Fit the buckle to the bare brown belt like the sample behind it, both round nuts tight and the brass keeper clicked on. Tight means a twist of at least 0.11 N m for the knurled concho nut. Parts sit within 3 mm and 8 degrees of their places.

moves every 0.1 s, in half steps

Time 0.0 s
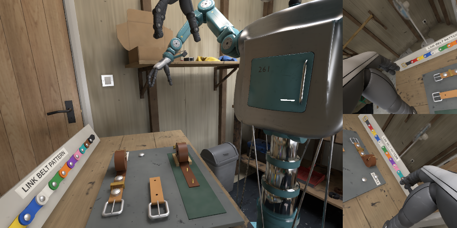C513 R487509470500600500417500445096t515488623i521606624m504606625e553412508 L506475358500600500583500555096t515512623i521394624m504394625e581444325

hold
Rm500498500
Ri498500500m500481499
Ri496500500m500456485
Ri495500500m501444462
Rm502457456
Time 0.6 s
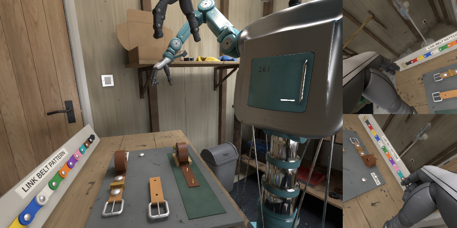C513 R487509470500600500417500445077t515488623i517605624m505554601e553412508 L506475358500600500583500555096t515512623i521394624m504394625e581444325

Ri498500500m502481467
Rm501495486
Rm501498493
Rm500500495
Lm500502500
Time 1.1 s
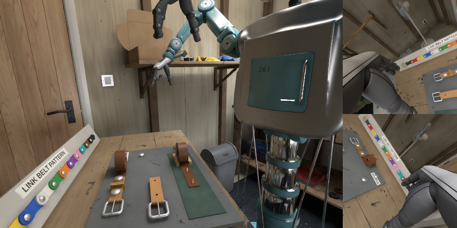C513 R487509470500600500417500445072t515488623i516605624m506543575e553412508 L506475358500600500583500555096t515512623i521394624m504394625e581444325

Li498500500m500519499
Li496500500m500544485
Li495500500m501556462
Lm502543456
Li498500500m502519467
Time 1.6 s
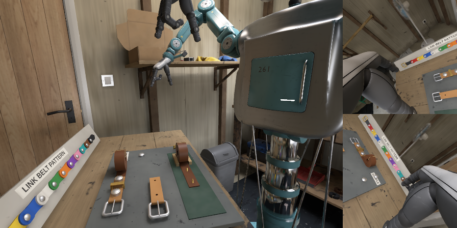C513 R487509470500600500417500445072t515488623i516605624m506544574e553412508 L506475358500600500583500555072t515512623i516396624m505455586e581444325

Lm501505486
Lm501502493
Lm500500495
B501500495
B502500483
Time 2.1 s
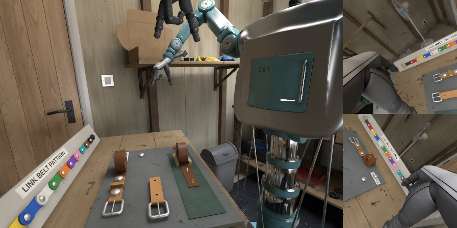C513 R487509471500600500416500446072t515488623i516605624m506544574e554412508 L505475359500600500584500554072t515512623i516395624m506456574e580444325

B504500468
B506500453
B507500442
B508500436
B509500434
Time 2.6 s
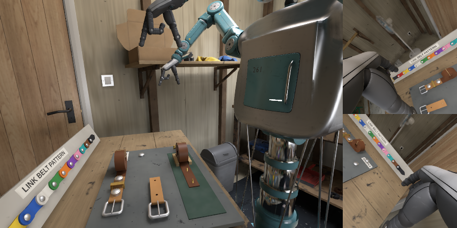C513 R498509495500600500407500464072t515488623i516605624m506544574e569412517 L492475382500600500593500536072t515512623i516395624m506456574e561444332

B508500436
B507500442
B506500453
B505500467
B502500482
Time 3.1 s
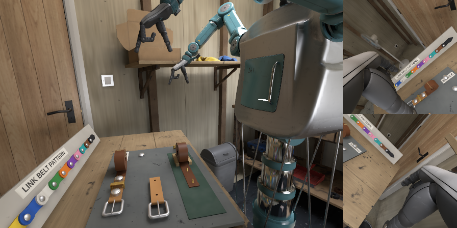C513 R511509514500600500402500482072t515488623i516605624m506544574e587413523 L485475404500600500598500518072t515512623i516395624m506456574e542444344

hold
hold
hold
hold
hold
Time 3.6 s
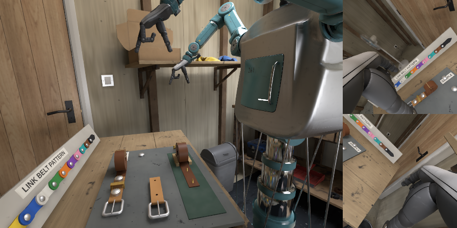C513 R512509514500600500402500482072t515488623i516605624m506544574e588412523 L485475404500600500598500518072t515512623i516395624m506456574e541444344

hold
hold
R487512478t500505501i499495501 L501524480t500495501i499505501
R473524455t500511501i499489501 L502552457t500489501i499511501
R463532439t500512501i500489501 L501570439500500502500t500488501i500511501
R457534432t500511499i500488496e408496463 L502578433t500489499i500512496
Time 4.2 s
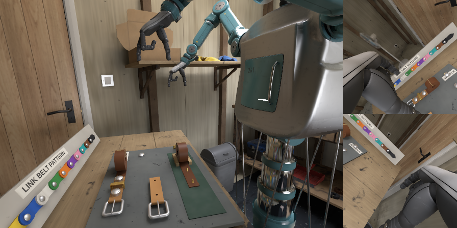C513 R507513507500600500402500482057t515497624i515595625m506544574e576410518 L486485396499600500598501518057t515503624i515405625m506456574e541450335

R457538432t500510494i500487488e410508467 L504580433500500502500t500490494i500513488
R458538436t500512487i501486483e419516472 L504580435t500488487i501514483
R463530445t500512484i501489486e436518477 L504580433t501488484i501509486
R471522456t501510487i501495493e453516483 L504580433498500502500t500495491
R486512476i500497498e474510492 L506582432t500497495i500499500
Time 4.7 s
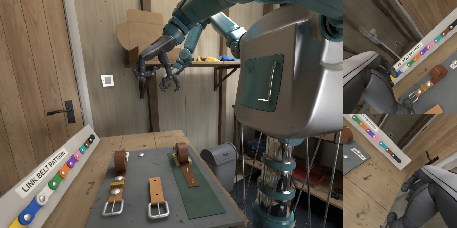C513 R496522490500600500402501482030t516515609i516576608m506544574e556413510 L486506378497600500598503518032t516486610i516423608m506456574e546462317

R497504492i500497500e494504499 L506580434t499495498i500504499m500500499
Rt500502499i500499500e501502504 L504580435500500502500t500499498i500501500m500501500
Rt500506499i501495499m500500499 L504580433t499498500i500503498
Rt500501500i500499500m500499500 L504580431500500502500t501501499i500498500m500500501
Rt500503500i501495499m500500499 L502578435
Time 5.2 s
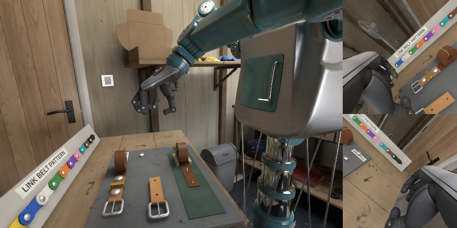C513 R496522489500600500402500482022t516521606i517572607m506544574e555414510 L488528360496600499598504518028t515483608i516424607m506457574e556473304

Rt500499501i500501501m500500501 L502568445t501500499
L504552457498500502500t500500499
Rt500499500 L502528475
hold
hold
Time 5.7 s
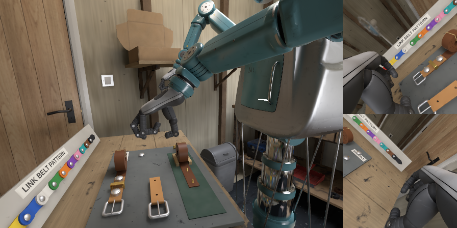C513 R496522489500600500402500482023t516521606i517573608m506544574e555414510 L488540350495600499598506518029t516484607i516423607m506456575e561478299

hold
R500504500e501506504 L498502500
R500512500e504518512 L498512500e500520500
R498526500500502500500e507534519 L500526500e500538498
R498538500e505548521 L500540500e499550496
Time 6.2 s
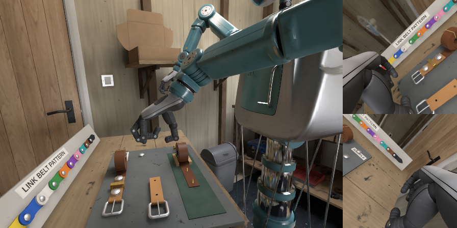C513 R496526490500600500401500483023t516521606i517573608m506544574e555418512 L488544350495600499598505518029t516483607i516423607m506456575e561483299

R500550500e502558526 L498550500e497554496
R500552500e500560526 L500552500e497554496
R500546500e501554520 L500546500500500498500e497550496
R500540500e502548514 L500540500e497546496
R500540500e502548514 L500540500e497546494
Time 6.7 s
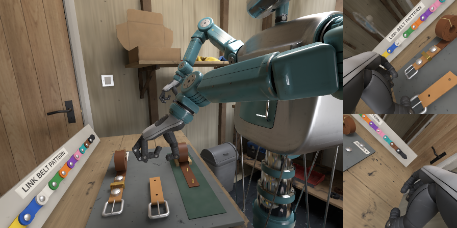C513 R496539490500600500401500483023t516521606i517573608m506544574e556432518 L488557350496600499598505518029t516484607i516423607m506456575e560497298

R500538500e504546512 L500538500e497544494
R500538500500500498500e504546512 L500538500e495544495
R500538500e504546512 L500538502e495546495
R500542500e504550516 L500540502e495548495
R500542500e505552518 L500542500e497548494
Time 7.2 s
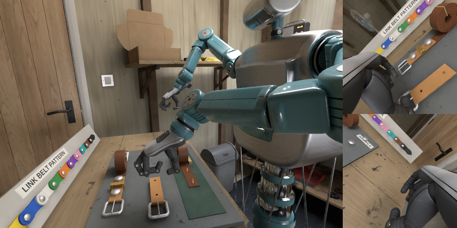C513 R496550490501600500402501483023t516521606i517573608m506544574e557446522 L488568351495600499598505518029t516483607i516423607m506456575e559509297

R500538500e506550515 L500538500e497546494
R500536500e509550517 L500536500e497546492
R502534500e513552518 L500534500e497546492
R502526500500500502500e516544512 L500526500e495542493
R500512500e516532512 L500512500500500502500e497528494
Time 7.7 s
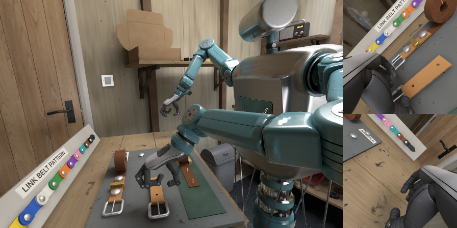C513 R496558490500600500402500483023t516521606i517573608m506544574e560459526 L488576351495600499598505518029t516484607i516423607m506456575e557522295

Re510516511
hold
hold
hold
L498506502
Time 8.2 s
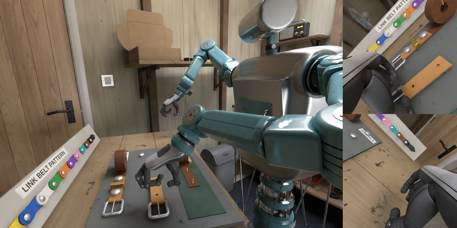C513 R496559490500600500401500483023t516521606i517573608m506544574e561461528 L488576351494600499598506518029t516483607i516423607m506456575e557523295

L495520509
L490534514500500498500
L490536512
L493530507
L496526503
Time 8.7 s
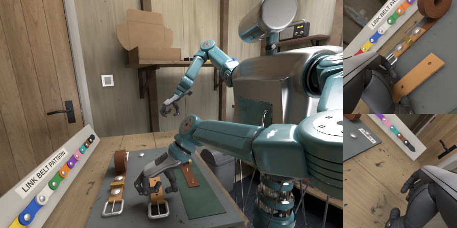C513 R496559490500600500401500483023t516521606i517573608m506544574e561461528 L486584353496600499598505518029t516483607i516423607m506456575e555526298

L498522502t500498500i500503500
L500514500t501492500i501508501
L500506500500502500500t501488500i501512501
L500500500500500500500t500495500i500501500
Lt500499499i500501499m500500498
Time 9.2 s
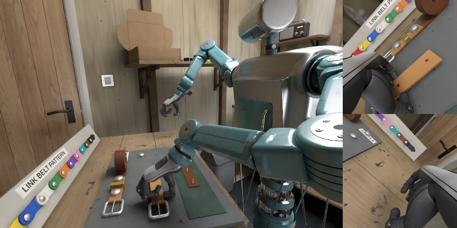C513 R496559490500600500401500483023t516521606i517573608m506544574e561461528 L486586353495600499598505518019t517476607i517429608m506456575e555528299

Lt500497498i501503497m500500497
L500500500502502500500i501506497m500500497
Lt500495499i501506498m500500497
Lt501494499i501506499m500500497
Lm500500497
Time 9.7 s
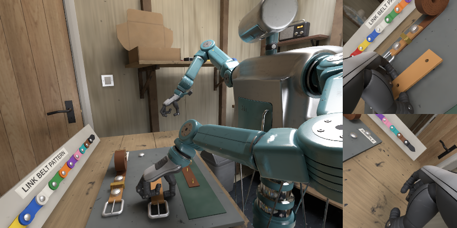C513 R496559490500600500401500483023t516521606i517573608m506544574e561461528 L486586353495600500598504517018t517476606i517431607m506456570e556528299

Lt501493498m500500497
L502498500i501506498m500500497
L509488503m500500497
L519476505
L548480513m500500497
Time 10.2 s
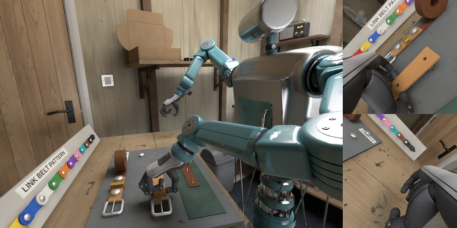C513 R496559490500600500401500483023t516521606i517573608m506544574e561461528 L489583354495600500598505517017t517475606i517430607m506456566e556527298

L576492521
L593498527
L595498526m500499498
L582498524
L563500519
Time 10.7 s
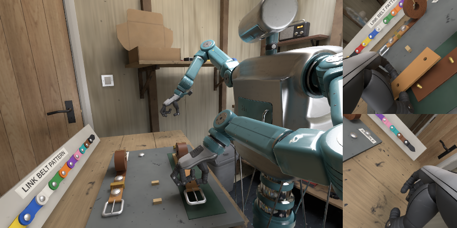C513 R496559490500600500401500483023t516521606i517573608m506544574e561461528 L512582361495600500598505517018t517475606i517430607m506455562e561529295

L534500511
L513502504
hold
hold
hold
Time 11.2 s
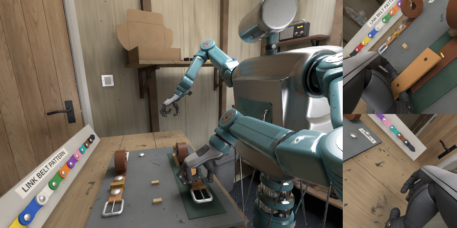C513 R496559490500600500401500483023t516521606i517573608m506544574e561461528 L515582361495600500598505517018t517475606i517430607m506455562e562531295

L499500504
L497500509498498500500
L498502510
L498502510
L498502510500500498500
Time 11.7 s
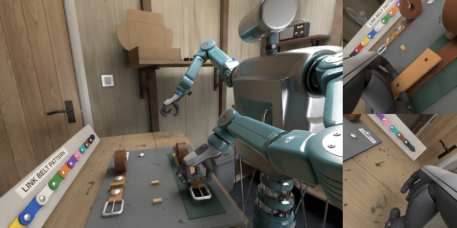C513 R496559490500600500401500483023t516521606i517573608m506544574e561461528 L515583364496600499598505518018t517475606i517430607m506455562e559532297

L497502509
L498500510
L500500510
L500502510498498500500
L498502510
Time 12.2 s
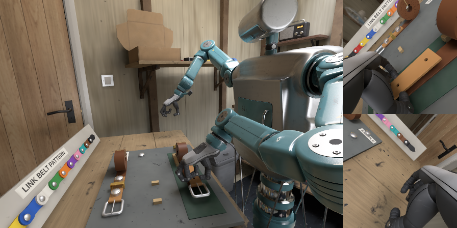C513 R496559490500600500401500483023t516521606i517573608m506544574e561461528 L514583366496600498598504518018t517475606i517430607m506455562e557533300

L498502510500500498500
L499504508500500498500
L499506506
L500508502
L500510500
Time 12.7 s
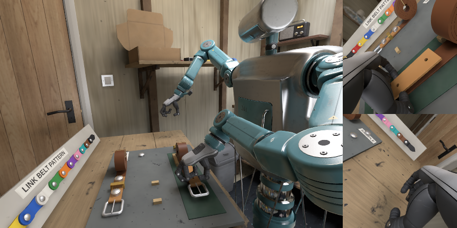C513 R496559490500600500401500483023t516521606i517573608m506544574e561461528 L514585368497600498598503518018t517475606i517430607m506455562e555534302

L500510500
L500510500
L500510500
L500500500
hold
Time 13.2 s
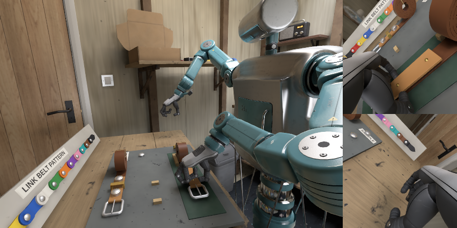C513 R496559490500600500401500483023t516521606i517573608m506544574e561461528 L514586368497600498598503518018t517475606i517430607m506455562e556534302

hold
hold
hold
hold
hold
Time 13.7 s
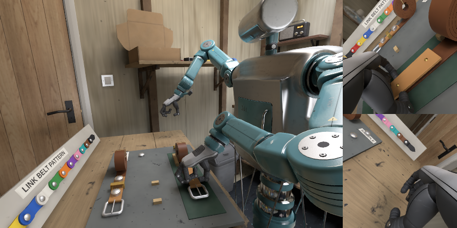C513 R496559490500600500401500483023t516521606i517573608m506544574e561461528 L514586368497600498598503518018t517475606i517430607m506455562e556534302

hold
L500500500500498500500t501495499i501505499
L500500500500496500500t500498500i500502500
L500498500500498500500t500501500i500499500
L500496500500502500500
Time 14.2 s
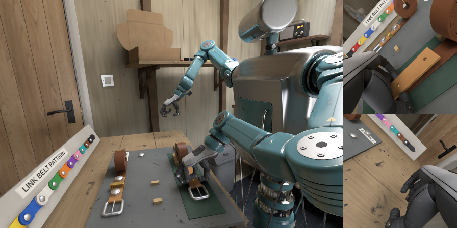C513 R496559490500600500401500483023t516521606i517573608m506544574e561461528 L514586368497600498598503520019t517476606i517429608m506455562e555534302

L498482500
L493464505500502500500t500502500i500499500
L477454520500504500500t500503500i500498500
L457454537500504500500t499503500
L437470552500506498500m500501503
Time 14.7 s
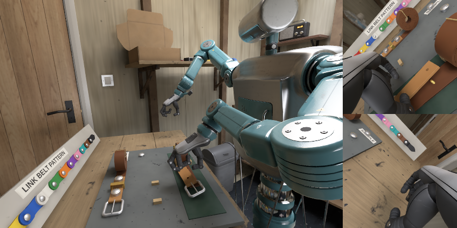C513 R496559490500600500401500483023t516521606i517573608m506544574e561461528 L507576374497600498599503517023t517479606i517427608m506455562e550530305

L423488564502508498500m500502507
L419498569502508500500i499500500m500501509
L417498569502508500500m500501507
L417500567502508500500m500499505
L419500569502508500500
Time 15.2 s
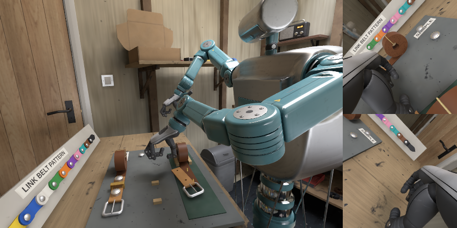C513 R496559490500600500401500483023t516521606i517573608m506544574e561461528 L485575392500600499600501509023t516480606i516427608m506457572e538528324

L424500572500508500500m500499502
L427500578500508500500
L434502583502508502500
L440504584502508502500e484480597
L450508574502508502500e492482592
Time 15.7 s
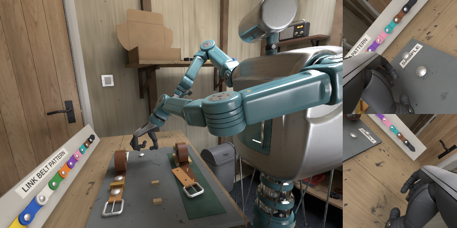C513 R496559490500600500401500483023t516520606i517573608m506544574e561461528 L468576413501600499600499502024t516480606i516427608m506456574e531523349

L462514558
L478512532500504502500
hold
hold
hold
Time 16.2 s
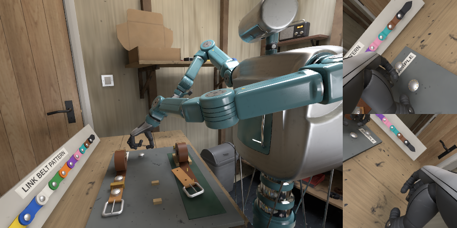C513 R496559489500600500402500483023t516520606i517573608m506544574e561461528 L464577419500600500600500500024t516480606i516427608m506456574e531522360

L495518509500498500500
L492536517
L494538515500498500500
L495528507
L496524503
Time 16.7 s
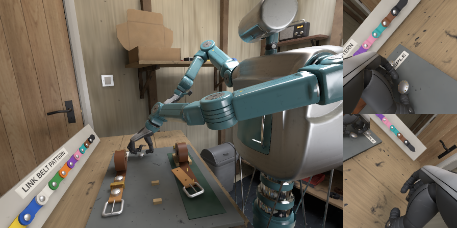C513 R496559490500600500401500483023t516520606i517573608m506544574e561461528 L462585422500600500600500501024t516480606i516427608m506456574e533525366

L498522500t501497500i501503500
L500514502t501492500i501509500
L500504502500502500500t501488500i501512500
Lt501490500i500505500
L500500500500498500500t500496500
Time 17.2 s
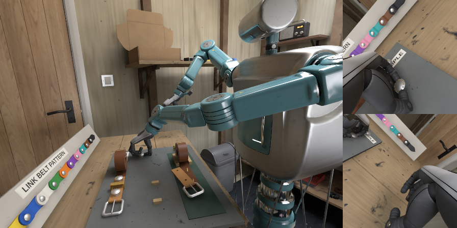C513 R496559490500600500402500483023t516521606i517573608m506544574e561461528 L462587422500600500600500500012t517471607i517434608m506456574e534526367

L500502498500498500500t500503499i501503498
L500502498500502500500t500501498i501507497m500500497
Lt501498497i502509496
Lt501495498m500500497
Lt501492497i501509497m500500497
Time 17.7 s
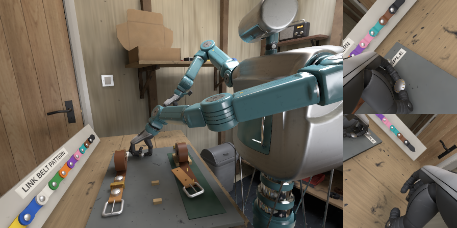C513 R496559490500600500401500483023t516521606i517573608m506544574e561461528 L462587422500600500600500500012t517473606i518436607m506456571e534526367

Lm500500497
L500498500m500500497
L505482493500498500500m500500497
L514468484500492500500
L530462459500482500500m500500497
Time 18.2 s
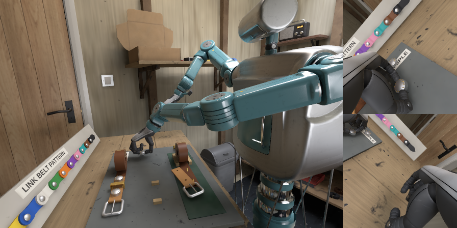C513 R496559490500600500402500483023t516521606i517573608m506544574e561461528 L464583420500600500600500504011t517472607i518436608m506456566e533525363

L549464436500472500500
L561474420500466500500m500500497e499504411
L566486413500462498500
L568494413500462498500
L568498413500462498500e511500428
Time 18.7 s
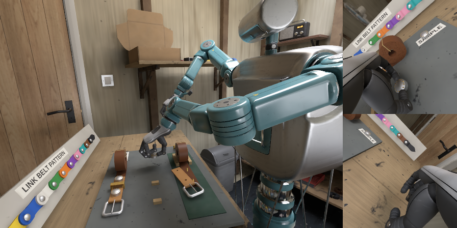C513 R496559490500600500402500483023t516520606i517573608m506544574e561461528 L481578398499600501593501536011t517472607i518436608m506456563e533526340

L573500418500460498500e507480436
L578500426500460498500e504462447
L589502444498460498500e499456466
L597504461497462496500e496460486
L591510474499466496500e494468501
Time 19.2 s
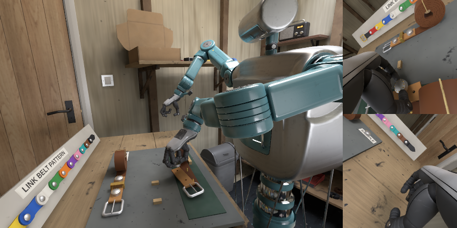C513 R496559490500600500401500483023t516521606i517573608m506544574e561461528 L504578382499600501575500566011t517472607i518436608m506456563e534518328

L575514485500472498500e493476509
L543512491498484498500e495488509
hold
hold
hold
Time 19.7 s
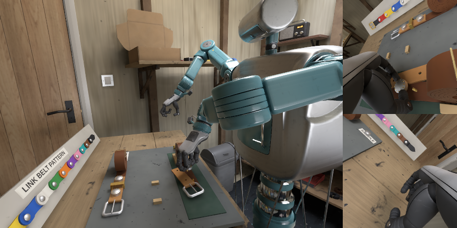C513 R496559490500600500402500483023t516521606i517573608m506544574e561461528 L512580380500600500568500573011t517472607i518436608m506456563e533514329

L469492509
L436486518
L412490523
L405500524
L412518523
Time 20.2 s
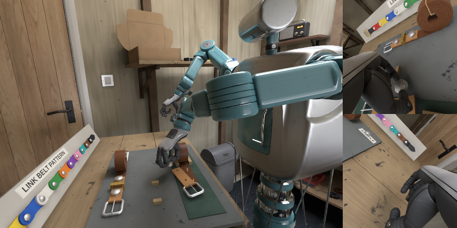C513 R496559490500600500401500483023t516521606i517573608m506544574e561461528 L492579386501600500568500573011t517472607i518436608m506456563e531512336

L428534519
L455544511
L482542505
L496526503
hold
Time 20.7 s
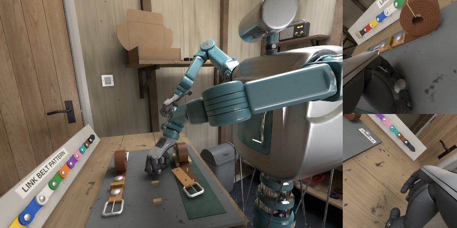C513 R496559490500600500401500483023t516521606i517573608m506544574e561461528 L484587388500600500568500573011t517472607i518436608m506456563e530517343

hold
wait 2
Lt501497498i501505498
Lt499500500i500501500
Lt500501500i500499500
Lt500502500i500498500
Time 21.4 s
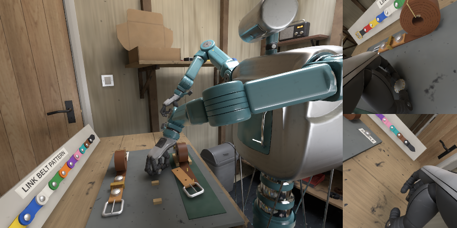C513 R496559490500600500401500483023t516521606i517573608m506544574e561461528 L484587388500600500568500573012t517472607i517435608m506456563e530517343

Lt500503500i500498500
Lt500504500i500497500
Lt499509501i499490500m500501504
Lt498509500i498485499m500500506
Li498485499m500499507
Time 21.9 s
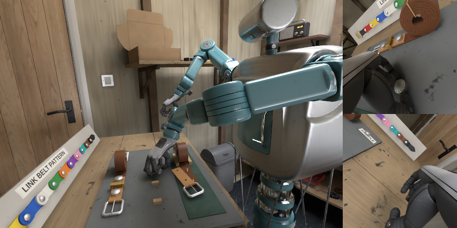C513 R496559490500600500401500483023t516521606i517573608m506544574e561461528 L484587388500600500568500573024t516481607i517426608m506457566e530517343

Li498489499m500500506
Lt500502500i499498500m500500505
Lt501502500i501504501
Li501506501m500500502
L500500500500498500500
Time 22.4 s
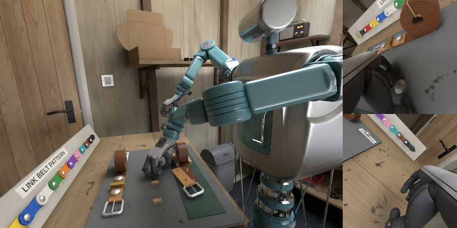C513 R496559490500600500402500483023t516521606i517573608m506544574e561461528 L484587388500600500568500573031t516484607i516420607m506456573e530517343

Li500503500m500500501
hold
L502492500500502500500t501500500
L502474498
L514466488500508498500t500499500i500499500
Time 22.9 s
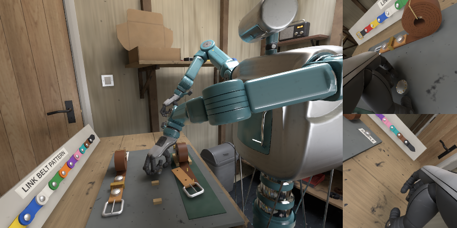C513 R496559490500600500401500483023t516521606i517573608m506544574e561461528 L485585388500600500568500573030t516484607i516423608m506456574e530516342

L534472473499518496500
L551480460499526496500
L563484450499530496500
L569484445499532494500
L571482445499534494500
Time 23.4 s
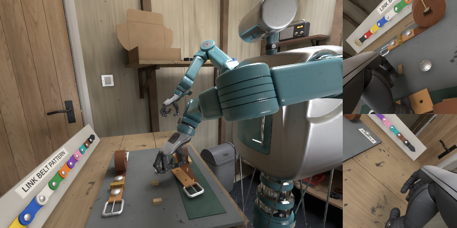C513 R496559490500600500402500483023t516521606i517573608m506544574e561461528 L499579377503600499584498555029t516483607i516422608m506456574e534509323

L565484450499532494500
L555488459499526494500
L537492474499518494500
L517498489
hold
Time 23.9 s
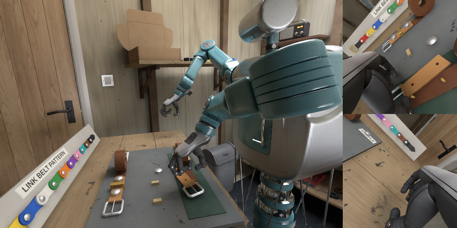C513 R496559490500600500402500483023t516521606i517573608m506544574e561461528 L511576367507600497593495536029t516483607i516422608m506456574e542504309

hold
hold
L491518505498498500500
L484536513496496501500
L488536512
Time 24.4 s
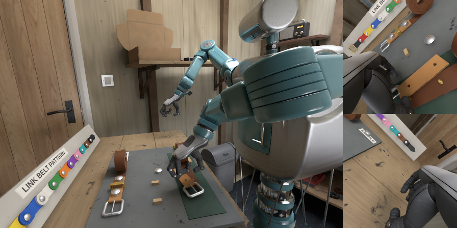C513 R496559490500600500401500483023t516521606i517573608m506544574e561461528 L509580369507600496592495538029t516483607i516422608m506456574e540507312

L495528505
L498524500
L498520500t500496499i500503500
L500512500t501491499i501508500
L500504500500502500500t501488499i501512500
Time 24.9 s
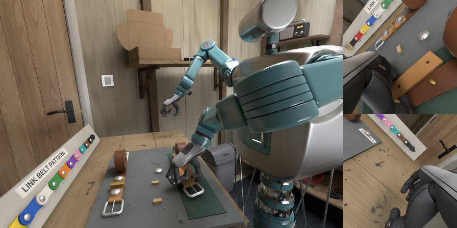C513 R496559490500600500401500483023t516521606i517573608m506544574e561461528 L508586370507600496592495538024t516480606i516425608m506456574e539510314

Lt500497500i500501500
L500500500500500500500i500500499m500500499
Lt500498499i500502498m500500497
Lt501496499i501505498
L500500500500502500500t501495498i501506498m500500497
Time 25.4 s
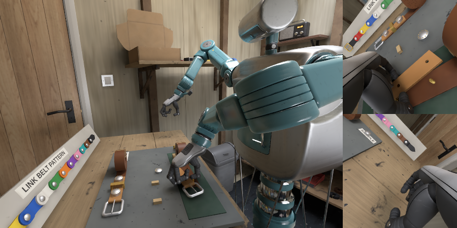C513 R496559490500600500401500483023t516521606i517573608m506544574e561461528 L508586369507600496592495538019t516476606i517429607m506456572e539510313

Lt501494499i501506499m500500497
Lm500500497
Lt500494499m500500497
L500496500t500494498i501506498m500500497
L502482498500502502500m500500497
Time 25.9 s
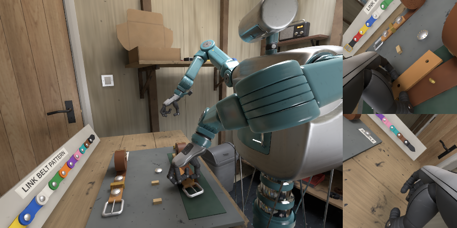C513 R496559490500600500401500483023t516521606i517573608m506544574e561461528 L508586370507600496593495537017t517475606i517430607m506456567e539510313

L507470493501504504500
L519476479503512508500m500500497
L529490467504520512500
L533500465504522514500
L528502472504520512500m500499499
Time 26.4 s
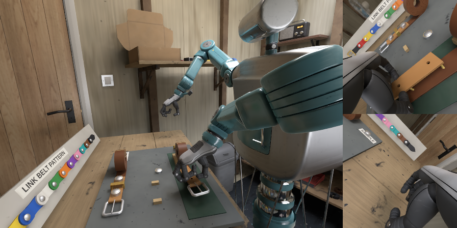C513 R496559489500600500402500483023t516521606i517573608m506544574e561461528 L513581364498600498597503525017t517475606i517430607m506456564e546507303

L516502483503512506500
hold
L500500500
hold
hold
L499500504
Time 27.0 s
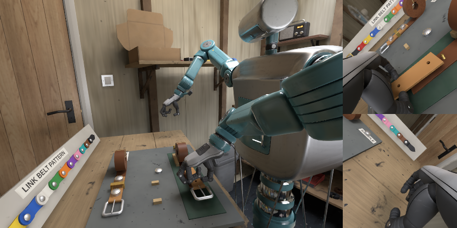C513 R496559490500600500401500483023t516521606i517573608m506544574e561461528 L515582361495600499598505520017t517475606i517430607m506455563e550507299

L499500508500500502500
L500500510502500502500
L498502510
L498502510502498502500
L500502510502498502500
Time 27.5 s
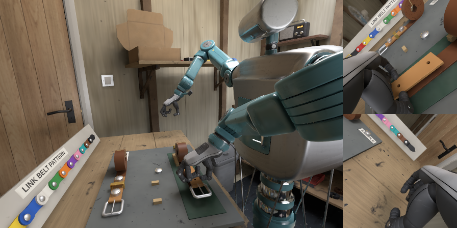C513 R496559490500600500401500483023t516521606i517573608m506544574e561461528 L515582364494600500598505520017t517475606i517430607m506455563e548509301

L500500510502500502500
L498500510502500502500
L498500510
L497502509502500502500
L497502509504500501500
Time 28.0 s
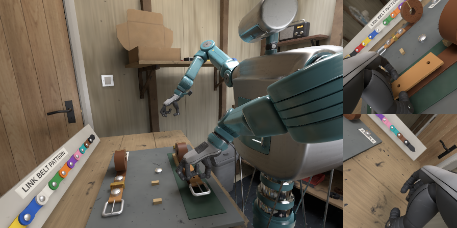C513 R496559490500600500401500483023t516521606i517573608m506544574e561461528 L514582367493600503598507520017t517475606i517430607m506455563e547510302

L499502508
L499506508
L501508504
L500510502
L500510500
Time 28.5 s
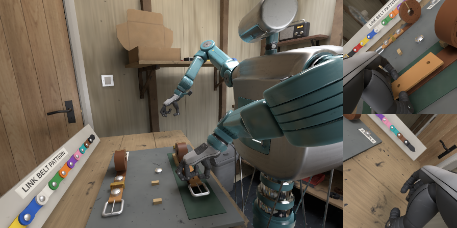C513 R496559490500600500401500483023t516521606i517573608m506544574e561461528 L514584369493600504598506521017t517475606i517430607m506455563e546511303

L500510500
L500510498
hold
L500502500
hold
hold
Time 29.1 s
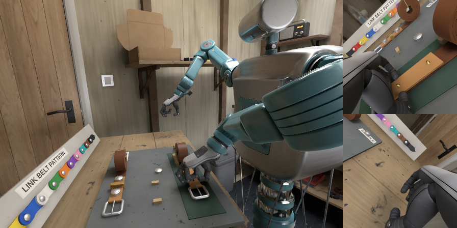C513 R496559490500600500401500483023t516520606i517573608m506544574e561461528 L514586368493600504598506521017t517475606i517430607m506455563e546513304

L500502500500498500500t501496499i501505498
L500502500500496500500t500499500i500502500
L500500500500498500500t500501500i500499500
L500500500500502500500t500501500
L500500500500500500500t500502500i500498500
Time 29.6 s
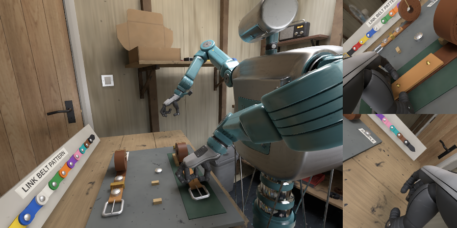C513 R496559490500600500401500483023t516521606i517573608m506544574e561461528 L514586369492600504597507521019t517476606i517429607m506455563e546513304

L500498500t500503500i500497500
L500488500500498500500t499506501i499494500m500500502
L500476500t500502500i500499500m500501505
L493466505500498500500m500500506
L481462511500494498500i500502500m500500506
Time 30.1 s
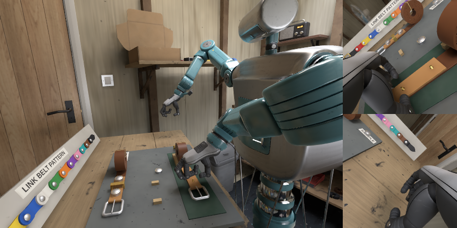C513 R496559490500600500401500483023t516521606i517573608m506544574e561461528 L514581369492600504597507523024t516480606i517426607m506456567e546510304

L454470529499484496500m500500506
L426482545497476494500m500501505
L412492558497472492500
L412498558497470492500
L423502550497474494500
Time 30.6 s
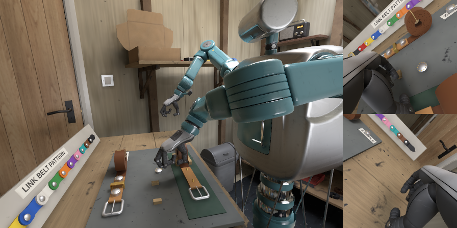C513 R496559490500600500401500483023t516521606i517573608m506544574e561461528 L495577380498600501590501543023t517479606i517427607m506457574e535509322

L439504541499480496500
L465502523500488498500
hold
hold
hold
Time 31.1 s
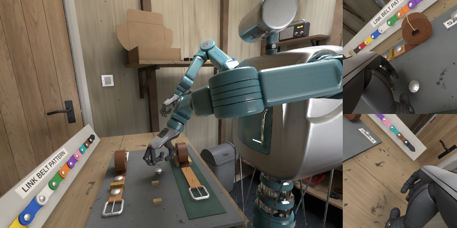C513 R496559490500600500402500483023t516521606i517573608m506544574e561461528 L487577386500600500585500552023t517479606i517427607m506457574e531510332

hold
hold
L493520505
L485536510500498500500
L487536510
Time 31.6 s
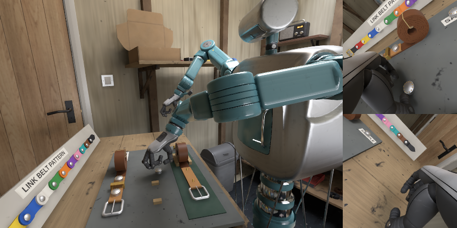C513 R496559490500600500401500483023t516521606i517573608m506544574e561461528 L485582387500600500585500553023t517479606i517427607m506457574e531512334

L493530505
L498526502
L500522500t500498500i500503500
L498512500t501492500i501508500
L498504500500502500500t501488500i501512500
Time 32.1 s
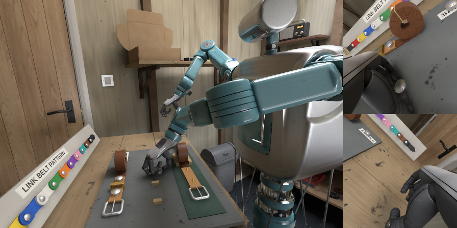C513 R496559490500600500401500483023t516521606i517573608m506544574e561461528 L484587388500600500585500553019t517477606i517429607m506457574e531516336

hold
L500500500500498500500t500496501i500500499
L502500500500498500500t499503499i500502498m500500499
L500500500500502500500t499500497i501506496m500500497
L500500500t500498497i502509496
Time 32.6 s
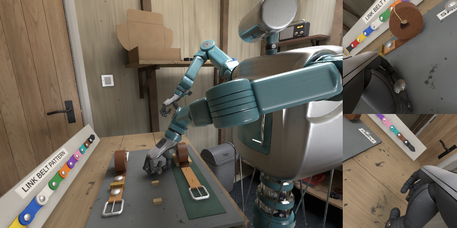C513 R496559490500600500401500483023t516520606i517573608m506544574e561461528 L484587388500600500585500552013t517474606i518436607m506457572e531516336

L500500500t501495498i501507498m500500497
Lt501494498i501507498m500500497
Lt500497499i501505499m500500497
L500498500t500499499i501504499m500500497
L506482499500498500500t499499499m500500497
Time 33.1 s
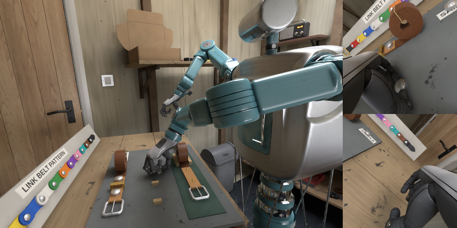C513 R496559490500600500401500483023t516521606i517573608m506544574e561461528 L484587388500600500585500552011t518472606i518435608m506457568e531516336

L516466496500496500500m500500497
L539458488500488500500m500500497
L566460482500480500500
L586476477500474500500i501505498m500499498
L593494476500470500500t500497499i501506498
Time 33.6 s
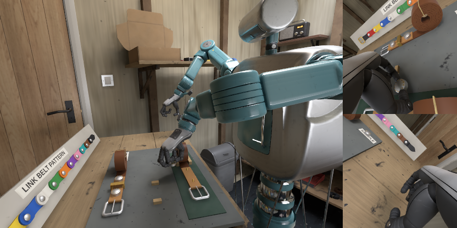C513 R496559490500600500402500483023t516521606i517573608m506544574e561461528 L500578384499600500576500565012t518472606i518435608m506456564e532512331

L584506477500472498500i501507497m500499499
L566510484500480498500t500496499i501508497e500498500
L537510490498488498500t500495498i501508496e497488505
L512504496t500494497i501509496
Lt499495497i501508496
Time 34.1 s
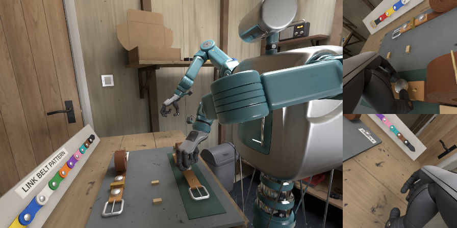C513 R496559490500600500401500483023t516520606i517573608m506544574e561461528 L511580380500600500567500574012t518472606i517436608m506455563e532512330

L500500500t499498499i501505498m500499499
L500500502t499499499
L501502506
L499504508m500501501
L499504508
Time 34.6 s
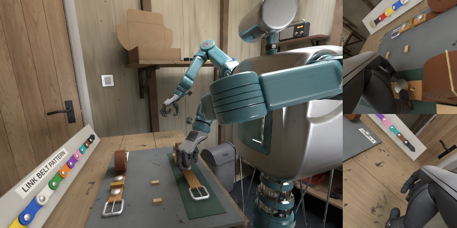C513 R496559490500600500401500483023t516521606i517573608m506544574e561461528 L511580382500600500567500574012t518472606i518435608m506455563e532513331

L500504510
L500504510
L498504510
L497504509
L499504508
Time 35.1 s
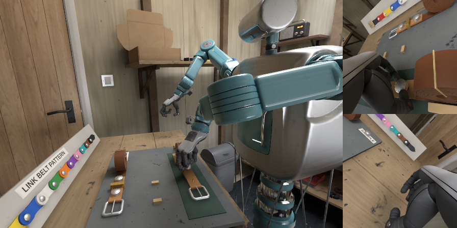C513 R496559490500600500401500483023t516521606i517573608m506544574e561461528 L511581384500600500567500574012t518472606i518435608m506456563e531514334

L501506506
L501510504
L500510502
L500510500
hold
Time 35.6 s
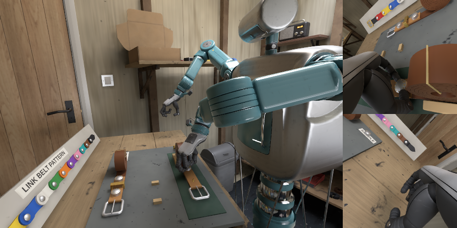C513 R496559490500600500401500483023t516521606i517573608m506544574e561461528 L511584385500600500567500574012t518472606i518436608m506456563e531515335

hold
L500502500
hold
L500502500500508500500t499498499
L498502500502546500500t499497498i501506497
L498500498502588500500t499496498i501507497
L498500498500608500500t499495498i501508496m500499499
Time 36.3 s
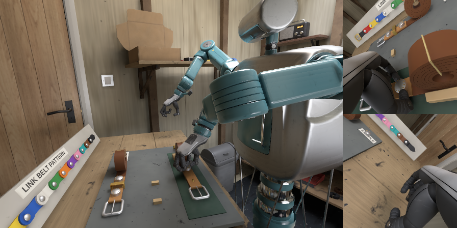C513 R496559490500600500402500483023t516521606i517573608m506544574e561461528 L511584385500600500587500548012t518472606i518436608m506456563e533511329

L498500498500612500500i501509496
L498500500500612500500t499494498i502509496
L500500500500606500500t499496498i501507497
L500500500500568500500t500499499i501502499
L500500498502528500500t500501500i500499500
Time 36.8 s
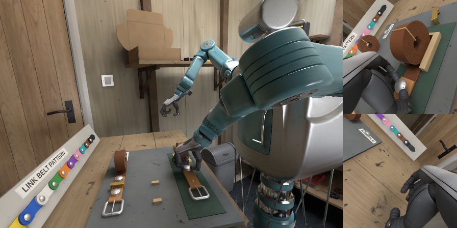C513 R496559489500600500402500483023t516521606i517573608m506544574e561461528 L510584385500600499592500461012t518472606i518435608m506455563e540500312

L500498500502506500500t500502500
L500496500500490500500t499503500i499498500
L500498500500450500500t499503500i499498500e482516527
L502498500500412500500t499504500i499496500
L502498500500394500500t500502500i500496500m500501502
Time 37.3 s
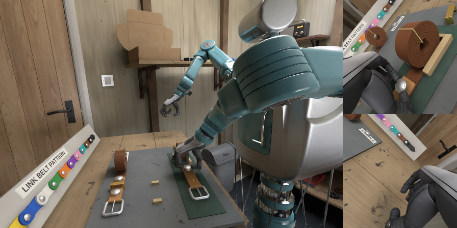C513 R496559489500600500401500483023t516520606i517573608m506544574e561461528 L511583385500600500600500491018t517476606i517432608m506455563e537503316

L502500500498390500500t500501500m500501505
L502502502498388500500m500501506
L502500502498396500500t500497500i500504499m500501510
L502500502498434500500t500492500i500506500
L502502500498474500500t500490500
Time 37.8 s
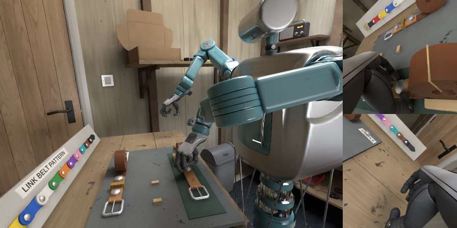C513 R496559490500600500401500483023t516521606i517573608m506544574e561461528 L511583385500600500569500572015t517474606i517433608m506457573e531515334

Lt500497500i501505500
L500502500500502500500t499504500i500502499
L500502500500502500500t500501498i501505497m500500498
L500500500500506500500t500496497i501507496m500500497
L498500500500544500500t501493497i501507497m500500497
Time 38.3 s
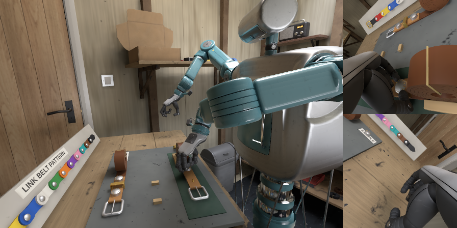C513 R496559490500600500401500483023t516520606i517573608m506544574e561461528 L511583385500600500569500573012t517473606i518436607m506457573e531515334

L498500500500586500500t501492498i501508498m500500497
L498500498500606500500m500500497
L498500498502612500500t501492497m500500497
L498502500502612500500m500500497
L500502500500606500500t500494497i501506497e537454434
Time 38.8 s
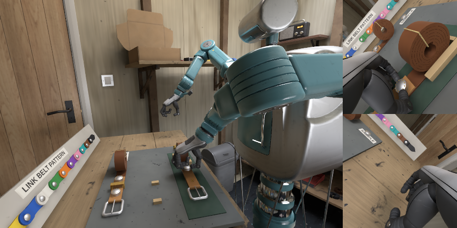C513 R496559490500600500402500483023t516521606i517573608m506544574e561461528 L510583385500600500599500489011t518472607i518436608m506456568e538504316

L500502500500568500500t500498499i500502499m500500501
L500502500500528500500t500501500i500500499
L500500500500506500500t500502500i500499500
L500500498500490500500t500503501i500499500
L500498500500450500500t500504500i500498500
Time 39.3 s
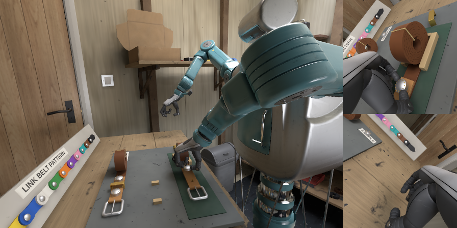C513 R496559490500600500401500483023t516521606i517573608m506544574e561461528 L510583385500600500592500461013t518473607i517434608m506456569e540500311

L502498500500412500500t499505500i499496500
L502500502500394500500t499502500i499495500m500500501e463542574
L502500502500388500500m500500503
L502500502500388500500i500499500m500500504
L502500500498396500500t500497500i500503500m500500504
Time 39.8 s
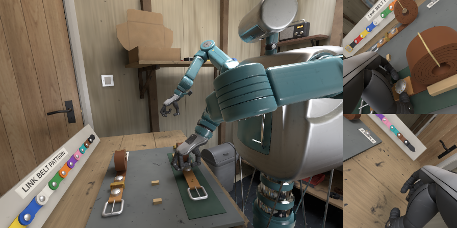C513 R496559490500600500401500483023t516520606i517573608m506544574e561461528 L511583385501600501586499551019t517477607i517429608m506457572e533511328

L502502502498434500500t501494500i501509500
L502502502498474500500i501505500
Li501505500
Lt499501499i500502499
L500500500500500500500t500498498i501505498m500500498
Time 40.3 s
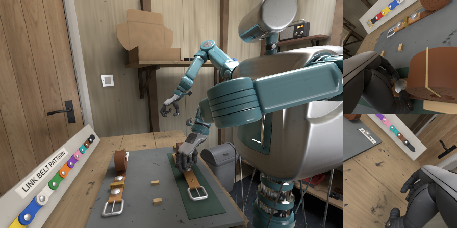C513 R496559490500600500401500483023t516521606i517573608m506544574e561461528 L511583385500600500567500574012t517473607i518435608m506457574e531515335

Lt500494497i501508496m500500497
Lt501493497m500500497
L498500500500516500500t501491497i501509496m500500497
L498500498500560500500m500500497
L498500498500596500500m500500497
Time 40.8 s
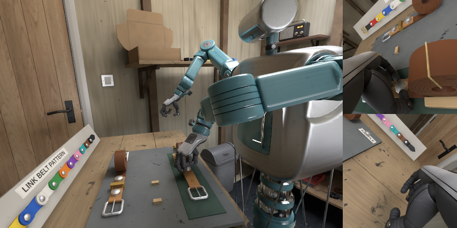C513 R496559490500600500401500483023t516521606i517573608m506544574e561461528 L511583385500600500574500567011t518472606i518436608m506457570e532513331

L498502498500610500500i502510496m500500497
L498502500500612500500
L500502500502612500500m500500497
L500500500502596500500t500495498i501506498m500500499
L502500500500556500500t500499500i500501500m500500501
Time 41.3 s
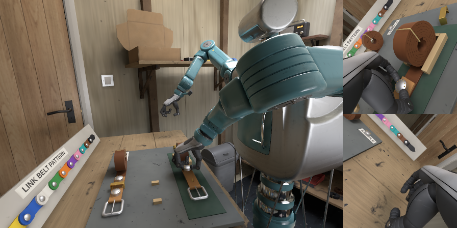C513 R496559490500600500402500483023t516521606i517573608m506544574e561461528 L510583385500600500594500467011t519472607i518436608m506456566e540501312

Lt500501500i500499500
L500500500t500502500i500498500
L500500500502480500500t500503500i500498499
L500500500500438500500t499503500i499498500e479522534
L502500500500404500500t499504500i499496500
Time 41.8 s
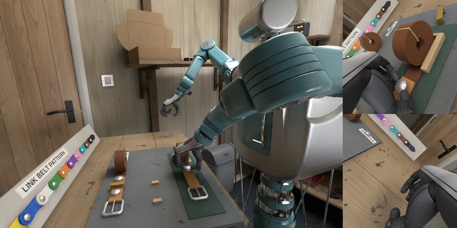C513 R496559489500600500402500483023t516521606i517573608m506544574e561461528 L510583385500600500598500478015t519475607i517433608m506456567e539502314

L502498502500392500500t499502500m500500501
L502500500500390500500m500500504
L502500500498390500500t499500500m500500505
L502502502498406500500t500495500i501506500m500500506
L502502502498446500500
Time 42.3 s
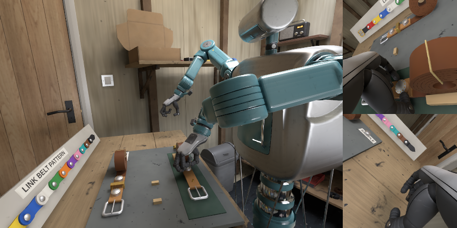C513 R496559490500600500401500483023t516521606i517573608m506544574e561461528 L511583385500600501573499568018t517476607i517431608m506457572e532515332

L502502500498480500500t500495500
L500500500500498500500i501506499
Lt499500499i500503498
L500500500500500500500t500497498i501506497m500500497
L500500500500516500500t500493497i501508496
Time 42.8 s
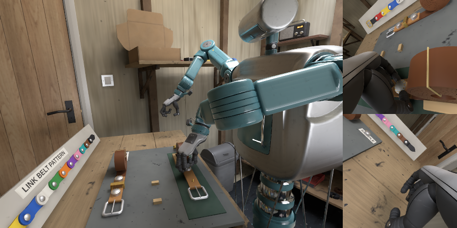C513 R496559490500600500401500483023t516521606i517573608m506544574e561461528 L511584385500600500567500574012t517473606i518436608m506457574e532516334

L498500498500558500500m500500497
L496500499500594500500t501491497i502509496m500500497
L498500498500610500500m500500497
L500500500500612500500i502510496m500500497
L500500500500612500500m500500497e537450422
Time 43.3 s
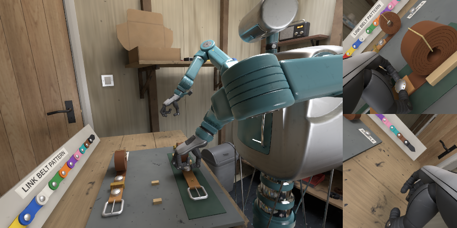C513 R496559490500600500402500483023t516521606i517573608m506544574e561461528 L510584385501600500600499503011t517472607i518436608m507457569e536506318

L500500500500596500500t501495498i501506498m500500499
L500500500502556502500t500499500i500501500m500500501
L500500500502520500500t500501500i500499500m500500502
L500500500500502500500t500502500i500498500
L500498500500480500500t499503500i500498499
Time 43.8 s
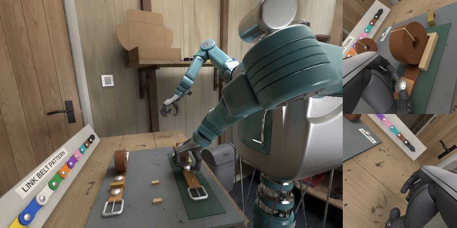C513 R496559490500600500401500483023t516521606i517573608m506544574e561461528 L510583385500600500591500459013t518473607i518434609m507457569e541500311

L500498500500438500500t499504500i500498499
L502500500500404500500t499504499i499495499m500500502e466536558
L502500502500392500500t500502500i499496500m500500503
L502500500498390500500m500500504
L502502500498388500500
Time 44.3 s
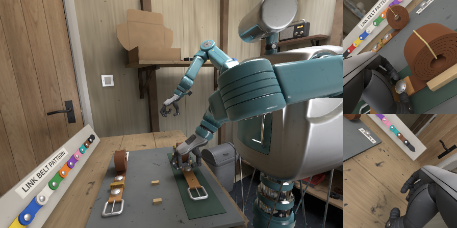C513 R496559490500600500401500483023t516521606i517573608m506544574e561461528 L511583385501600501593499537019t517477607i517430608m507457572e534510325

L504502501498406500500t500495500i500505500m500500502
L502500502498446500500t501494500
L500500500498480500500i501505500
Lt501499500i501505500
Lt500501499i500502499
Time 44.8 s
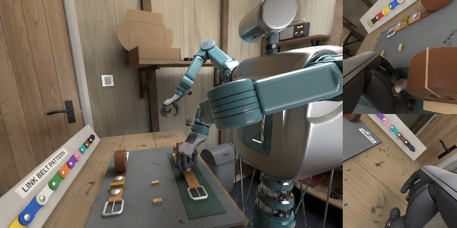C513 R496559490500600500402500483023t516521606i517573608m506544574e561461528 L511583385500600500567500575013t517473607i518435608m507457574e532516335

Lt500497498i501505498m500500498
Lt500493497i501507496m500500497
L500500500500518500500m500500497
L498500500500560500500t501491497i501509497m500500497
L498500498502596500500m500500497
L500500498502610500500m500500497
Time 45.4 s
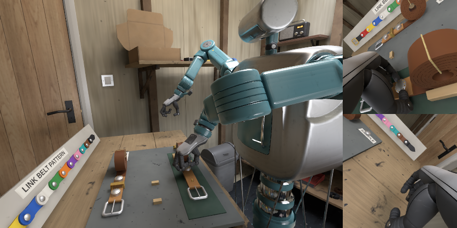C513 R496559490500600500402500483023t516521606i517573608m506544574e561461528 L511583385500600500590500543011t518472607i518436608m507457569e533511327

L500502500500612500500m500500497
L500502500500612500500i502509496m500500497
L500502500500594500500t500495498i501506498m500500499
L500502500502554500500t500499500i500501500m500500501
Lt500501500i500499500m500500502
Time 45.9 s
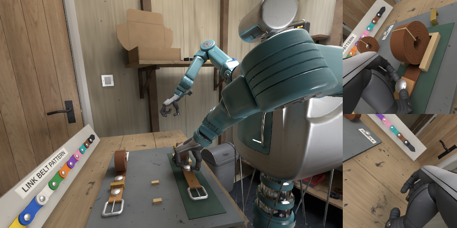C513 R496559490500600500402500483023t516521606i517573608m506544574e561461528 L510583385500600500593500462011t518472607i518436608m507457566e541501311

L500500500t500502500i500498500
L500498500500480500500t499503500
L500498500500438500500t499504500i499498499e477520536
L502500500500406500500t499504500i499496499
L502500500498392500500t499502500i499496500m500500501
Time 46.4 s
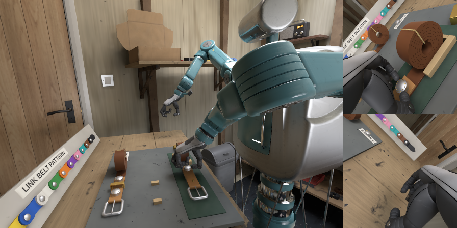C513 R496559489500600500401500483023t516521606i517573608m506544574e561461528 L511583385500600501599500488016t518476607i517433608m507456568e537505317

L502500500498388500500m500500504
L502500502500388500500i500499500m500500505
L502502502498406500500t500495500i501505500m500500505
L502502502498446500500t501490500
Lt501491500i501505500
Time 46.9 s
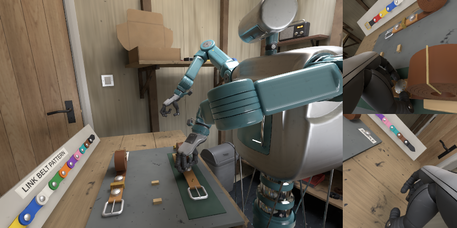C513 R496559490500600500401500483023t516521606i517573608m506544574e561461528 L511584385500600500568500573014t517473607i517433608m507457574e532516334

Lt500501500i501505500
Lt499503499i500503499
Lt500500498i501506497m500500497
L500500500500516500500t500493497i501507496
L498500498500558500500m500500497
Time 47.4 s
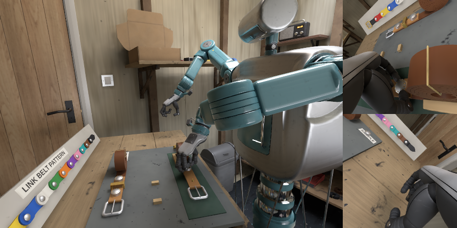C513 R496559490500600500401500483023t516521606i517573608m506544574e561461528 L511584385500600500571500571011t517473606i518436607m507457572e532516334

L498500498500594500500t501491497i501508497m500500497
L500500498500610500500m500500497
L500500500500614500500m500500497
L498502500500612500500m500500497
L498500500500596500500t500495498i501506498m500500499
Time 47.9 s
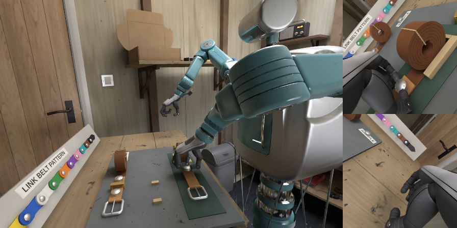C513 R496559490500600500402500483023t516521606i517573608m506544574e561461528 L510584385500600500598500483011t518472607i518436608m507456568e538504314

L500500500502556500500t500499500i500501500m500500501
L500500500502520500500t500501500i500499500m500500502
L500500500500502500500t500502500i500498500
L500500500500480500500t500503500i500498499
L502500500500438500500t500504500i500498499e479524534
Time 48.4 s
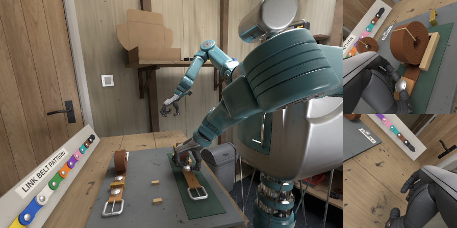C513 R496559490500600500401500483023t516521606i517573608m506544574e561461528 L510583385500600500593500464014t518474607i517434608m507457569e541502311

L502498500500404500500t499504500i499497500
L502498502500392500500t499502500i499497500m500500502
L502500500500390500500m500500503
L502502500498388500500i500498500m500500504
L504502501498404500500t501495499i501505500m500500504
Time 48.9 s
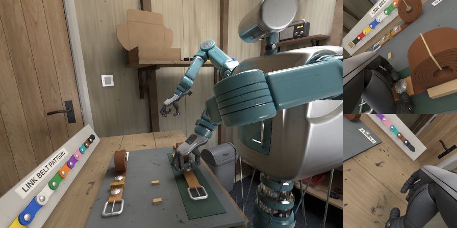C513 R496559490500600500401500483023t516521606i517573608m506544574e561461528 L511583385500600501588499547019t517477607i517430607m507457571e533514329

L502502502498446500500i501505500
L500500500498482500500t500495500
L500500500t500497500i500502500
Lt500500499i500502499m500500499
L500502500500500500500t500497498i501505498m500500497
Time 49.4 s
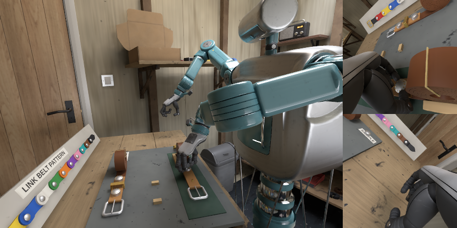C513 R496559490500600500401500483023t516521606i517573608m506544574e561461528 L511583385500600500567500574013t517473606i518434608m507457574e532517334

Lt500494497i501508496
Lm500500497
L500500500500528500500t501492498i501509497m500500497
L498500498500574500500m500500497
L498500498500602500500m500500497
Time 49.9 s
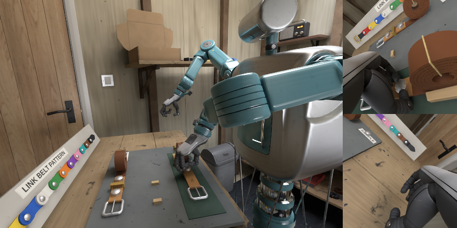C513 R496559490500600500402500483023t516521606i517573608m506544574e561461528 L511584385500600500589500546011t518472606i518436608m507457569e533514330

L498502498500610500500t500492497m500500497
L498502500500612500500
L500502500500612500500t499493497m500500497
L500500500500584500500t500497499i501504499m500500499
L500500500502542500500t500501500i500501500m500500501
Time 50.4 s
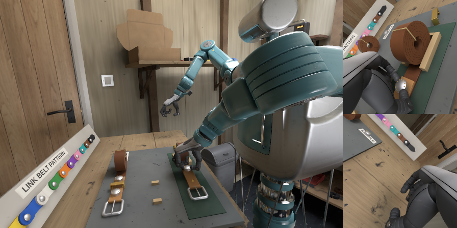C513 R496559489500600500402500483023t516521606i517573608m506544574e561461528 L510583385500600500592500461011t519472607i518435608m507456565e540502311

L500500500i500499500m500500502
L500500500500498500500t500502500i500498500
L500500500500468498500t500503500i500497499e487506520
L502500500500426498500t499504500i499497500
L502498500500400500500t499504500i499496500
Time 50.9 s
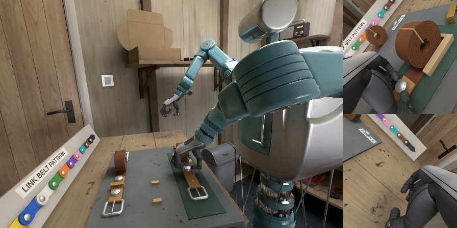C513 R496559490500600500401500483023t516521606i517573608m506544574e561461528 L511583385501600500600499493017t518476606i517432608m507456567e539504314

L502498500498390502500t499502500m500500502
L502500502498388500500t499500500m500500504
L502502502498390500500i500501500m500500507
L502502502498418500500t500494500i501506500
L502502502498458500500t501490500
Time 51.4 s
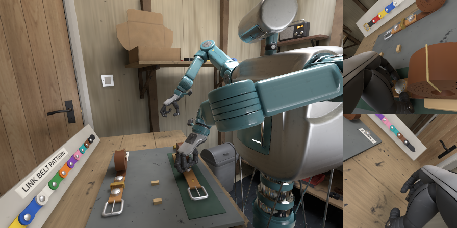C513 R496559490500600500401500483023t516521606i517573608m506544574e561461528 L511584385500600500569500573015t517475607i517433608m507457574e532517333

Li501506500
L500500498500502500500t500501500i501506500
Lt499503499i500504498m500500499
L500502500500500500500t499499497i501506496m500500497
L500502500500526500500t500493496i501507495
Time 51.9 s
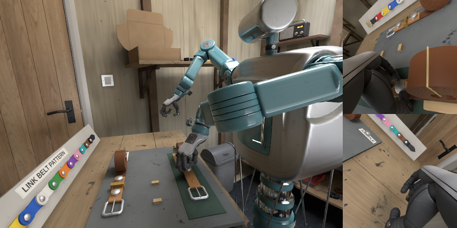C513 R496559490500600500401500483023t516521606i517573608m506544574e561461528 L511584385500600500569500572012t517473606i518437607m507456573e532517334

L498500500500572500500i501506497m500500497
L498500498500602500500t501492498i502509497m500500497
L498500498500610500500m500500497
L498500500500612500500m500500497
L498500500502612500500i501509496m500500497e539450425
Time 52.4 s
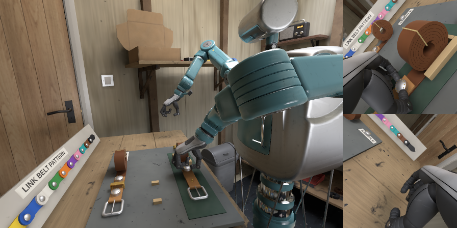C513 R496559490500600500402500483023t516521606i517573608m506544574e561461528 L510584385500600499600500497011t517472606i518436608m507456569e537506317

L500500500502584500500t500497498i500504498m500500499
L500500500500542500500t500500499i500500499m500500502
L500500500t500501500i500499500
L500498500502498500500t499503500i500499500
L500498500502468500500t499503500i500498500
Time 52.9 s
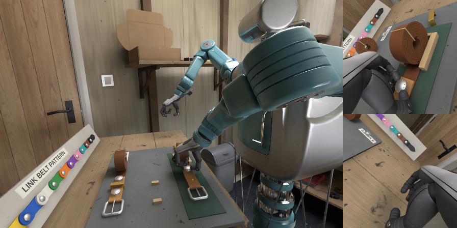C513 R496559490500600500401500483023t516521606i517573608m506544574e561461528 L510583385500600500593500462013t517473606i518434608m507456570e541501310

L502500500500426500500t499504500i500497500
L502500500498398500500t500503500i500496500
L502498502498390500500m500500501
L502500502498390502500i499498500m500500503
L502502502498390502500t500499500i499501499m500500504
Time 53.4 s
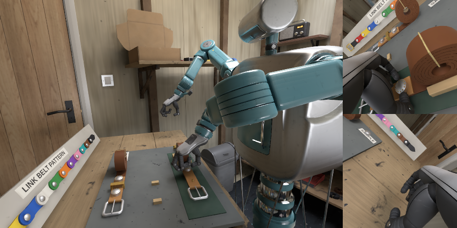C513 R496559490500600500401500483023t516521606i517573608m506544574e561461528 L511583385500600500585500552019t517477606i517430608m507457571e533512326

L502502502498416500500t501494500i500505500e485528561
L502502500500460500500t501490500
L500500500500488500500t500496500i500505500e496490513
Lt499503500i500501500
Lt500501499i501504498m500500499
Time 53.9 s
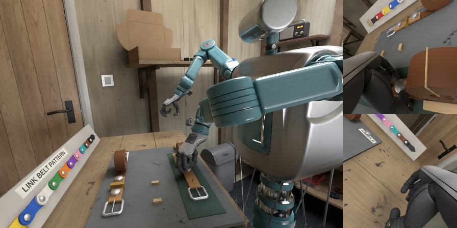C513 R496559490500600500402500483023t516521606i517573608m506544574e561461528 L511584385500600500567500575014t517474607i517434608m507456574e531515335

Lt500496497i501507496m500500497
Lt501492497i502508496
L500500500500504500500i501507497m500500497
L498500498500538500500t501492497i502508497m500500497
L496500499500580500500i501509497m500500497
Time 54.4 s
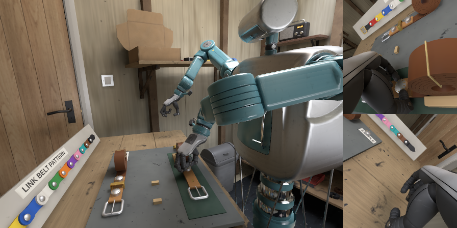C513 R496559490500600500401500483023t516521606i517573608m506544574e561461528 L511584385500600500580500560012t518472606i518435607m507456569e532513333

L498500498500604500500m500500497
L500500498500612500500m500500497
L500500500500612500500
L500502500500610500500t499494498i501508497m500500498
L500500500502576500500t500497499i501503499m499500500
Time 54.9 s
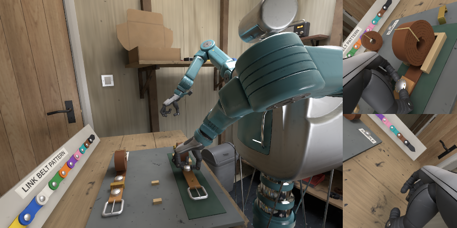C513 R496559490500600500402500483023t516521606i517573608m506544574e561461528 L510584385500600499594500466011t519472606i517435608m507456566e539502313

L500500500502534500500t500501500i500499500m500500501
Lt500502500
L498500500500496500500t500503500i500498500
L500498498500460500500t500503500i500498500
L502498500500418500500t499504500i499496500e473532547
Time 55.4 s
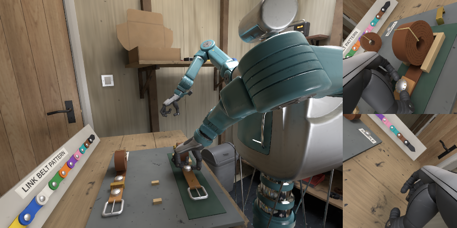C513 R496559489500600500401500483023t516521606i517573608m506544574e561461528 L511583385500600500598500478016t519475606i517433608m507456567e540502312

L502500502500394500500m500500501
L500500502500390500500t499501500m500500504
L502500500498390500500t499500500m500500506
L504502499498392500500t499498500i500502500m499500506
L504502501498424500500t500493500i501506500
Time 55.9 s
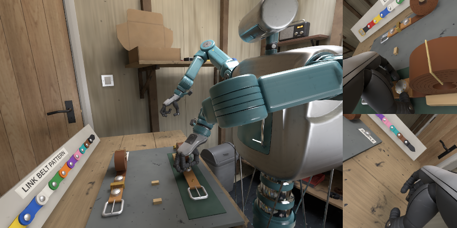C513 R496559490500600500401500483023t516521606i517573608m506544574e561461528 L511584385500600501573499569018t517476606i517431608m506457573e532514331

L502502502498466500500t500490500m500500502
Lt500495500i501506500
L500500500500502500500t499503499i500501499
Lt500501498i501505497m500500499
Lt500497498i501507496m500500497
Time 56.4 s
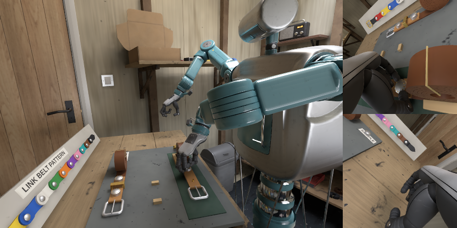C513 R496559490500600500401500483023t516520606i517573608m506544574e561461528 L511584385500600500568500574012t517473606i518436607m506457573e532516334

L498500498500536500500t501493498i501508497
L496500499500580500500m500500497
L498500498500604500500t501492497i502509497m500500497
L500502498500612500500m500500497
L498502500500612500500m500500497
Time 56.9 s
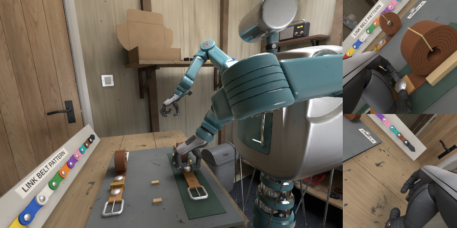C513 R496559490500600500402500483023t516521606i517573608m506544574e561461528 L510584385500600500600500503011t517472606i518436608m506456569e535507321

L500502500500610500500t501494497i501508497e536452430
L500502500502578500500t500497499i500504499m500500499
L500502500502534500500t500501500i499500500m500500502
L500500500t500502500i500499500
L500500500500496500500t499503500i500498499
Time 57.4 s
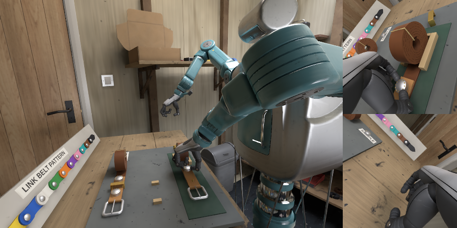C513 R496559490500600500401500483023t516521606i517573608m506544574e561461528 L510584385500600500591500459013t518473606i518435608m506457569e541500311

L502500500500460500500t499503500i500498499
L502500500500418500500t499504500i500496500
L502500500500396500500t500502500e464540570
L500500500500390500500i500497500m500500501
L502498502498388500500i499498500m500500503
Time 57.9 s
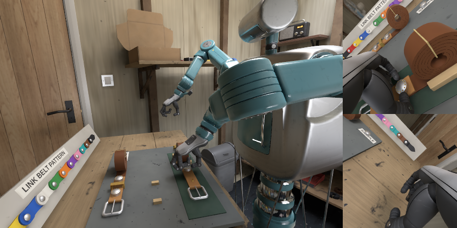C513 R496559490500600500401500483023t516521606i517573608m506544574e561461528 L511584385500600501593499537018t517477606i518430608m506456570e534508323

L504500501498392500500t500498500i499502500m500500505
L502502502498424500500t501495500i500505500
L500502502498466500500
Li501505500
Lt500502500i500501500
Lt500500499i501503499m500500499
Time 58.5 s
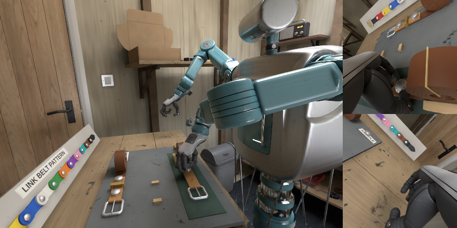C513 R496559490500600500402500483023t516521606i517573608m506544574e561461528 L511584385500600500567500574014t517474607i518434608m506457574e532516335

Lt500496498i501506497m500500497
L500500500500502500500t500492497i501508496
L500500500500538500500m500500497
L498502498500582500500t501491497i501508497m500500497
L498502498502604500500m500500497
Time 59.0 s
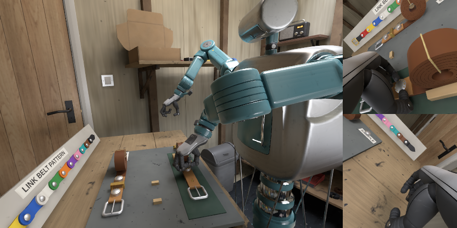C513 R496559490500600500402500483023t516521606i517573608m506544574e561461528 L511584385500600500590500543012t518472606i518435608m507456570e532512329

L500502498500610498500m500500497
L500502500500612498500i502509496m500500497
L500502500500610500500t499493498i501508497
L500502500502576500500t500497499i501503499m500500501
L500502500502534500500t500501500i499500500
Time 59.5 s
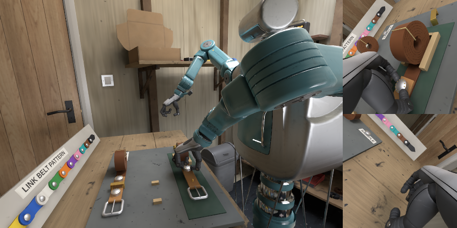C513 R496559489500600500402500483023t516521606i517573608m506544574e561461528 L510584385500600500593500462011t518472606i517435608m507456567e540501311

L500500500t500502500i500499500
L500500500500496500500t500503500i500498500
L500500500500460500500t500503500i500498500
L502498500500418500500t499504500i499496500e471532549
L502498500500394500500t499502500
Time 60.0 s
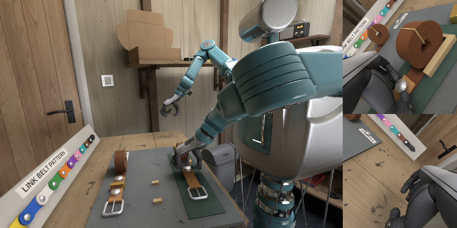C513 R496559489500600500401500483023t516521606i517573608m506544574e561461528 L511583385500600500600500497018t518476606i517431608m507456568e538504315

L502498502500390500500m500500502
L502500502498390500500t499500500m500500504
L502502500498392500500t499498500i500502500m500500506
L502502502498424500500t500495500i501506500m500500504
L502502502498466500500
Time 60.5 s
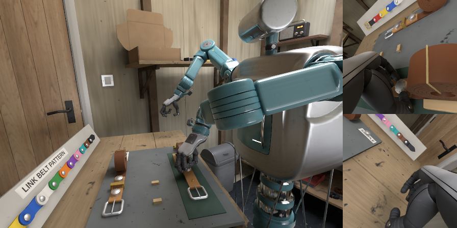C513 R496559490500600500401500483023t516521606i517573608m506544574e561461528 L511584385500600500568500573014t517474606i517433608m507457574e532516333

Li501506500
L500500498500502500500t500498500i500501500
Lt499500499i500503498
Lt500497498i501506497m500500497
L498500500500534500500t500494497i501508496
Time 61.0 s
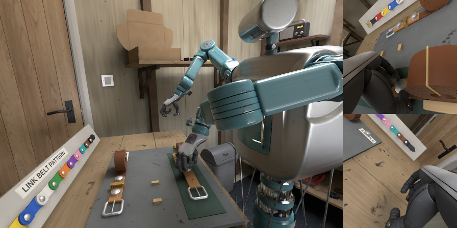C513 R496559490500600500401500483023t516521606i517573608m506544574e561461528 L511584385500600500570500571011t517473606i518436608m507457573e532516334

L498500500500580500500m500500497
L498500498500606500500t501492497i502509496m500500497
L500500498500612500500m500500497
L498502500500612500500i502510496m500500497
L498502500500610500500t500494498i501508497m500500498
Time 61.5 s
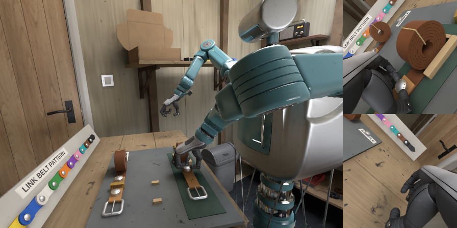C513 R496559490500600500402500483023t516521606i517573608m506544574e561461528 L510584385500600499598500482011t518472606i518436608m507456568e537505316

L500500500502576500500t500497499i500504499m499500500
L502500500502534500500t500501500i499500500m500500502
L500500500500508500500t500502500i500499500
L500500500500496500500t500503500i500498499
L500500500500460500500t499503500i500498499e485510522
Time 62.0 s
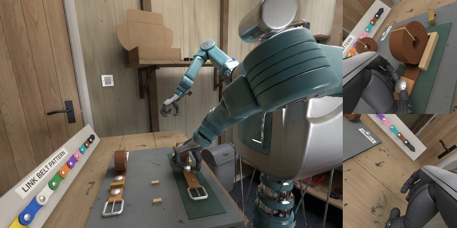C513 R496559490500600500401500483023t516521606i517573608m506544574e561461528 L510584385500600500593500463014t518474607i517434608m507456570e541501310

L502500500500418500500t499504500i500496500
L502498500500394500500t500502500
L502498500500390500500t500501500i500497500m500500502
L502500502498390500500m500500503
L502502502498392500500t500498500i500502500m500500504
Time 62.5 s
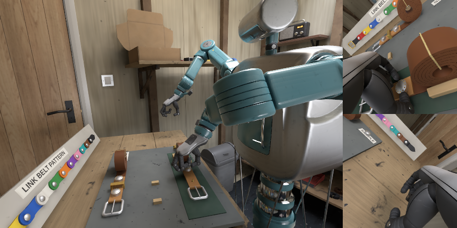C513 R496559490500600500401500483023t516521606i517573608m506544574e561461528 L511584385501600501583499555019t517477607i517430608m507457572e533512327

L502502502498424500500t500495500i500505500
L502502500498466500500
Lt500496500i500505500
Lt500502500i500501500
L500500500500500500500t500499498i501503498m500500499
Lt500495497i501506496m500500497
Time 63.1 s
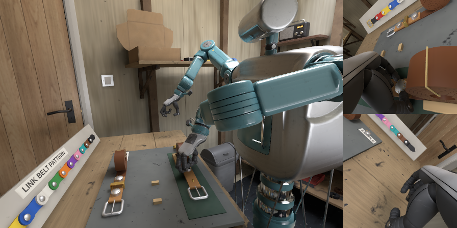C513 R496559490500600500401500483023t516520606i517573608m506544574e561461528 L511584385500600500567500574013t517474606i518435607m507457573e532517334

Lt501492497i502508496
Li501507497m500500497
L498500500500508500500t501492497i501508497m500500497
L498500500500546500500i501509497m500500497
L498502498500586500500t500492497m500500497
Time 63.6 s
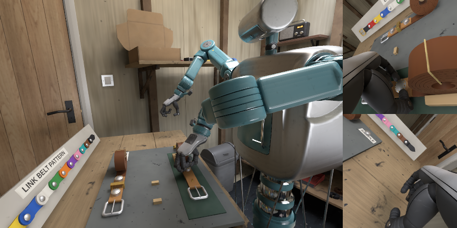C513 R496559490500600500402500483023t516521606i517573608m506544574e561461528 L511584385500600500582500557011t518472606i518435607m507456569e532515332

L498502498500608500500m500500497
L498502498500612500500
L498502500500612500500m500500497
L500502500500604500500t499495498i501507497
L500502500502568500500t500498499i501503499m500500501
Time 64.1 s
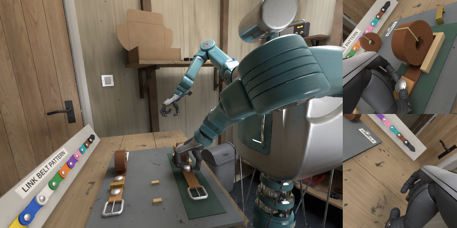C513 R496559490500600500402500483023t516521606i517573608m506544574e561461528 L510584385500600499595500470011t518472606i517435608m507456565e540502312

L500502500502528500500t500501500i500499500
L500500500500504498500t500502500
L500500500500490498500t500503500i500498500
L500498500500452500500t500503501i500498500e484516527
L502498500500412500500t499504500i499496500
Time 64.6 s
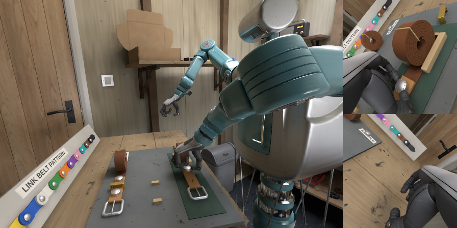C513 R496559489500600500401500483023t516520606i517573608m506544574e561461528 L510584385501600500596499473015t518475606i518433608m507456567e540502312

L502500502500392500500t499502500
L502500502498388500500m500500503
L502500500498388500500m500500505
L502500500498396502500t500497500i501503500m500500507
L502502502498434502500t500495500i501505500
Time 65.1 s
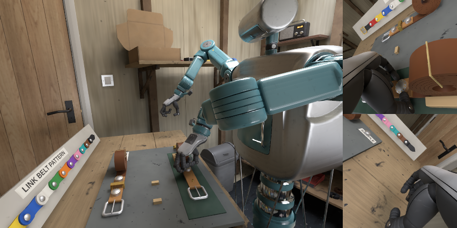C513 R496559490500600500401500483023t516521606i517573608m506544574e561461528 L511584385500600500571500570017t517476606i517431608m507457573e532515332

L502502502498474500500i501505500
L500502500500496500500i500505500
L500500500500502500500t500498500i500503500
L500500500t499500499i500503498
L500500500500506500500t500497498i501505497m500500497
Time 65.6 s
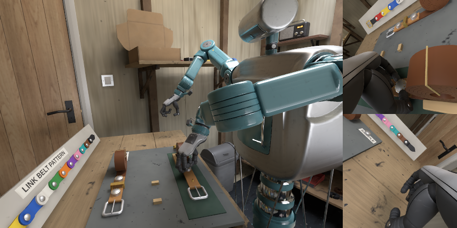C513 R496559490500600500401500483023t516521606i517573608m506544574e561461528 L511584385500600500568500573012t517473606i518435608m507456574e532517334

L498502498500544500500t500494497i501508496
L498500498500586500500i501507497m500500497
L498500498500608500500t501492497i502509497m500500497
L498500500500612500500m500500497
L500500500500612500500m500500497
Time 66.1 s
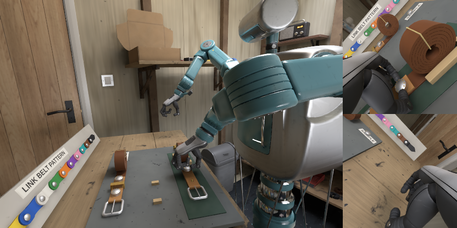C513 R496559490500600500402500483023t516521606i517573608m506544574e561461528 L510584385500600500600500499011t517472606i518436608m507456569e536507320

L500500500500606500500t501494498i501507497
L500500500502568500500t500498499i500503499m500500501
L500500500502528500500t500501500i499500500
L500500500500506500500t500502500i500499500
L500500500500490500500t499503500i500498499
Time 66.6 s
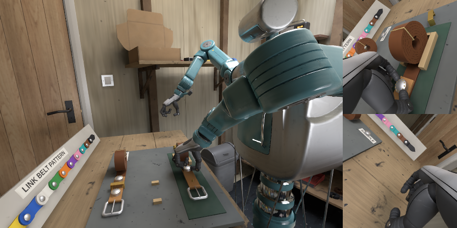C513 R496559490500600500401500483023t516521606i517573608m506544574e561461528 L510584385500600500591500460013t518473606i518434608m507456569e541501310

L500500500500452500500t499503500i500497499e482516527
L502500500500412500500t499504500i499496500
L502498502500392500500t500502500m500500502
L502498502500390500500m500500503
L502500500498390500500i500499500m500500504
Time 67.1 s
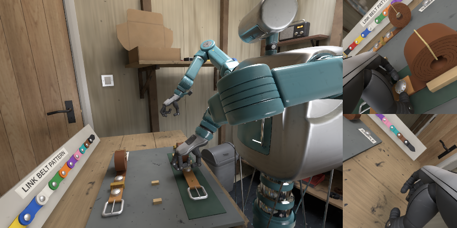C513 R496559490500600500401500483023t516521606i517573608m506544574e561461528 L511584385501600501595499532018t517476606i517430608m507456571e534510324

L502502500498396500500t500497500i500503500
L502502502498432500500t501495500i501505500
L502502502498472500500
Li500505500
Lt500501499i500502499
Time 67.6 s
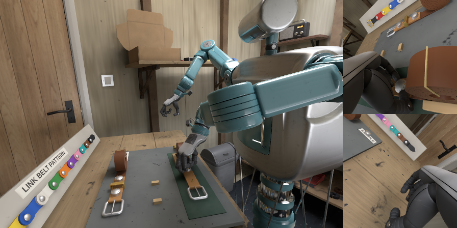C513 R496559490500600500401500483023t516521606i517573608m506544574e561461528 L511584385500600500567500574013t518473607i518434608m507456574e532517334

Lt500498499i501504498m500500498
Lt500494497i501507496m500500497
Lt500492498m500500497
L500500500500514500500t500491497i501508497m500500497
L498500498500556500500t501492497m500500497
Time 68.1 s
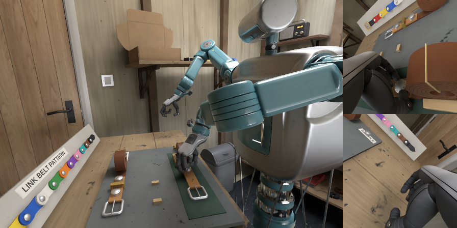C513 R496559490500600500401500483023t516521606i517573608m506544574e561461528 L511584385500600500574500568012t517472606i518435607m507456570e532517334

L498500498500592500500i502509497m500500497
L500500498500608500500m500500497
L498500500502612500500m500500497
L498500500502612498500
L500500500500600500500t499495498i500506498e535456438
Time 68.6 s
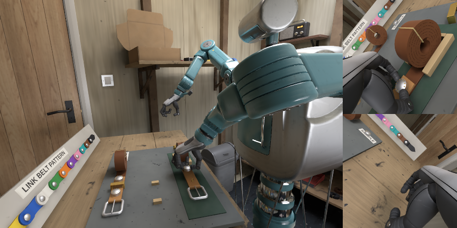C513 R496559490500600500402500483023t516521606i517573608m506544574e561461528 L510584385500600500597500475011t519472606i518435608m507456566e538505314

L500500500500560502500t500499499i500502499m500500501
L500500500502522500500t500501500i500499500
L500500500502502498500t500502500i501498500
L500498500500484500500t499503500i500498500m500500501
L500498500500442500500t499503501i500498500
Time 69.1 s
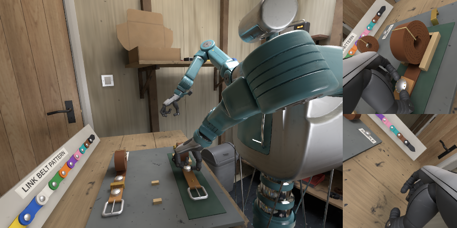C513 R496559490500600500401500483023t516521606i517573608m506544574e561461528 L510584385500600500593500463014t519474606i518433608m507456567e541502311

L500500500500406500500t499504500i499497500e466538558
L502500500500392500500t499502500i499497500m500500503
L502500502498390500500m500500505
L502500502498388500500m500500505
L504500501498402500500t500496500i501505500m499500505
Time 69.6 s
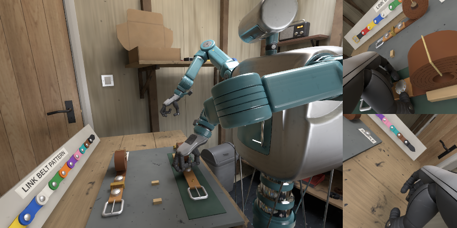C513 R496559490500600500401500483023t516521606i517573608m506544574e561461528 L511584385500600501579499562019t517477606i517430608m507456572e533514329

L502502502498442500500t500495500e492520544
L500502500498478500500i500506500m500500502e495496521
L500500500500498500500t500497500i500506500e495484507
Lt500501499i500502499e496484503
L500500500500500500500t500498498i501504497m500500497
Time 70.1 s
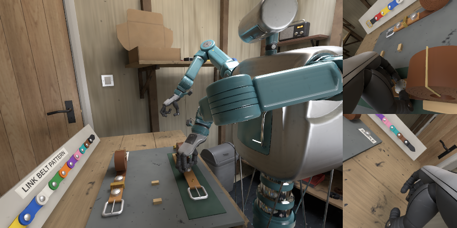C513 R496559490500600500401500483023t516521606i517573608m506544574e561461528 L511584385500600500568500574013t517474606i518436608m506457574e531514335

L500500500500512500500t500494497i501507496
L500502500500554500500t500493497m500500497
L498500498500592500500t501492498i502509497m500500497
L497502496500608500500m500500497
L498502498500612500500m500500497e535468410
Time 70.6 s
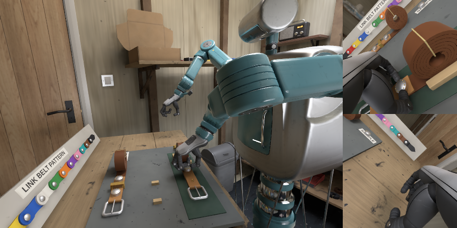C513 R496559490500600500402500483023t516521606i517573608m506544574e561461528 L511584385500600500599500516011t518472607i518436608m506457569e534506324

L498502500500614500500t500492497i501509496m500500497
L500502500500600500500t500495498i500506497m500500499
L500502498500560500500t500499499i500502499m500500501
Lt500501500i501500500m500500502
Lt500502500i501499500
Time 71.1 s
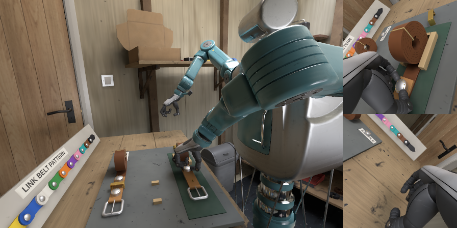C513 R496559490500600500401500483023t516521606i517573608m506544574e561461528 L510584385500600499591499459011t518472606i518435608m506457569e541500311

L500500500502484500500t499503500i500498500
L502498500500444500500t500504501i500497500e482522529
L502498500500408500500t499505500i499494500m500500501
L502500502500392502500t500502500m500500503
L502500502498388502500i499498499m500500504
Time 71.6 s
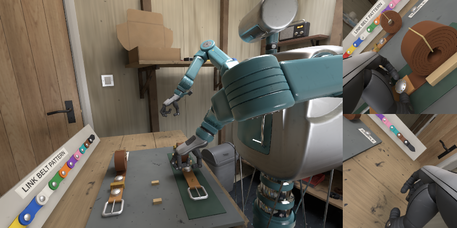C513 R496559490500600500401500483023t516521606i517573608m506544574e561461528 L511584385500600501597500526020t517477607i518429608m506457571e536508320

L502500502498388500500e472546585
L502500502498402500500t500496500i500505500m500500503
L502502502498442500500t501495500i501510500
L502502500500478500500i500505500m500500501
L500500500500496500500t500497500i500500499
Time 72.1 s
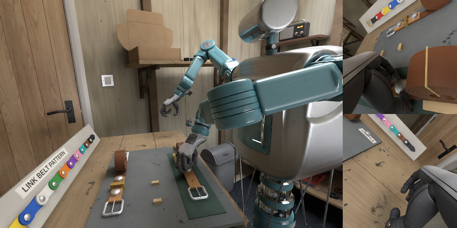C513 R496559490500600500401500483023t516521606i517573608m506544574e561461528 L511584385500600500567500575013t518474607i517435608m506457574e532516334

L500500500t499500499i500502499m500500499
Lt500497498i501506498m500500497
Lt501494497i502509496
Lm500500497
Lt501491497i502509496m500500497
L498500500500528500500m500500497
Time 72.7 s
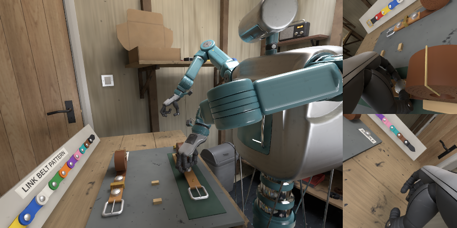C513 R496559490500600500401500483023t516521606i517573608m506544574e561461528 L511584385500600500569500573012t518473606i518436608m506457570e532516334

L496500499500574500500t500492497m500500497
L498502498500602500500t499495498i500507497m500500497
L500502498500610500500t499496498i500506498m500500497
L500502500500612500500t499495498i500507497m500500497
L500502500500612500500i501508497m500500497
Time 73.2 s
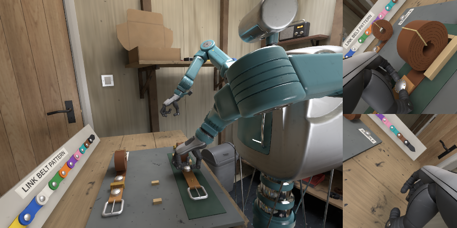C513 R496559490500600500402500483023t516521606i517573608m506544574e561461528 L510584385500600500599500487011t518472606i517435608m507457565e537505317

L500500500500586500500t500497499i501504499m500500499
L500500500502542500500t500501500i500501500m500500502
Li500499500
L500500500500498498500t500502500i500498500
L500500500500468498500t500503500i500497500
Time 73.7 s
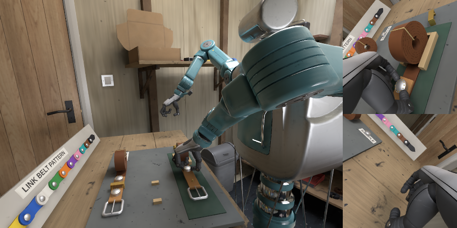C513 R496559490500600500401500483023t516521606i517573608m506544574e561461528 L510584385500600500593500462014t518474607i517434608m506457567e541500311

L500498500500426500500t499504500i499496500e474530544
L502498500500398500500t499504500
L502500500498390500500t499501500m500500502
L502502500498390500500i500499499m500500505
L504500501498390502500i500501499m500500507
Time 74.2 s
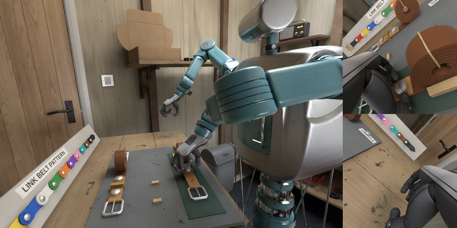C513 R496559490500600500401500483023t516521606i517573608m506544574e561461528 L511584385501600501590499543019t517477607i517430608m506457569e533511327

L504500501498416500500t500494500i501506500
L502502502498460500500t500495500i500505500
Li500505500
Lt500498500i500501500
Lt500501499i501502499
L500500500500500500500t500498498i501505497m500500498
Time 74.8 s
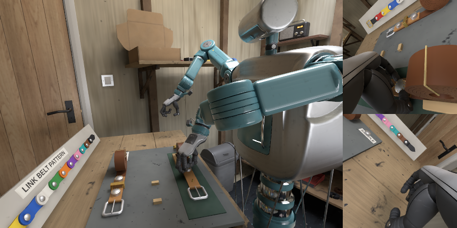C513 R496559490500600500401500483023t516521606i517573608m506544574e561461528 L511584385500600500567500574013t517473606i518435608m506457574e532516334

L498500500500528500500t500495497i501508496m500500497
L498500500500572500500t500493498m500500497
L498500498500602500500t501492497i502509497m500500497
L498500498500610500500m500500497
L498502498500612500500m500500497
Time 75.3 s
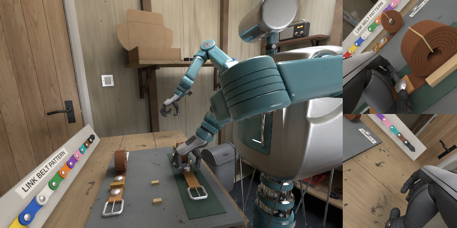C513 R496559490500600500402500483023t516520606i517573608m506544574e561461528 L510584385500600500600500507011t518472606i518436607m507457569e535508322

L500502500502612500500t500493497i501509497m500500497
L500500500502584500500t500497499i500504499m500500499
L500500500500542500500t500501500i500501500m500500502
Li500499500
L500500500500498500500t500502500i500498500
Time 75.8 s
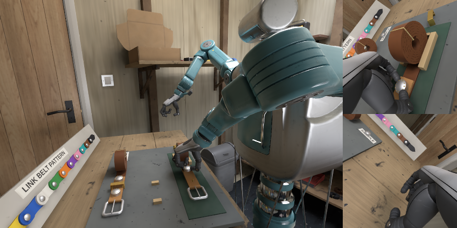C513 R496559490500600500401500483023t516521606i517573608m506544574e561461528 L510584385500600500591500459012t518473607i518435608m507457569e541501311

L502500500500468500500t500503500i500497499
L502500500500426500500t499504501i500497500e474528542
L502500500500398500500t499503500i500497500
L500498500500390500500i499497500m500500501
L502500500500390500500m500500503
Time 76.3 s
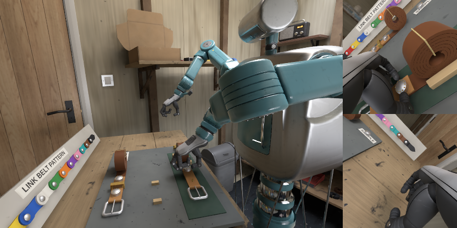C513 R496559490500600500401500483023t516521606i517573608m506544574e561461528 L511584385501600501594499534018t517477607i517430608m507457570e535509322

L502502502498390500500t500499500i499501500m500500504
L502502502498416500500t500495500i500505500
L502500502498458500500t501495500
Li501505500
Lt500500499i500501500
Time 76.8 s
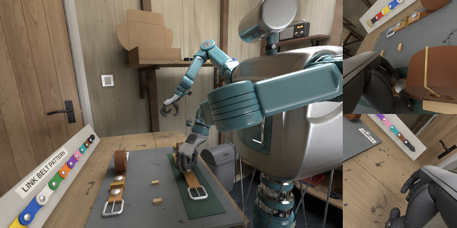C513 R496559490500600500402500483023t516521606i517573608m506544574e561461528 L511584385500600500567500574013t517473606i517434608m507457574e532517334

L500502500500500500500t500499499i501503499
Lt500496498i501506497m500500497
Lt500493497i501508496
L500500500500530500500m500500497
L498500498500574500500t501492498i501509497m500500497
L498500498500602500500m500500497
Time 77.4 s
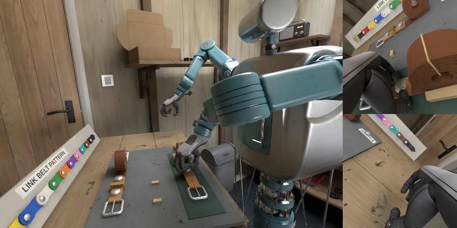C513 R496559490500600500402500483023t516521606i517573608m506544574e561461528 L511584385500600500589500547012t518472606i518435608m507456570e532513330

L498500498500610500500m500500497
L498500500500612500500t500492497m500500497
L498502500500612500500m500500497
L500500500502584500500t500496498i501504498m500500499
L502500498502542500500t500501500i500501500m500500502
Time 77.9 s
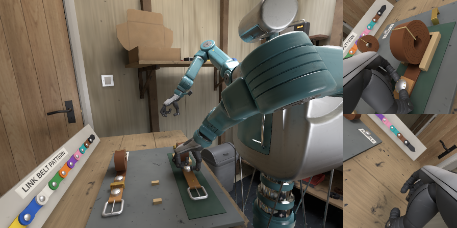C513 R496559489500600500402500483023t516521606i517573608m506544574e561461528 L510584385500600500592500461011t518472606i517435608m507456566e540502311

L500500500i500499500
L498500500500500500500t500503500i500498500
L500498500500468500500t499503500i500498500e489508518
L500498500500424500500t499504500i499497500
L502500502500398500500i499497500
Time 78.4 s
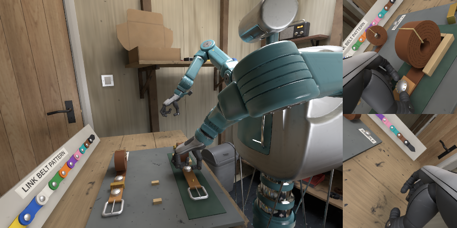C513 R496559490500600500401500483023t516521606i517573608m506544574e561461528 L511584385500600500600500494017t518476607i517432608m507456568e538504314

L502500500500390500500i499497500m500500503
L502500500498390500500i500498499m500500504
L502502502498390500500t499499500i500501500m500500506
L504502501498416500500t500493500i501505500
L502502502498458500500t500489500
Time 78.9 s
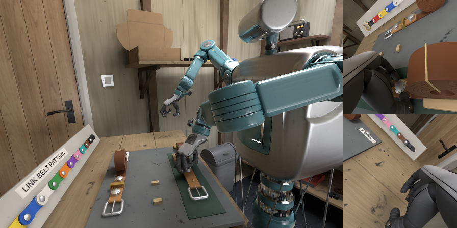C513 R496559490500600500401500483023t516521606i517573608m506544574e561461528 L511584385500600500568500573015t517474607i517433608m507457574e532517333

Lt501496500i501505500
L500500498500502500500t500504500
Lt500502499i500504498m500500499
L500500500500500500500t500497498i501506497m500500497
L500500500500526500500t500492497i501508496
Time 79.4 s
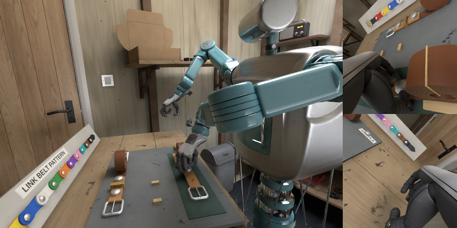C513 R496559490500600500401500483023t516521606i517573608m506544574e561461528 L511584385500600500569500572012t517473606i518436607m507456573e532517334

L498500500500572500500i501507497m500500497
L498500498500602500500t501492497i502509497m500500497
L498502498500610500500m500500497
L498502498500612500500m500500497
L500502500500612500500i501509496m500500497e537448426
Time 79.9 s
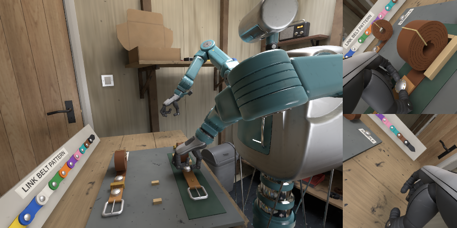C513 R496559490500600500402500483023t516521606i517573608m506544574e561461528 L510584385500600500600500497011t518472607i519436608m507456569e537506317

L500502500500584500500t500497498i500504498m500500499
L500502500502542500500t500501500i500501500m500500502
L500500500i500499500
L500500500500498500500t499503500i500499500
L500500500500468498500t499503500i500498499
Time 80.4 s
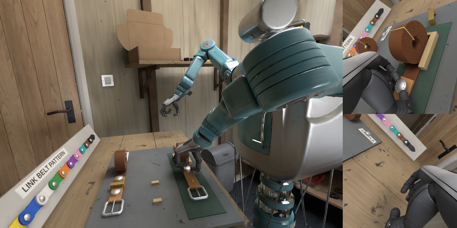C513 R496559490500600500401500483023t516521606i517573608m506544574e561461528 L510584385500600500593500462014t517474607i518434608m507456570e541501310

L502500500500426498500t499504500i500497500
L502498500500400500500i500496500
L502498502498390502500i499496500m500500501
L502500502498388500500m500500503e467544590
L502502502498390500500t500499500i499501500m500500504
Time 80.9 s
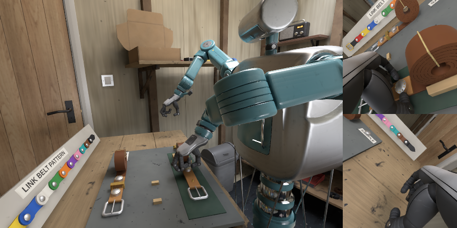C513 R496559490500600500401500483023t516521606i517573608m506544574e561461528 L511584385501600501590499544019t517477607i517430608m507456571e533512327

L502500502498418500500t501493500i500505500
L502502500498460500500t501490500
L500502500500488500500t501496500i501505500
Lt499503500i500501500
Lt500501498i501504498m500500499
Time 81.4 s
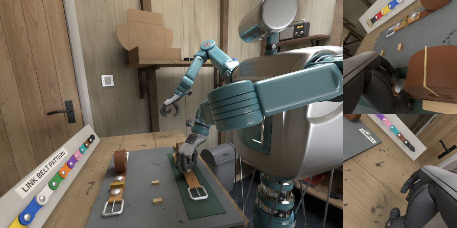C513 R496559490500600500402500483023t516521606i517573608m506544574e561461528 L511584385500600500567499574014t517474607i517434608m507456574e532517334

Lt500496497i501507496m500500497
Lt501492497i501508496
Li501506498m500500497
L500500500500502500500t501491497i501509497m500500497
L498500498500536500500t501486495i502513494m500500497
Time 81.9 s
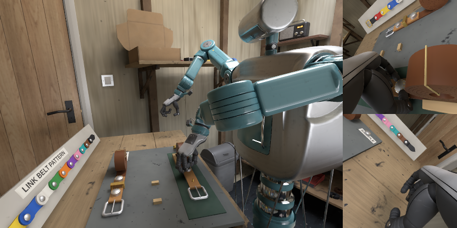C513 R496559490500600500401500483023t516521606i517573608m506544574e561461528 L511584385501600500570499571012t517472606i518435607m507456569e532517334

L498500498500580502500i503514493m500500497
L498502498500606502500t501485494i503515493m500500497
L500502498500612500500m500500497
L500502498500612498500m500500497
L500502500500610500500t501487495i502513494
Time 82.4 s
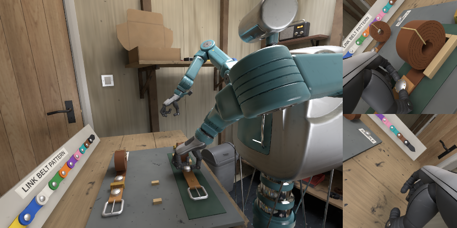C513 R496559490500600500402500483023t516521606i517573608m506544574e561461528 L510584385501600500598499483011t518472606i518435608m507456565e537505316

L500502500500574500500t500495498i501506498m500500501
Lt500501500i500499500
L500502500500504500500
L500502500500502500500t500503500i500498500
L500500500i500498500
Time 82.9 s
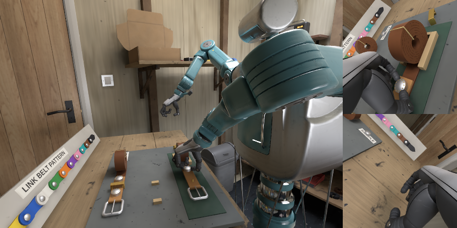C513 R496559490500600500401500483023t516521606i517573608m506544574e561461528 L511584385500600500592500460014t518474606i518433608m507456566e541501311

L498498500500494500500t499504500i499496500
L500498500500460500500
L502498500500420500500m500500503
L502500500500398500500m500500505
L502500502500392502500m500500506e465544580
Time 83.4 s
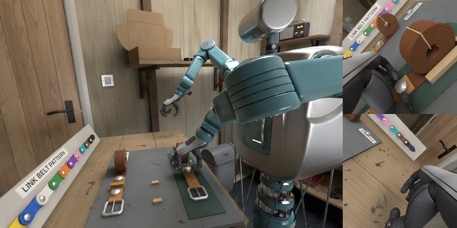C513 R496559490500600500401500483023t516521606i517573608m506544574e561461528 L511584385501600501598499519019t517477606i517430608m507456570e536508319

L502500502498390502500m500500505
L502500502498394500500t500498500i500502500m500500504
L502502502498426500500t501493500i501505500
L502502500498468500500t501490500i501505500
L500502500500492500500i500505500
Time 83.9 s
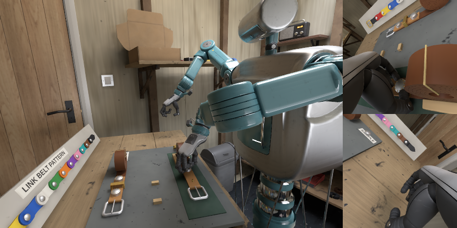C513 R496559490500600500401500483023t516521606i517573608m506544574e561461528 L511584385500600500567500574011t518471607i518433608m507456574e532517334

Lt499504500i500503500
Lt500501498i501505497m500500499
L500500500t500495496i502510494m500500497
Lt501487494i502513493
Lm500500497
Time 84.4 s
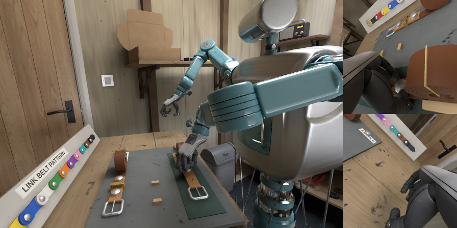C513 R496559490500600500401500483023t516521606i517573608m506544574e561461528 L511584385500600500567500574011t518472606i518436607m507456572e532517334

Lt501485494i502514494m500500497
L500500500500508500500i503514494m500500497
L500500500500528500500m500500497
L500500498500542500500i503515493m500500497
L500502498500546500500
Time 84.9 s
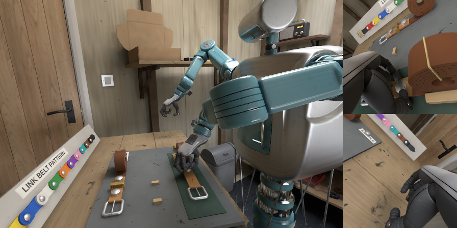C513 R496559490500600500402500483023t516521606i517573608m506544574e561461528 L511584385500600500582500558011t518472607i519436608m507456567e532515331

L498502500500548500500m500500497
L498502500500548500500
L500502500500548500500m500500497
L500502500500548500500
L500502500500548500500
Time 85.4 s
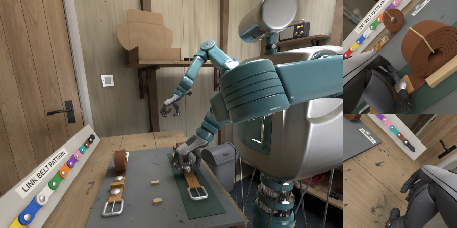C513 R496559490500600500402500483023t516521606i517573608m506544574e561461528 L511584385500600500599500516010t518471607i518436608m507456564e535509322

L498502500500546500500m500499499
L498502500500546498500
L500502500500548498500
L500502500502548500500
L500502500502548500500
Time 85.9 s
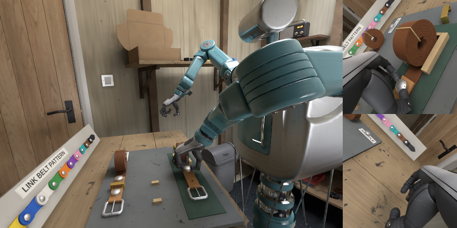C513 R496559490500600500402500483023t516521606i517573608m506544574e561461528 L510584385500600500596500472011t519471607i518436608m507455563e539504313

L500502500500538500500
L500502500500520500500
hold
hold
L500502500500502500500t500488495i502512494
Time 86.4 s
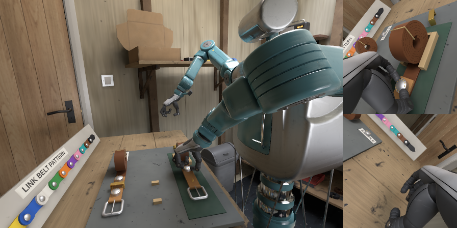C513 R496559490500600500401500483023t516521606i517573608m506544574e561461528 L510584385500600500591500459011t519471607i518436608m507455563e541501310

Lt500495498i501505498
L500502500500502500500t500501500i500499500
hold
Lt500503500i500498500
Lt500503500i500498500
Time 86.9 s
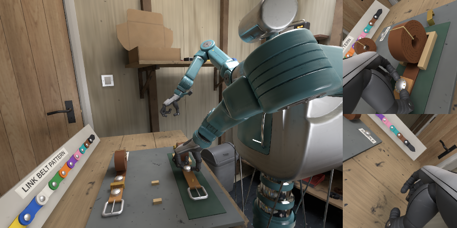C513 R496559490500600500401500483023t516521606i517573608m506544574e561461528 L510584385500600500591500458014t519473607i518434608m507455563e541501310

Lt499506502i499495500m500500501
Lt498503500m500501505
Lm500502507
L500498500500478500500m500502508
L502498502500442500500m499500506
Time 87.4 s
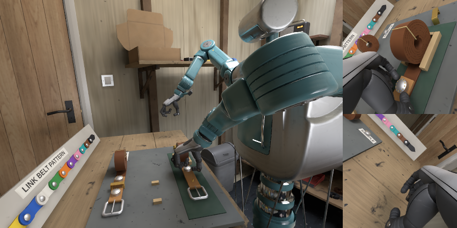C513 R496559489500600500401500483023t516521606i517573608m506544574e561461528 L510584385500600500595500470019t517477607i517429608m507458571e541502311

L502500502500438500500m499499504
L502500502500466500500
Lm500500502
hold
Lt500494500i500506500
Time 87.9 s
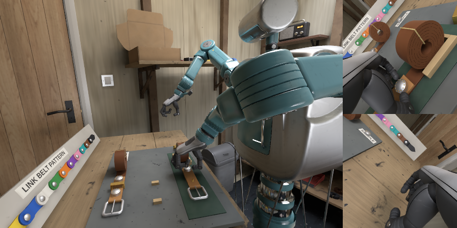C513 R496559490500600500402500483023t516521606i517573608m506544574e561461528 L511584385500600500600500492019t517477607i517429608m506457574e538506315

Lt500490500
hold
Lt500501500i501506500
Lt500501498i501506497m500500499
L498502498t501495496i502511494m500500497
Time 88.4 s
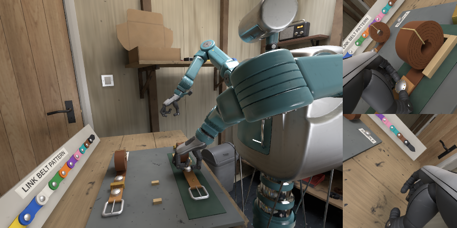C513 R496559490500600500401500483023t516520606i517573608m506544574e561461528 L511584385500600500600500492012t517473606i518436608m506457574e538506315

Lt501487494i503513492
L500500500m500500497
L500500500500498500500t501485494i503515493m500500497
L500500502500496500500m500500497
Lm500500497
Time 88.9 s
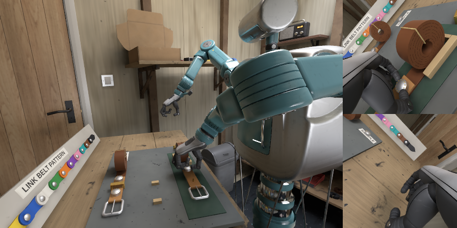C513 R496559490500600500401500483023t516521606i517573608m506544574e561461528 L511584385500600500600500493011t518472607i519436608m506457569e538507315

Lm500500497
hold
Lm500500497
hold
L500502500500506500500
L500502500500518500500m500499498
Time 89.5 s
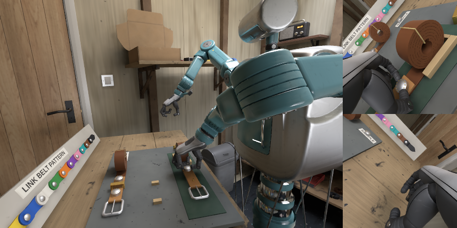C513 R496559490500600500401500483023t516521606i517573608m506544574e561461528 L511584385500600500599500490011t519472607i519436608m506457565e538506315

L500502500500528500500e508484485
L500502500500532500500
L500502500500532500500
L500502500500532500500
L500500500500524500500
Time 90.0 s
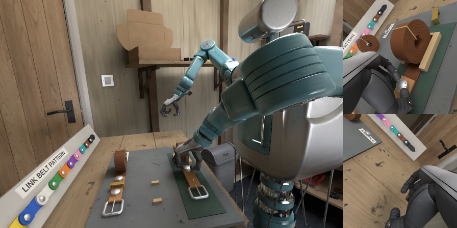C513 R496559490500600500401500483023t516521606i517573608m506544574e561461528 L510584385500600500593500463011t521471606i519436608m506456563e540502311

L500500500500512500500
hold
hold
L500502500500502500500t498489495i501512494m500499499
L500502500500504500500t499496498i500504498m500499500
Lt500501500i500499500m500501500
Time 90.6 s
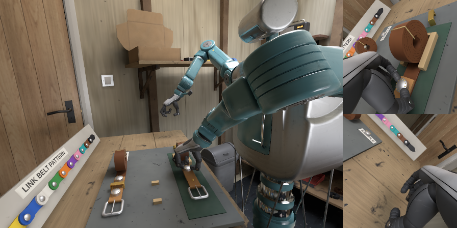C513 R496559490500600500401500483023t516521606i517573608m506544574e561461528 L510584385500600500591500459011t521471607i519436608m506455563e541502310

Lt500502500m500501501
Lt500503500i501498500
L500500500t499503500i500498500
Lt498505500i499494499m500500501
Lt497503500m500501506
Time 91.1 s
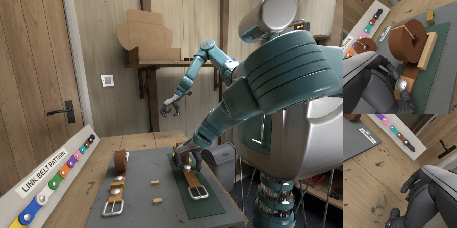C513 R496559490500600500401500483023t516521606i517573608m506544574e561461528 L511584385500600500591500459016t520475606i519432608m506456564e541502310

Li498497499m500500506
L500500500500476500500t498500500m500500506
L500500502500440500500m500500506
L503500504500440500500t499494500i500506500
L503500504500468500500t500491500i501508500m500500503
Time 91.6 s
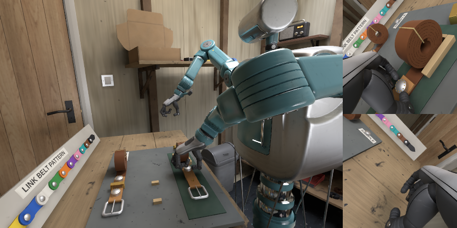C513 R496559490500600500401500483023t516521606i517573608m506544574e561461528 L511584385500600500599500488018t517476606i517430608m506457573e538506315

Lt500496499i501503499m500499500
Lt501493497i501506497m500500497
Lt501488495i502511494
Lt501488495i502512494m500500497
Lt501486494i502513494m500500497
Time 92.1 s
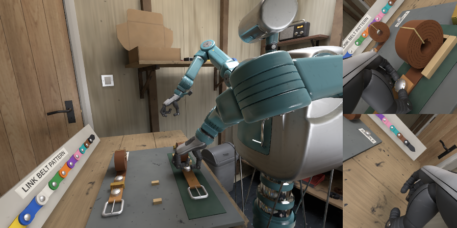C513 R496559490500600500401500483023t516521606i517573608m506544574e561461528 L511584386501600500600499492011t517471606i517434607m506457571e538507316

L500500500500498500500i503514494m500500497
L500500500500496500500m500500497
Lm500500497
Lm500500497
hold
Lm500500497
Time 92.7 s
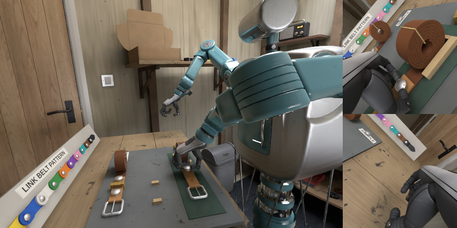C513 R496559490500600500401500483023t516521606i517573608m506544574e561461528 L511584386501600500600499494011t518470606i519433608m506457566e537507316

L500500500498508500500
L500500500500522500500e507488491
L498500500500530502500t501487494m500499499
L500500500500530502500
L500500500500530500500
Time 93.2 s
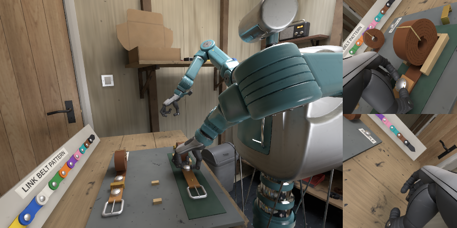C513 R496559490500600500402500483023t516521606i517573608m506544574e561461528 L511584385500600500597500476011t520470606i518434608m506456563e539504313

L500500500500532500500
L500500500500524500500
hold
hold
L500500502500502500500m500499500
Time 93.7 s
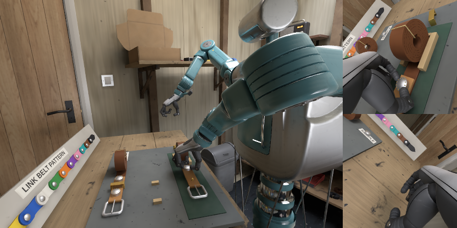C513 R496559490500600500401500483023t516521606i517573608m506544574e561461528 L510584385500600500592500461010t521469606i518434608m506456563e541502311

L500500502500504500500t499494497i501507497
L500502502500504500500t500501500i500501500m500501500
L502502500500504500500i500499500m500501500
Lt500502500i500498500
L500500500t499503501i500497500
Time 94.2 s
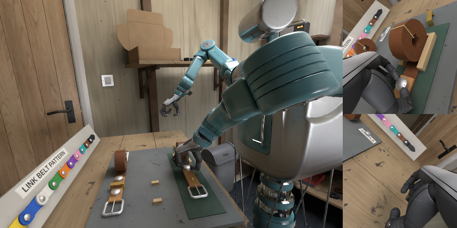C513 R496559490500600500401500483023t516521606i517573608m506544574e561461528 L511584386500600500591500458011t521470606i518433608m506456563e541502310

Lt499504500i500497500
Li500497500
Lt499503500i500499500m500500504
Lt498502500i499500500m500500506
Re509518517 Lt497502500m500500506
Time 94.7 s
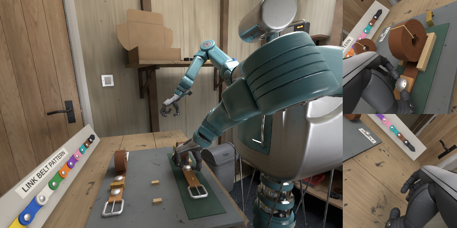C513 R496559490500600500401500483023t516521606i517573608m506544574e561461528 L511584386500600500591500458018t519475606i518429608m506456566e541502310

Re517536530 Lm500500506
Re519544534 Lm500500505
Re519546534 Lm500500504
Re519550532 Lm500500503
Re519554530
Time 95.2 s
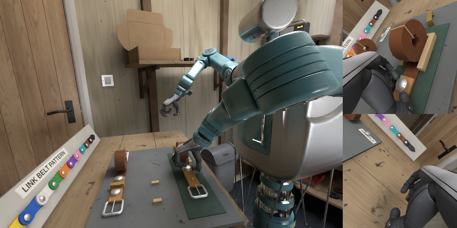C513 R496559490500600500402500483023t516520606i517573608m506544574e566473536 L511584386500600500591500458019t517476606i517430608m506456573e541502310

Re518556528
Re516554524
R493502491500498500500e501562518 Lt499503500i499497499
R473510468500494500500e472604516
R456516450500492500500 L500496498i499497500
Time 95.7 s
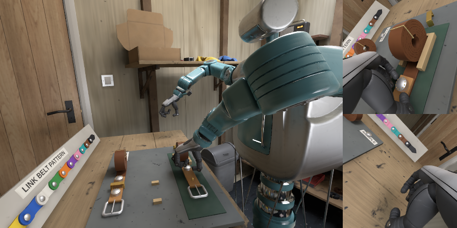C513 R495559488500600500402500481023t516520606i517573608m506544574e566492542 L511584386500600500591500458020t517478606i517428607m506456574e541502310

R452516449500494500500e448688488 L498486498
R456514448500494500500e444666464 L498478498500498500500t500501500
R455514440500492502500e437626447 L495474493500496500500
R445522429500490500500 L480474473500490500500
R436524421500488500500 L463470455500482500500
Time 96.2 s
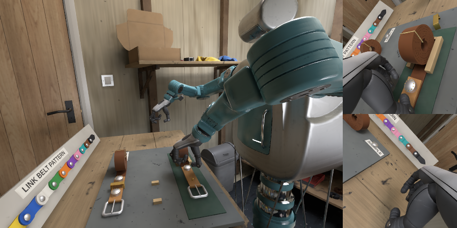C513 R480564471500600499404500473023t516520606i517573608m506544574e550531532 L509578383500600500592500462024t516480606i516426608m506456574e542498309

R433524415500488502500 L451468441500476500500
R433522415500488502500 L443464432500472500500e523466478
R431522415500488500500 L443464428500470500500
R431524417500488500500 L443464430500470500500
R431524417500488502500 L443464430500470500500
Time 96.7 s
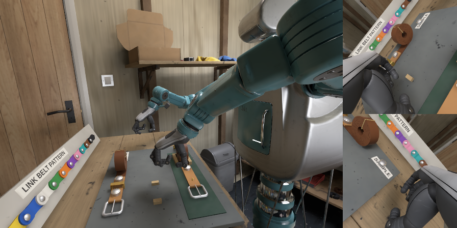C513 R461570448501600500407501462023t516520606i517573608m506544574e531543508 L494569365500600500599500486024t516480606i516426608m506456574e549490302

R431524417500488502500 L443464430500472500500
R431524417498488502500 L443464430500472500500
R434524421498488502500 L445466431500472500500
R444520434498490502500 L453470440498476500500
R456516450498494502500 L463476455498480500500
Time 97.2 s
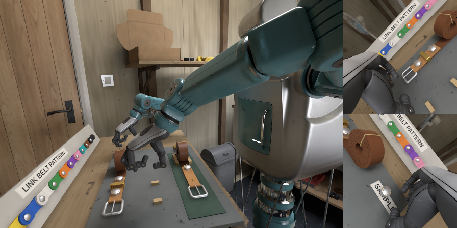C513 R444576427501600501413501452023t516520606i517573608m506544575e518541485 L479560347501600500599499512024t516480606i516426608m506456574e552487300

R476510473 L480486477
hold
hold
hold
hold
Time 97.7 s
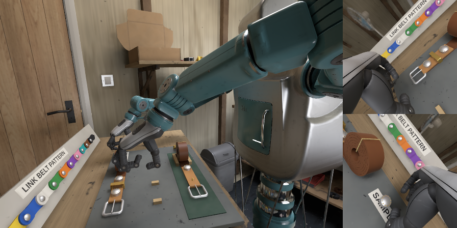C513 R441577423500600500413500451023t516520606i517573608m506544574e517540480 L477558344500600500599500517024t516480606i516426608m506456574e552486300

R500502500500498500500
R501518492
R502534486500498500500
R502536486500498500500
R501528492
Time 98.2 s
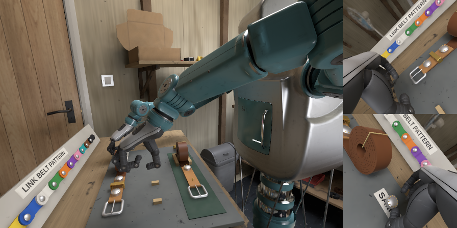C513 R441583421500600500414500450023t516520606i517573608m506544575e518542478 L477558344500600500599500517024t516480606i516426608m506456574e552486300

R502524498
R500522500t500503500i500497500
R500514500t501508500i501491500
R500504500500502500500t501512500i501488500
Ri501495500
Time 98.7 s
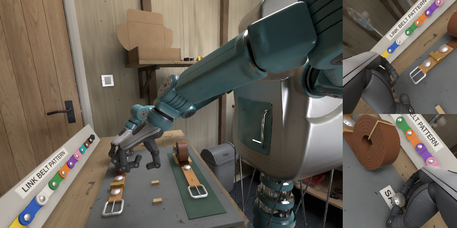C513 R441587421500600500413500450013t517527606i517566608m506544574e519544477 L477558344500600500599500516024t516480606i516426608m506456574e552486300

R500498500500498500500t500505500i500497499
R500500500500498500500t500496499i501497498m500500499
R500500500500502500500t500499498i501492496m500500497
Rt500503497i501490496
Ri501493497m500500497
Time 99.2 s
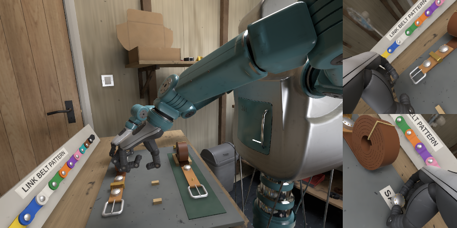C513 R441587421500600500413500450012t517527606i518563607m506544572e519544477 L477558344500600500599500516024t516480606i516426608m506456574e552486300

Rt501508497i502491497m500500497
Ri502490496m500500497
R500498500t500507497m500500497
R506482497m500500497
R515466494500498500500
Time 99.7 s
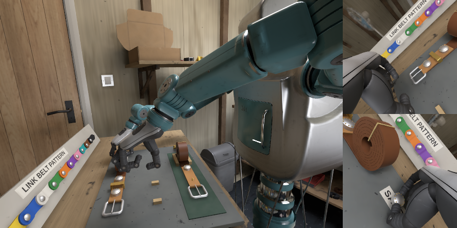C513 R442586420500600500413500450011t518528607i518564608m506544568e519544478 L477558344500600500599500516024t516480606i516426608m506456574e552486300

R540456484500496500500m500500497 L500500500
R565454472500492500500
R583462463500490500500m500500497e510510525
R593474460500490498500
R597486459500488498500
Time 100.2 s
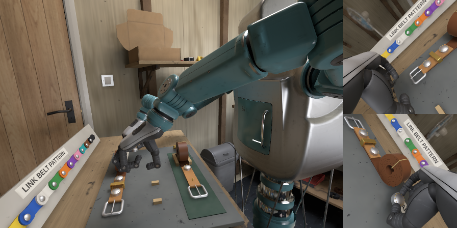C513 R459575413499600500417500444011t518528607i518564609m506544564e521546483 L477558344500600500599500516024t516480606i516426608m506456574e552486300

R599496457500488498500m500501499
R598500453500488498500
R595500447500488498500
R588500440500488500500
R583500431500488500500
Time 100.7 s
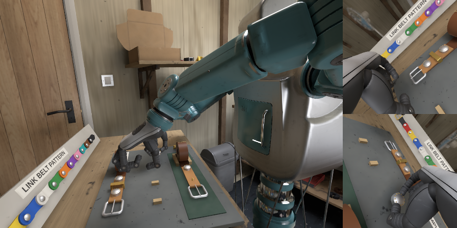C513 R485575399499600500424499435011t518528607i518564609m506545563e525552480 L477558344500600500599500517024t516480606i516426608m506456574e552486300

R573502422500488498500
R566504417500488498500
R564508416500488500500
R563514418500488500500
R554520429500490500500e512502446
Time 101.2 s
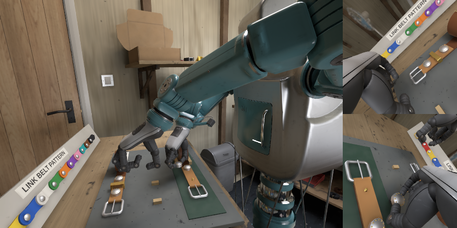C513 R503576377500600500431500427011t518528607i518564609m506545563e527555463 L477558344500600500599500517024t516480606i516426608m506456574e552486300

R542522443500492500500e510502458
R522514468
R507506491
hold
hold
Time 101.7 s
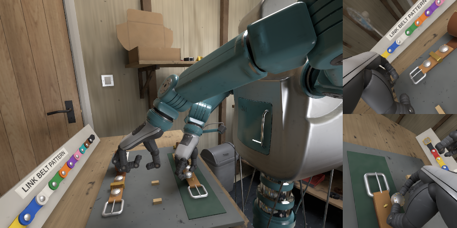C513 R509580370500600500434500425011t518528607i518564609m506545563e528556457 L477558344500600500599500516024t516480606i516426608m506456574e552486300

R500500500
R504502501
R509504503
R509504503
R509504503
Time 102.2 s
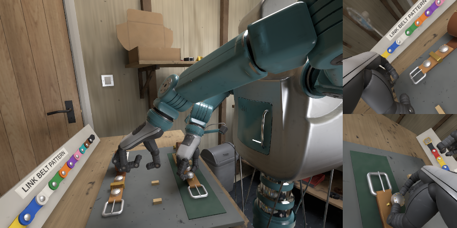C513 R511580370500600500434500425011t518528607i518564609m506545563e529556457 L477558344500600500599500516024t516480606i516426608m506456574e552486300

R509504503
R510504502
R510504500
R508504501
R506506501
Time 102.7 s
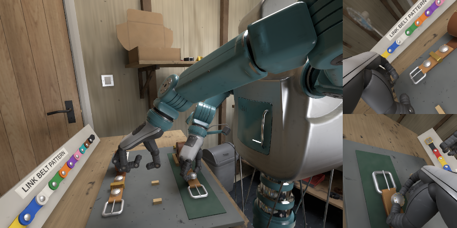C513 R513581371500600500434500425011t518528607i518564609m506545563e530557458 L477558344500600500599500516024t516480606i516426608m506456574e552486300

R502510502
R500510500
R500510500
hold
hold
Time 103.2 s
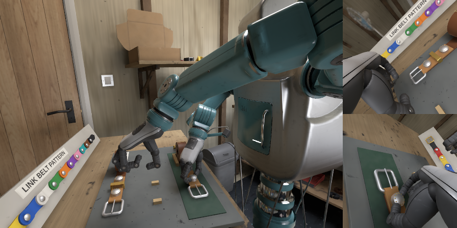C513 R513584371500600500434500425011t518528607i518564609m506545563e531558459 L477558344500600500599500516024t516480606i516426608m506456574e552486300

hold
R500500502500546500500
R503500504500592498500e527508439
R506500501500612498500e509482426
R504500501500608500500e492460422
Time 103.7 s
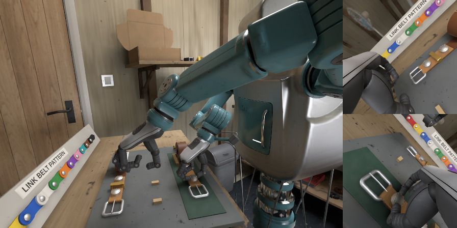C513 R514584371501600500402501479011t518528607i518564609m506545563e534558449 L477558344500600500599500516024t516480606i516426608m506456574e552486300

R502500502500586502500e486456435
R502500498500560502500e463432453
R502500500500548500500e446404462
R498500502502548500500e458404462
R499500504502544500500t499504498i501492497e478428463
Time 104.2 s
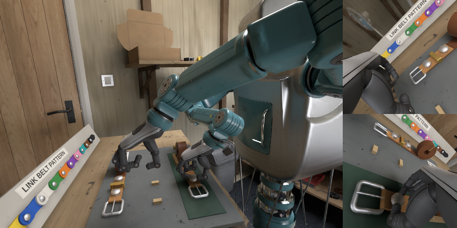C513 R514584371500600500404500529011t518528607i518564609m506545563e525539435 L477558344500600500599500516024t516480606i516426608m506456574e552486300

R500500502500526500500t500501499i500498499
R500500500500510500500t500499500i500501500
R500498500500500500500t500498500i500502500
R500498498500484500500t500497500i500502500e488488512
R498498498500444498500t500497500i500502499
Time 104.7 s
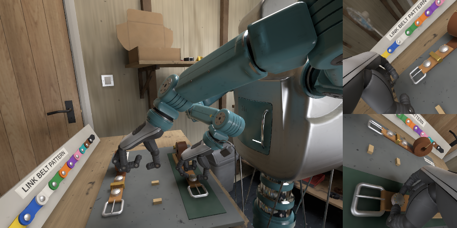C513 R514583371500600500407500536014t518527607i518566609m506545563e523533433 L477558344500600500599500516024t516480606i516426608m506456574e552486300

R496498499500408498500t499495500i499506499m500499503
R498498498500392500500t499498500i499505499m500499507e457490589
R498500498498390500500i499503500m500498507
R498500498498390500500m500499507
R498500498500402500500t500504500i500496500m500500506e474466573
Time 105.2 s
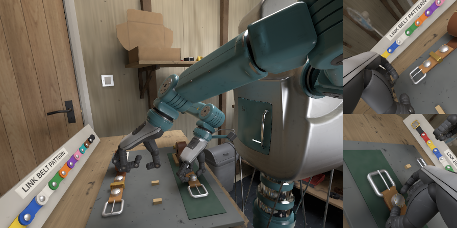C513 R513583371500600500422500438019t517523607i517571608m506543571e513529455 L477558344500600500599500516024t516480606i516426608m506456574e552486300

R500500498500442500500t501505500i501490500
R500500498498480498500i501494500
R500502498498498498500i501494500
Rt500500499i500498498
Rt500503498i501495497m500500497
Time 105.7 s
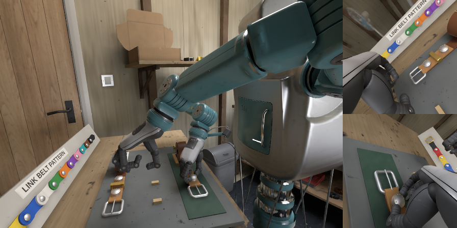C513 R513583371500600499433500425013t517526606i517564608m506543574e511526460 L477558344500600500599500516024t516480606i516426608m506456574e552486300

R500500500500514500500t500507497i501493496
R500500502502554500500m500500497
R500500502502592500500t501508497i502490496m500500497e524530432
R502500502500610500500m500500497
R502500502500612500500m500500497
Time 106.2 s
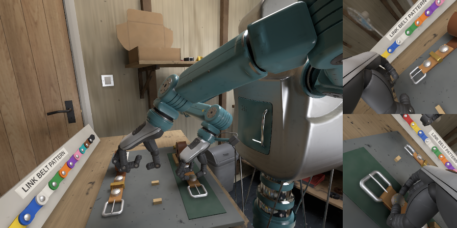C513 R513583371501600500401501484011t518528607i518564608m506543569e516532448 L477558344500600500599500517024t516480606i516426608m506456574e552486300

R504502501500612500500m500500497
R504502501500600502500t500505498i501493498m500500499e542506419
R504502501502560502500t500501499i500498499m500500501
R502500500502522502500t500499500i500501500m500500502e507488479
R502500500500502500500t500498500i500502500
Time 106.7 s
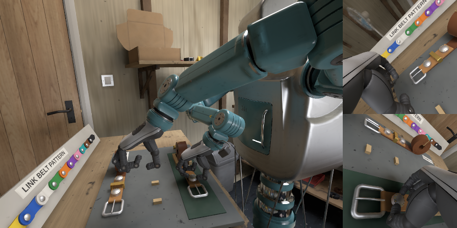C513 R514583371500600500409500540012t518528606i518565608m506543569e524534432 L477558344500600500599500517024t516480606i516426608m506456574e552486300

R500498500500484500500t499497500i500502500
R498500500500444500500t499497500i499502499
R496500501500408500500t499497500i499503499
R496498501500392500500i500504500m500500501e454484588
R498498498500390500500i500503500m500500503
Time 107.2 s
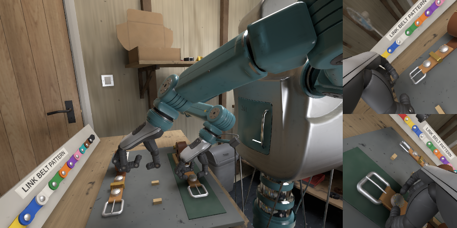C513 R514583371500600500404500473019t517523606i517570608m506543570e516531445 L477558344500600500599500516024t516480606i516426608m506456574e552486300

R499500496500390498500m500500504
R499500496500402498500t501504500i500495500m500500504e474468573
R498500498498442500500t501510500i500492500
R498502500498480500500t500504500i499499500
Rt500503499i500498499m500500499
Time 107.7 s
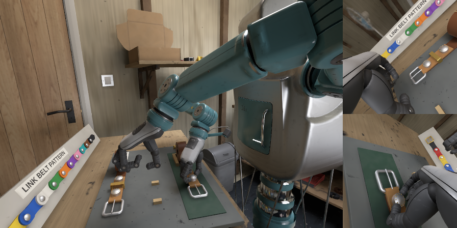C513 R513583371499600500434500425012t517528607i517567608m506543574e511526460 L477558344500600500599500516024t516480606i516426608m506456574e552486300

R500500498500500498500t500504498i501496497m500500497
Rt500507497i501493497
Rm500500497
R500500500t501508497i501492498m500500497
Rm500500497
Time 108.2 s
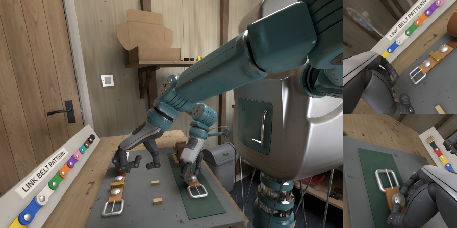C513 R513583370500600500434500425011t517529606i517565607m506543569e511526460 L477558344500600500599500516024t516480606i516426608m506456574e552486300

R500500502500532500500m500500497
R500502502500578500500t501508496i501492497m500500497e518526447
R502502502500604500500m500500497
R502500502500612500500
R502500502500614502500m500500497
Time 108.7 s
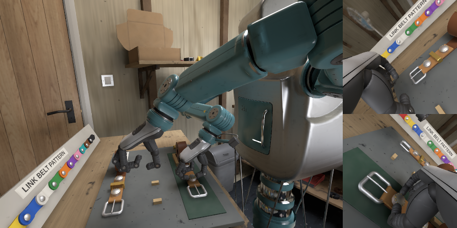C513 R514583371501600499400501494010t517529606i518565607m506543565e517533446 L477558344500600500599500517024t516480606i516426608m506456574e552486300

R504500501502612502500t501508497i501494497m500501498e553522409
R504500501502580500500t501504499i501497499m500500499e532494432
R502500500500538502500t500499500i500500501m500500502
R500500502500510502500i500501500
R500500500500498500500t500498500i500502500
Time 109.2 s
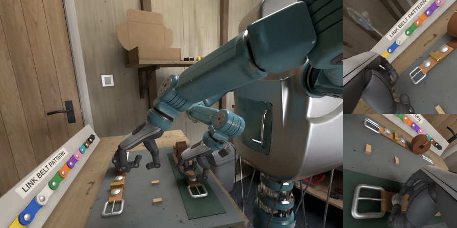C513 R514583371500600500409500540012t517528606i518566608m506544565e524534433 L477558344500600500599500516024t516480606i516426608m506456574e552486300

R500498500500464500500t500497500i500503499e477484524
R498498498500422500500t499495501i499504500
R498500500500398500500t499497500e456486581
R498500500500390500500t500498500m500500503
R498500498500390500500m500500506
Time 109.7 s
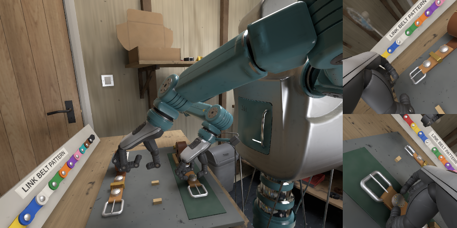C513 R514583371500600500407500463019t516523607i517570608m506543567e515530448 L477558344500600500599500516024t516480606i516426608m506456574e552486300

R498500498500392500500t501501500i500499500m500500508
R498500498500422498500t501505500i501495500
R500500498498464498500
R500502498i501495500
Rt500498500i500495500
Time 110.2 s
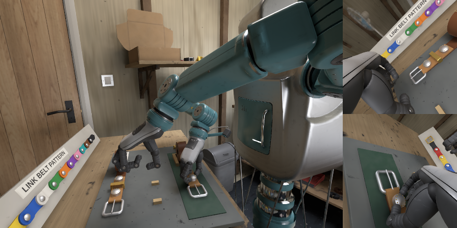C513 R513583370500600499433500425013t517526607i518564608m506543574e511526460 L477558344500600500599500517024t516480606i516426608m506456574e552486300

Rt500498499i500499499
Rt500502498i500497498m500500498
R500500502502532500500t500507497i501495497m500500497e505506477
R500500502502576500500t500508498i501493497m500500497
R502500500500604500500t501507498i502491497m500500497
R502500502500612500500t501507498m500500497
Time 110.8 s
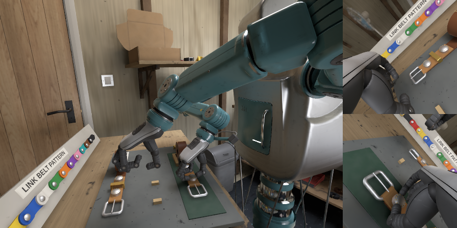C513 R513583371501600500404501474011t517528606i518564608m506544570e515531451 L477558344500600500599500517024t516480606i516426608m506456574e552486300

R504500501500612502500t501508497m500500497
R504502501500612502500t500507497m500500497e551518409
R504502501500582500500t500503499i500496499m500500499e530490433
R504502499502538500500t500499500i499500500m500500502
R502500500i500501500
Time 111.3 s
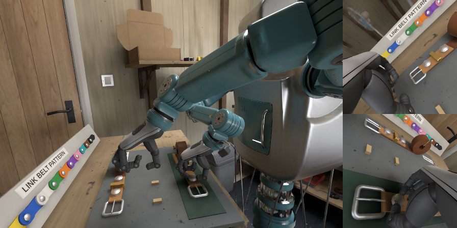C513 R514583371500600500409500541012t518528606i518565608m506544569e524534433 L477558344500600500599500516024t516480606i516426608m506456574e552486300

R502500500500496500500t499497500i500502499
R500500500500464500500t499497500i500503499
R498498500500422500500t499496500i500504500e458476557
R496498501500398500500t500498500e454482582
R496500499500390500500t500499500i500503500m500500502
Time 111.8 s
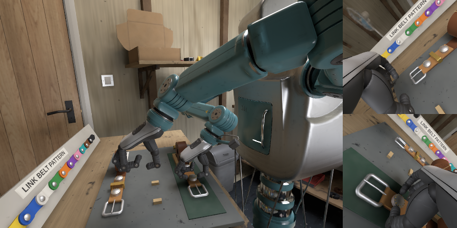C513 R514583371500600500400500493018t517523606i518569608m506544570e517531443 L477558344500600500599500516024t516480606i516426608m506456574e552486300

R498500498500390500500i499501500m500500503
R498500498500392500500t500501500i499499500m500500504
R500500498498422498500t500505500i500495500
R500500498498464498500
R498502498500490498500i500495500
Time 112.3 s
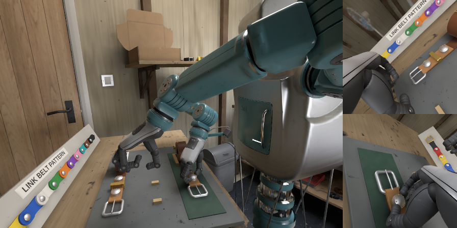C513 R514583371500600500434500425013t517527607i518566608m506544574e511527460 L477558344500600500599500516024t516480606i516426608m506456574e552486300

R498500500500498500500t500498500i501495500
R498500500t500498499i500499499
Rt500502498i501497498m500500498e498494500
Rt500507497i501495497m500500497
Rt500508497i501494497m500500497
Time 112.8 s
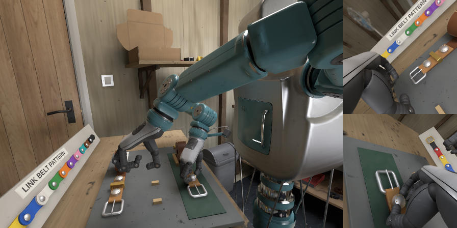C513 R513584371500600500434500425012t517527606i518565607m506544572e511526460 L477558344500600500599500516024t516480606i516426608m506456574e552486300

Rt500508498i501492497m500500497
R500500500500506500500t500505498i500494498m500500497
R500500500500542500500t500503499i500496499m500500497
R502502500500584500500m500500497e521530440
R504502499500606500500t501503498i501495498m500500497
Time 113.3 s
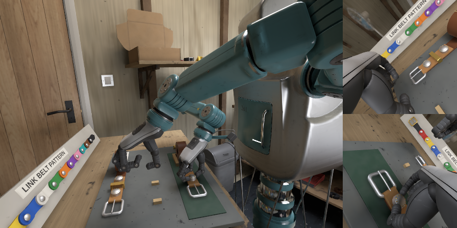C513 R513583371500600500409500458012t517528606i517565608m506544567e513529454 L477558344500600500599500516024t516480606i516426608m506456574e552486300

R504502499500612500500t501504498i501494497m500500497
R504502501500614500500t501505498i501493497m500500497
R504502501500608500500i501494498e550516414
R504502499502572502500t500502499i500498499m500500501e529490439
R504500499502530502500t500499500i500501500
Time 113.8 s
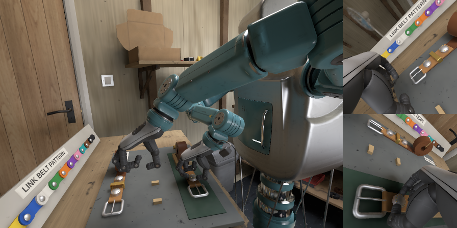C513 R514583371500600500408500539012t517528606i517566608m506544565e524535433 L477558344500600500599500517024t516480606i516426608m506456574e552486300

Rt500498500i500501500
R500500500500494500500t500497500i500502500
R498498500500456500500t500497500i500502500e474484532
R498498500500414500500t499497500i499503500
R496500503500394500500i499503500m500500503e454488588
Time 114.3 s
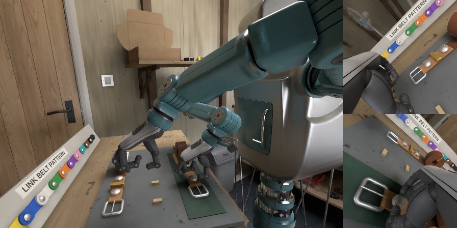C513 R514583371500600500400500499018t517524606i517569608m506544566e519532439 L477558344500600500599500516024t516480606i516426608m506456574e552486300

R496500501500390500500t500499500m500500506
R498500498500390500500i500501500m500500506
R500500498498396498500t500502500i500497500m500500506
R498500500498430498500t501505500i501495500m500500503e482476553
R498500500498470500500i501495500
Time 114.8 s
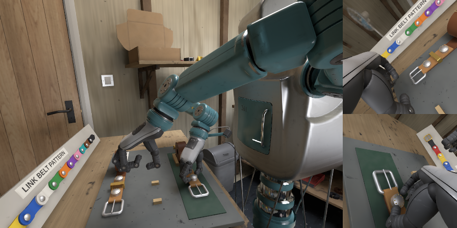C513 R513583371500600500433500426014t517526606i517567608m506543574e511526459 L477558344500600500599500516024t516480606i516426608m506456574e552486300

R500502498i501495500
R500500498500502500500t500497500i501495500
R498500500t500498499i500499499
R498500500500504498500t500503499i500497498m500500498
R500502500500540498500t500507498i500494497m500500497
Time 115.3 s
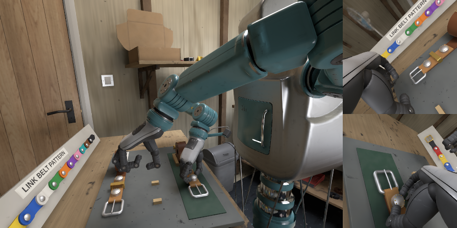C513 R513583371500600500430500429012t517527606i518563607m506544573e511526460 L477558344500600500599500516024t516480606i516426608m506456574e552486300

R502502502500584500500t500508498i501493497m500500497e521528440
R504500499500606500500t501508498i502491497m500500497
R504500499500612500500t501508497m500500497
R504502499500614500500m500500497e553532405
R504502499502608502500t501506498i501492497e549512410
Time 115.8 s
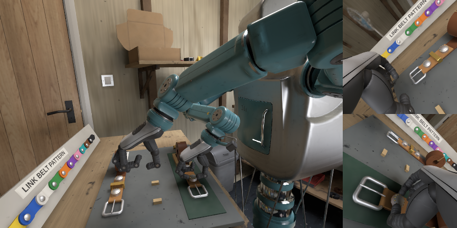C513 R514583371501600499402501519011t517528607i519564608m507544568e520535440 L477558344500600500599500516024t516480606i516426608m506456574e552486300

R504502499502572502500t500502499i500497499m500500501e531496439
R504502499502532500500t500499500i499500500
R502502502500506500500t500498500i500501500
R500500500500492500500t499497500i500502499
R498500500500456500500t499497500i500502499
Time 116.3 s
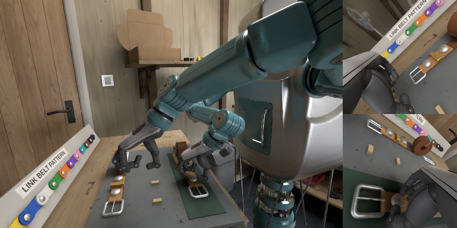C513 R514583371500600500406500534014t517526607i518566608m506544570e524534433 L477558344500600500599500516024t516480606i516426608m506456574e552486300

R498500500500416500500t499495501i499506500m500500501
R498500502500396500500t500497500i499505500m500500503
R498498500500390500500t500499500m500500503
R498498498500390500500m500500503
R498500498498396500500t500503499i500498500m500500502
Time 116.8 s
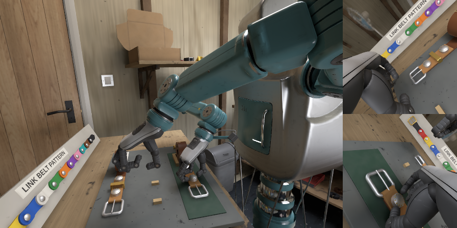C513 R514583371500600501419500442019t517523607i517571608m506543573e513528453 L477558344500600500599500516024t516480606i516426608m506456574e552486300

R498500498498430498500t501506499i501492500
R498502500500470498500t501505500i501490500
Ri500495500
Rt500498500i500499499
Rt500502499i501497498m500500499
Rt500505497i501494496m500500497
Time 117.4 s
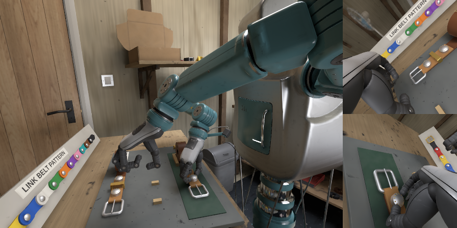C513 R513584371500600500434500425013t517526606i518565608m507543574e511526460 L477558344500600500599500516024t516480606i516426608m506456574e552486300

R500500500500504500500t500507497i501493497
R500500500500542500500t500508497i501491497m500500497
R500500500500584500500m500500497e521530440
R504500499500606500500t501508497m500500497
R504502499500612502500m500500497e543534409
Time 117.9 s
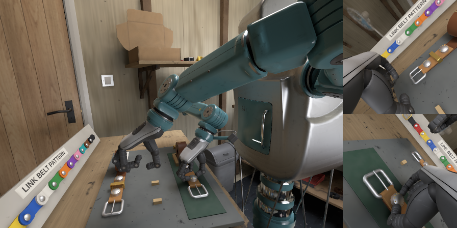C513 R513583371501600500406501467011t517528607i518564608m507544569e515531450 L477558344500600500599500517024t516480606i516426608m506456574e552486300

R504502501500614502500
R504502501500608502500t501506497i502493497m500500498e550516414
R502502500500572500500t500502499i501497499m500500501e530496441
R502500500502532500500t499499500i500501500
Rt499498500
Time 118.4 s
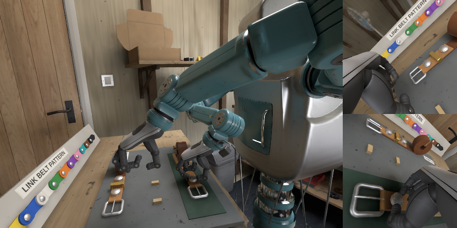C513 R514583371501600500408501540012t517528607i518565608m507543568e524534432 L477558344500600500599500516024t516480606i516426608m506456574e552486300

R500500500500494500500t499497500i499502500
R498500500500454500500t499497500i499502500
R498498498500414500500t500496500i500504500
R496498501500396500500t500498500i500504500
R496500501498392500500m500500502
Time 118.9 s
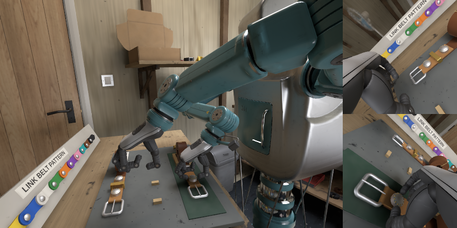C513 R514583371500600500401500489019t516523606i517569608m507544568e517531444 L477558344500600500599500516024t516480606i516426608m506456574e552486300

R498500498498390500500m500500504
R500500498500394500500t501502500i500497500m500500506
R500500498500430500500t501508500i500495500
R498502498498470498500i500495500
Rt501503500i501495500
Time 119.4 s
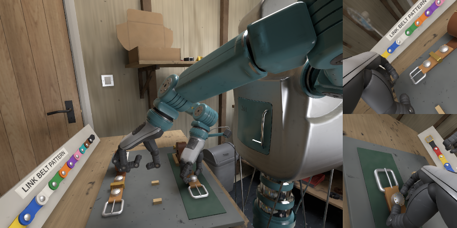C513 R514584371500600500433500425012t517528607i517567608m507543574e511526460 L477558344500600500599500516024t516480606i516426608m506456574e552486300

R498500500500502500500t500497500i500499500
Rt500499499i501497498m500500499
R500500500500504500500t500503498i501494497m500500497
R500500502500540500500t500507497i501492496
R502500502500584500500m500500497e521528440
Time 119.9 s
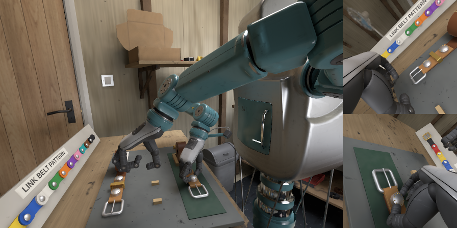C513 R513584371500600500425500434011t517528606i518564607m507544572e512528458 L477558344500600500599500516024t516480606i516426608m506456574e552486300

R504500499500606500500t501508497i501491497m500500497
R502500500500612500500m500500497e543534411
R504500501500614500500m500500497
R504502501500608502500t500506497i501493497e550514414
R504502499500572502500t500502499i501497499m500500501e530496441
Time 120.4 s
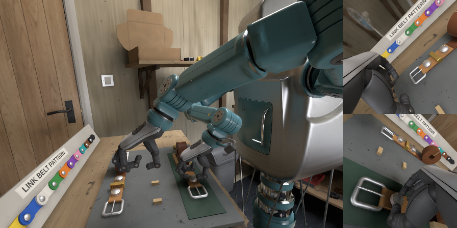C513 R514584371500600499404501528011t518528607i518564608m507544568e523535436 L477558344500600500599500516024t516480606i516426608m506456574e552486300

R502500500502532500500t499499500i500501500
R500500502500506500500t500498500i500501500
R500500500500492500500t500497500i500502499
R498500500500456500500t500497500i500502499
R498498498500416500500t499496500i499504500
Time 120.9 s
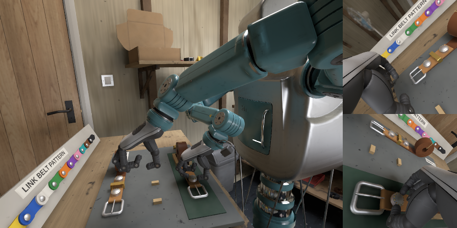C513 R514583371500600500404500528014t517526607i518566607m507544569e522534435 L477558344500600500599500516024t516480606i516426608m506456574e552486300

R498498500500396500500i499504500
R498500500500390500500m500500502
R498500498500390500500m500500503
R498500498500396500500t501502500i500498501m500500505
R498500498498430498500t501508500i501493501
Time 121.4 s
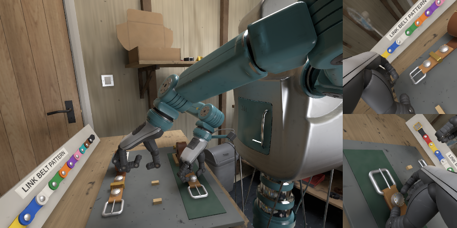C513 R514583371499600501424500435019t516523607i517570607m507543572e512527457 L477558344500600500599500516024t516480606i516426608m506456574e552486300

R498502498498470498500t501505500i500499500m500500502
Rt500503499i500497498m500500499
Rt501505498i501495497m500500497
R500500500500500500500t501503498i501496498
Rt500502499i500498500m500500497
R500500500500506500500t500503499i500497500m500500497
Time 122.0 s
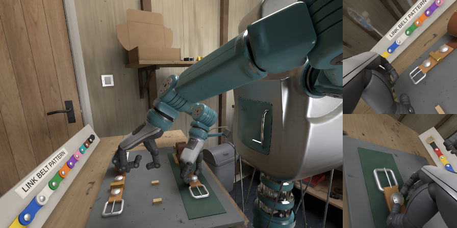C513 R513584371500600500434500425012t518528606i518565607m507544571e511526460 L477558344500600500599500516024t516480606i516426608m506456574e552486300

R500500502500542500500t500504499m500500497
R500500502500584500500i500496499m500500497e521528440
R502500500500606500500t501505499i501495499m500500497
R502500500500612500500t501506498i501495498m500500497e543534409
R504500501500614500500t501507498i501494498m500500497
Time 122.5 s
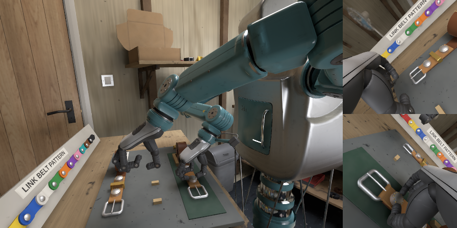C513 R513584371501600500401501487011t517529606i518565608m507544567e517533445 L477558344500600500599500516024t516480606i516426608m506456574e552486300

R504502501500608502500t501506498i501495498e550514414
R504500501502572502500t500502499i500498499m500500501e530494441
R502500502502532500500t500499500i500501500
R500500502500506500500t500498500
R500500500500492500500t500497500i500502500
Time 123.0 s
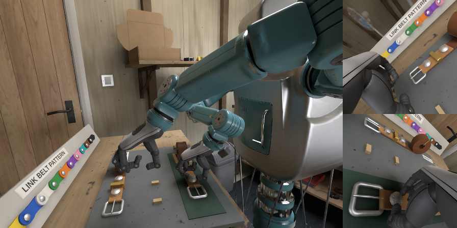C513 R514584371500600500409500541011t517528606i518565608m507544566e524534432 L477558344500600500599500517024t516480606i516426608m506456574e552486300

R498500498500456500500t500497500i500503500e474484530
R498498498500416500500t499496500i499504500
R498498500500394500500e456488585
R498500500500390500500m500500502
R498502498500390500500i500501500m500500505
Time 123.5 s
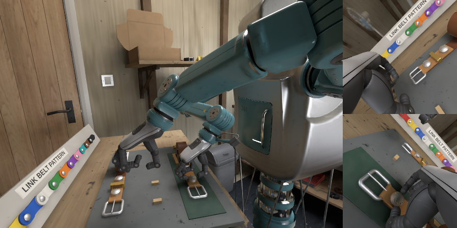C513 R514583371500600500402500479018t516523606i517570608m507544567e515531449 L477558344500600500599500516024t516480606i516426608m506456574e552486300

R498502498500396500500t501502500i500498500m500500507
R500500498498430498500t501508500i500495500e481476551
R500500498498470498500t501510500
Rt501503500i501495500
R500500500500502500500t500496500i500499500
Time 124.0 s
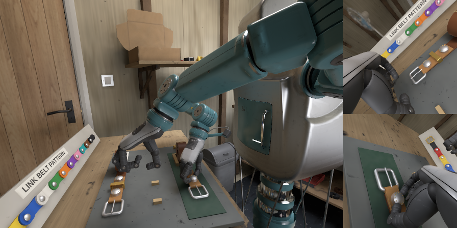C513 R513584370500600500434500425011t517530607i517566608m507544574e511526460 L477558344500600500599500516024t516480606i516426608m506456574e552486300

Rt500498499i501496498m500500499
R500500500500504500500t500503498i501494497m500500497
R500500500500540498500t500507497i501492496
R500500502500584498500i501494497m500500497e522528442
R502500502500606500500t501508497i501492497m500500497
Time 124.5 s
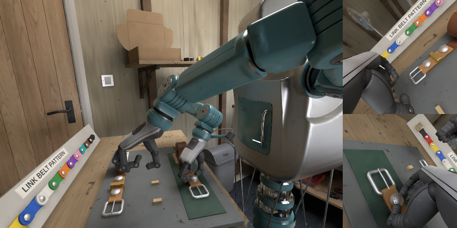C513 R513584371501600500414501449011t517528606i518564607m507544571e513529454 L477558344500600500599500516024t516480606i516426608m506456574e552486300

R502500502500612502500m500500497
R502500502500614502500m500500497
R504502501502608500500t501506498i501493498e549516412
R504502501502572500500t500502499i500497499m500500501e527490439
R502502500500532502500t499499500i500500499
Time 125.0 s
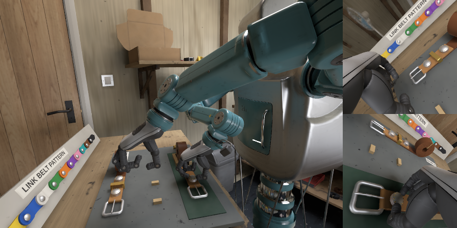C513 R514584371501600500407501537010t517529606i518564608m507544567e524535433 L477558344500600500599500517024t516480606i516426608m506456574e552486300

R500500500500506502500t499498500i500501500
R500500500500492500500t500497500i500502500
R498498500500456500500t500497500i500503500
R498498500500416500500t499496500i499504500
R498500500500396500500i499504500m500500501
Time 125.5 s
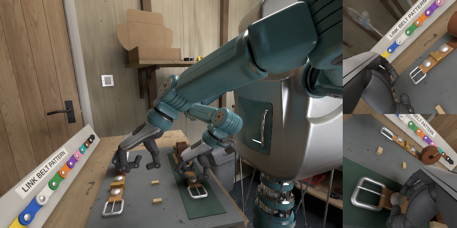C513 R514583371500600500400500509016t517525606i517568607m507544569e520533439 L477558344500600500599500517024t516480606i516426608m506456574e552486300

R498500498500390500500t500498500m500500503
R498500498500390500500m500500504
R498500498500394500500t501502500i500498500m500500504
R498500498498430498500t501508500i500495500
R500500498498470498500t501510500i501495500
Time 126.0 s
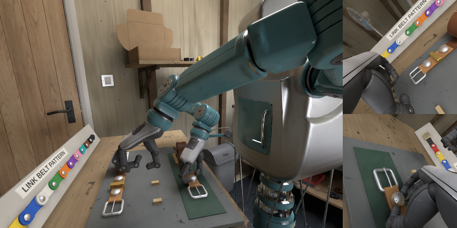C513 R513584371499600500429500430018t517524606i517569608m507544573e511526459 L477558344500600500599500516024t516480606i516426608m506456574e552486300

R500500498t500503500i500499500
Rt500497499i500499499
Rt500499498i501495498m500500499
Rt500504498i501492497m500500497
Rt500506498i501492497
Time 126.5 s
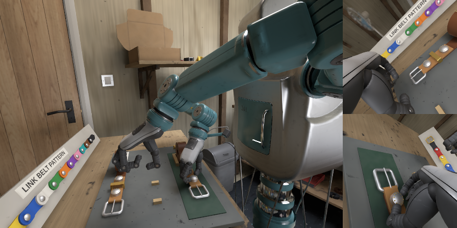C513 R513584371500600500434500425012t517527606i518565607m507544573e511526460 L477558344500600500599500516024t516480606i516426608m506456574e552486300

Rt500507498i501492497m500500497
R500500500500510500500t501507498i501493498m500500497
R500502502500550500500t501504499i501496499m500500497
R500502502500590500500t501503499m500500497e524530434
R502502502500608500500m500500497
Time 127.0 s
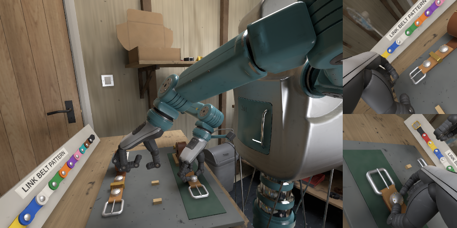C513 R513583371501600500412500452011t517528606i518565608m507544568e513530454 L477558344500600500599500516024t516480606i516426608m506456574e552486300

R502502500500612500500t500504498i500495498m500500497
R504502501502614500500t500505498i500494498m500500497
R504502501502604500500t500504498i500495498e546510414
R504502501502564502500t500501500i500499500m500500501e522486446
R502502502502524502500t500499500i500501500m500500502
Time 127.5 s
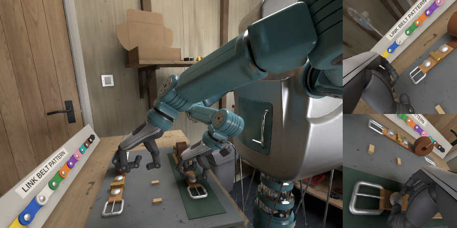C513 R514584371500600500408500539011t517529606i518565608m507544565e524535433 L477558344500600500599500517024t516480606i516426608m506456574e552486300

R500500502500504500500t500498500i500502500
R500500500500486500500t500497500i500503500
R498500498500446500500t500497500i500503500
R496500499500410500500t500496500i500504500m500500503
R496498501500394500500e456484585
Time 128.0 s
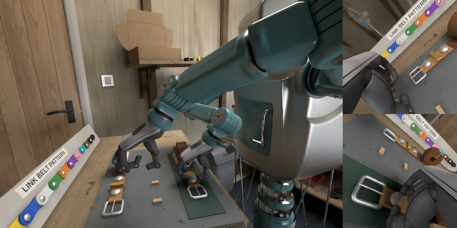C513 R514584371500600500400500505017t517525606i517569608m507544567e519532440 L477558344500600500599500517024t516480606i516426608m506456574e552486300

R498498498500390500500m500500504
R499500496500390500500m500500504
R500502498500400498500t500504500i500497500m499500505e471468575
R500500498498438498500t500509500i500495500
R500500498498476498500t500510500i500495500
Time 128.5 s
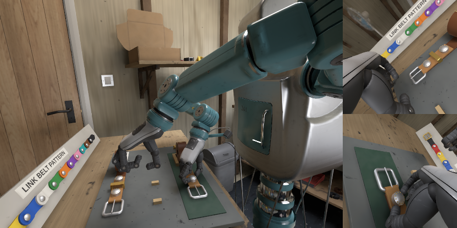C513 R513584371500600500432500427015t517526606i517568608m506543574e511526459 L477558344500600500599500516024t516480606i516426608m506456574e552486300

Rt500503500i500499500
R498500500500502500500t500499499i500497499m500500499
Rt500501498i501494497m501500497
R500500500500510500500t500505497i501492496
R500500502500548500500m500500497
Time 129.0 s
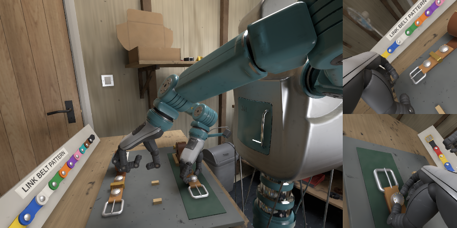C513 R513584371500600500431500427011t517529606i518565607m507543572e511526459 L477558344500600500599500517024t516480606i516426608m506456574e552486300

R500500502500590500500t501508497i501492497m500500497e523530438
R502500502500608500500m500500497
R502500500500612502500i501492498m500500497
R504500501500614502500t501508497m500500497
R504502501500604500500t501506498i501494498m500500498e546510418
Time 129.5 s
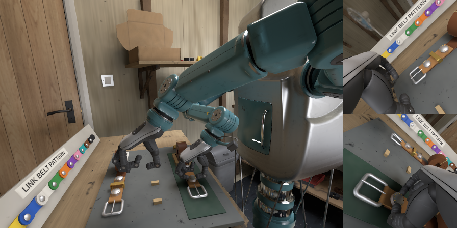C513 R514584371500600500401500513010t517529606i518564607m506544567e521536439 L477558344500600500599500516024t516480606i516426608m506456574e552486300

R504502501500564500500t500502499i500498499m500500501e523486448
R502502502502524502500t500499500i500501500m500500502
R500500502t500498500i500502500
R500498500500486500500t500497500i500502499
R498498498498446500500t499497500i499503499
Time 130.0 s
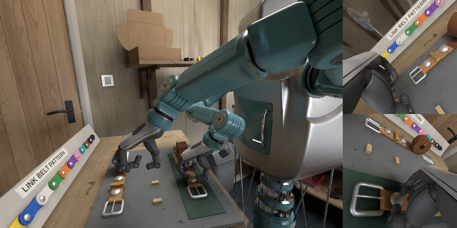C513 R514584371500600500407500537013t517527606i517566607m506544568e524534433 L477558344500600500599500516024t516480606i516426608m506456574e552486300

R498500498500410500500t499496500i499503500
R498500500500394500500m500500501e456486585
R498500498500390498500i500502500m500500503
R498500498500390500500i500501500m500500504
R498500498500400500500t501503500i500497500m500500505
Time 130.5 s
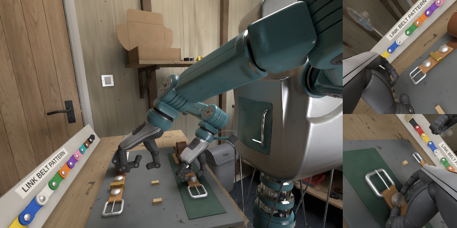C513 R514584371500600501415500447019t516523606i517570607m506543571e513529454 L477558344500600500599500516024t516480606i516426608m506456574e552486300

R498500498498438498500t501509500i500494501e484476545
R500500498498476498500t501506500i500500501
Rt500502499i500499499m500500499
Rt500502498i501496497m500500497
Rt501505497i502492496
Ri501493497m500500497
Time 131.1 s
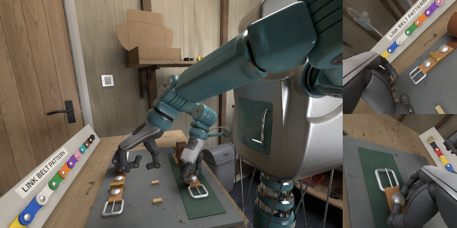C513 R513584371500600500434500425011t517528605i518566606m506543572e511526460 L477558344500600500599500516024t516480606i516426608m506456574e552486300

R500500500500510500500t501506499i501494499m500500497
R500500500500550500500t500503500i500496500m500500497
R500500502500592500500i500497500m500500497e522532434
R502502502500610500500i500496499m500500497
R502502502500612500500t501504498m500500497
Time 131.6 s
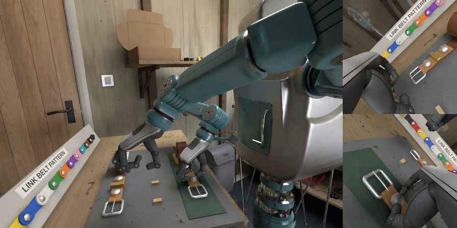C513 R513584371501600499408500462011t517528606i517566607m506544568e515532449 L477558344500600500599500517024t516480606i516426608m506456574e552486300

R504502501502612500500t501506498i501495498m500500497
R504502501502602502500t501504498i501496498e548508416
R504500501502564502500t500501500i500499500m500500501e525486448
R502500502500526502500t500499500i500501500m500500502
R500500502500504500500t499498500
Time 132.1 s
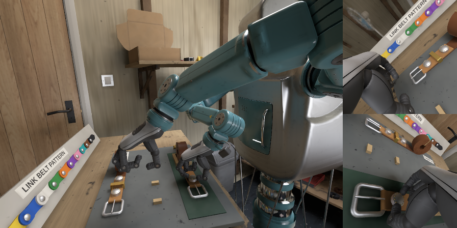C513 R514584371500600500409500541012t518528606i517566608m506543566e524535433 L477558344500600500599500516024t516480606i516426608m506456574e552486300

R500500500500486500500t499497500i500502500
R498498498500448500500t499497500i499503500
R496498499500410500500t499497500i499504500
R496500501500392500500t500498500m500500502e454484586
R498500500500390500500i500501500m500500504
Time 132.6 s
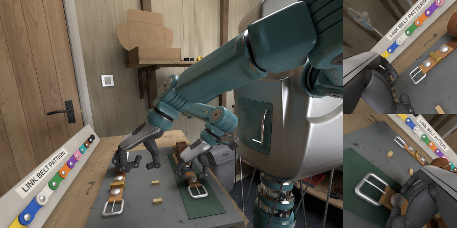C513 R514584371500600500401500485018t516524606i517570608m506544567e517532445 L477558344500600500599500516024t516480606i516426608m506456574e552486300

R500500498500390500500m500500506
R500500498500400500500t501503500i501497500m500500506e473468575
R498500498498438500500t501505500i501494500
R498502498498476498500
R500502498500496498500i500495500
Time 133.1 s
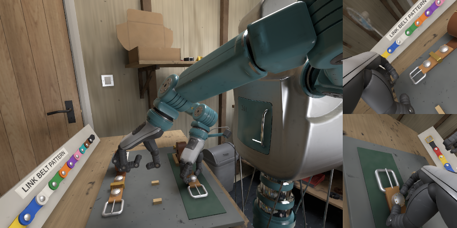C513 R513584371500600500434500425013t517527606i518566608m506543574e511526460 L477558344500600500599500516024t516480606i516426608m506456574e552486300

Rt500501500i500501500
Rt500500499i500497499m500500499
R500500500500510500500t500503498i501494497m500500497
R500500502500550500500t500506497i501491496
R502500502500590500500i501493497m500500497e523530436
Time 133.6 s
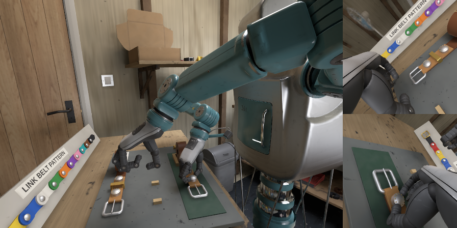C513 R513584371500600500423500437011t517528606i518564607m506543572e512528457 L477558344500600500599500516024t516480606i516426608m506456574e552486300

R504500501500608500500t501508497i502491497m500500497
R502500500500612500500m500500497
R502500502500610500500m500500497
R504502501500602502500t501506497i501493497e546510418
R504502501502566502500t500502499i500498499m500500501e524486446
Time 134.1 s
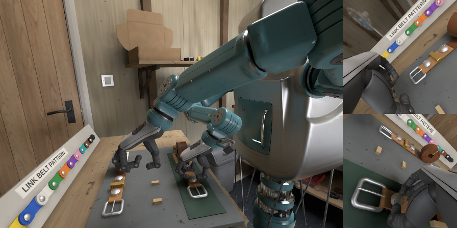C513 R514584371501600499405501530011t517528607i519564608m507544568e523536435 L477558344500600500599500516024t516480606i516426608m506456574e552486300

R502502502502526502500t500499500i499500500
R500500502500504500500t499498500i499501500
R500500500500490500500t499497500i499502499
R498498498500452500500t499497500i500503499
R498498498500412500500t499496500i500504500
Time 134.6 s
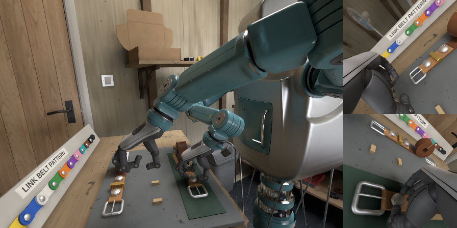C513 R514584371500600500403500526015t517526606i517567607m506543569e522534435 L477558344500600500599500516024t516480606i516426608m506456574e552486300

R498500500500394500500i500504500e454486586
R498500500500390500500t500499500m500500503
R498500498500390500500m500500504
R500500498500398498500t501503500i500497501m500500504e471466577
R500500498498434498500t501505500i500492501
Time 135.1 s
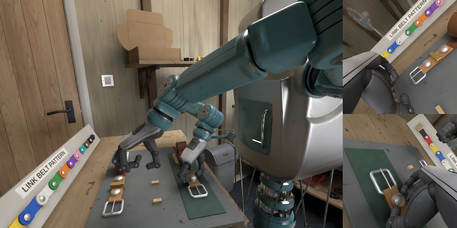C513 R514584371500600501425500434018t516524606i517570607m506543573e512527457 L477558344500600500599500516024t516480606i516426608m506456574e552486300

R498500498498472498500
Rm500500501
Rt500499500i500499499
Rt500503498i501496497m500500498
Rt500506497i501493496m500500497
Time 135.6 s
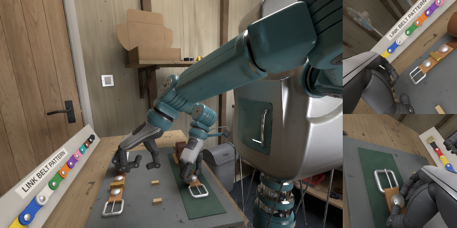C513 R513584371500600500434500425012t517527606i518564607m507543573e511526460 L477558344500600500599500516024t516480606i516426608m506456574e552486300

R500500500500508500500t500508497m500500497
R500500500500546500500t501508497i502491497m500500497
R502502500500588500500t501508497m500500497e523530436
R504502499500608500500m500500497
R504502499500612500500i501490496m500500497
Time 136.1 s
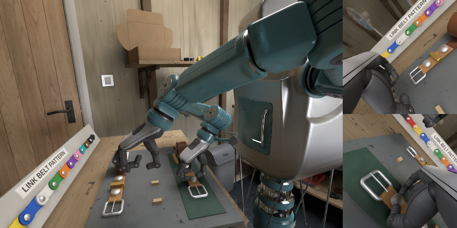C513 R513584371501600499402501479011t518528607i518564608m507543568e515532449 L477558344500600500599500517024t516480606i516426608m506456574e552486300

R504502501502610500500
R506502501502604500500t500506497i501492497m500500498e550514414
R504502501502570502500t500502499i501497499m500500501e528490441
R502502500500530502500t500499500i501500500
Rt499498500i500501500
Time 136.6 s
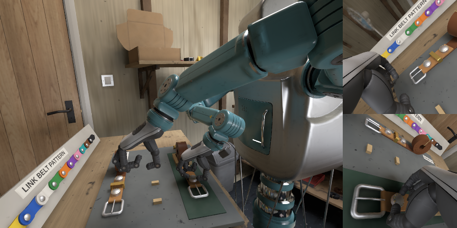C513 R514584371500600500409500541012t518527607i518565608m507543568e524535432 L477558344500600500599500516024t516480606i516426608m506456574e552486300

R500500500500494500500t499497500i500502500
R498498500500456500500t499497500i500503500
R498498500500414500500t499496500i499506500m500500501
R498500500500394500500t500498500m500500503
R498500500500390500500m500500505
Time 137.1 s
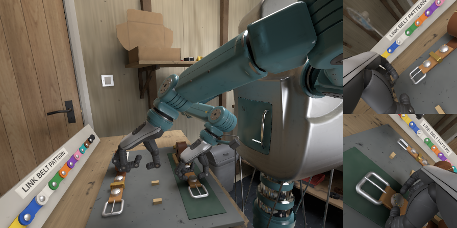C513 R514584371500600500401500489019t517523607i517570608m507543569e517532444 L477558344500600500599500516024t516480606i516426608m506456574e552486300

R498500498500390500500i500500499
R498500498500396500500t500503499i500497499m500500504
R498500498500430500500t500506500i500494500
R500502498498470498500t500505500i500495500
R500502498t501508500i501495500
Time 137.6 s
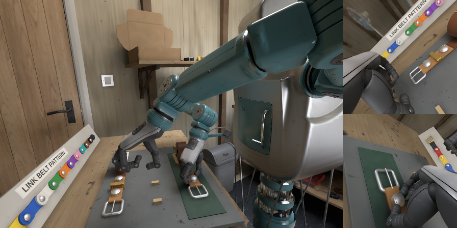C513 R514584370500600500434500425013t517527607i517566608m507543575e511526460 L477558344500600500599500516024t516480606i516426608m506456574e552486300

R498500500500502498500t500497500
Rt500499499i501497499m500500499
R500500500500504500500t500502498i501494497m500500497
R502500500500540500500t500507497i501493496
R502500502500584500500m500500497e521528440
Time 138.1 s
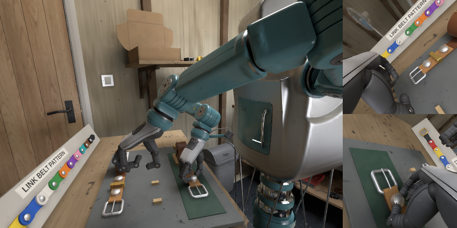C513 R513584371501600500419500441011t517528606i518564607m507543572e512528458 L477558344500600500599500516024t516480606i516426608m506456574e552486300

R502500500500606500500t501509497i501492497m500500497
R502500500500612502500m500500497
R504500501500614502500m500500497e551532407
R504500501500608500500t501506497i501493497e549512412
R504500499502572500500t500502499i500497499m500500501e532496441
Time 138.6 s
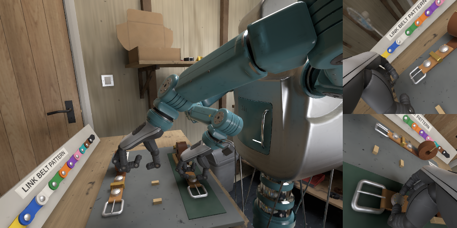C513 R514584371501600499406501534011t516528607i518564608m507543568e523536436 L477558344500600500599500516024t516480606i516426608m506456574e552486300

R502500500502530502500t500499500i500500499
Rt500498500i500501500
R500500502500494500500t500497500i500502500
R498498500500456500500t500497500i500502500e473484532
R498498498500414500500t499495501i499504500
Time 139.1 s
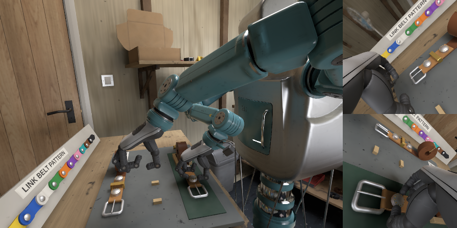C513 R514584371500600500402500519015t516525607i517567608m507543570e522534435 L477558344500600500599500517024t516480606i516426608m506456574e552486300

R498500500500394500500t499498500e454488586
R498500500500390498500t500499500m500500502
R498500498500390498500i500501500m500500503
R498502498500396500500t501503499i500498500m500500504e470468581
R498500500498430500500t502505499i501495500
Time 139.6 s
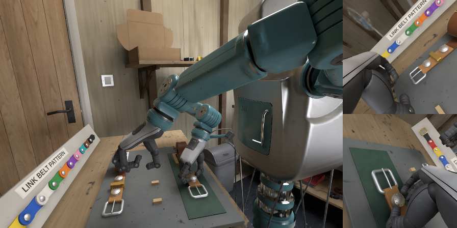C513 R513584371499600501429500430017t516524606i517569608m507543573e512528457 L477558344500600500599500516024t516480606i516426608m506456574e552486300

R500500500498470498500
Rt501504500i501495500
Ri499501500
R498500500500500500500t500500499i500498499
Rt500503498i501495497m500500497
R498502500500506500500t500505497i501491496
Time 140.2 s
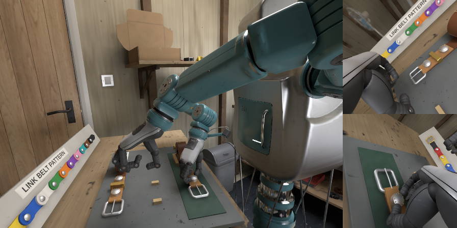C513 R513584371500600500434500425011t517528606i518564607m507543572e511526460 L477558344500600500599500516024t516480606i516426608m506456574e552486300

R500502500500542500500t500506498m500500497
R502502502500584500500t501507498i502491497m500500497e523528440
R504502499500606500500m500500497
R504502499500612500500m500500497
R504502501500614500500t500507497m500500497e551534407
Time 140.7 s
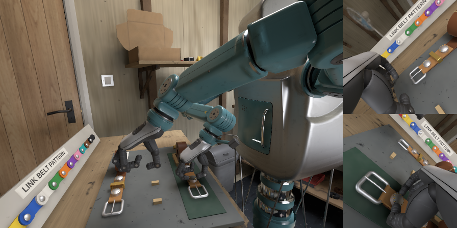C513 R514584371501600499400501498011t518528606i518564608m507543568e518534445 L477558344500600500599500516024t516480606i516426608m506456574e552486300

R504502501502608502500t500506497i501493497e547512410
R504502499502572502500t500502499i500497499m500500501e529494439
R502502500500532500500t500499500i500501500
R500502500500506500500t500498500i500501500
R500500500500492500500t500497500i500502500
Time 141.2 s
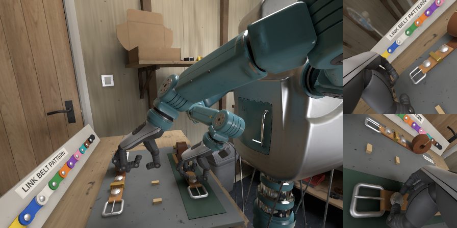C513 R514584371500600500408500539013t518527606i518566608m507543568e524535432 L477558344500600500599500516024t516480606i516426608m506456574e552486300

R498498500500456500500t500497500i500503500
R498498500500416500500t499496500i499504500
R496500501500396500500i499504500m500500501e454484584
R498500500500390500500m500500503
R498500498500390500500m500500504
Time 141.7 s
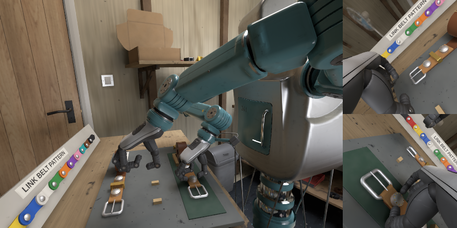C513 R514584371500600500409500459019t517523606i517571608m507543570e515531449 L477558344500600500599500516024t516480606i516426608m506456574e552486300

R500502498500394500500t500502500i500497500m500500505
R500500498498430498500t500508500i500495500
R498500498498470498500t500510500i500495500e493486521
R500502498500494498500
R498500500500502500500t500498500i501498499
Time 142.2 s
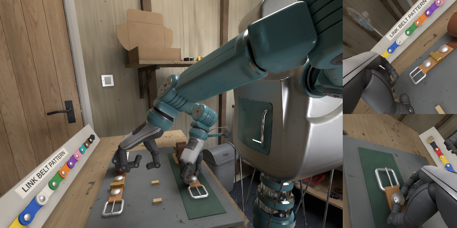C513 R513584371500600500434500425011t517530607i517567608m507543574e511526460 L477558344500600500599500516024t516480606i516426608m506456574e552486300

Rt500500498i501494497m500500497
R500502500500504500500t501504497i502491496
R500502500500540500500m500500497
R500500502500584500500t501508497i501492497m500500497e522530442
R504500501500606500500m500500497
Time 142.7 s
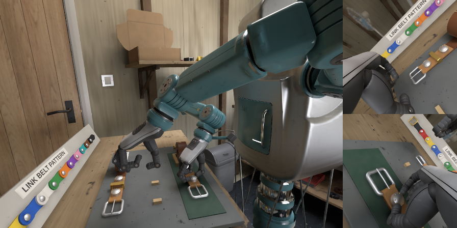C513 R513584371500600500409500458011t517528606i518565607m507543570e513530454 L477558344500600500599500516024t516480606i516426608m506456574e552486300

R504500499500612500500m500500497e543534409
R504500499500614500500t501508497m500500497
R502500502500608502500t501506498i501493498e550514414
R504500501500572502500t500502499i500497499m500500501e530496441
R502500500500532500500t500499500i500501500
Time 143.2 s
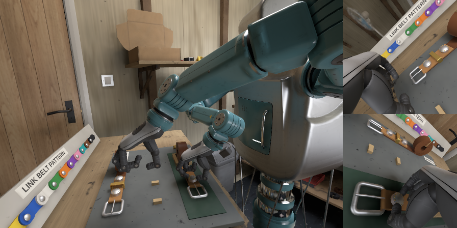C513 R514584371500600499408500539011t517529606i517565608m507543568e524535433 L477558344500600500599500516024t516480606i516426608m506456574e552486300

R500500500500506500500t500498500
R500500500500492500500t500497500i500502499
R498498500500456500500t500497500i500502499
R498498500500416500500t499496500i499504500
R498500500500394500500t499498500
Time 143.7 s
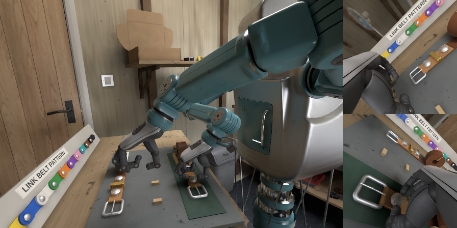C513 R514584371500600500400500499017t517524606i517569607m507543569e520533439 L477558344500600500599500516024t516480606i516426608m506456574e552486300

R498500498500390500500t500499500m500500503
R498500498500390500500i500501500m500500504
R498500498500394500500t501502500i500498500m500500505
R498500498498430500500t501505500i501493500
R500502500498470498500i501495500
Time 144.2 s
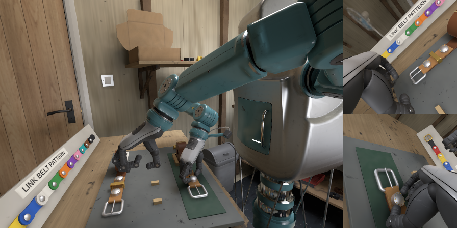C513 R513584371500600500433500426014t517526606i517567608m507543574e511527459 L477558344500600500599500516024t516480606i516426608m506456574e552486300

Ri501495500
R498500500t500501500i500501500
Rt500499499i500497499m500500499
Rt500503498i501494497m500500497
R500500500500506500500t500506497i501491496
R500500500500542500500i501493497m500500497
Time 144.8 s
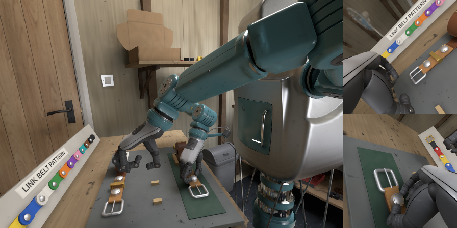C513 R513584371500600500433500426011t517528606i518564607m507543572e511527460 L477558344500600500599500516024t516480606i516426608m506456574e552486300

R502500500500584500500t501508498i502491497m500500497e523528438
R504502499500606500500m500500497
R504502499500612500500m500500497e543534409
R502502502502614500500i501491496m500500497
R502502502502608502500t500506498i500493497e551516411
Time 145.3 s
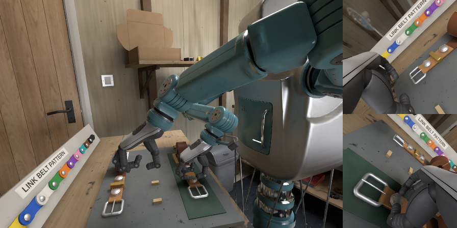C513 R514584371501600499400501508010t518528606i518564608m507543567e520535440 L477558344500600500599500517024t516480606i516426608m506456574e552486300

R504502501502572502500t500502499i500497499m500500501e532498441
R502502502500532502500t500499500i501500500
R500502502500508500500t500498500i501501500
R500500500500494500500t499497500i500502500
R500500498500456500500t499497500i499503500e474484530
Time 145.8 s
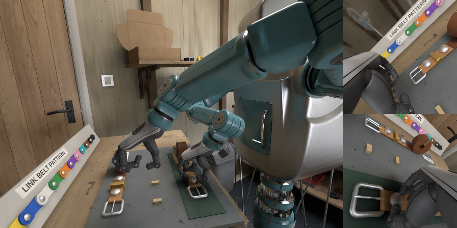C513 R514584371500600500408500539013t518527606i518565608m507543568e524535433 L477558344500600500599500516024t516480606i516426608m506456574e552486300

R498500498500414500500t499496500i499505500
R496500503500394500500m500500502e454488586
R498498500500390500500m500500504
R498500498500390500500m500500504
R500500498500394500500t500502500i500497500m500500504
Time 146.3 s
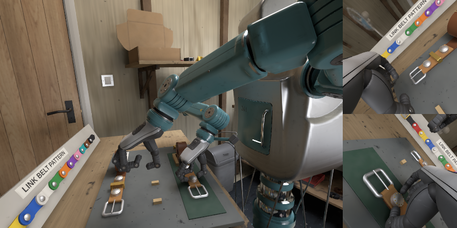C513 R513584371500600500413500450019t517523606i517570608m507543572e513530453 L477558344500600500599500516024t516480606i516426608m506456574e552486300

R500500498498430498500t501508500i500494500
R498500498498470498500t501510500
R500502498500494498500t500506500
R500502500500502500500t499497500i500498499e499494496
Rt500499498i501495497m500500498
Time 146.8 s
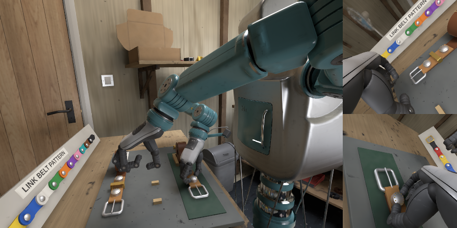C513 R513584371500600500433500426011t517529607i517566609m507543574e511527460 L477558344500600500599500516024t516480606i516426608m506456574e552486300

R500500500500504500500t501503497i502492496m500500497
R500500500500540500500t501507497i501492496m500500497
R500500502500584500500t501508497i501492497m500500497
R502500500500606500500m500500497e534534418
R502500500500608500500t501508497m500500497
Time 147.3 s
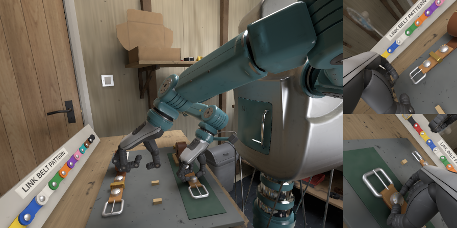C513 R513584371501600500406500467011t517528606i518564607m507543570e515532450 L477558344500600500599500516024t516480606i516426608m506456574e552486300

R504500501500586500500m500500497
R504500501500558500500
R502500502500542502500t500506497i501492497m500500497
R500500500502538502500t500503498i501495498m500500497e517504467
R502500500502536500500i501496499
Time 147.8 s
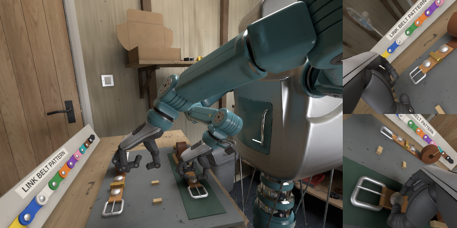C513 R514584371500600500403500523011t517528607i518564608m507543565e523537437 L477558344500600500599500516024t516480606i516426608m506456574e552486300

R500500500500534500500t500502499m500501499e512490472
R500500500500524500500t500501500i500498500m500500501
R500500500500512500500t500499500i499500500e500488490
Rt500498500i500501500
R500500500500492500500t500497500i500502500
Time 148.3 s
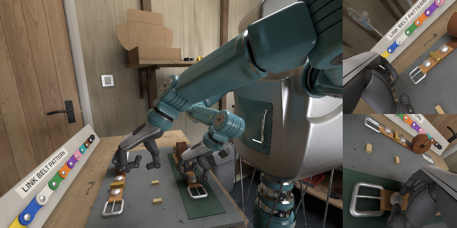C513 R514584371500600500409500541012t517527607i517565608m507544565e524535432 L477558344500600500599500516024t516480606i516426608m506456574e552486300

R498498500500456500500t500497500i500503499
R498498498500416500500t499496500i499504499
R498500500500394500500e454488586
R498500500500390500500t500499500i500503500m500500504
R498500498500390500500i500501500m500500506
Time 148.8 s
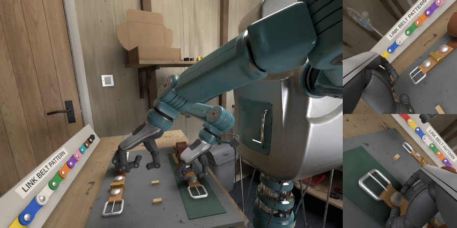C513 R514584371500600500405500469019t516523607i517570607m507543566e515531449 L477558344500600500599500516024t516480606i516426608m506456574e552486300

R498500498500394498500t500502500i500498500m499500508
R498500498498430498500t501505500i501492500e482474553
R498500498498470498500i501495500
Ri500498500
Rt500502500i499502500
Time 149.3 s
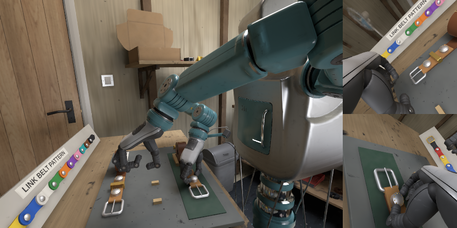C513 R513584370500600500434500425012t517527607i518565608m506543574e511526460 L477558344500600500599500516024t516480606i516426608m506456574e552486300

Rt500499499i500497499
Rt500502498i501493498m500500497
R500500500500506500500t500506497i502490496
R502502502500542500500t501512495i502488494m501500497
R502502502500584500500t501512495i502488494m501500497
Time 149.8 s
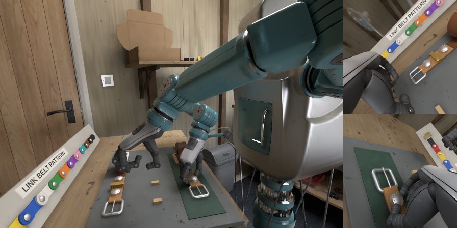C513 R513584371501600500425500434011t517528606i518563607m506543571e512528458 L477558344500600500599500516024t516480606i516426608m506456574e552486300

R502502502500606500500t502515494i503485493m500500497e532534418
R502502502500612502500m500500497
R502502502500614502500m500500497
R504502501502608500500t501511495i501488494e550516414
R504502501502570500500t501504498i500495498m500500501
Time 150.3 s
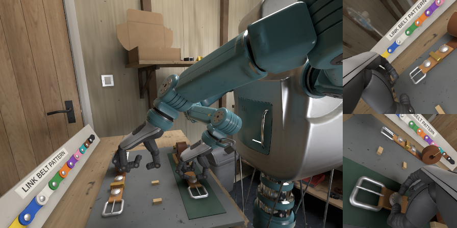C513 R514584371501600499404501527010t517528607i519563608m507543566e523536436 L477558344500600500599500517024t516480606i516426608m506456574e552486300

Rt500499500i499500500e509492478
Rt500498500i500501500
R500502500500502500500t500497500i500502500
R500500500500500500500t499497500i500503499
R500500500500492500500t499495501i499506500m500500501
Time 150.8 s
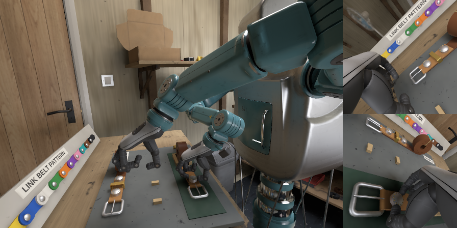C513 R514584371500600500408500539013t517526607i519565608m506543568e524535433 L477558344500600500599500516024t516480606i516426608m506456574e552486300

R498498498500458500500t500497500i499505500m500500503
R496498499500418500500i499503500m500500504
R498500500500396500500t500500499i499501500m500500504e456486583
R498500500500392500500m500500503
R498500498498392500500
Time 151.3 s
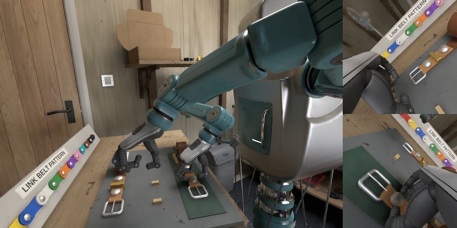C513 R514584371500600500405500469019t517523606i517570608m506543573e515531449 L477558344500600500599500516024t516480606i516426608m506456574e552486300

R499500496498396500500t500502500i500498500m500500501
R500500498500430498500t501508500i501495500
R500500498500470498500t501510500
R500502498i500495500
Rt500499499i500498498
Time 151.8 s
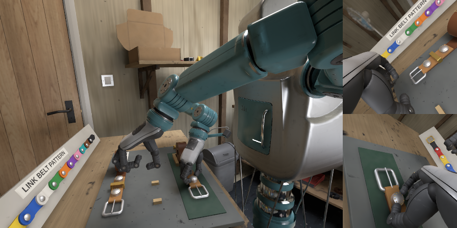C513 R514584370500600500434500425011t518529607i518567608m506543574e511527460 L477558344500600500599500517024t516480606i516426608m506456574e552486300

R498502502500500500500t500503497i501492496m500500498
Rt501509495i503487493m500500497
R500500500t500508497i501491496m500500497
R500500500500504500500t500510497i501490497m500500497
R500500500500522500500m500500497
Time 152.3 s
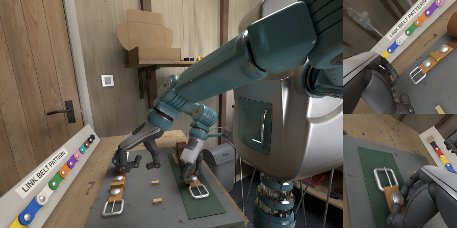C513 R513584371500600500433500426011t517529606i518565607m506543570e512528460 L477558344500600500599500516024t516480606i516426608m506456574e552486300

R500500500500540500500t501510496i502489496m500500497e508512474
R502502500500546500500t502511495i502488495m500500497
R500502502500548500500t502513494i502487494m500500497
R502502502500548500500t503515493i503486493m500500497
R502502502500546500500m500500497e515512463
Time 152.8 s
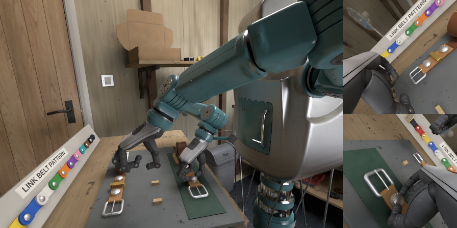C513 R513584371500600500409500458011t516529606i518565608m506543566e515532452 L477558344500600500599500516024t516480606i516426608m506456574e552486300

R502502500500534500500m500501498
R500502500500522500500m500501498
R500502500500516500500
R500502500500516500500
R500502500500516500500
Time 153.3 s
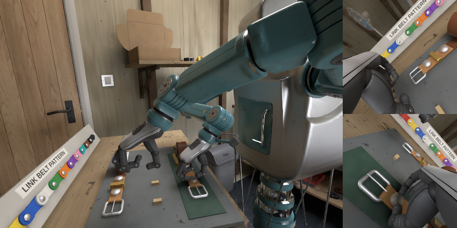C513 R514584371500600499402500478011t515529606i519565608m506544563e517534447 L477558344500600500599500516024t516480606i516426608m506456574e552486300

R500502500500518500500
R502502500502530500500
R502502500502540500500
R500502500500534500500
R500502500500522500500
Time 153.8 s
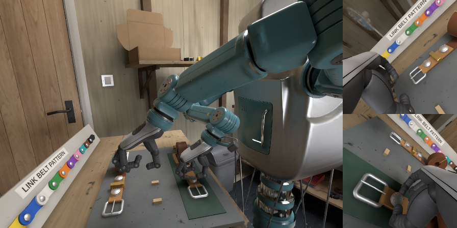C513 R514584371500600500400500506010t514529606i519565608m506544563e521536441 L477558344500600500599500516024t516480606i516426608m506456574e552486300

R500502500500516500500
R500502500500516500500e506498485
R500500500500516500500t507514493m500501500
R500500500500516500500
R502502500500518500500
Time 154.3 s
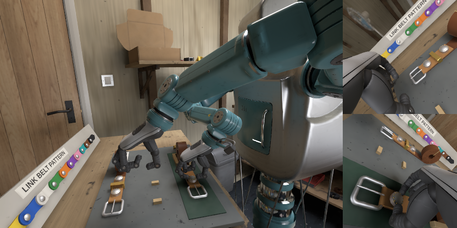C513 R514584371501600500402501521010t515529606i519564607m506545563e523537437 L477558344500600500599500516024t516480606i516426608m506456574e552486300

R502502500500518500500
R502502500500516500500
R502502500500516500500
R500502500500516500500e502488486
R500500500500500500500e500500500
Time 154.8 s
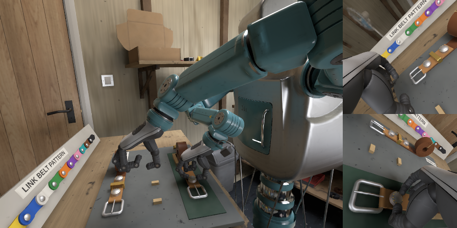C513 R514584371500600499406500535010t516530606i519564607m506545563e524537434 L477558344500600500599500516024t516480606i516426608m506456574e552486300

hold
hold
hold
hold
R500500500500510500500e500490490
R502502498500518500500e499480482
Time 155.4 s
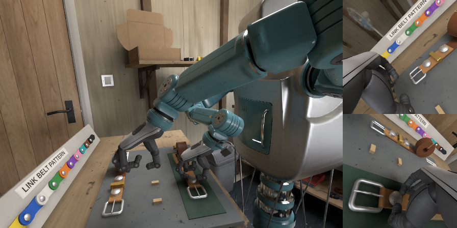C513 R514584371500600499406500535010t516530606i519564607m506545563e524537434 L477558344500600500599500516024t516480606i516426608m506456574e552486300

R502502498500522500500e499474478
R500502500500520500500e501478482
R500502500500514500500
Rt507514494i501486494
hold
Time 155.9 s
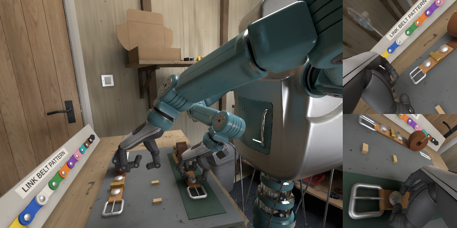C513 R514584371500600500412500547010t516530606i519564608m506545563e525533431 L477558344500600500599500516024t516480606i516426608m506456574e552486300

hold
R500500500500500500500
hold
hold
hold
R500502498500504500500t505512495i501489495
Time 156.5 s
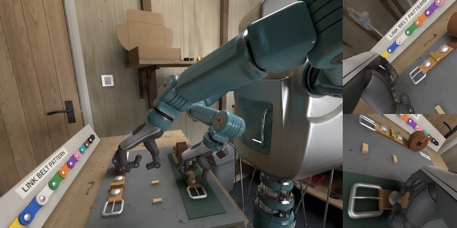C513 R514584371500600500411500546010t517530607i518564608m506545563e524533431 L477558344500600500599500516024t516480606i516426608m506456574e552486300

R500502498500506500500t502505498i500495498
Rt500499500i501500500
Ri501501500e499494496
Rt500498500i500502500
Rt500497500i500503500
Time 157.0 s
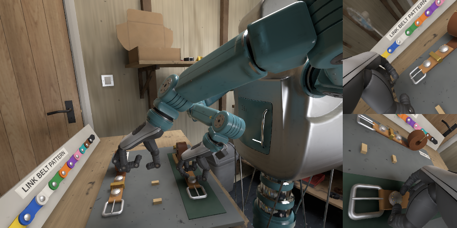C513 R514584371500600499412500548012t516528606i518565608m506545563e525532430 L477558344500600500599500516024t516480606i516426608m506456574e552486300

Rt500495500i499505500m500500501
Rt500495500i499505500m500499505
Rt500497500m500498507
Rt500497500i499503500m500498508
R500498500t500497500i499503500m500500506
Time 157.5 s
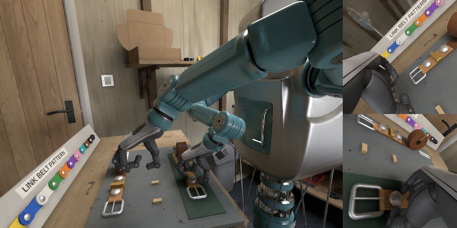C513 R514584371500600500413500548020t517523606i517571608m506543570e525532430 L477558344500600500599500516024t516480606i516426608m506456574e552486300

R500490502t500496500i499504500m500500504
R500474502t499491504i499508503e488470500
R499456506500492500500t499492505i499509505e477452506
R496442515500480500500m500500501e467450523
R494438525502472500500t499497503e464454540
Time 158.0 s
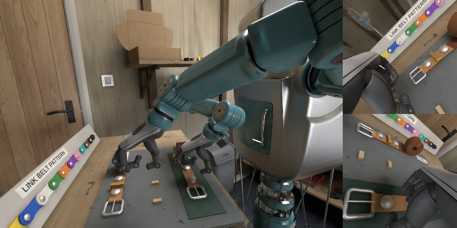C513 R514577372500600499410500544033t516514610i516581612m506543573e520524433 L477558344500600500599500516024t516480606i516426608m506456574e552486300

R491440532502466500500e461446548
R491448532500462500500e462440554
R493462531500462500500e468448557
R493474531502462500500e474448556
R493484533502462498500e479454560
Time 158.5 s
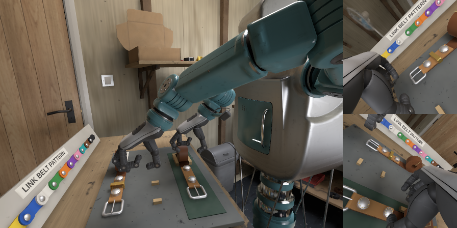C513 R512563381499600500400499509036t515512613i515582613m506543574e511510447 L477558344500600500599500516024t516480606i516426608m506456574e552486300

R491488534500464498500e483468561
R491494534500464500500
R491498532500462500500
R493498531500462500500
R493500531500462500500e497504571
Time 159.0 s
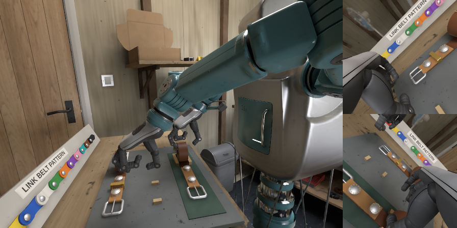C513 R510561390500600500404499474036t515512613i515582613m506543574e507504465 L477558344500600500599500516024t516480606i516426608m506456574e552486300

R491500532500462498500e501506573
R491500532500462498500
R491500534500462500500
R493500533500462500500
R493500531500462500500
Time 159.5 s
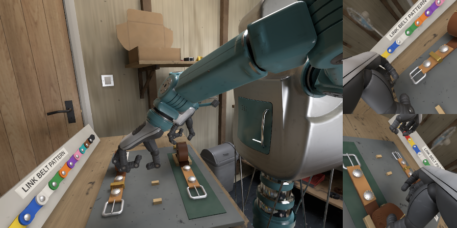C513 R508561398500600500417500444036t515512613i515582613m506543574e509505485 L477558344500600500599500516024t516480606i516426608m506456574e552486300

R491500532500462500500
R491500532500462500500
R493500533500462500500
R493500533500462500500e522486549
R491500532500464500500
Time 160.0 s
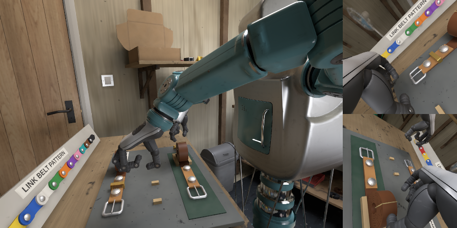C513 R505561408500600500445500416036t515512613i515582613m506543574e514503501 L477558344500600500599500516024t516480606i516426608m506456574e552486300

R491500532500462500500
R493502533502462500500
R493502533500462500500
R491504532500462500500
R491506532500462500500
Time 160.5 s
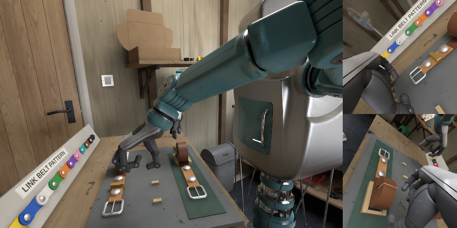C513 R503562417500600499477499403036t515512613i515582613m506543574e519501511 L477558344500600500599500516024t516480606i516426608m506456574e552486300

R493508531502460500500
R493512531502460500500
R493516531500460500500
R493520533500462500500
R491524534500462500500
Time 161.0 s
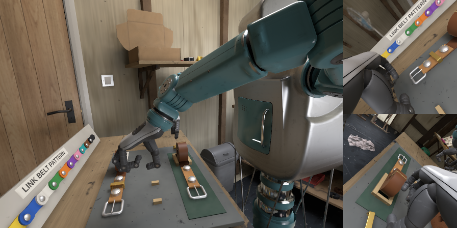C513 R501565425500600500513500401036t515512613i515582613m506543574e522505514 L477558344500600500599500516024t516480606i516426608m506456574e552486300

R491530532500460500500
R492536529500462500500
R494538527500468502500e495514491
R497532521500476502500
R498516510
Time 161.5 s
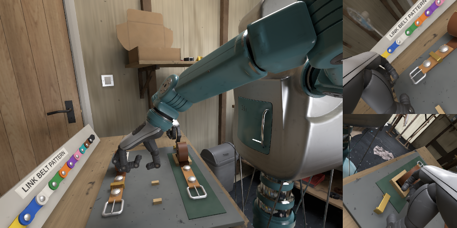C513 R499574433500600499543499410036t515512613i515582613m506543574e521510513 L477558344500600500599500516024t516480606i516426608m506456574e552486300

R498504502502496500500
hold
hold
R510518500
R518534501500498500500
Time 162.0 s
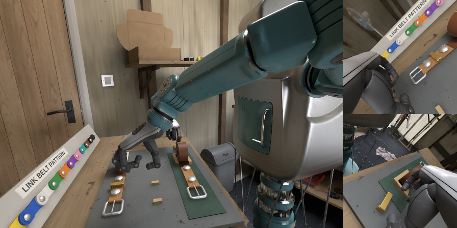C513 R500576433500600500544500410036t515512613i515582613m506543574e521511512 L477558344500600500599500516024t516480606i516426608m506456574e552486300

R516536502
R508530501500498502500
R504526501
R502522500500500500500t500503496i500497496
R500514500t501508494i501491495
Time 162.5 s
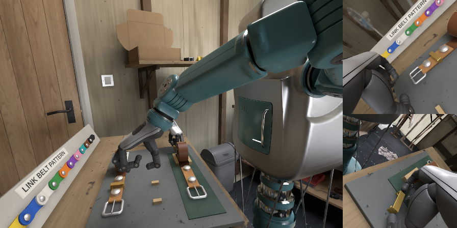C513 R502584433500600500545500411035t515512612i515582612m506543574e521515512 L477558344500600500599500516024t516480606i516426608m506456574e552486300

R500504500500502500500t502512495i502488496
Ri501489498
R500500500500500500500t501507499i500499499
Rt500502499i501496498m500500499
R500500500500502500500t500506497i502492496m500500497
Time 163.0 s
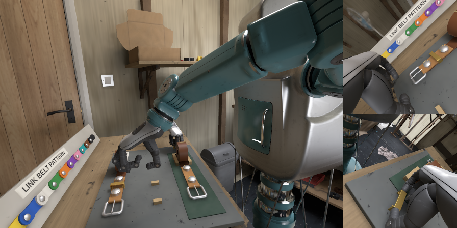C513 R502585433500600500545500411023t517521607i516575608m506543574e521515512 L477558344500600500599500516024t516480606i516426608m506456574e552486300

Rt500508497i502488496
Rm500500497
Rt501511497i501489497m500500497
Rm500500497
R500496498m500500497
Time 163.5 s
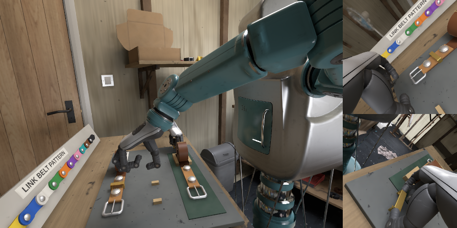C513 R502585433500600500544500410023t516520607i517572608m506543569e522515513 L477558344500600500599500516024t516480606i516426608m506456574e552486300

R499480496500502500500
R501464492500508500500i502489496m500500497
R503454481500518500500
R508450471500528500500e499468504
R507448467500534500500m500501497e498462502
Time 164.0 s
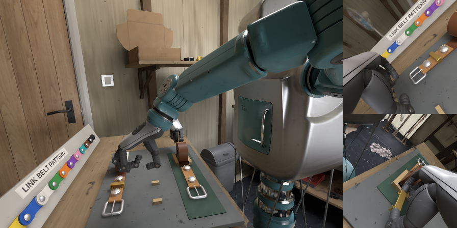C513 R503575429500600500532500405023t517520607i517573608m507543566e522510514 L477558344500600500599500516024t516480606i516426608m506456574e552486300

R509446464500536500500
R509448462498538498500
R508452460498538498500
R506458461500538500500
R509466462500536500500
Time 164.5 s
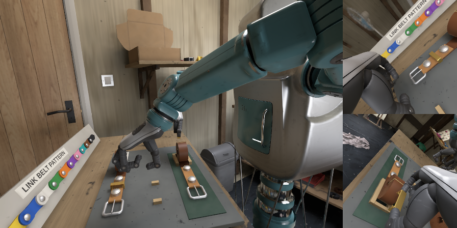C513 R505562419500600500498500400024t517520607i517573608m507544563e520501512 L477558344500600500599500516024t516480606i516426608m506456574e552486300

R509476462500536500500
R509482462500538500500e483476470
R509488462500538498500e483478466
R507492463498538498500
R507496463498538500500
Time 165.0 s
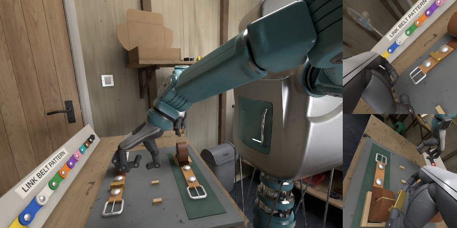C513 R507557409500600500465500406024t517520607i517573608m507544563e516496503 L477558344500600500599500516024t516480606i516426608m506456574e552486300

R509500462500538500500
R508502460500538500500
R509506462500538500500
R509510462500538500500
R507514463498538500500e483508430
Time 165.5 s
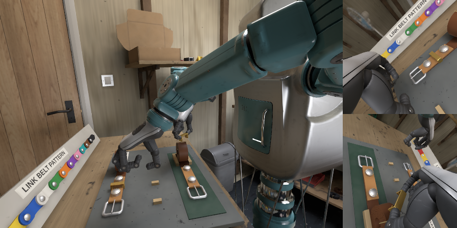C513 R509558400500600500437500422024t517520607i517573608m507544563e510498488 L477558344500600500599500517024t516480606i516426608m506456574e552486300

R506518461498536500500
R507522463500536500500
R509530462500538500500
R509538462500538500500
R509544462500536500500
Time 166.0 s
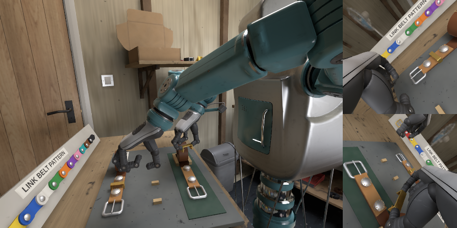C513 R511566388500600500412500452024t517520607i517573608m507544563e507504468 L477558344500600500599500516024t516480606i516426608m506456574e552486300

R507544463500536500500
R507542465500534500500e511532428
R507542467500532502500e515530435
R505540477500522502500e514530455
R504536489498510500500e509524476
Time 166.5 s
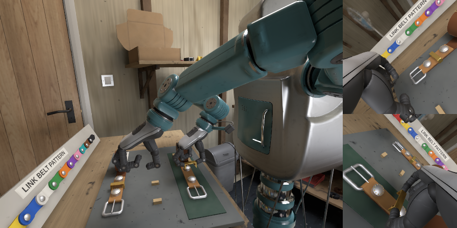C513 R513577379500600500402500479024t517520607i517573608m507544563e510513451 L477558344500600500599500516024t516480606i516426608m506456574e552486300

R502524498498504500500e503514491
Re502506498
hold
hold
R498500500
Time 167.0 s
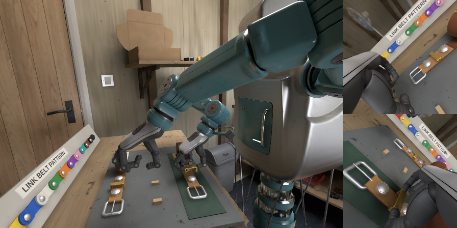C513 R513580379500600500402500481024t517520607i517573608m507544563e511515450 L477558344500600500599500516024t516480606i516426608m506456574e552486300

R495502497502504500500
R493504495502510500500
R495506497500508500500
R498506498500504500500
R500508498500502500500
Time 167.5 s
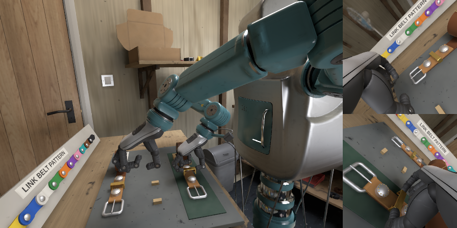C513 R512582378500600500401500486024t517520607i517573608m507544563e511516448 L477558344500600500599500516024t516480606i516426608m506456574e552486300

R500510500
R500510500
R500508500
hold
hold
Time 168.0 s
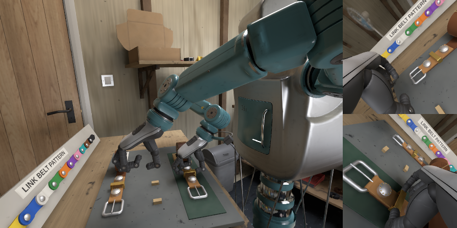C513 R512584378500600500401500486024t517520607i517573608m507544563e512518448 L477558344500600500599500516024t516480606i516426608m506456574e552486300

hold
Rt500505499i501494498
R500500500500498500500t500499500i500499500
Ri500501500
R500498500500500500500t500498500i500502500
R500496500500502500500t499498500i500502500
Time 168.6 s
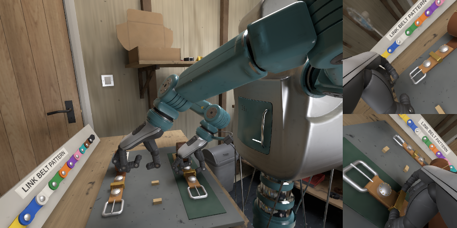C513 R512583378500600500401500486026t516518607i517575608m507544563e512518448 L477558344500600500599500516024t516480606i516426608m506456574e552486300

R500492500t499497500i500502500
R500490500
R500488500t500499500i499502500m500499504
R500490500t501507500i500494500m500499511
R500492500t502512500i501488500
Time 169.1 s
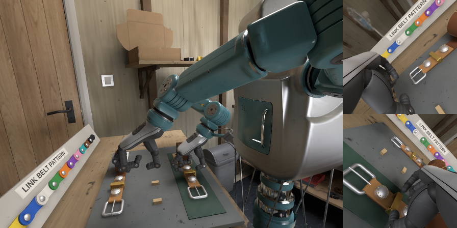C513 R512581378500600500401500486024t516519607i516574608m507543570e511516448 L477558344500600500599500516024t516480606i516426608m506456574e552486300

R500494500i502488500
R500496500500498500500t501509499i501495499
Ri500496499
R500500500500500500500i500497500
Rt499495500i500498500
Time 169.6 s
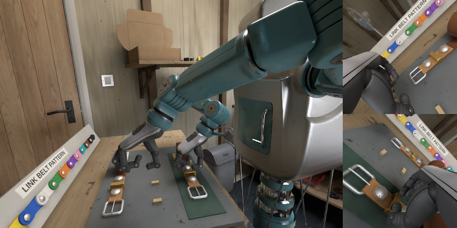C513 R512580378500600500401500486008t517530606i518563608m507543574e511516449 L477558344500600500599500516024t516480606i516426608m506456574e552486300

Rt500498499i501494499m500500499
R500502500t500502500i500499500m500500501
R500504500t500502499i500498499m499500500
R500506500500502500500t501507498i501496498m500500498
R500510500t501501500i500501500m500501500
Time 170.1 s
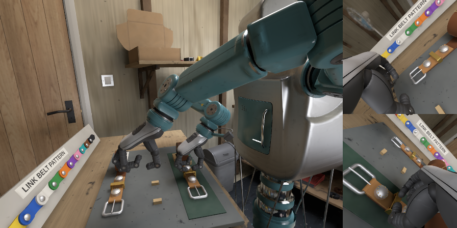C513 R512581378500600500401500486006t517531605i518560607m506543573e511516448 L477558344500600500599500516024t516480606i516426608m506456574e552486300

R500512500t500503500i500499500m500500499
R500512500t500499502i499504502m500500502
R500514502t500499501
R500518502t500498502i499504502
R498522502
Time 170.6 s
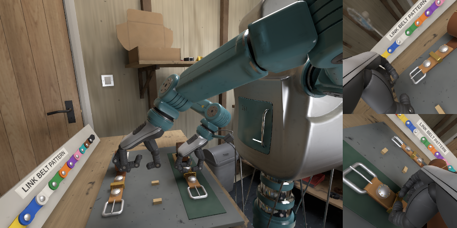C513 R512582378499600500401499487004t517533605i518560606m506543574e512518448 L477558344500600500599500516024t516480606i516426608m506456574e552486300

R498526502i499505503
R498530502
R498502500500500500500i498506504
R498500500502500498500t500497504i498506505
hold
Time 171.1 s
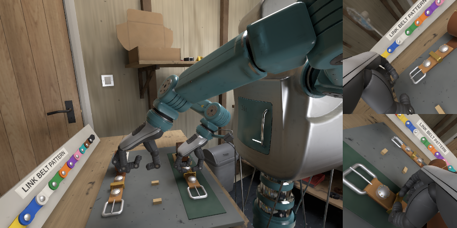C513 R512582378500600499401500487006t517532606i518562608m506543574e512518448 L477559344500600500599500516024t516480606i516426608m506456574e552486300

hold
Ri499504503
hold
R501506504t501495501i499507502
R501504504t500488502i498514501
R499500504502500500500t499482500i497521500
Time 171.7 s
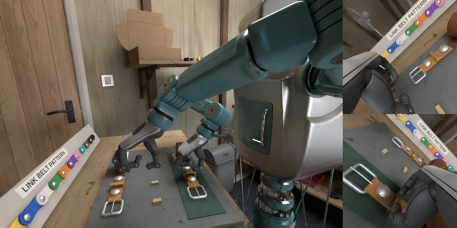C513 R512581378500600499401500487012t518528607i517566608m506543574e512518449 L477558344500600500599500516024t516480606i516426608m506456574e552486300

R498496502t497482500i497521499
R500488502t497486499
R505470505t499498499i500498499
R510454515t501504499i501492500
R523438533e489462524
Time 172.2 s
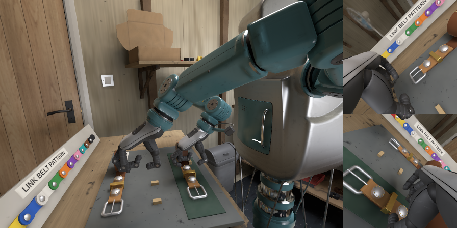C513 R513575380500600500401500487034t515513608i515581608m506543574e511515450 L477558344500600500599500516024t516480606i516426608m506456574e552486300

R531426548t501503499
R531430548i500498500
R526446539e493460519
R515470520e497466507
R505490505
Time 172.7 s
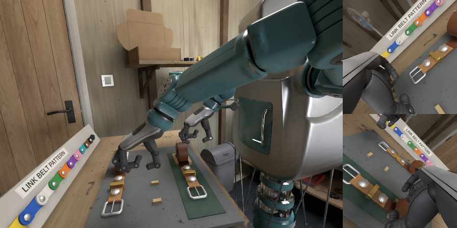C513 R520560390500600500401500487029t516516607i516577608m506543574e508504456 L477558344500600500599500516024t516480606i516426608m506456574e552486300

hold
hold
hold
hold
hold
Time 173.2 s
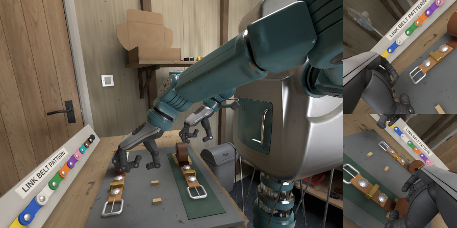C513 R520560390500600500401500487029t516516607i516577608m506543574e509504456 L477558344500600500599500516024t516480606i516426608m506456574e552486300

hold
hold
hold
hold
hold
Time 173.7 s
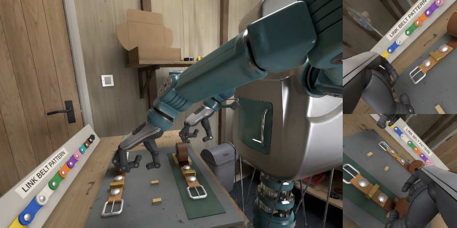C513 R520560390500600500401500487029t516516607i516577608m506543574e509504456 L477558344500600500599500516024t516480606i516426608m506456574e552486300

done
